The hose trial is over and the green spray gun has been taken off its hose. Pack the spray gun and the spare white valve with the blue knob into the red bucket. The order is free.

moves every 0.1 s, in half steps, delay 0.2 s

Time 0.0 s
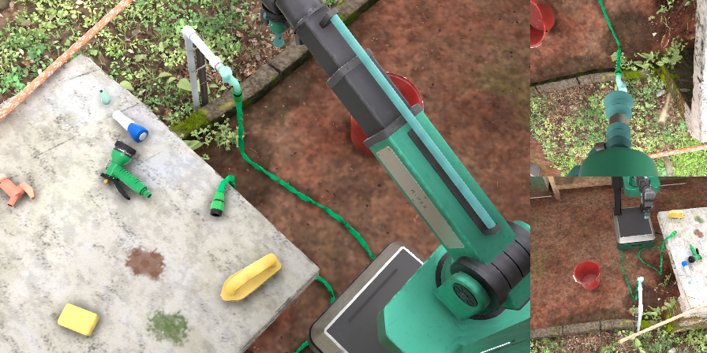C564 R505731444500600500429500430040e520691426

hold
R487506496500498500500
R467516489500494500500
R445528480503486497500
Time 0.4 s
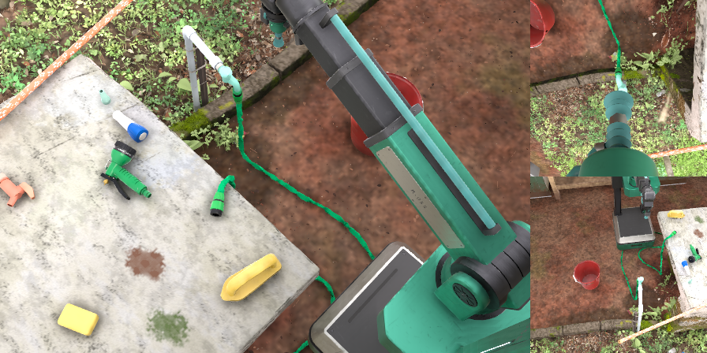C564 R505731444500600500429500430040e520691426

R427538473504480496500
R414544470505476494500
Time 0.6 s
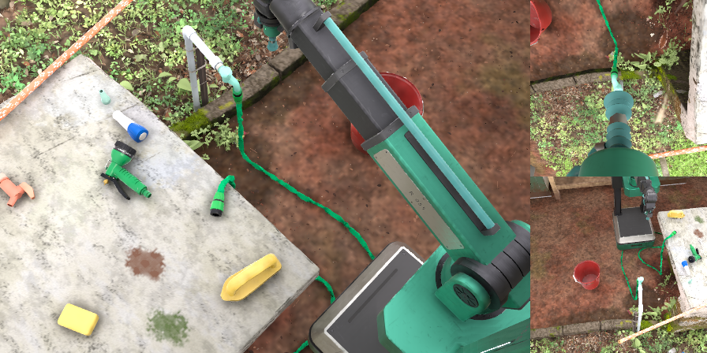C564 R500733443500600500431500428040e517693425

R410546468508472491500
R407548466509470490500
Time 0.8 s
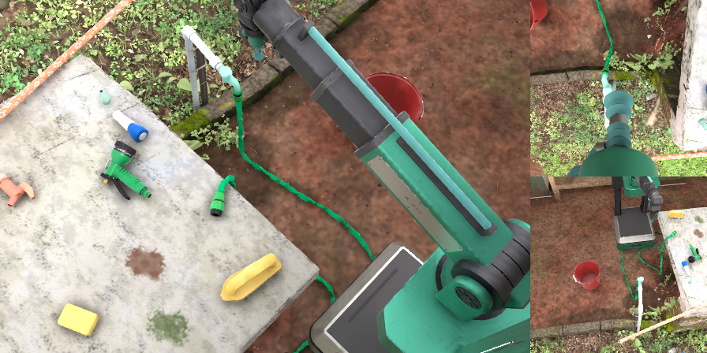C564 R492738440502600502437503422040e509696422

R407546466508470488500
R408546467505470488500
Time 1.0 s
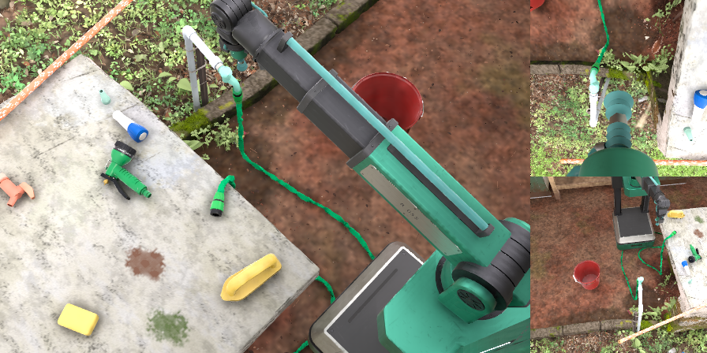C564 R484742437505600505444507417040e499701418

R405548467505470488500
R408546467508472488500
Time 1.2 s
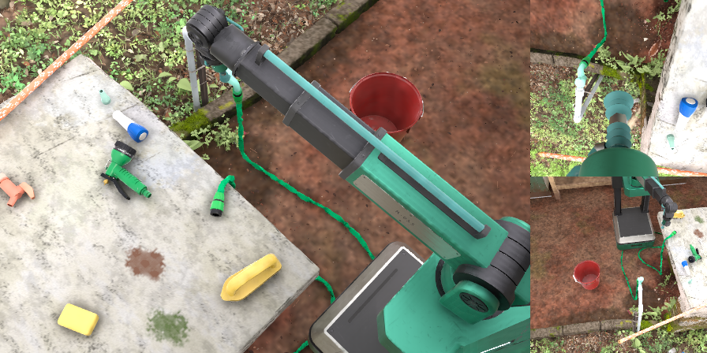C564 R474747433509599509454512412040e489705414

R408546467508474488500
R404548466508472488500
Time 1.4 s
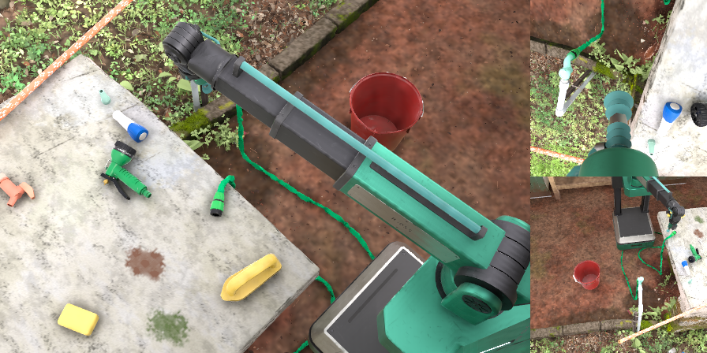C564 R461753429513598513468517407040e477710410

R405550467508472488500
R409546466508474488500
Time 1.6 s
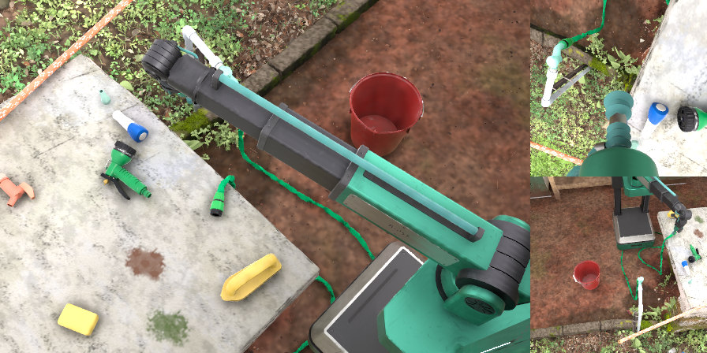C564 R453757426515597517476520405040e467715405

R407548466508474488500
R407546468508474488500
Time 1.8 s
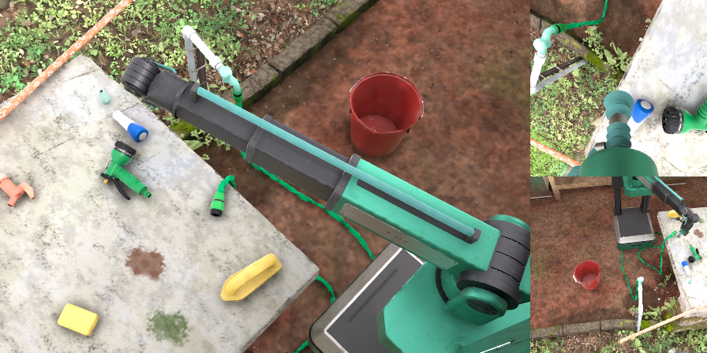C564 R443763422518596521487524404040e456720400

R407546468508474488500
R407548466508476488500
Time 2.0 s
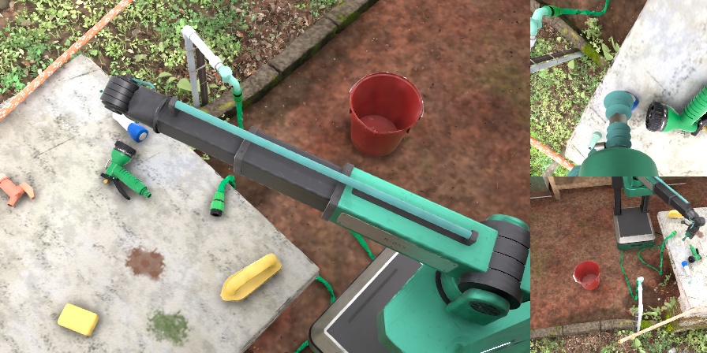C564 R430769417520594527501528404040e446725395

R407548466508478488500
R408546467507480490500
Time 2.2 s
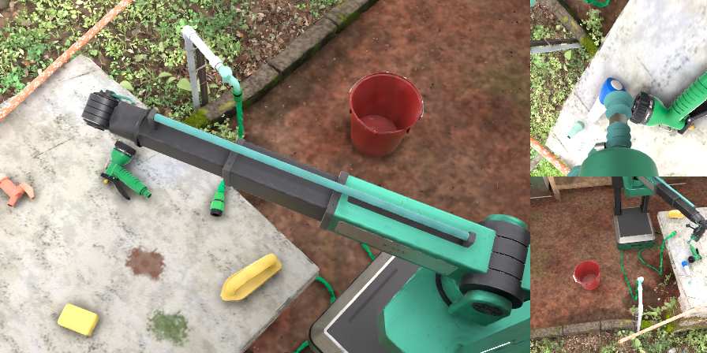C564 R420774414522592532511531405040e435730390

R412544468504482493500
R427538473503488497500
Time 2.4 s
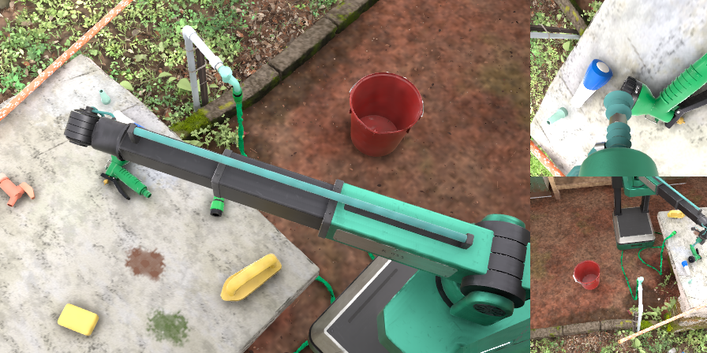C564 R409780410523590537520533408040e425736385

R441530478501492499500
R464518486
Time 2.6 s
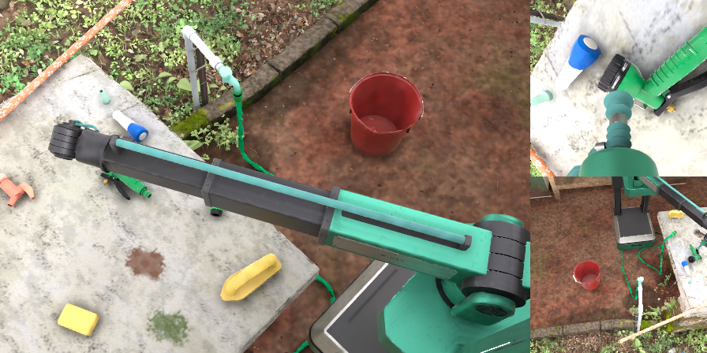C564 R400784407523589540527533410040e415741381

R486508495
hold
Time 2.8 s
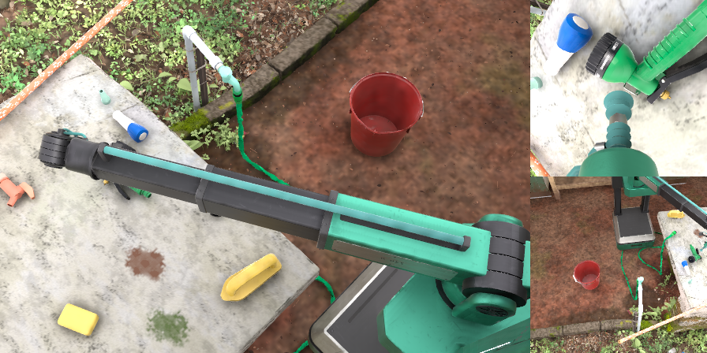C564 R395787405523589540529534410040e409744378

hold
R505516510
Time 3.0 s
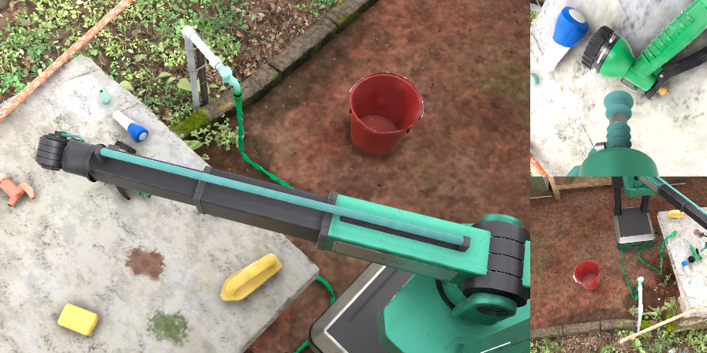C564 R394788404523589540529534410040e407745378

R509536519499498501460
R511548524
R512550522
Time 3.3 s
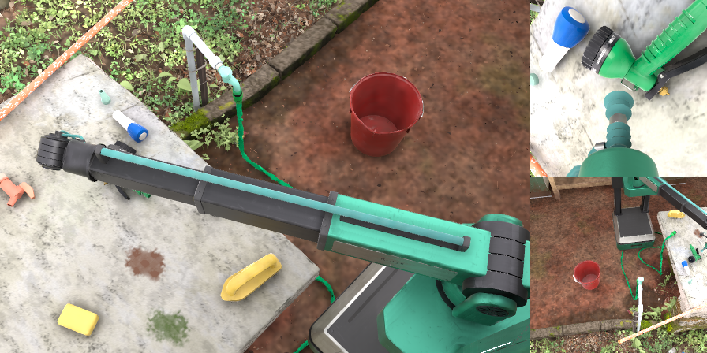C564 R394789405522589540529534410040e407746379

R511542518501500501500
R508532515
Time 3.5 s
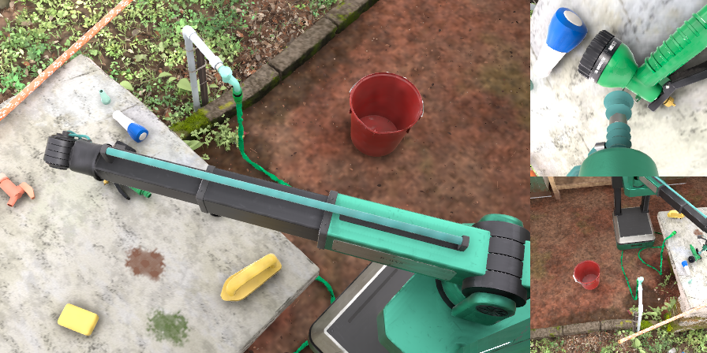C564 R395794408522589540529533410040e409751381

R506520511
R505516510
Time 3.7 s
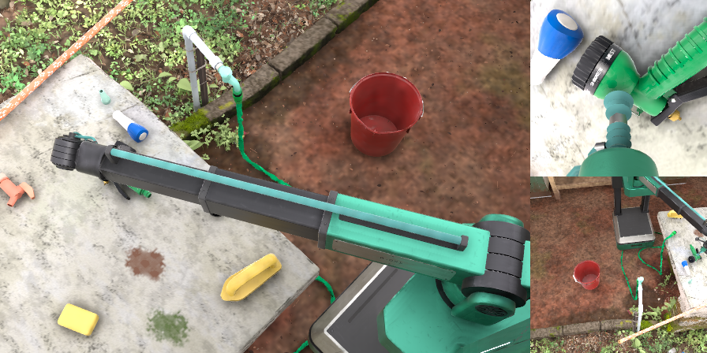C564 R397800410521589540529534410000e410755383

R503510506
hold
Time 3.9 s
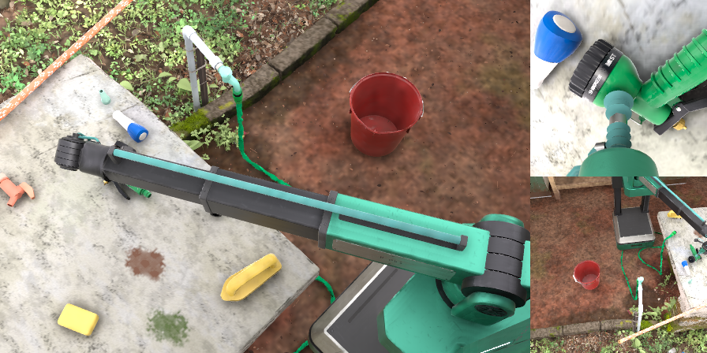C564 R397801411521589541529534411000e411757384

R500502500
hold
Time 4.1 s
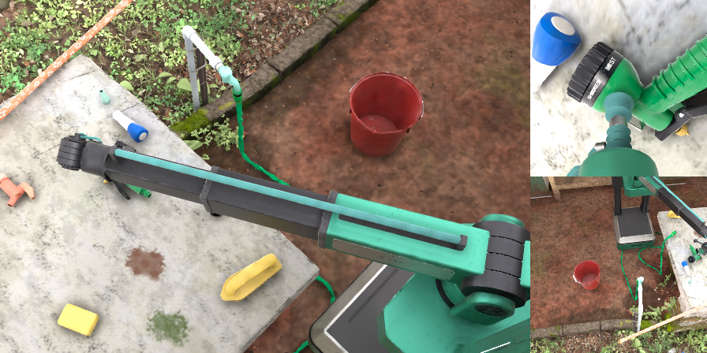C564 R397803412521589541529534411000e411758384

R500498500
R501488501
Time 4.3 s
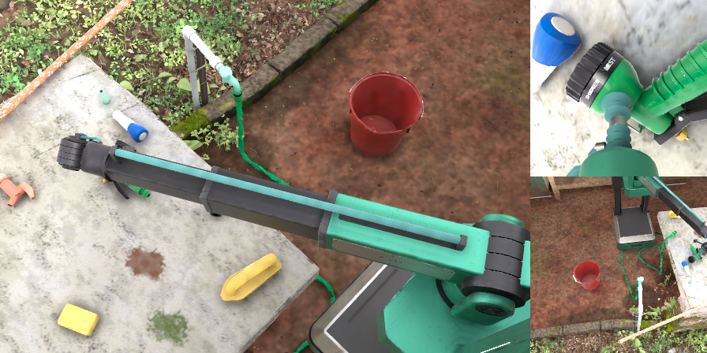C564 R398803412521589541529534411000e411758384

R504476501497502500500
R507456504
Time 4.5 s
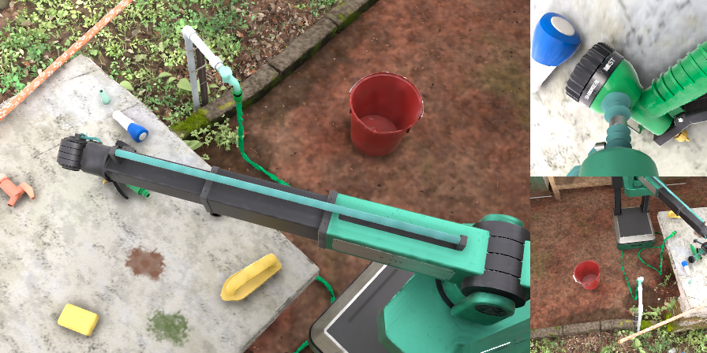C564 R397803412521589541529534411000e411758384

R513440509500502500500
R529426519500502500500
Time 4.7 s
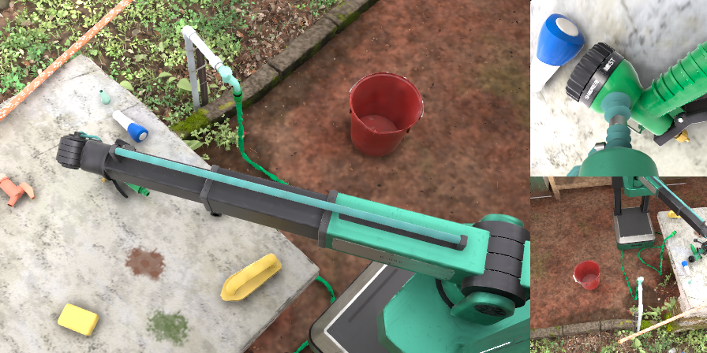C564 R398801412521589540529534410000e411756385

R549424529499504499500
R570442542496504499500
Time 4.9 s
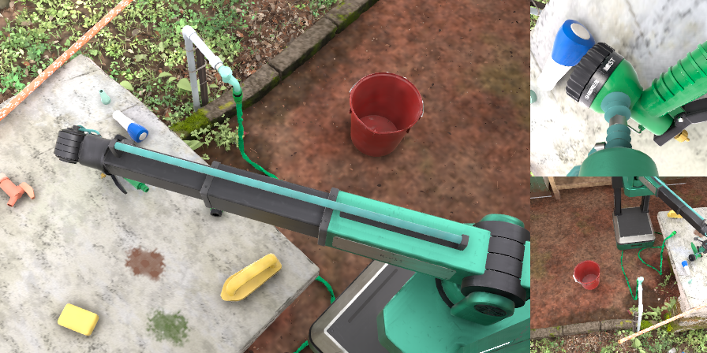C564 R399794413522589540528534410000e412750385

R584468553494502497500
R592486557493500496500
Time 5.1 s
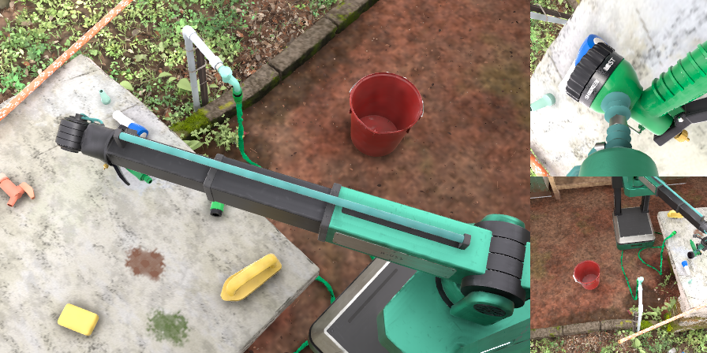C564 R404786416522589539527533410000e417743388

R594498557493498496500
R596504558490496496500
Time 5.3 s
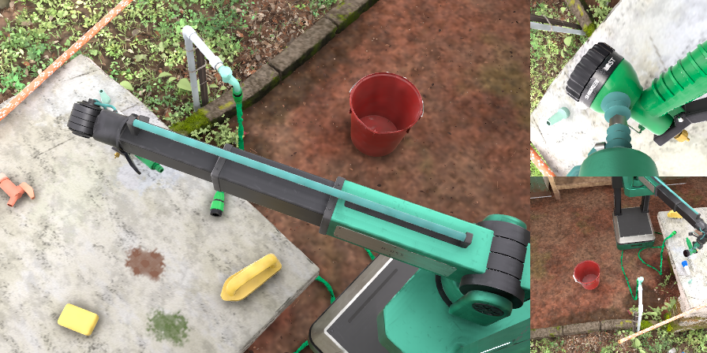C564 R413782421523590537527531409000e425739394

R594508557489494498500
R592512557489492498500
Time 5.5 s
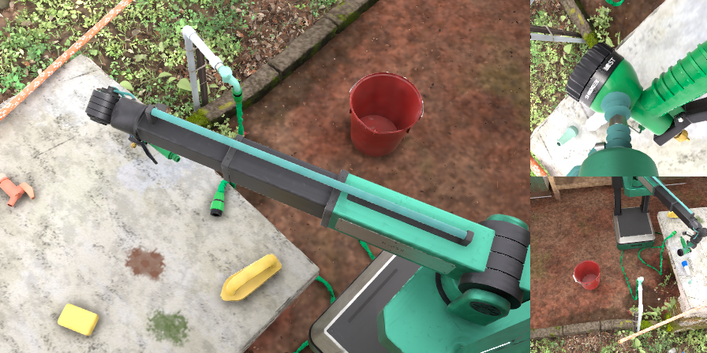C564 R423782428524590535528528408000e434739400

R593516556489492498500
R594518557489494498500
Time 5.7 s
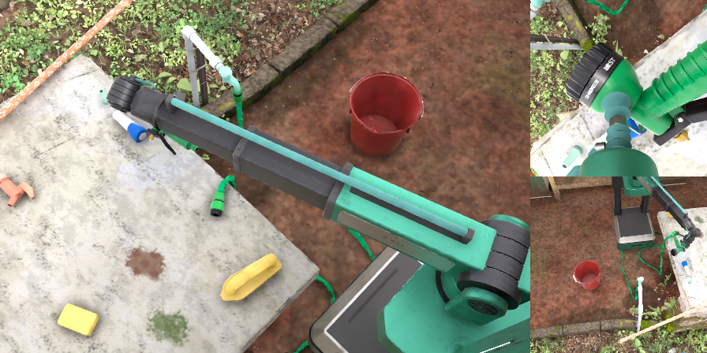C564 R434783434524592532530524408000e444739407

R593518556489494498500
R590520556489494498500
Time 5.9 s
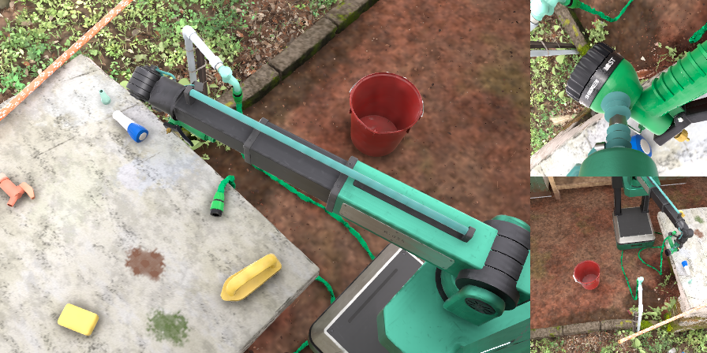C564 R444785440524593529533520408000e454740413

R590522556489494500500
R590524556489494500500
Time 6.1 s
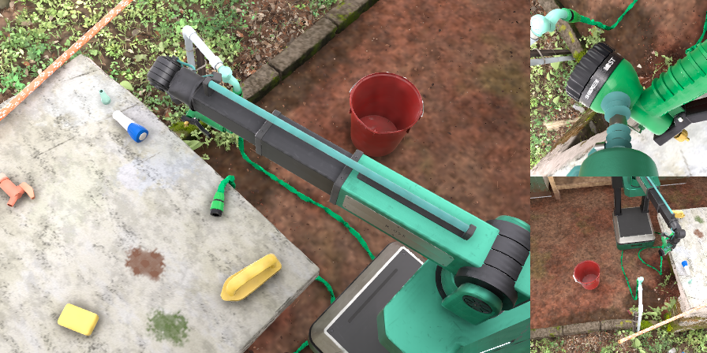C564 R454787446524594525536515408000e463742420

R592526557490494499500
R592528557490492502500
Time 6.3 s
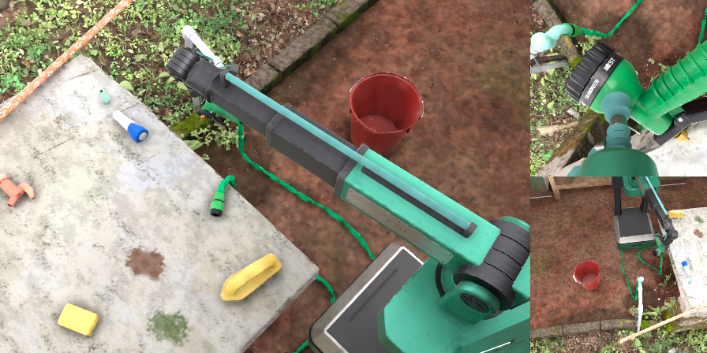C564 R464789453524595522538511408000e472744427

R590528556490492502500
R593528556490494502500
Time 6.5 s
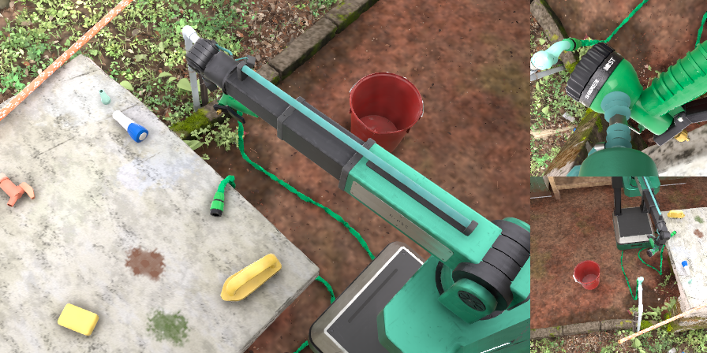C564 R474792459523596518540508409000e482746433

R589528554490494502500
R590530556492494503500
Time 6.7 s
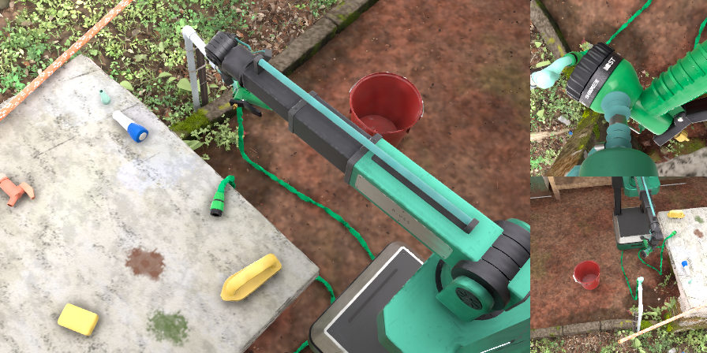C564 R482795463522596516542506410000e491748440

R587528553492494503500
R591528554492494503500
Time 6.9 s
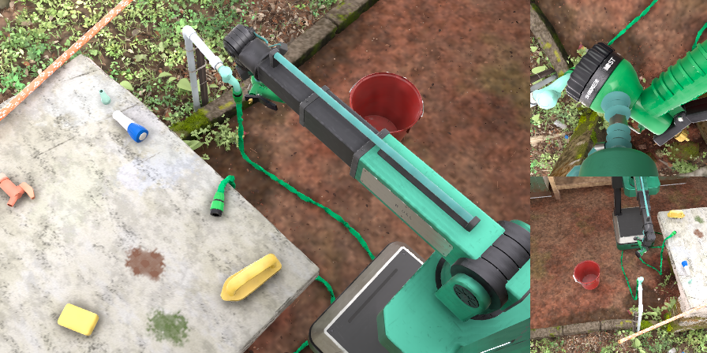C564 R492798469521597513544503410000e501751446

R590528556493494505500
R590528556493494505500
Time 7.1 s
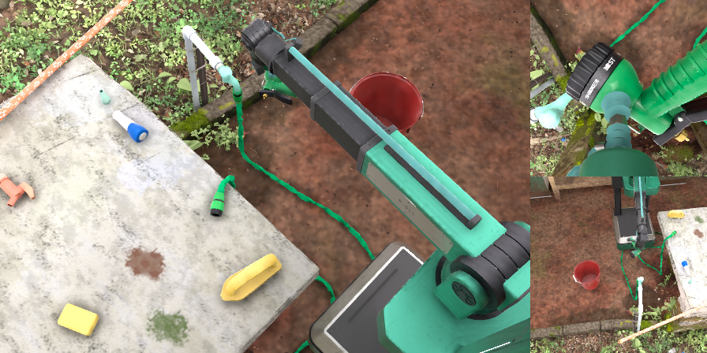C564 R504802477519598510547500412000e510754452

R589528554493494505500
R590528556494494503500
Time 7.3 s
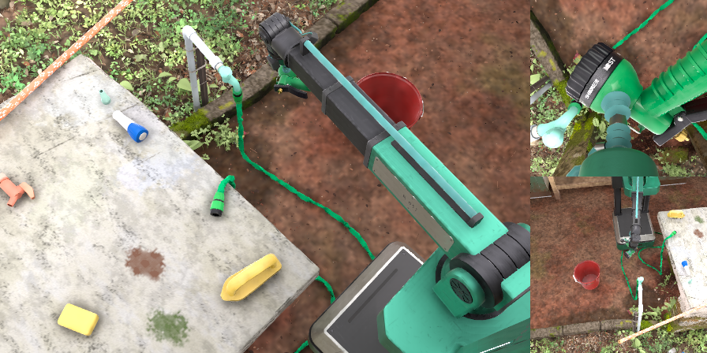C564 R512805482517598508549499413000e520756458

R590528556494494503500
R589528554495492506500
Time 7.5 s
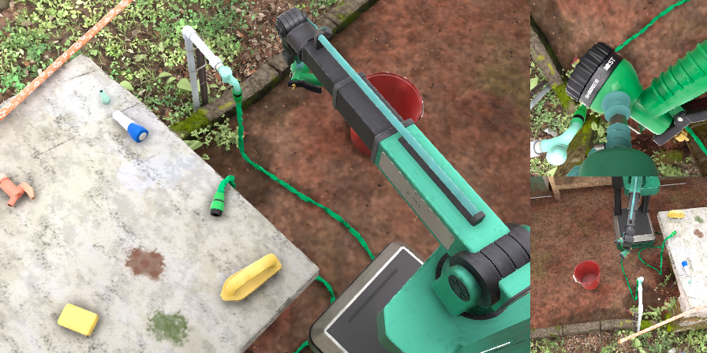C564 R524809489515599506551497414000e529759464

R593530556495492506500
R589528554495494506500
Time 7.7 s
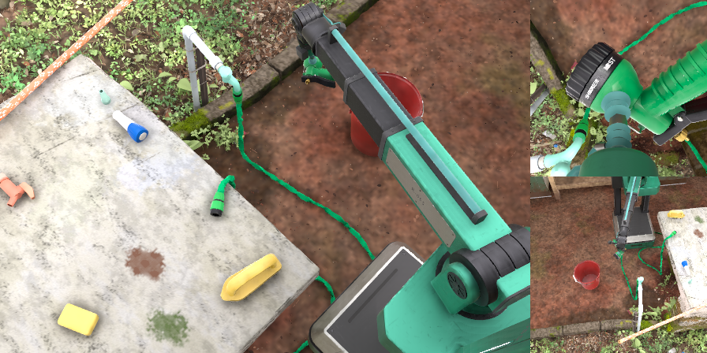C564 R534812495513599504553496415000e538761471

R590528556497492506500
R589528554497492506500
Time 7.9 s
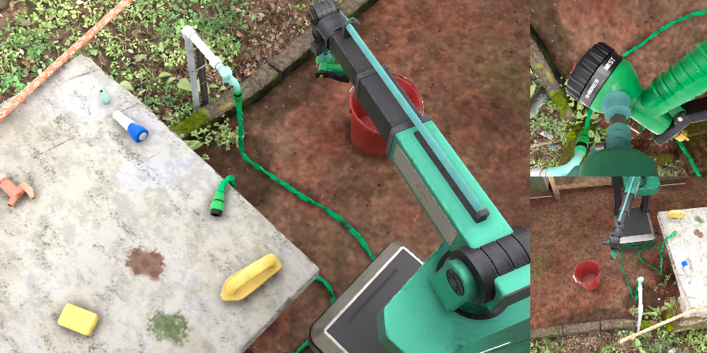C564 R541814500511599503556496417000e548764477

R590528553497492506500
R589528554497492506500
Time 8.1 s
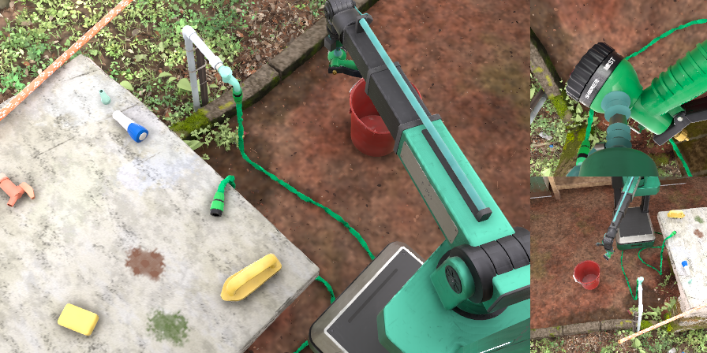C564 R551818506508600501558496418000e557767483

R590528556497494506500
R592530557499496504500
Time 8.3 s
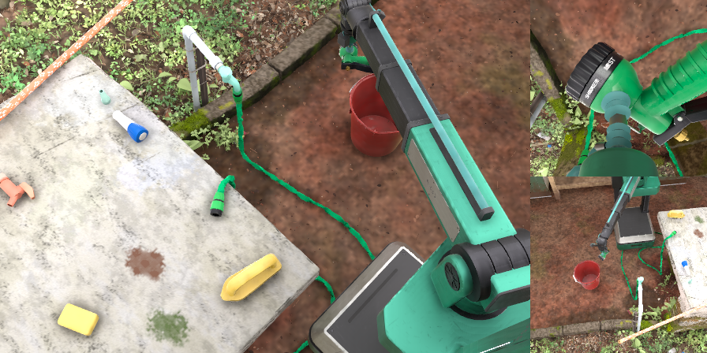C564 R564822513505600501561497421000e567770489

R587530553499498504500
R586528552500502503500
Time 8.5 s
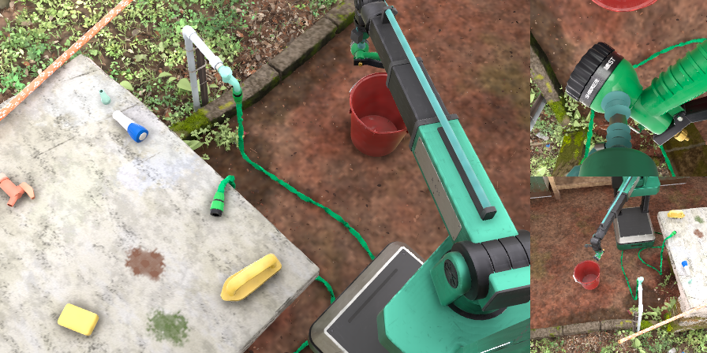C564 R574825520503600500563498422000e577773495

R581524550499506501500
R564520540500506500500
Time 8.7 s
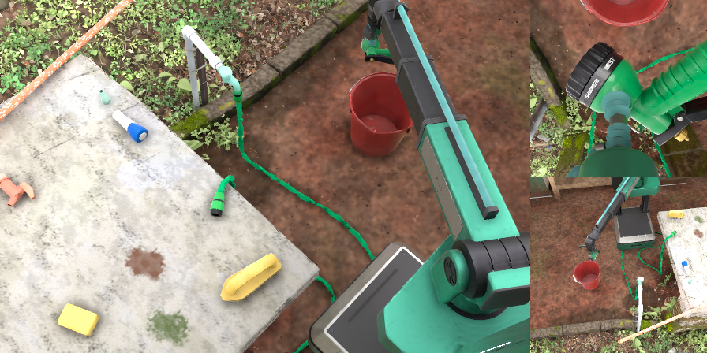C564 R583828525501600499564499423000e586776501

R544514527500504500500
R523506513
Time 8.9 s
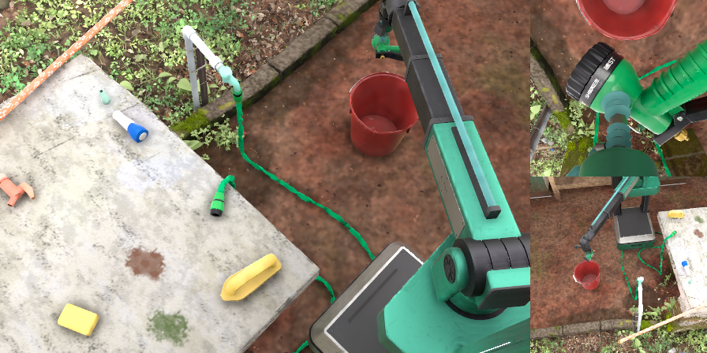C564 R590831530500600500563500422000e594778507

R507502504
hold
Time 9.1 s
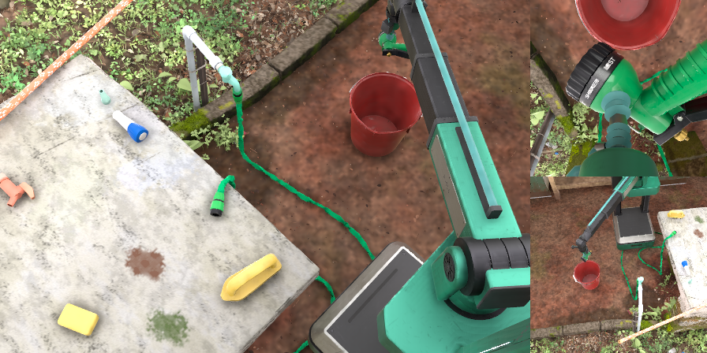C564 R598833534500600500561500421000e599780510

hold
hold
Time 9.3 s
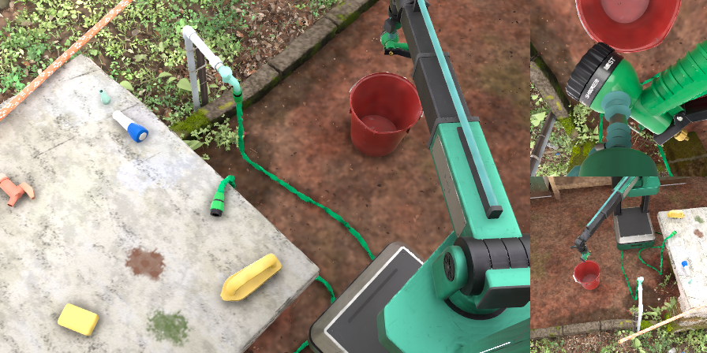C564 R599833535500600499561500421000e600780511

R500504500
R500512500e499512501
R500520500e500522500
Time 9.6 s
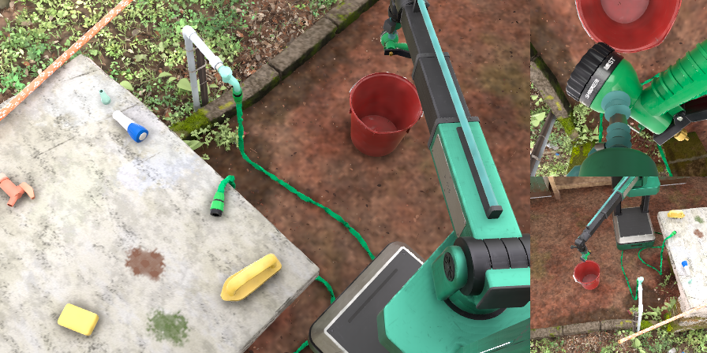C564 R599834535500600500561500421000e600780510

R500528500e499528501
R500536500e497538500
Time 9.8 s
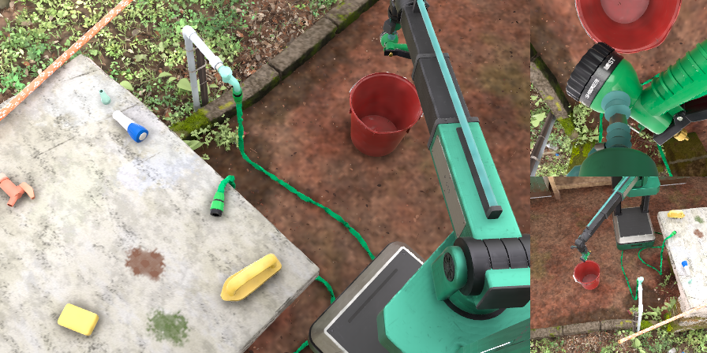C564 R599834535500600500561500421000e600782510

R500544500e499544501
R500552500e499552501
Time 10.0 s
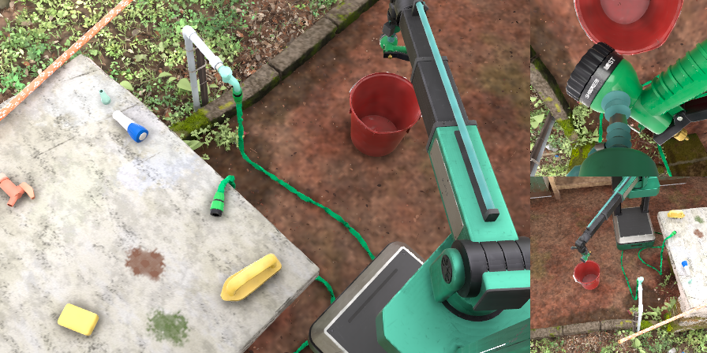C564 R599838535500600499561500421000e600785510

R500554500e500554500
R500544500e500544500
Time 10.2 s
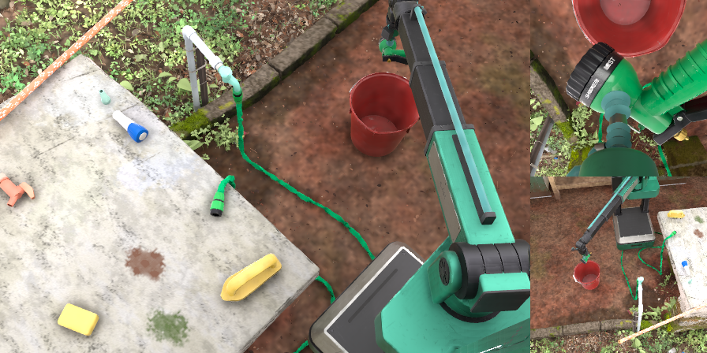C564 R599843535500600499561500421000e600790510

R500532500e499532501
R500532500e500534500
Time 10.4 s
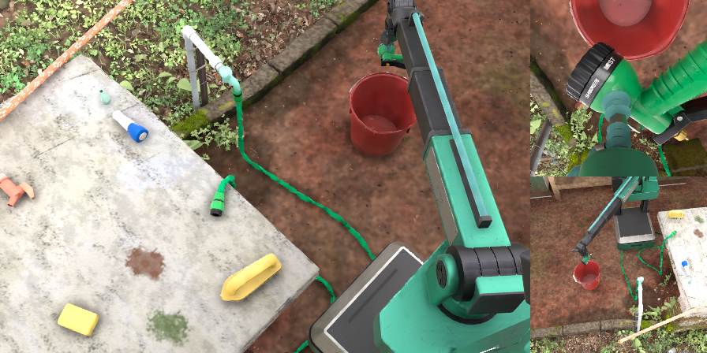C564 R599849535500600499561500421000e600796510

R500532500e500534500
R500536500e499536501
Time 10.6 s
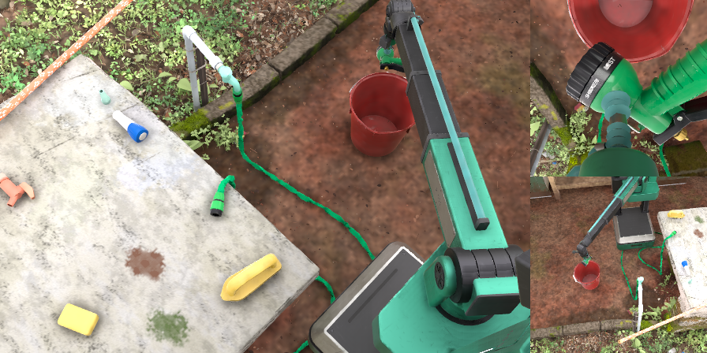C564 R599852535500600500561500421000e600800510

R500540500e500542500
R500540500e499540501
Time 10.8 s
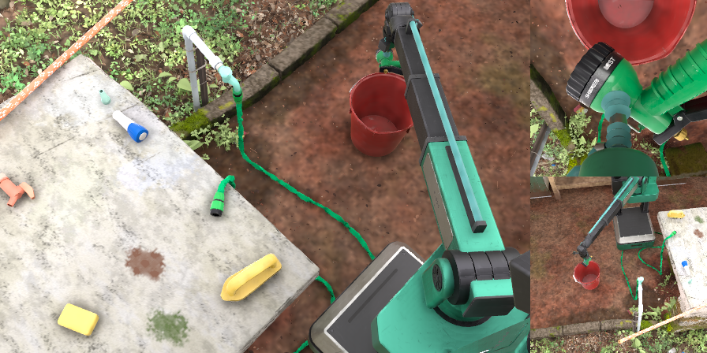C564 R599857535500600500561500421000e600804510

R500540500e497542500
R500542500e499542501
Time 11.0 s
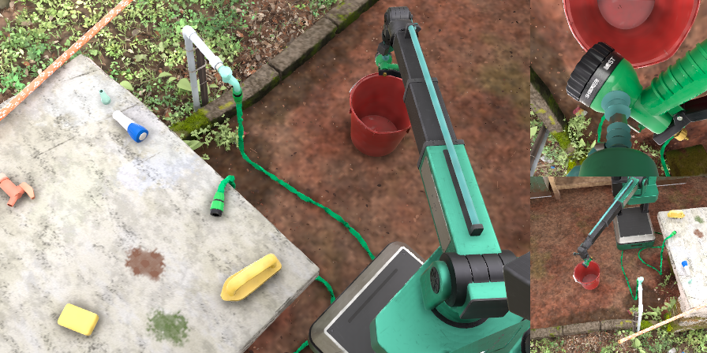C564 R599862535500600499561500421000e600808510

R500542500e497544500
R500544500e497546500
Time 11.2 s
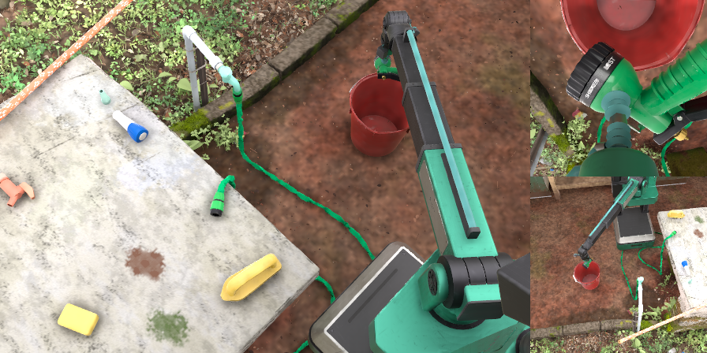C564 R599866535500600500561500421000e600813510

R500544500e499544501
R500544500e499544501
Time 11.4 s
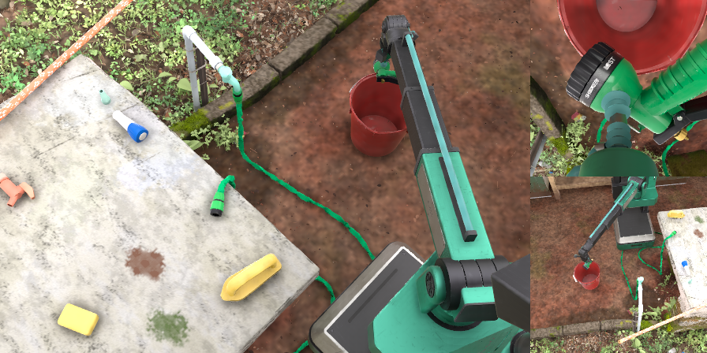C564 R599870535500600500561500421000e600818510

R500544500e499544501
R500546500e499546501
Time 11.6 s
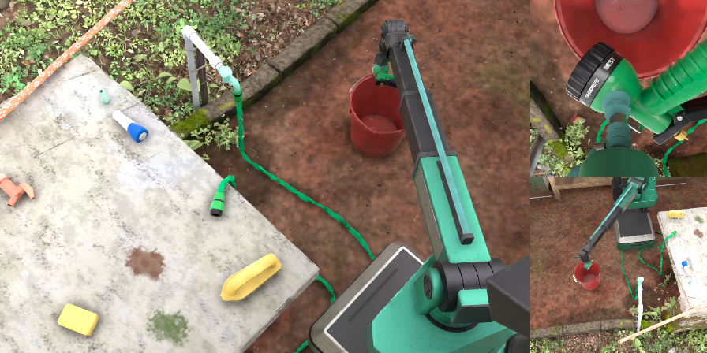C564 R599876535500600500561500421000e600823510

R500544500e499544501
R500542500e499542501
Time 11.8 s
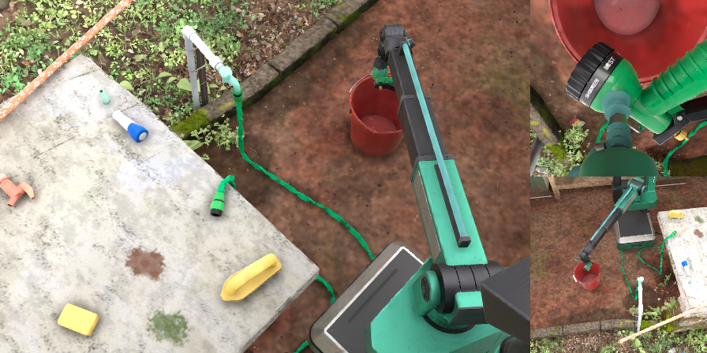C564 R599881535500600499561500421000e600828510

R500542500e499542501
R500544500e497546500
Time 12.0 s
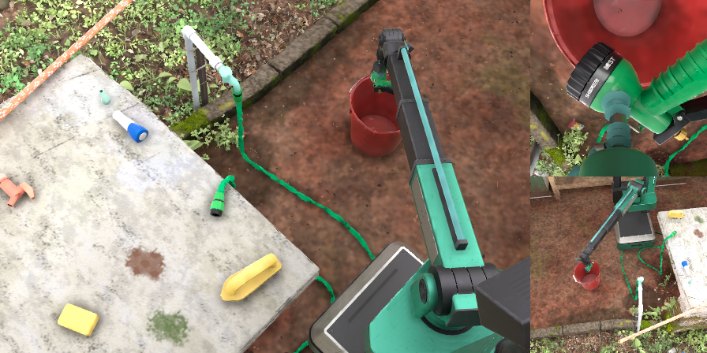C564 R599886535500600500561500421000e600833510

R500544500e499544501
R500538500e500540500
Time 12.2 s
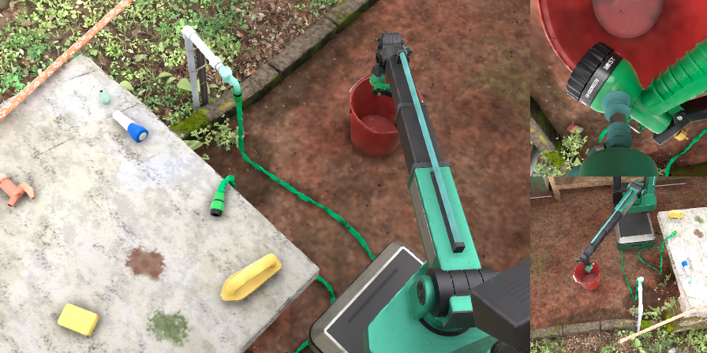C564 R599891535500600500561500421000e600838510

R500530500e500532500
R500520500e500522500
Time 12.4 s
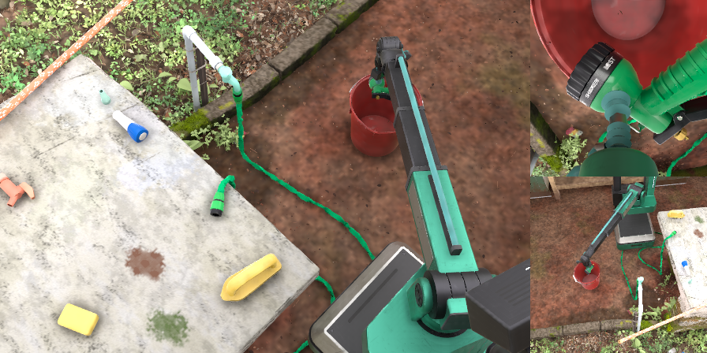C564 R599895535500600499561500421000e600843510

R500512500e500514500
R500506500
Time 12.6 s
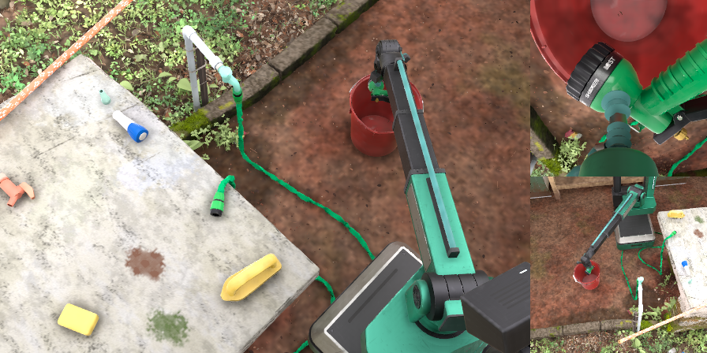C564 R599899535500600500561500421000e600846510

hold
hold
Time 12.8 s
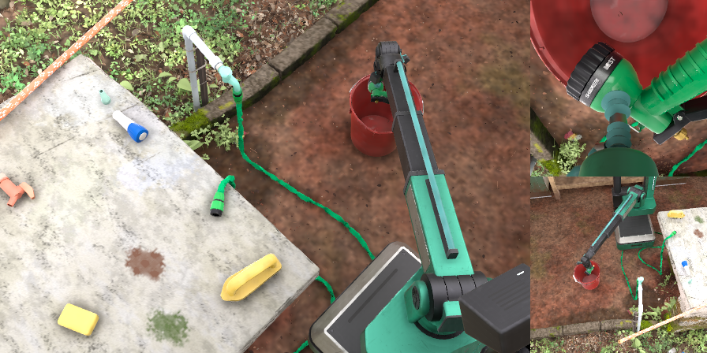C564 R599901535500600500561500421000e600848510

hold
hold
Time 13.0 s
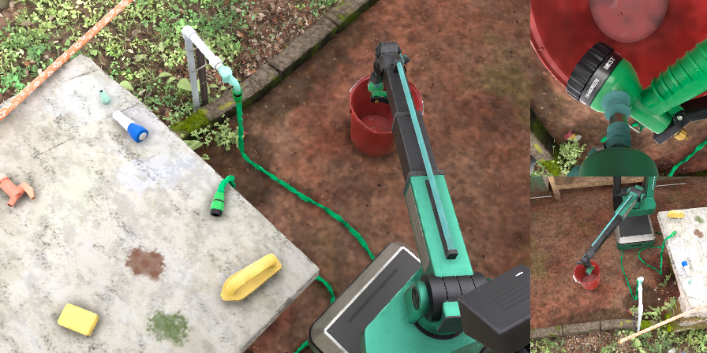C564 R599901535500600499561500421000e600848510

R500524500
R500550500
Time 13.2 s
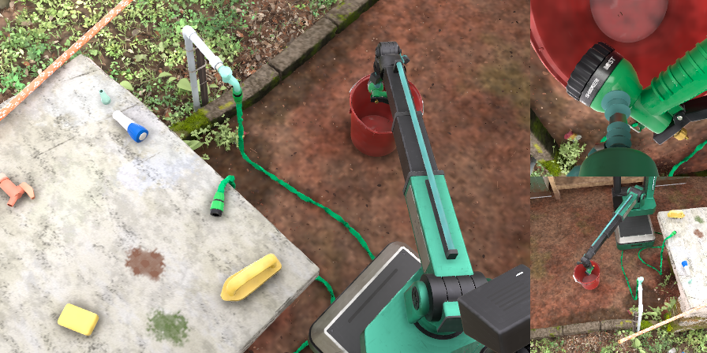C564 R599901535500600499561500421000e600848510

R499576501
R497592500
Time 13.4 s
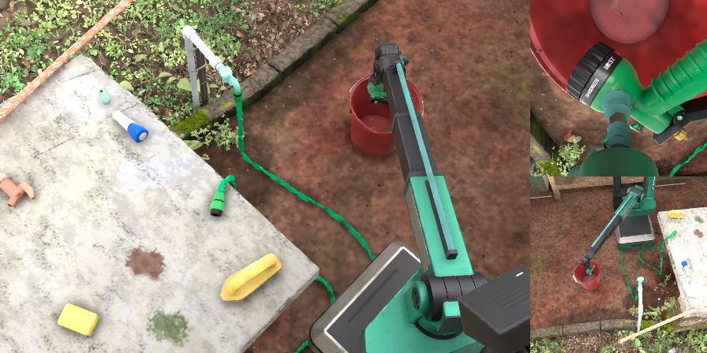C564 R599905535500600500561500421000e600850510

R499606499
R500604500
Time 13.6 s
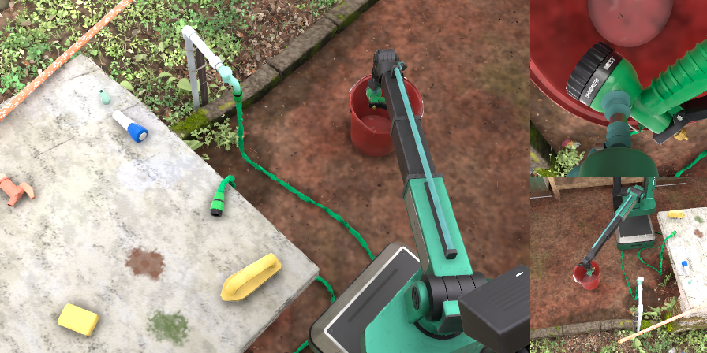C564 R599911535500600499561500421000e600857511

R500608500
R500608500
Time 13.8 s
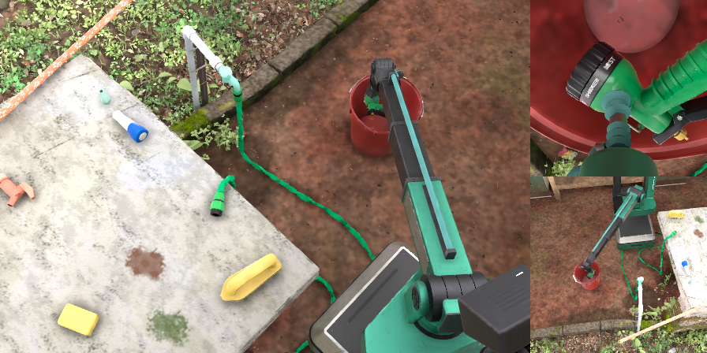C564 R598922535500600499561500421000e599867511

R500608500
R500608500501500499500
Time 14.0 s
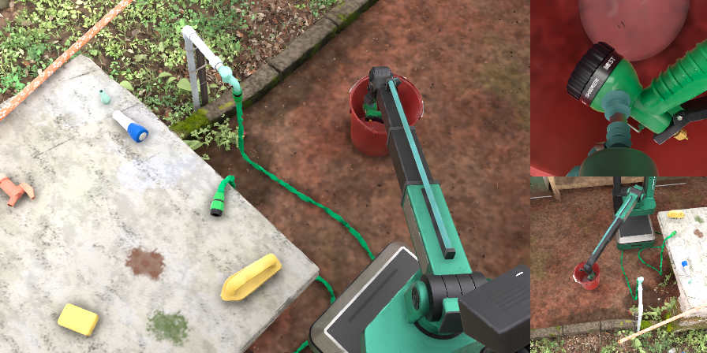C564 R598937535500600499561500421000e599878511

R500604500
R500596500
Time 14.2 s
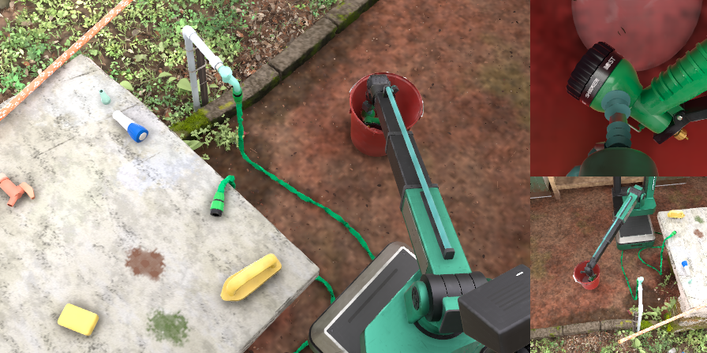C564 R598949535500600500561500421000e599889512

R500578500
R500556500
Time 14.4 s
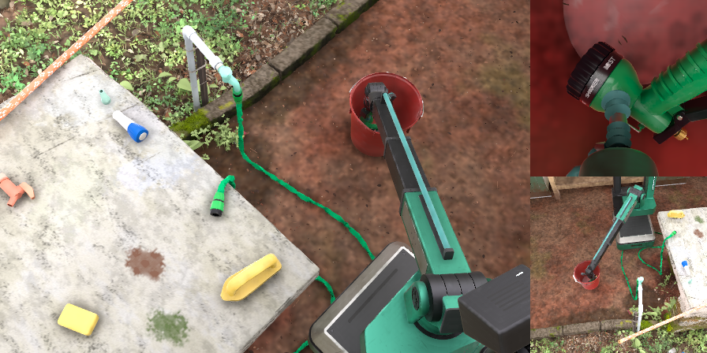C564 R598961535500600500561500421000e599899512

R500530500
hold
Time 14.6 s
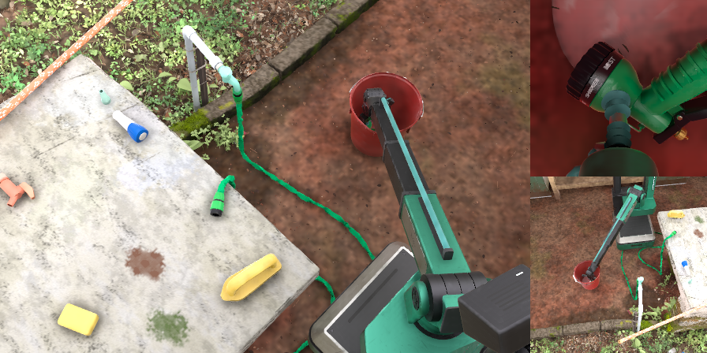C564 R598967535500600500561500421000e599908512

hold
hold
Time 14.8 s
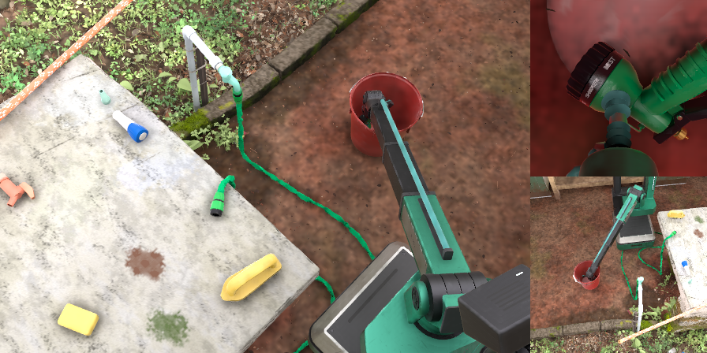C564 R598972535500600500561500421000e599911513

hold
R500504500
R500508500
R500510500
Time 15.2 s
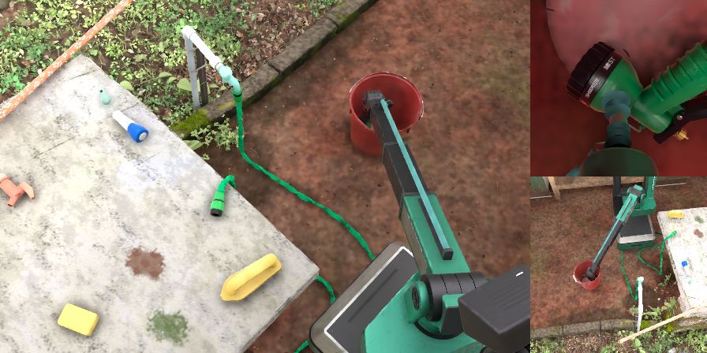C564 R598971535500600500561500421000e599911512

R500510500
R500500500
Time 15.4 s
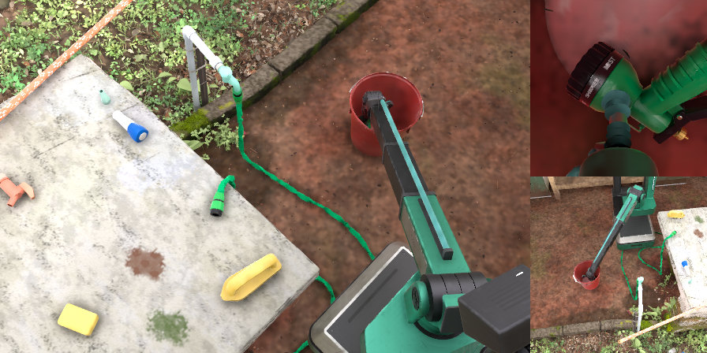C564 R598972535500600500561500421000e599912512

hold
hold
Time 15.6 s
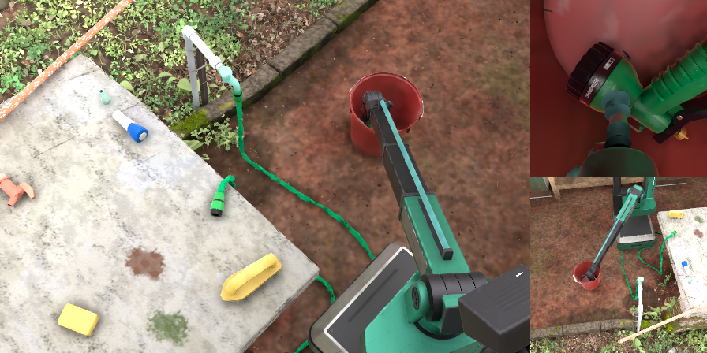C564 R598973535500600500561500421000e599913512

hold
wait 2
R500500500500500500530
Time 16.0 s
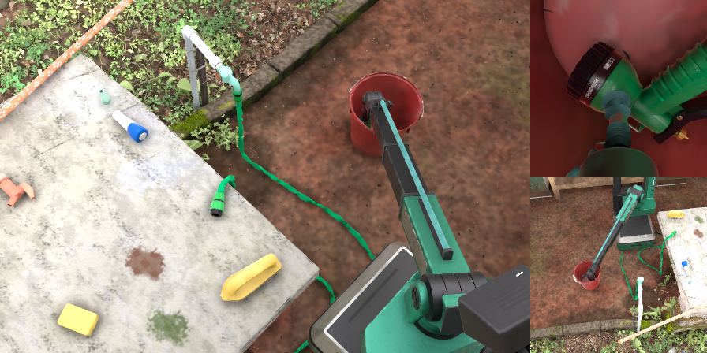C564 R598973535500600500561500421000e599913512

hold
hold
hold
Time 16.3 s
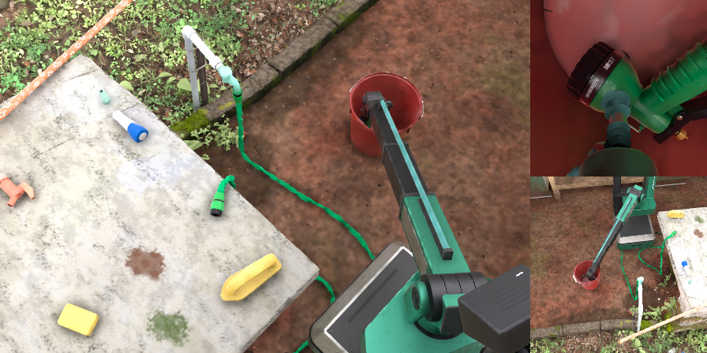C564 R598973535500600500561500421000e599913512

hold
hold
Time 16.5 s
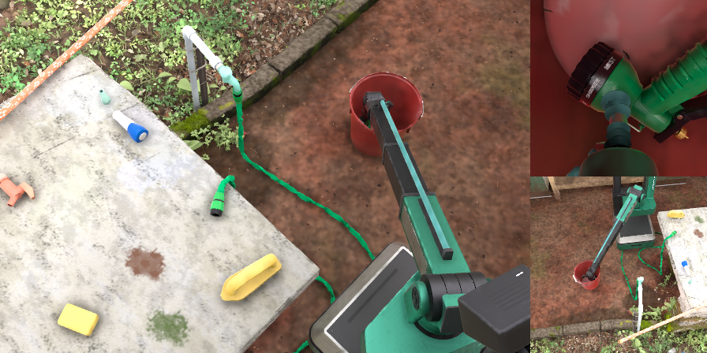C564 R598973535500600501561500421040e599913512

hold
hold
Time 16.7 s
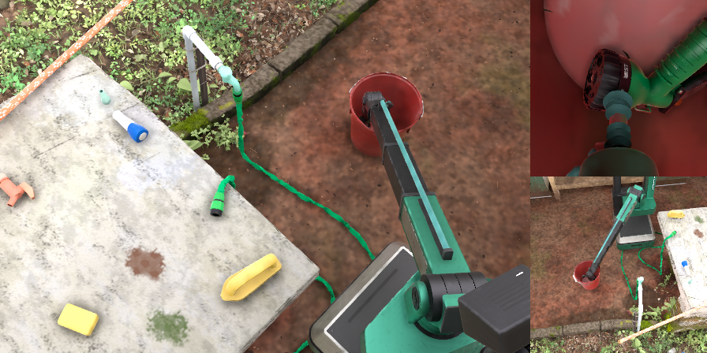C564 R598973535500600500561500421040e599913512

R500490500
R500478500
R500464500
R500450500
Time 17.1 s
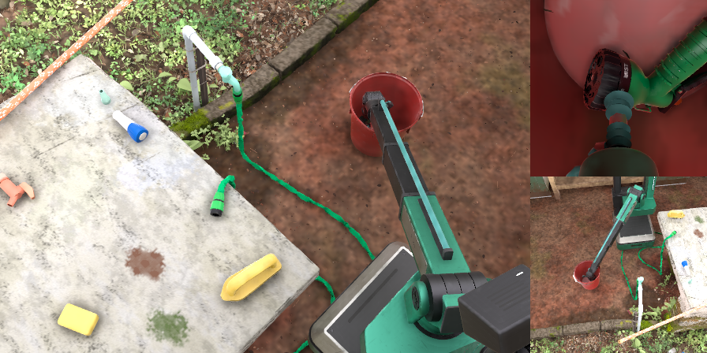C564 R598972535500600500561500421040e599912512

R500428500
R499408501
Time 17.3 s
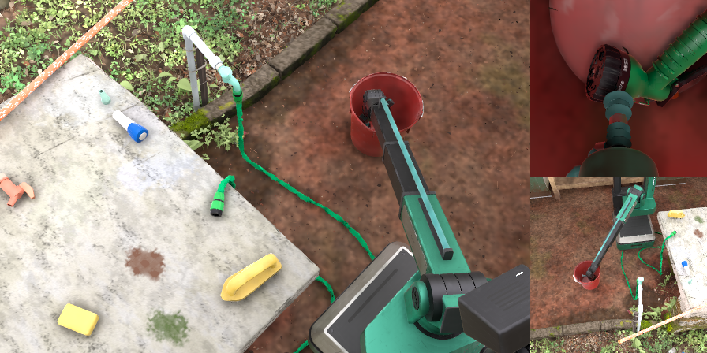C564 R598969535500600500561500421040e599909512

R500398500
R500392500
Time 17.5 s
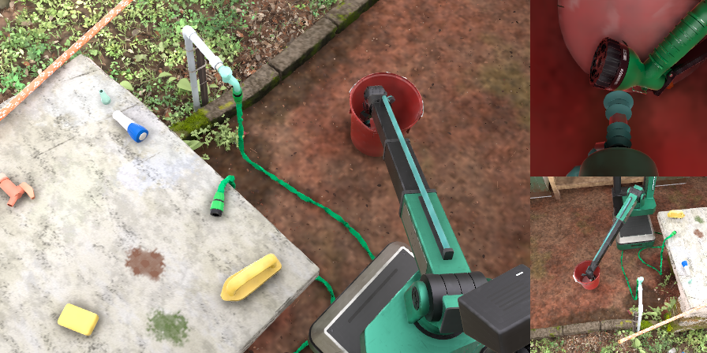C564 R598961535500600500561500421040e599902512

R500394500
R499392501
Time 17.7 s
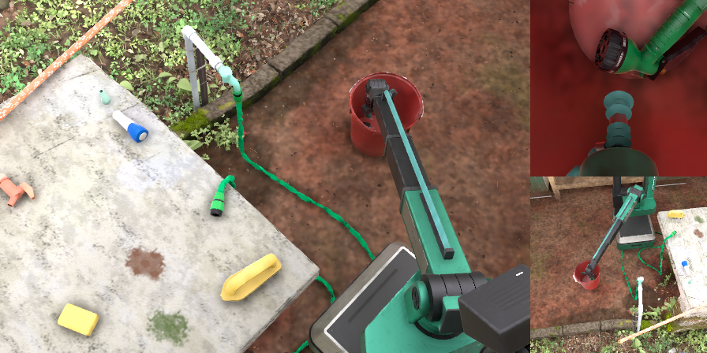C564 R598950535500600500561500421040e599892512

R500394500499502501500
R500392500499506501500
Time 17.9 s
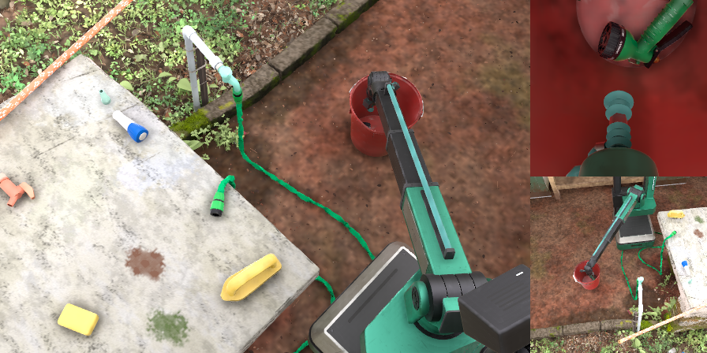C564 R598938535500600500561500421040e599881511

R499394501499510504500
R497394500499516507500
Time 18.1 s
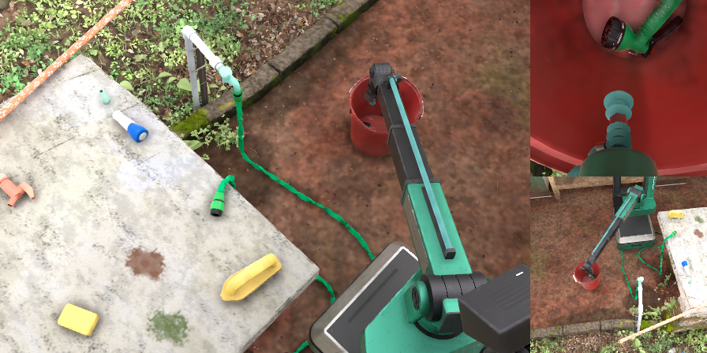C564 R598929535500600500561500421040e599870511

R493392496499522507500
R486398492499524510500
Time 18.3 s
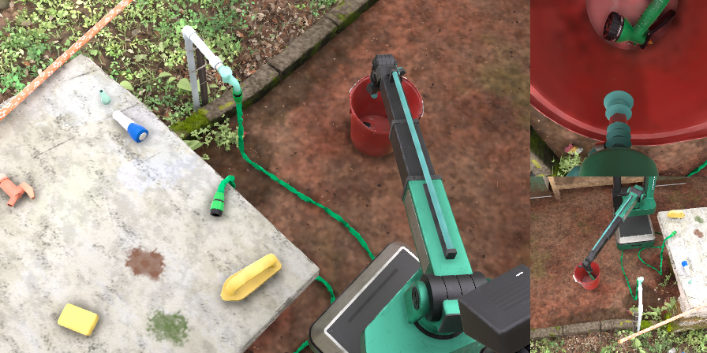C564 R598914535498600500558501418040e600860511

R477398490496528513500
R468396487495532514500
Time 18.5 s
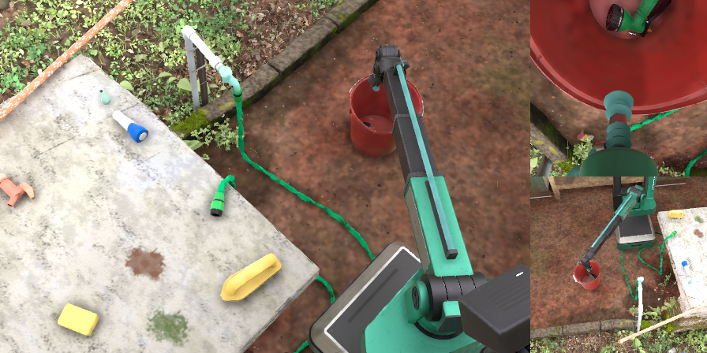C564 R597902535496600500551502414040e600849510

R460404482493532513500
R452410478493530513500
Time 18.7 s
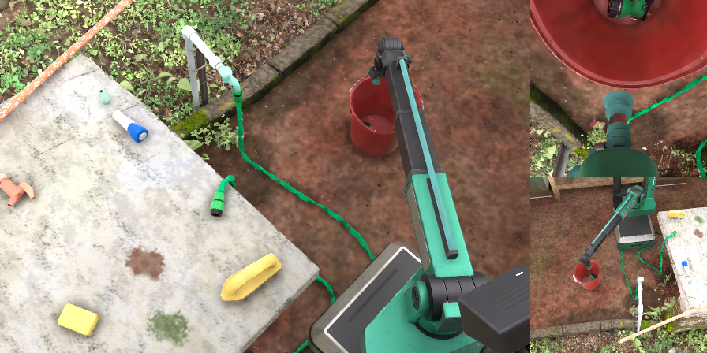C564 R595891533491600499541503409040e600839509

R442416474492528514500
R435420470491526513500
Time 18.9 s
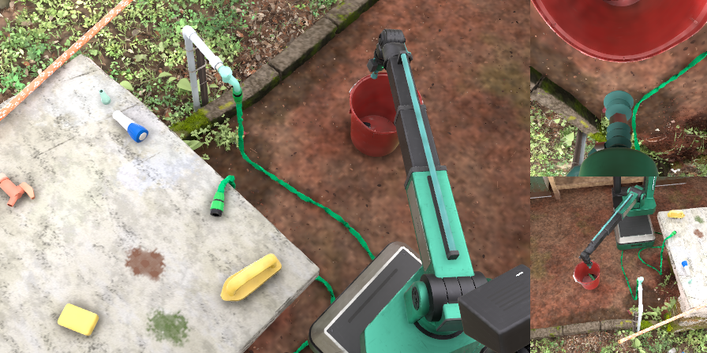C564 R591880532486599499529503404040e599830507

R429428468488526513500
R424436465488526513500
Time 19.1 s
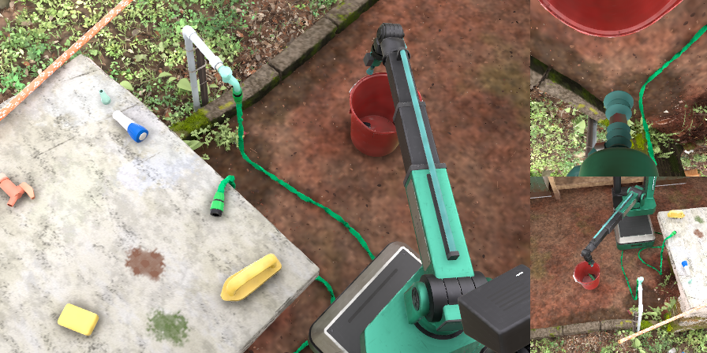C564 R585871529480598498519502402040e596822505

R419442464488524513500
R415446460486522512500
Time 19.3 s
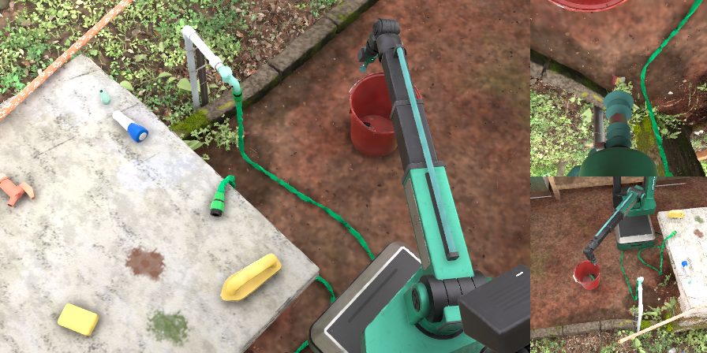C564 R577862525475597496509498400040e591815502

R412454460484522512500
R411458458484522512500
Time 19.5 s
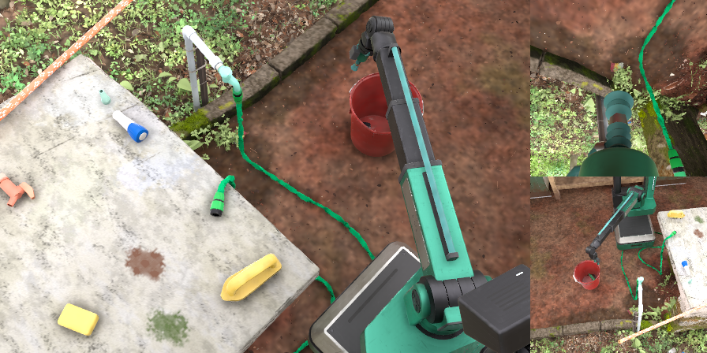C564 R570857522472596495502495400040e585810499

R412460460482520511500
R409456460481520509500
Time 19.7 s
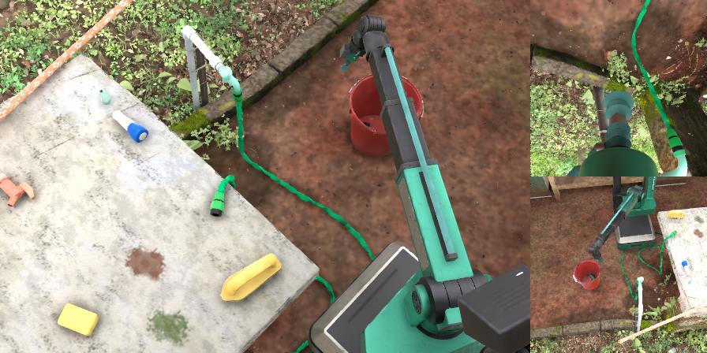C564 R561852518467594492494489401040e579806496

R412458460479518508500
R411458458479518508500
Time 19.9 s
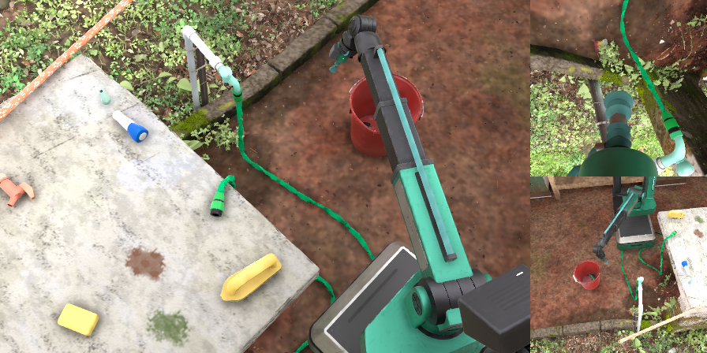C564 R551847513462592489486482403040e572803493

R411458458478518507500
R411456458478518507500
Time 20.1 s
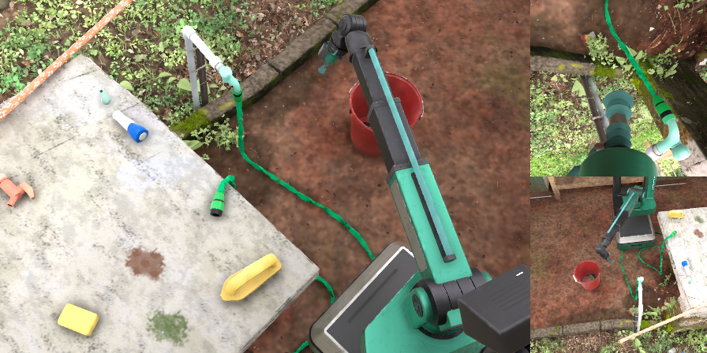C564 R538841508458589484478473406040e565800491

R412458460476518505500
R411458458475518504500
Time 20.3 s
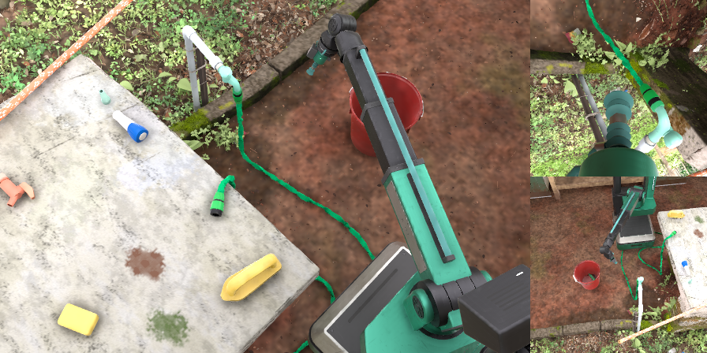C564 R531838504455587481474467410040e557797489

R411458458473516503500
R412458460473516503500
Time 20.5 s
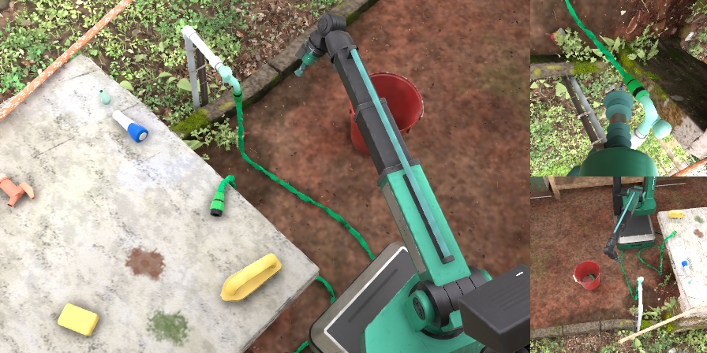C564 R519832498451584475467456416040e550794487

R409458460472516501500
R412458460472514501500
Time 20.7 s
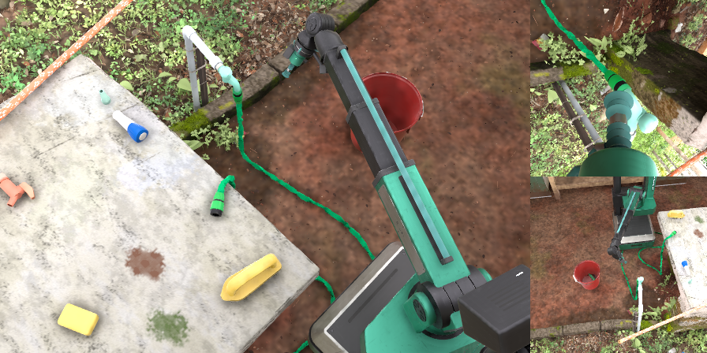C564 R509827494449581470462448423040e543791485

R409456457473514500500
R411458458473516500500
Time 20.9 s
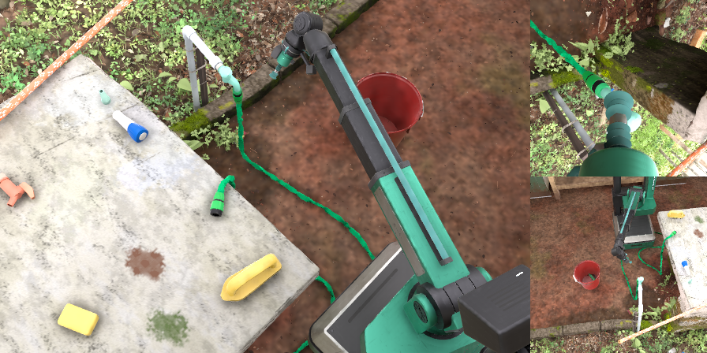C564 R499823489447577465458440432040e535789483

R409458457472516498500
R411458458469514496500
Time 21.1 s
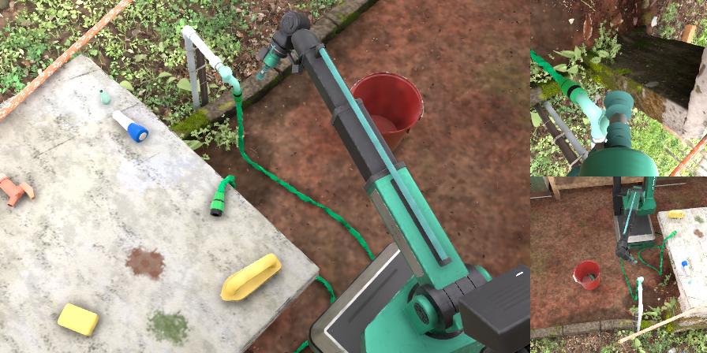C564 R489818485445574461454434440040e527786482

R412458460469510493500
R411458461467508491500
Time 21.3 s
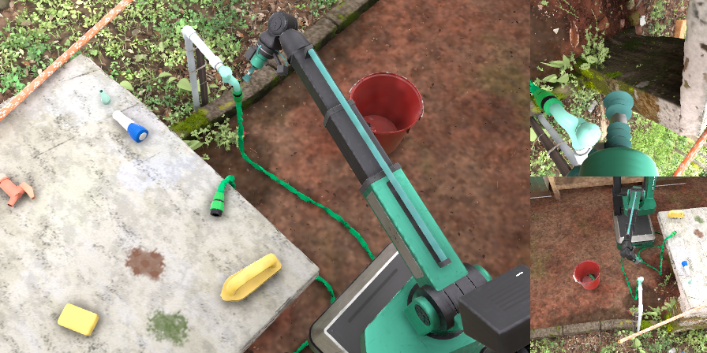C564 R479813480443570456450428451040e519783479

R412460460468508490500
R411462458471508490500
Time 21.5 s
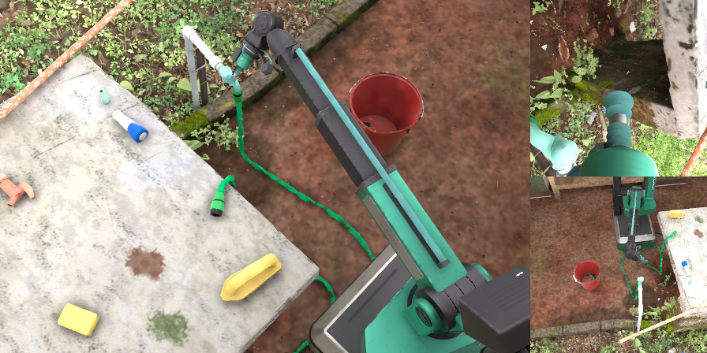C564 R469809475443566450446425462040e510781478

R406466457474506490500
R405472456477502492500
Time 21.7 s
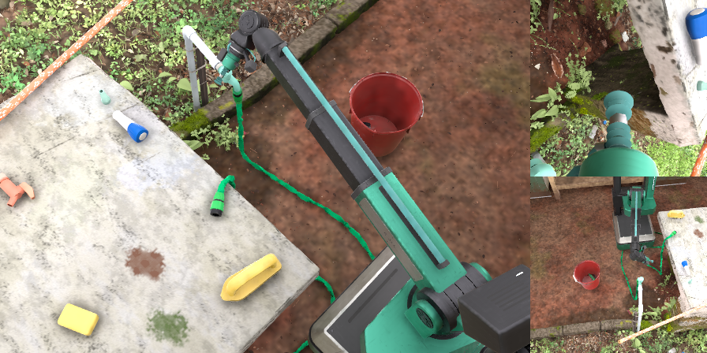C564 R460804471444561444442423473040e500779478

R405480456483498495500
R406486457488496495500
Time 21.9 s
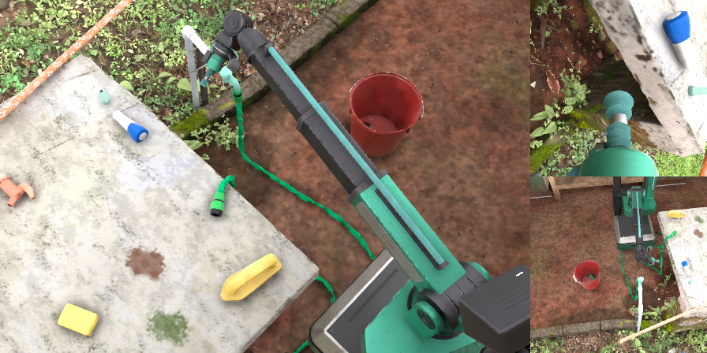C564 R449800466445558440439423482040e491777476

R408490458493494496500
R415496460496492499500
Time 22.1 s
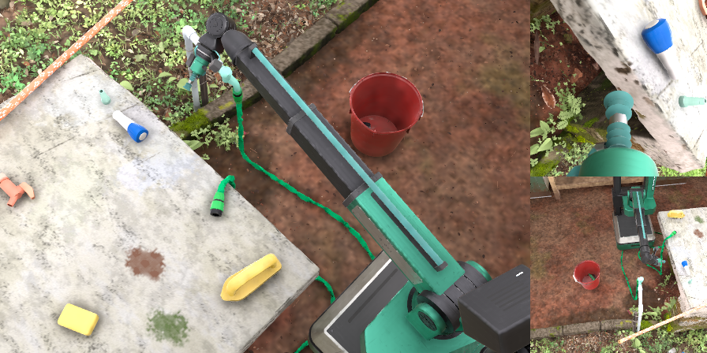C564 R439798461447555436437424487040e480776474

R432500467497492500500
R451502477
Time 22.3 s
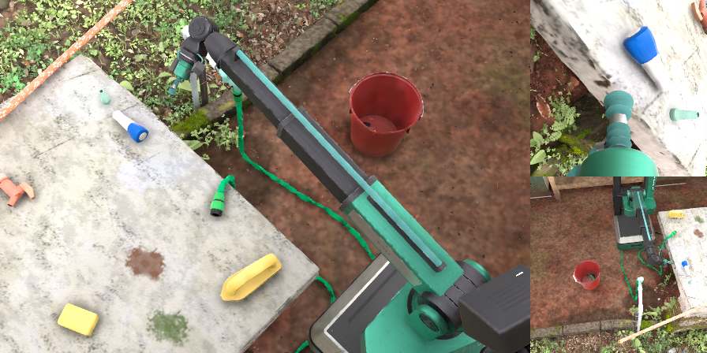C564 R429797457449554433436424487040e470775471

R473500488500498500500
hold
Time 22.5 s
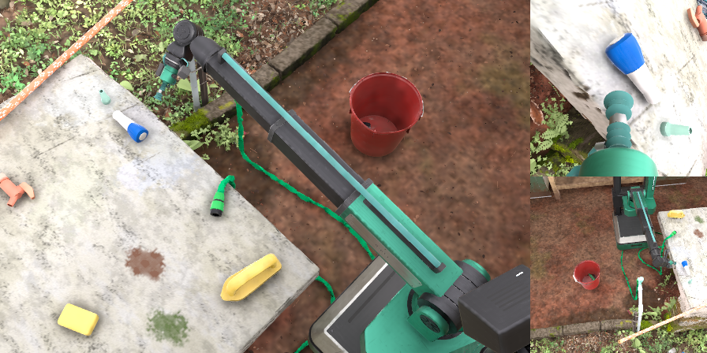C564 R421797453452553431436424486040e461775469

hold
R503500500
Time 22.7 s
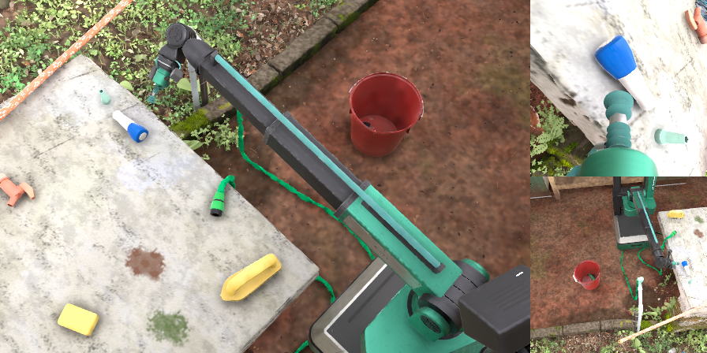C564 R417797451452553430436424486040e458775468

hold
hold
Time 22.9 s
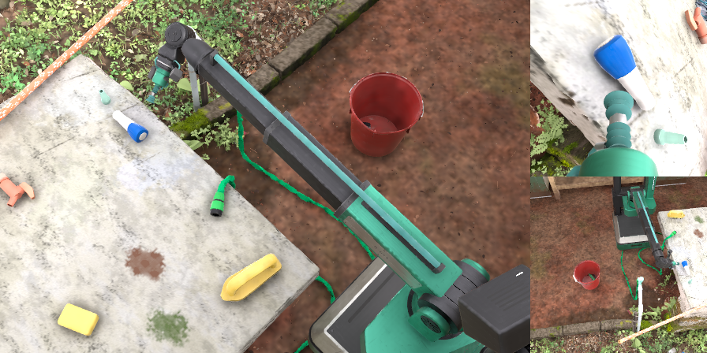C564 R417797452452554430436424486040e458775468

R489512485
R480526468501502501460
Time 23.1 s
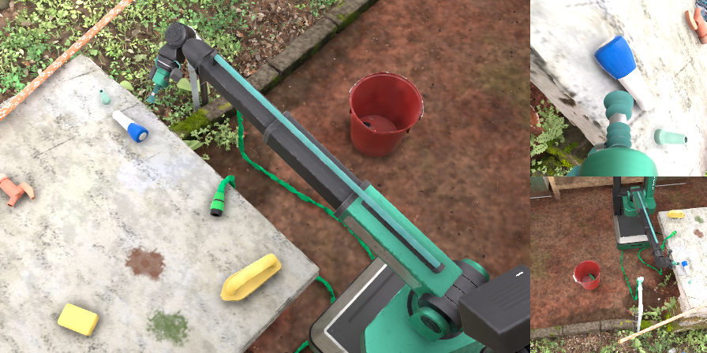C564 R418797452452553430436424486040e458775468

R473534456
R470536453500504500500
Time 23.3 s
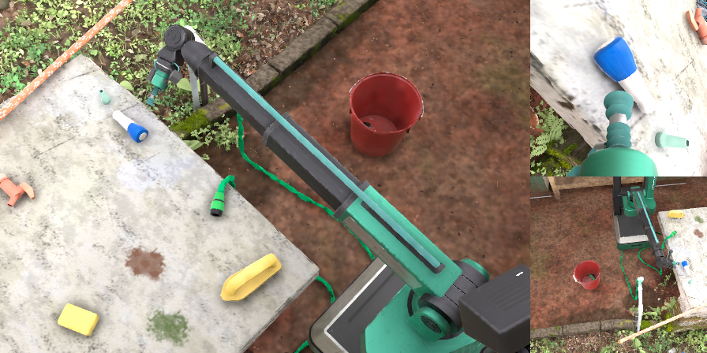C564 R417798450452553430436424486040e457776467

R474532463500502500500
R482522472
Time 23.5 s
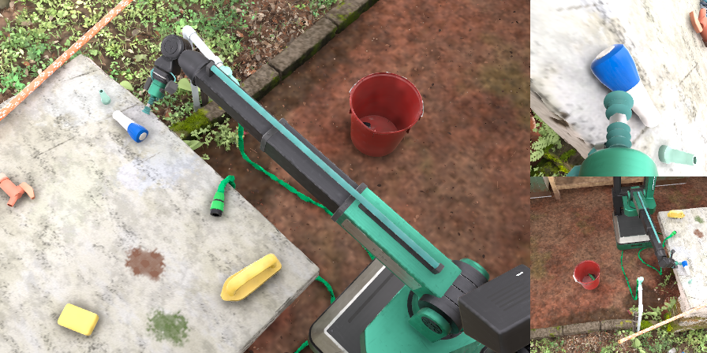C564 R414802446451554431436424486040e455779462

R486514479500498500500
R489512485500498500500
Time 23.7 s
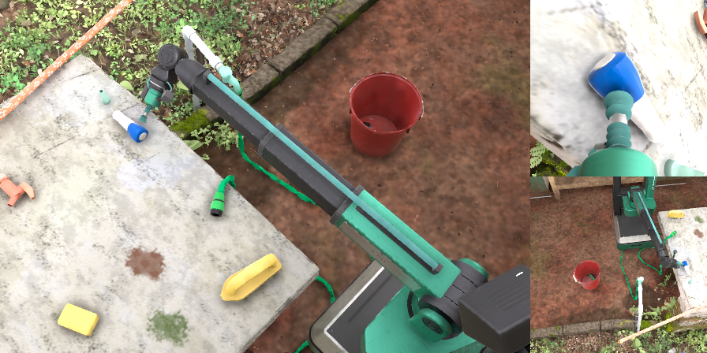C564 R410806441451554431436424486000e453783458

R495506493500498500500
hold
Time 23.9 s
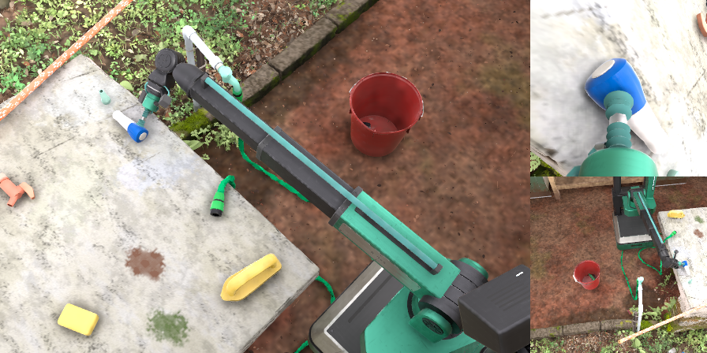C564 R409807439451554431436424486000e452784456

hold
R500490500
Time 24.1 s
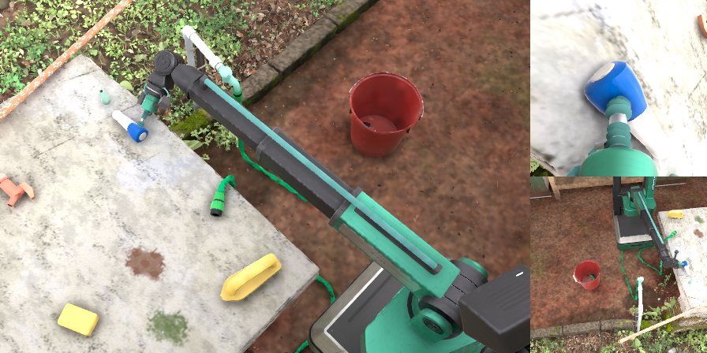C564 R409808438452553431436424486000e451785455

R503476500
R509456502
R514440508500502500500
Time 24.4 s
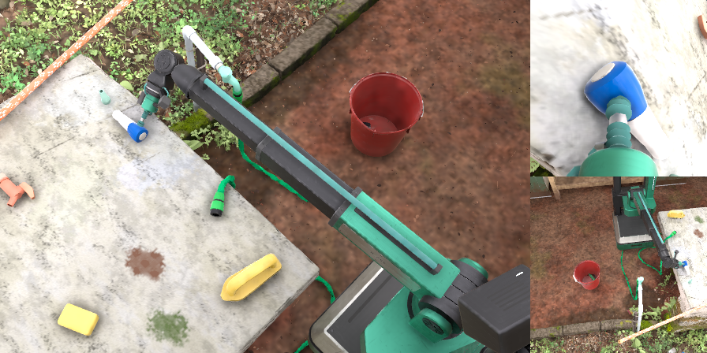C564 R409807438452554431436424486000e451784455

R532428516501504501500
R553426525503506500500
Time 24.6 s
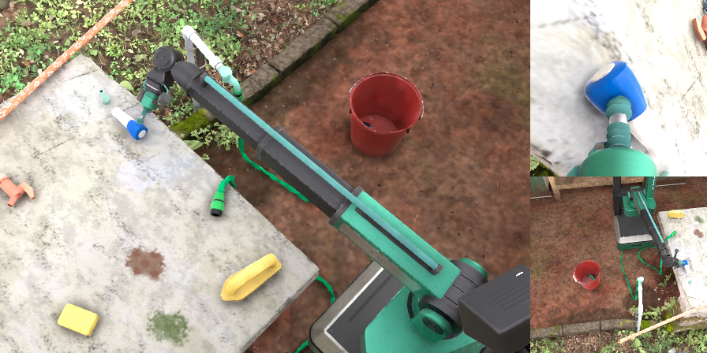C564 R410803438452554431436424485000e452780455

R576442535503508500500
R591470540506508500500
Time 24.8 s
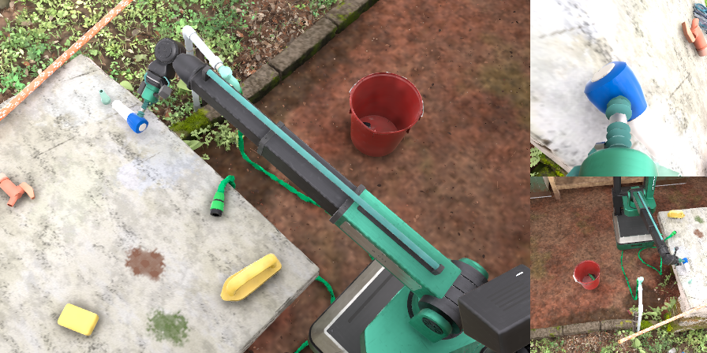C564 R412795440451554432436424486000e455773456

R600488545508506500500
R602498545511506497500
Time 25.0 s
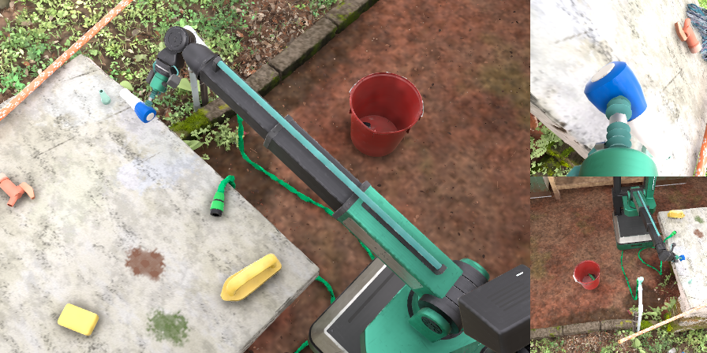C564 R420788443449555434436424487000e463767458

R600508545513506495500
R600516545514506497500
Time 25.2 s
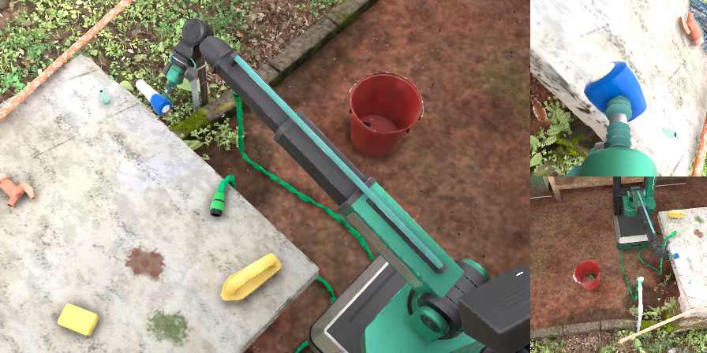C564 R429787447447556436435425487000e474765461

R597524546515506495500
R595528544514504494500
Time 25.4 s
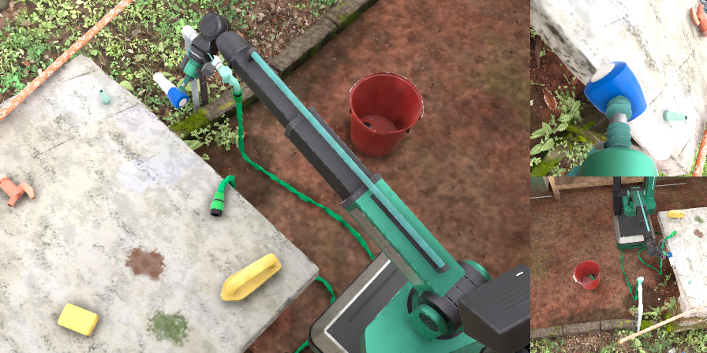C564 R442787453447561441434427485000e484764463

R595534544514504494500
R594540543514504494500
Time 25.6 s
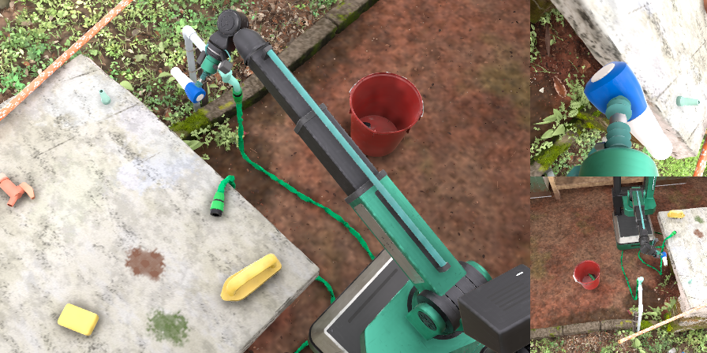C564 R451789457446563445433428483000e494765465

R592542542515504492500
R592544544514504491500
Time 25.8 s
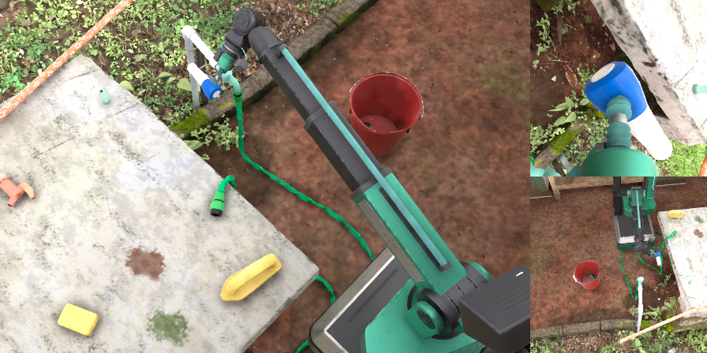C564 R464793463447568450431431480000e503766467

R589546542512504492500
R589548542512504492500
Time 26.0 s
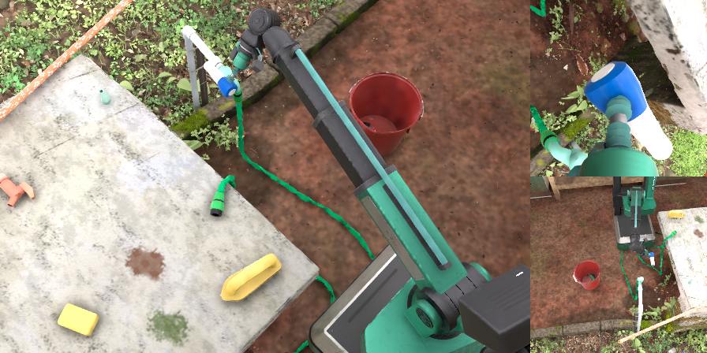C564 R474798468448572455428434477000e512769469

R589550542512504490500
R589552542512504490500
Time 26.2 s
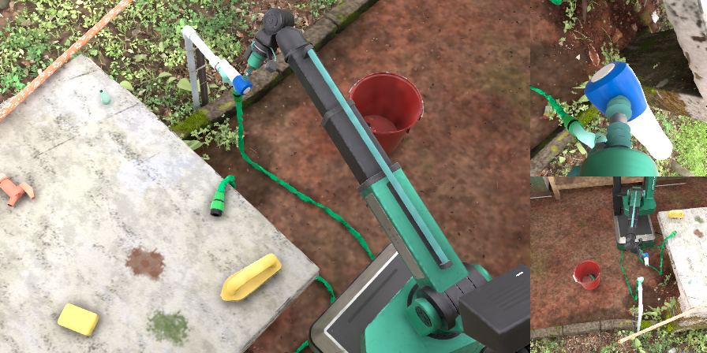C564 R484803472449576459426437475000e521772471

R588554540511504491500
R588554540511504491500
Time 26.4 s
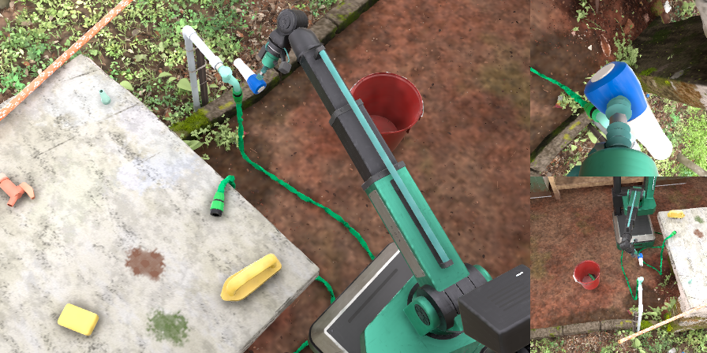C564 R494809477451579463424441474000e529776473

R589554542512504490500
R588552540511504488500
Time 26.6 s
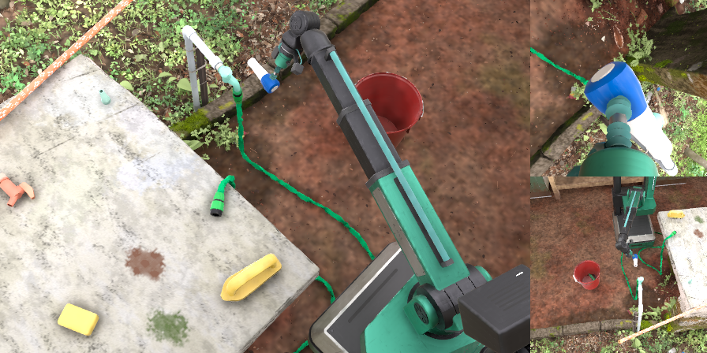C564 R503814481453582467422444473000e536779475

R588552540508504488500
R589554542508504488500
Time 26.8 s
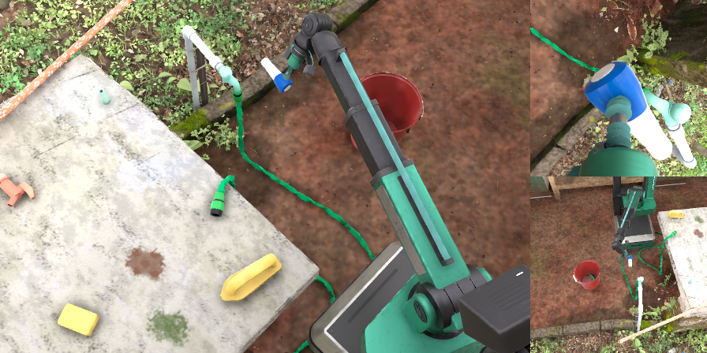C564 R513821486456585471419448471000e544784477

R588554540508502488500
R585552540507502487500
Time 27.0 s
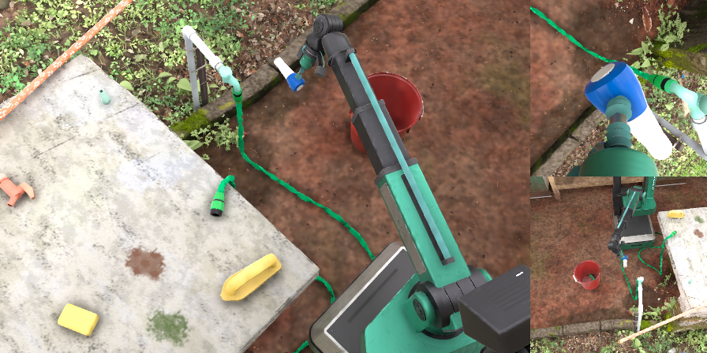C564 R520825489458587474417452471000e551787479

R585552540507504487500
R589554542507504487500
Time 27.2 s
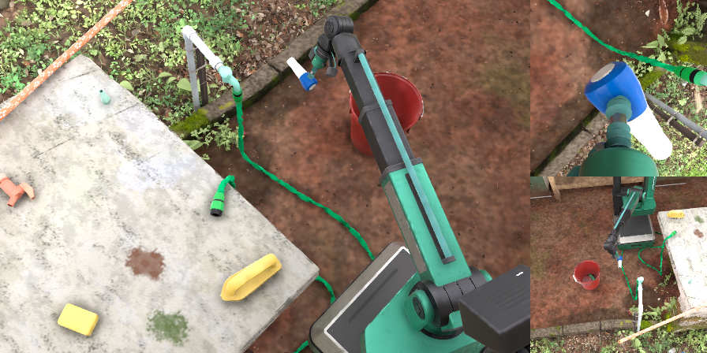C564 R533832495463590478415457471000e558792482

R587552539505502488500
R585552540504502487500
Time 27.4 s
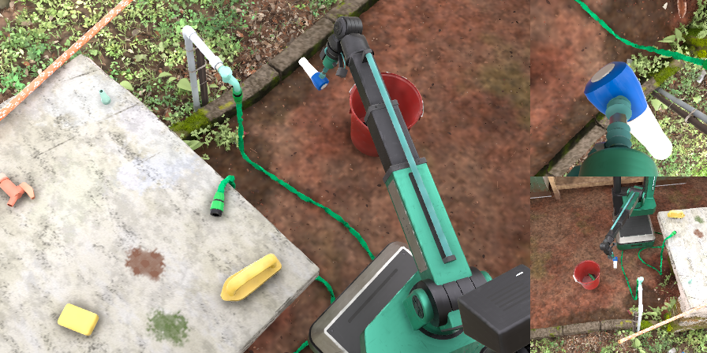C564 R542838499467592480412462471000e565796485

R588554540504502487500
R585554540504502487500
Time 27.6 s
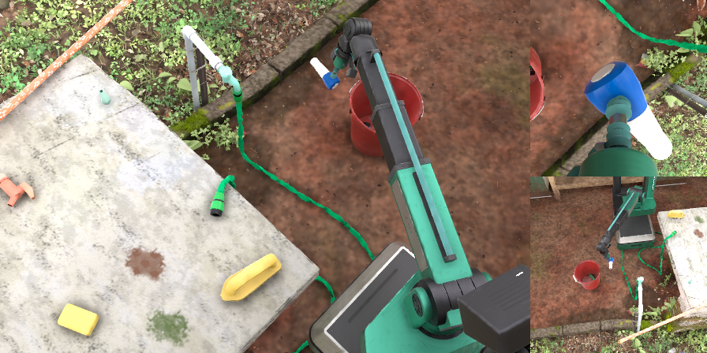C564 R552844504470594482410466471000e571800488

R587552542504502487500
R588556540501500487500
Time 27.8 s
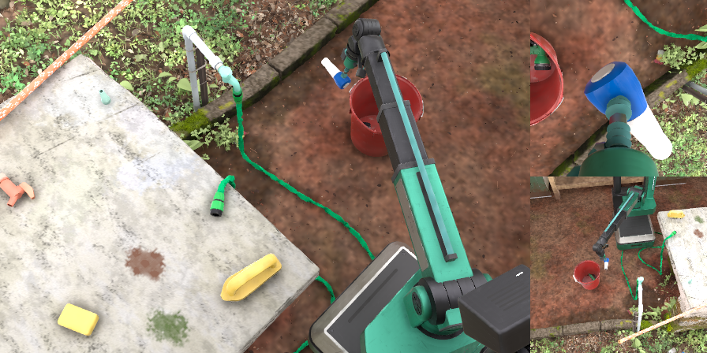C564 R561850508475595484409471471000e578805491

R587556539501500487500
R585558540501500487500
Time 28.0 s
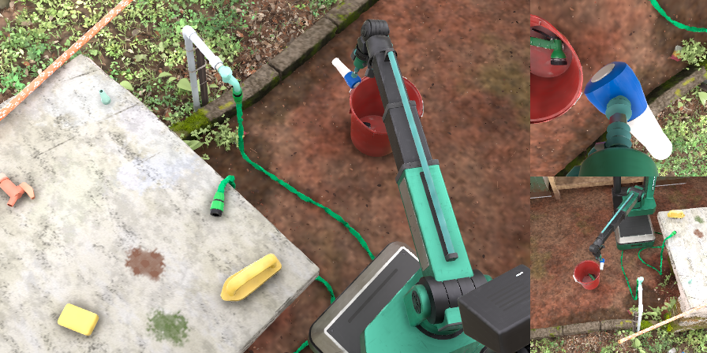C564 R571856513479597485407476472000e584810495

R584558539501500487500
R582558538499500486500
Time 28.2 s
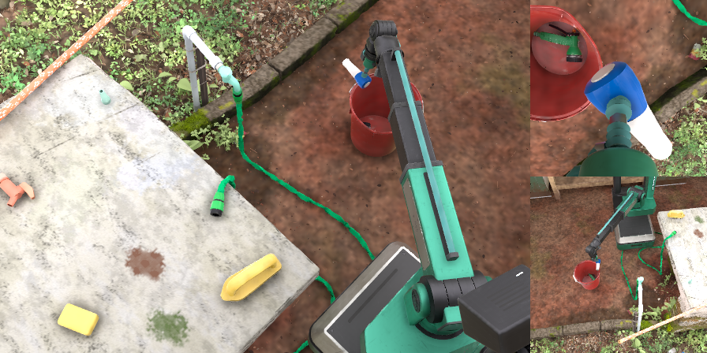C564 R581862517484597485406480472000e591815499

R582560538498500487500
R579564538498500490500
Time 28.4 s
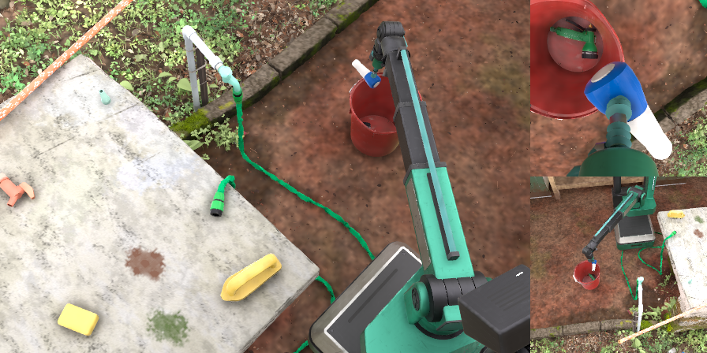C564 R590869521488598485405484472000e597820504

R578570536500502492500
R572572534500504492500
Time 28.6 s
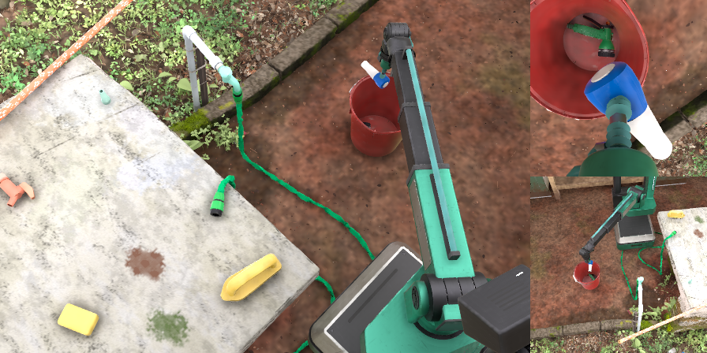C564 R599876525493598484405489472000e603826508

R562574527
R549576523500502497500
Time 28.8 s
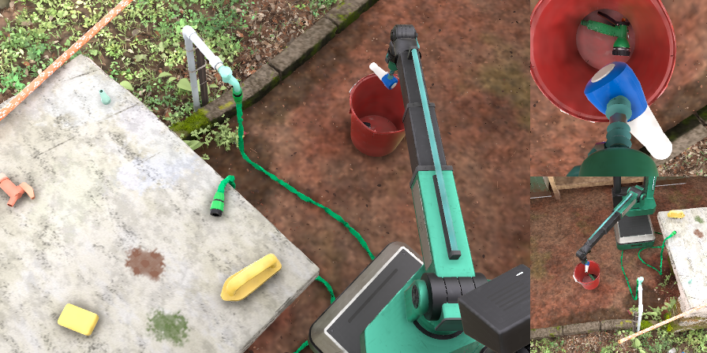C564 R608883530496599484404492472000e609833513

R529566513500502497500
R509552505
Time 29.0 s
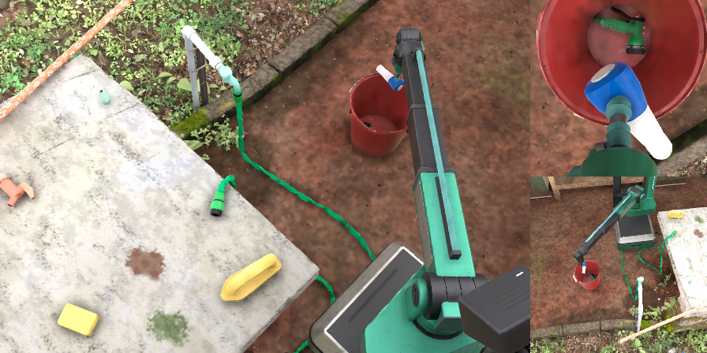C564 R615892533498599483404493474000e615841516

R500528500
R500510500
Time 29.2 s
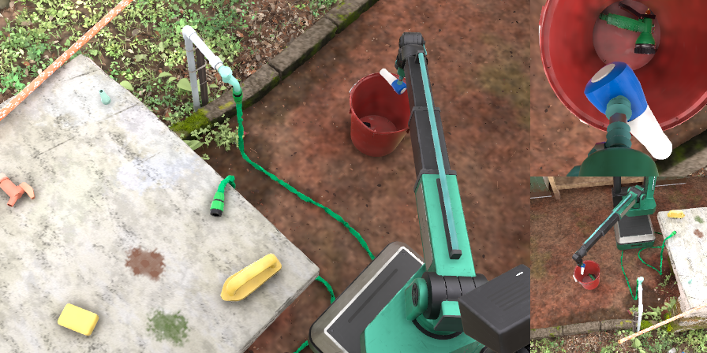C564 R618898534498599483404494474000e618847518

hold
hold
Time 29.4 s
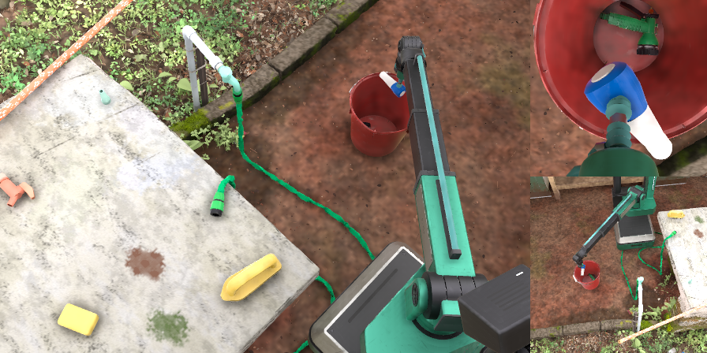C564 R619903535499599483403495475000e618851518

R500518500500498500500
R501542501499496499500
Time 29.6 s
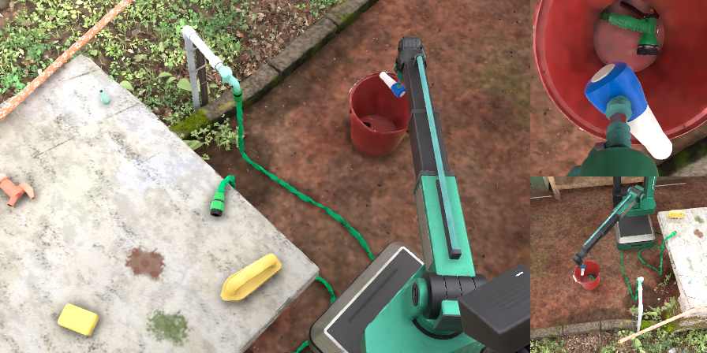C564 R619903535499599483403495475000e618851518

R503564503498492496500
R503578503498490496500
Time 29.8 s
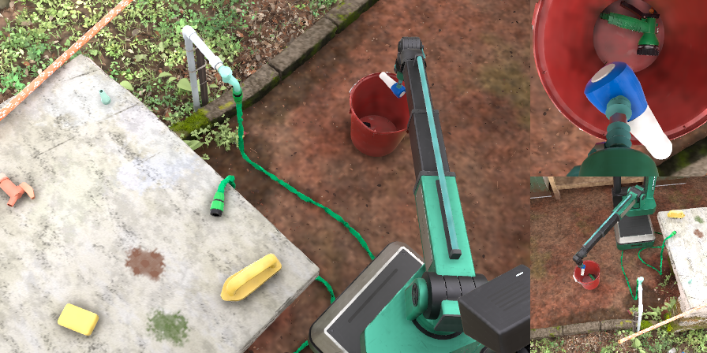C564 R619905535499599483404495474000e618852518

R503592503497486494500
R503594503497484494500
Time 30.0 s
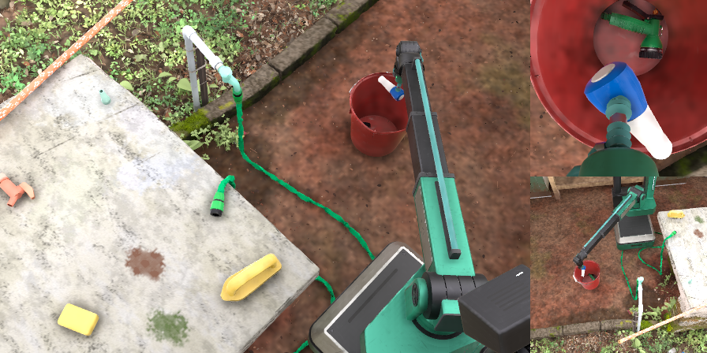C564 R619912535501598483404496472000e617858519

R501598501497486494500
R500598500497488494500
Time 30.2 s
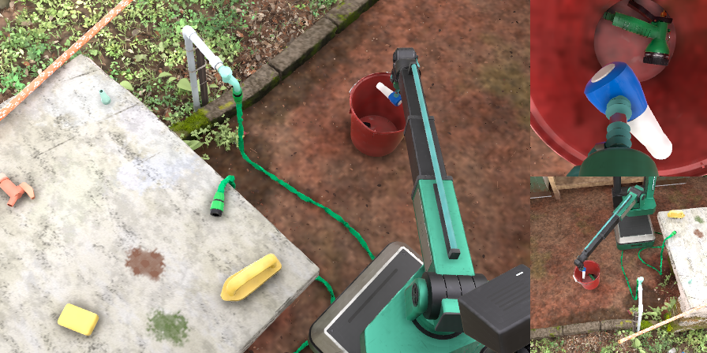C564 R619922535504598481406497467000e617868520

R500596500
R500596500499498499500
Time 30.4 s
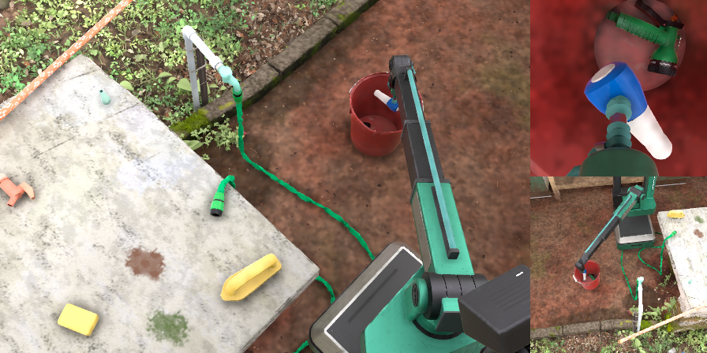C564 R620930535506598481407498463000e615878521

R501598499
R500598500
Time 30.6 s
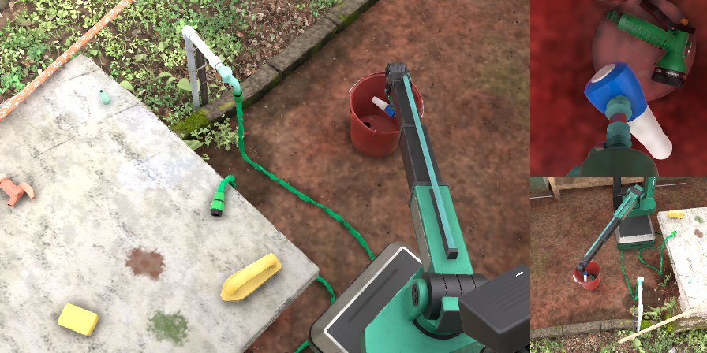C564 R620943535509598480409500459000e614887522

R501592501
R500586500
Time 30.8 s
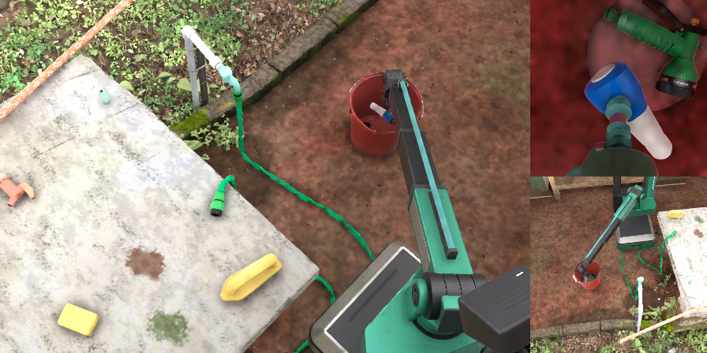C564 R620954535509597479409500459000e614897522

R500568500
R500552500
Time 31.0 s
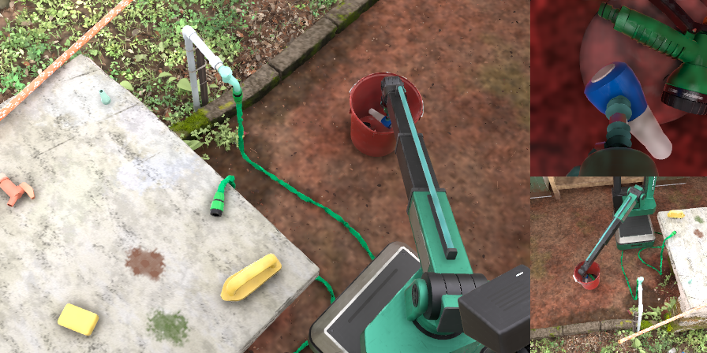C564 R620965535509597479409500459000e615907523

R500524500
hold
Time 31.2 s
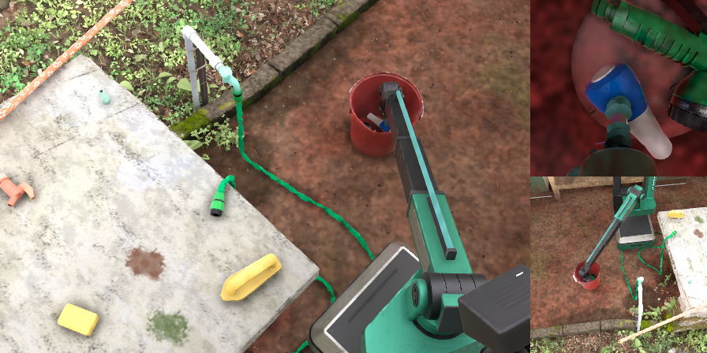C564 R620973535509597479409500459000e615914523

R500500500
hold
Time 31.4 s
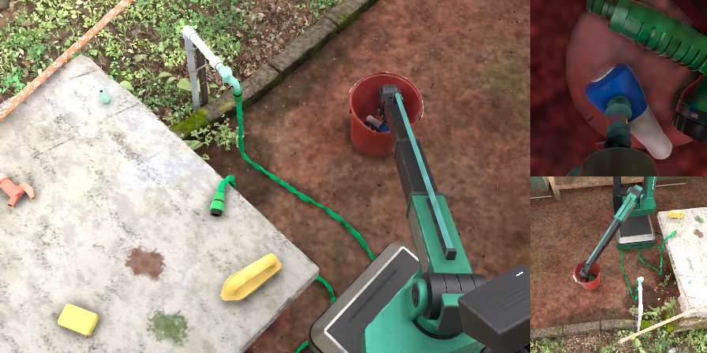C564 R620976535509597479409500459000e615917523

hold
R500504500
R500508500
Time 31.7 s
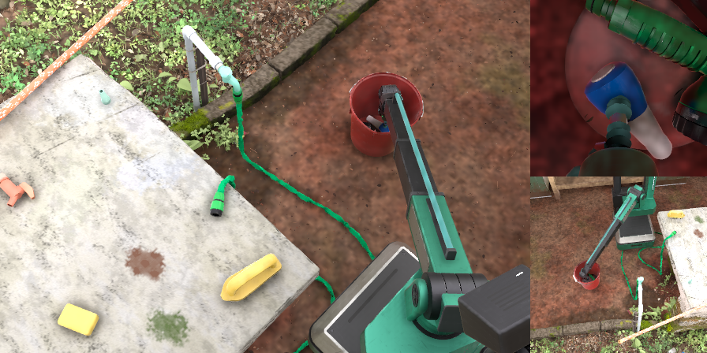C564 R620976535509597479409500459000e615917523

R500510500
R500510500
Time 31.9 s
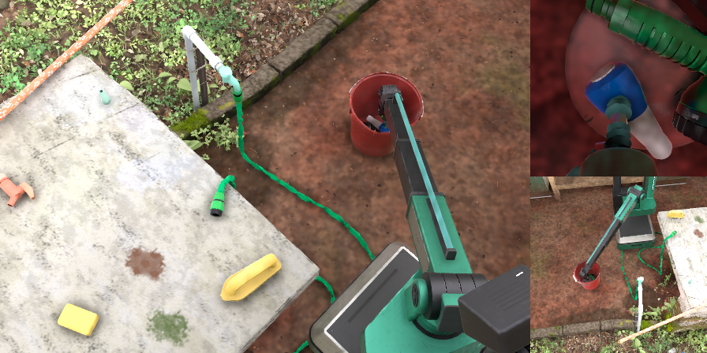C564 R620976535509597479409500459000e615918523

R500510500
R500508500
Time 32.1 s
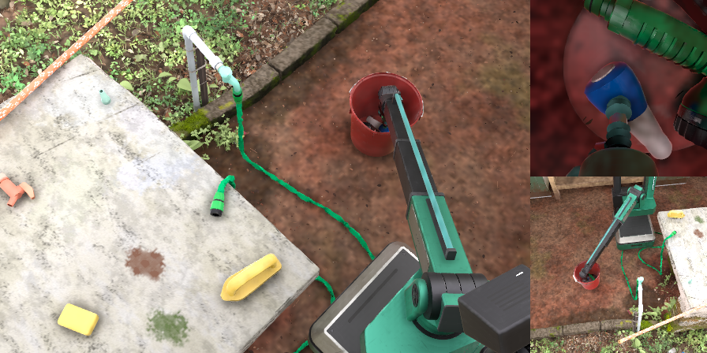C564 R620978535509597479409500459000e615919523

R500500500
hold
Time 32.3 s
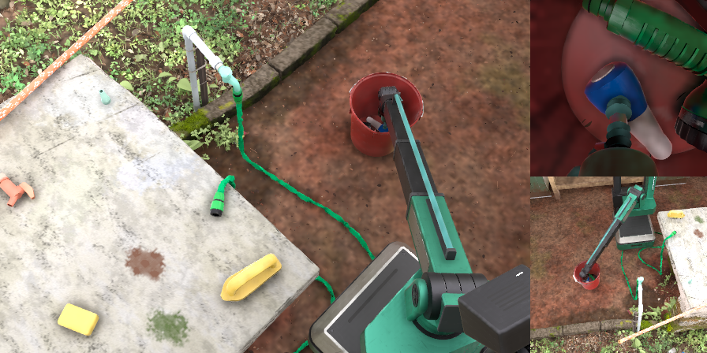C564 R620979535509597479409500459000e615920523

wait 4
R500500500500500500530
hold
hold
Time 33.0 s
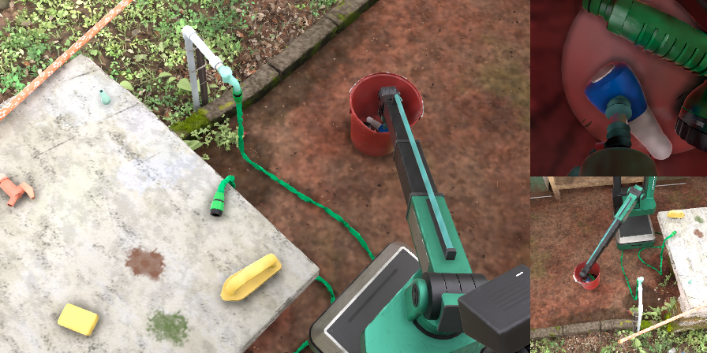C564 R620979535509597479409500459000e615920523

hold
hold
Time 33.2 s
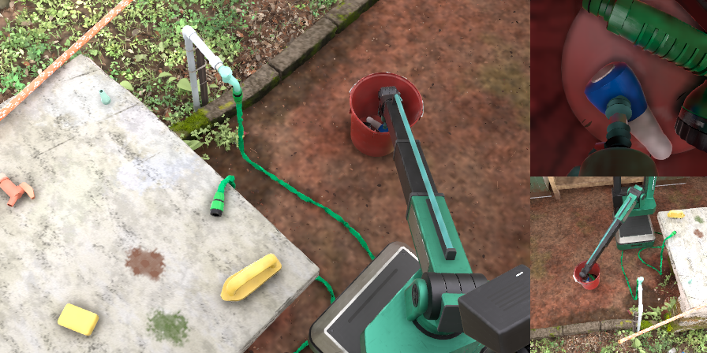C564 R620979535509597479409500459000e615920523

hold
hold
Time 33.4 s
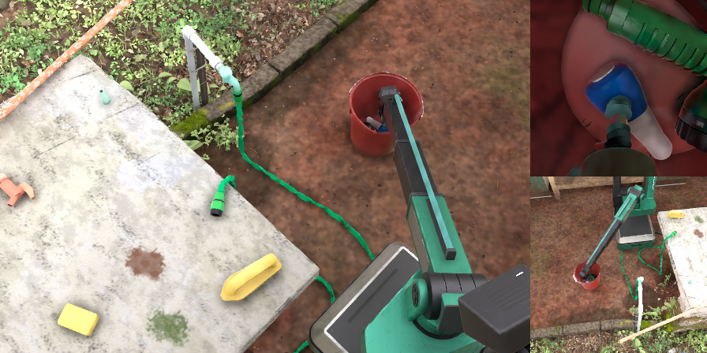C564 R620979535509597479409500459040e615920523

hold
R500490500
R500480500
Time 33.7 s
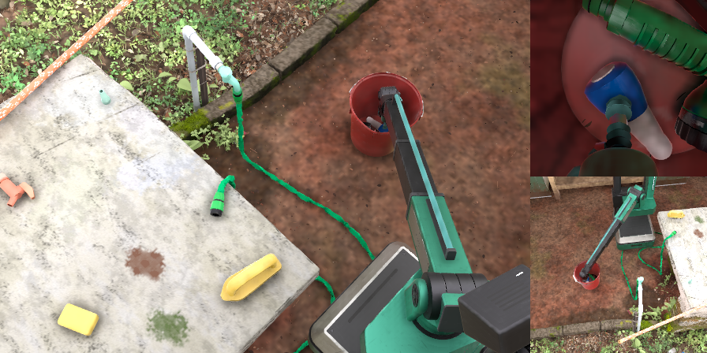C564 R620979535509597479409500459040e615920523

R500468500
R500454500
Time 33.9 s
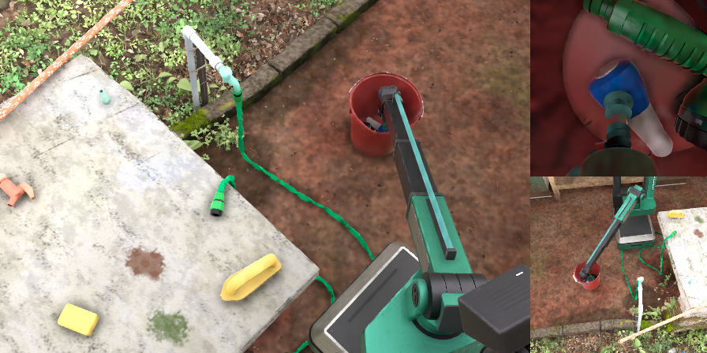C564 R620977535509597479409500459040e615919523

R500436500
R500418500
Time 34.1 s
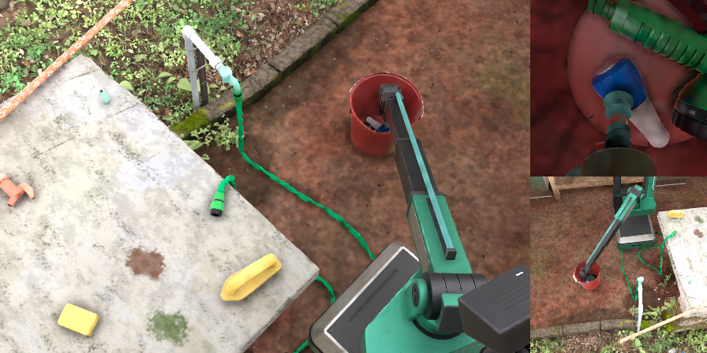C564 R620974535509597480409500459040e615916523

R500404500
R501398499
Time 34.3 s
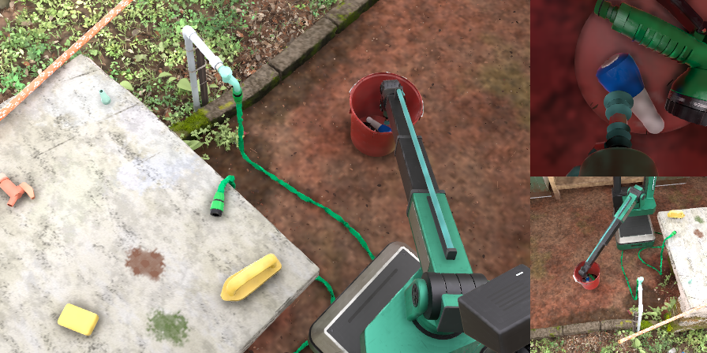C564 R620966535509597480409500459040e615910523

R500398500
R500400500
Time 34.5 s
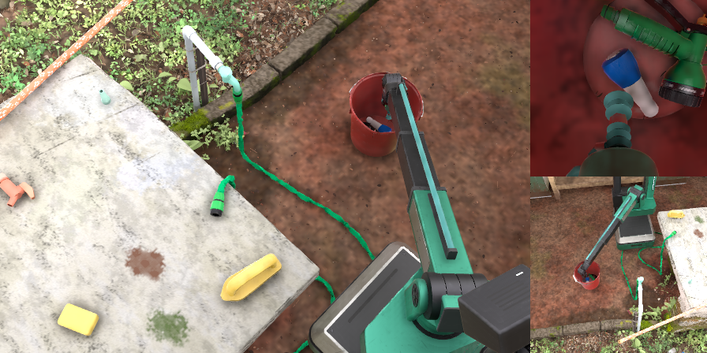C564 R620954535509597480409500459040e615900522

R500398500
R500398500
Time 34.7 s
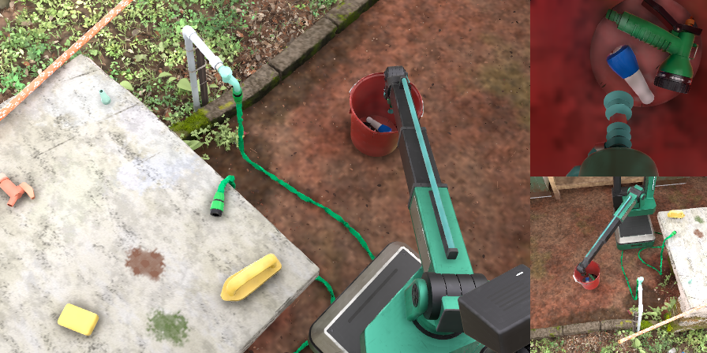C564 R620946535509597480409500459040e615890522

R500396500
R500400500
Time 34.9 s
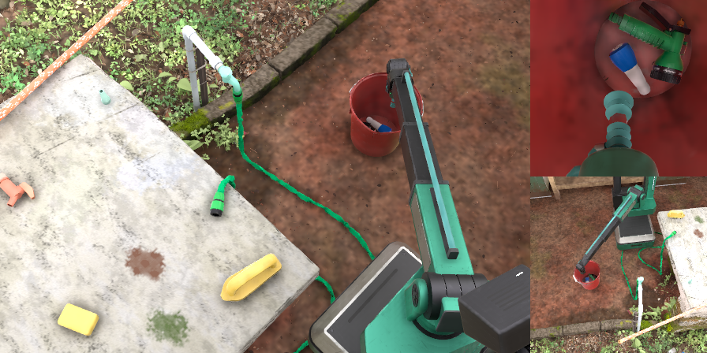C564 R620932535509597480409500459040e615880521

R500398500
R500398500
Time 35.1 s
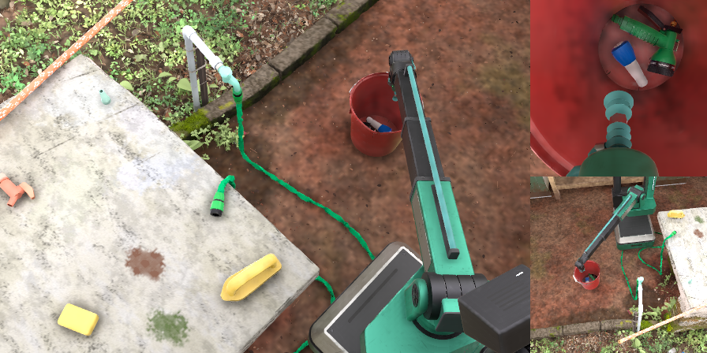C564 R620921535509597480409500459040e615870521

R500404500
R501410499
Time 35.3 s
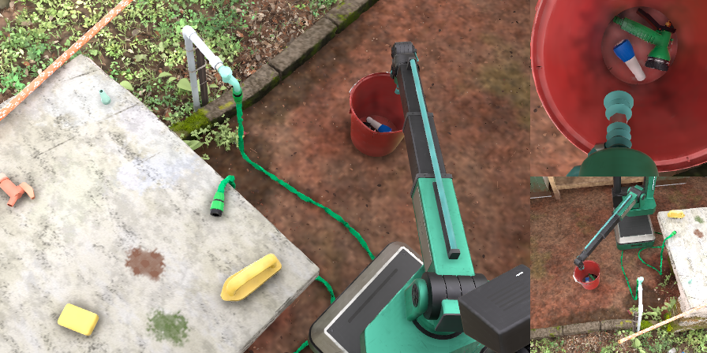C564 R620912535509597480409500459040e615859521

R501430499
R500448500
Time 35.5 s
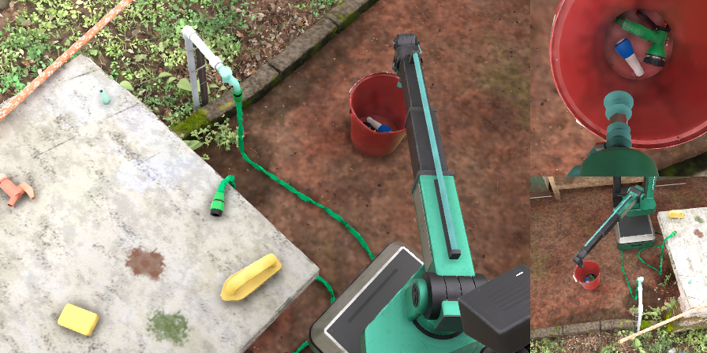C564 R620899535509597480409500459040e615850520

R500472500
hold
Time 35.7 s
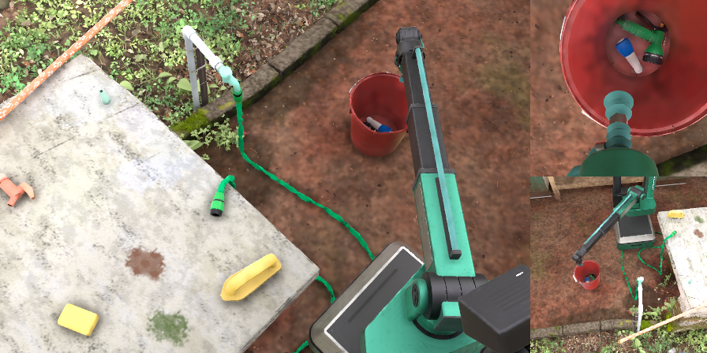C564 R620892535509597480409500459040e615842520

R500500500
hold
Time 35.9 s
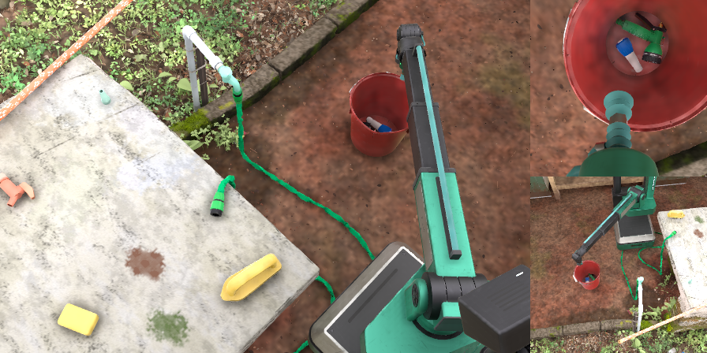C564 R620890535509597479409500459040e615839520

hold
hold
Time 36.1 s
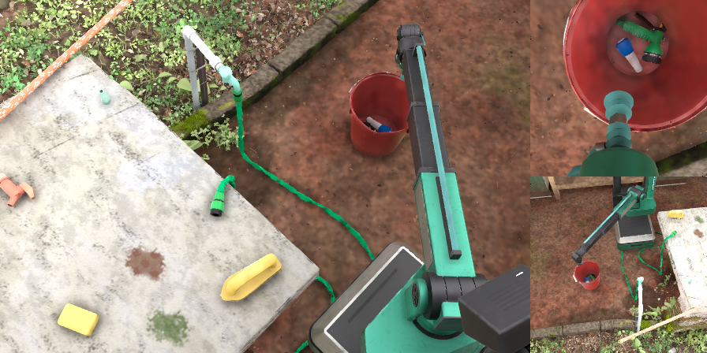C564 R620890535509597479409500459040e615839520

hold
hold
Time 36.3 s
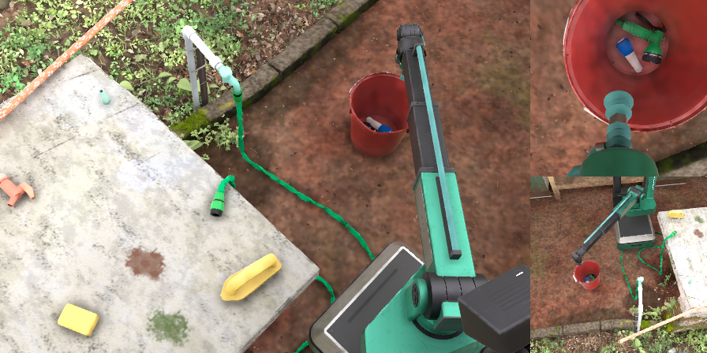C564 R620890535509597479409500459040e615839520

hold
hold
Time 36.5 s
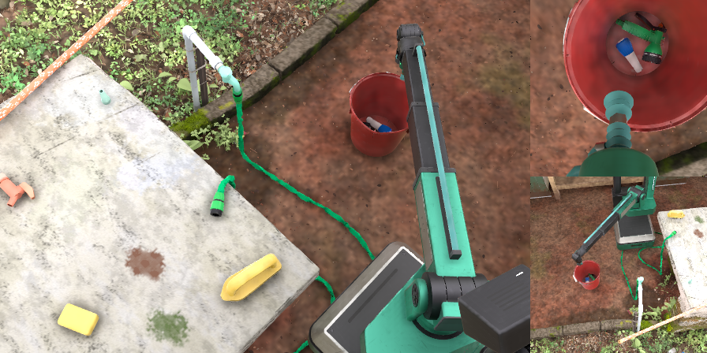C564 R620890535509597479409500459040e615839520

hold
hold
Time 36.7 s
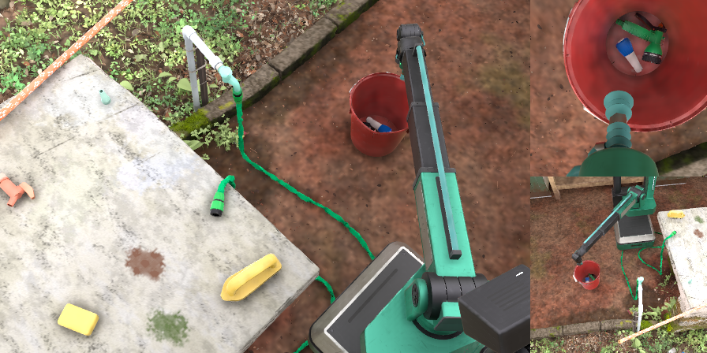C564 R620890535509597479409500459040e615839520

done
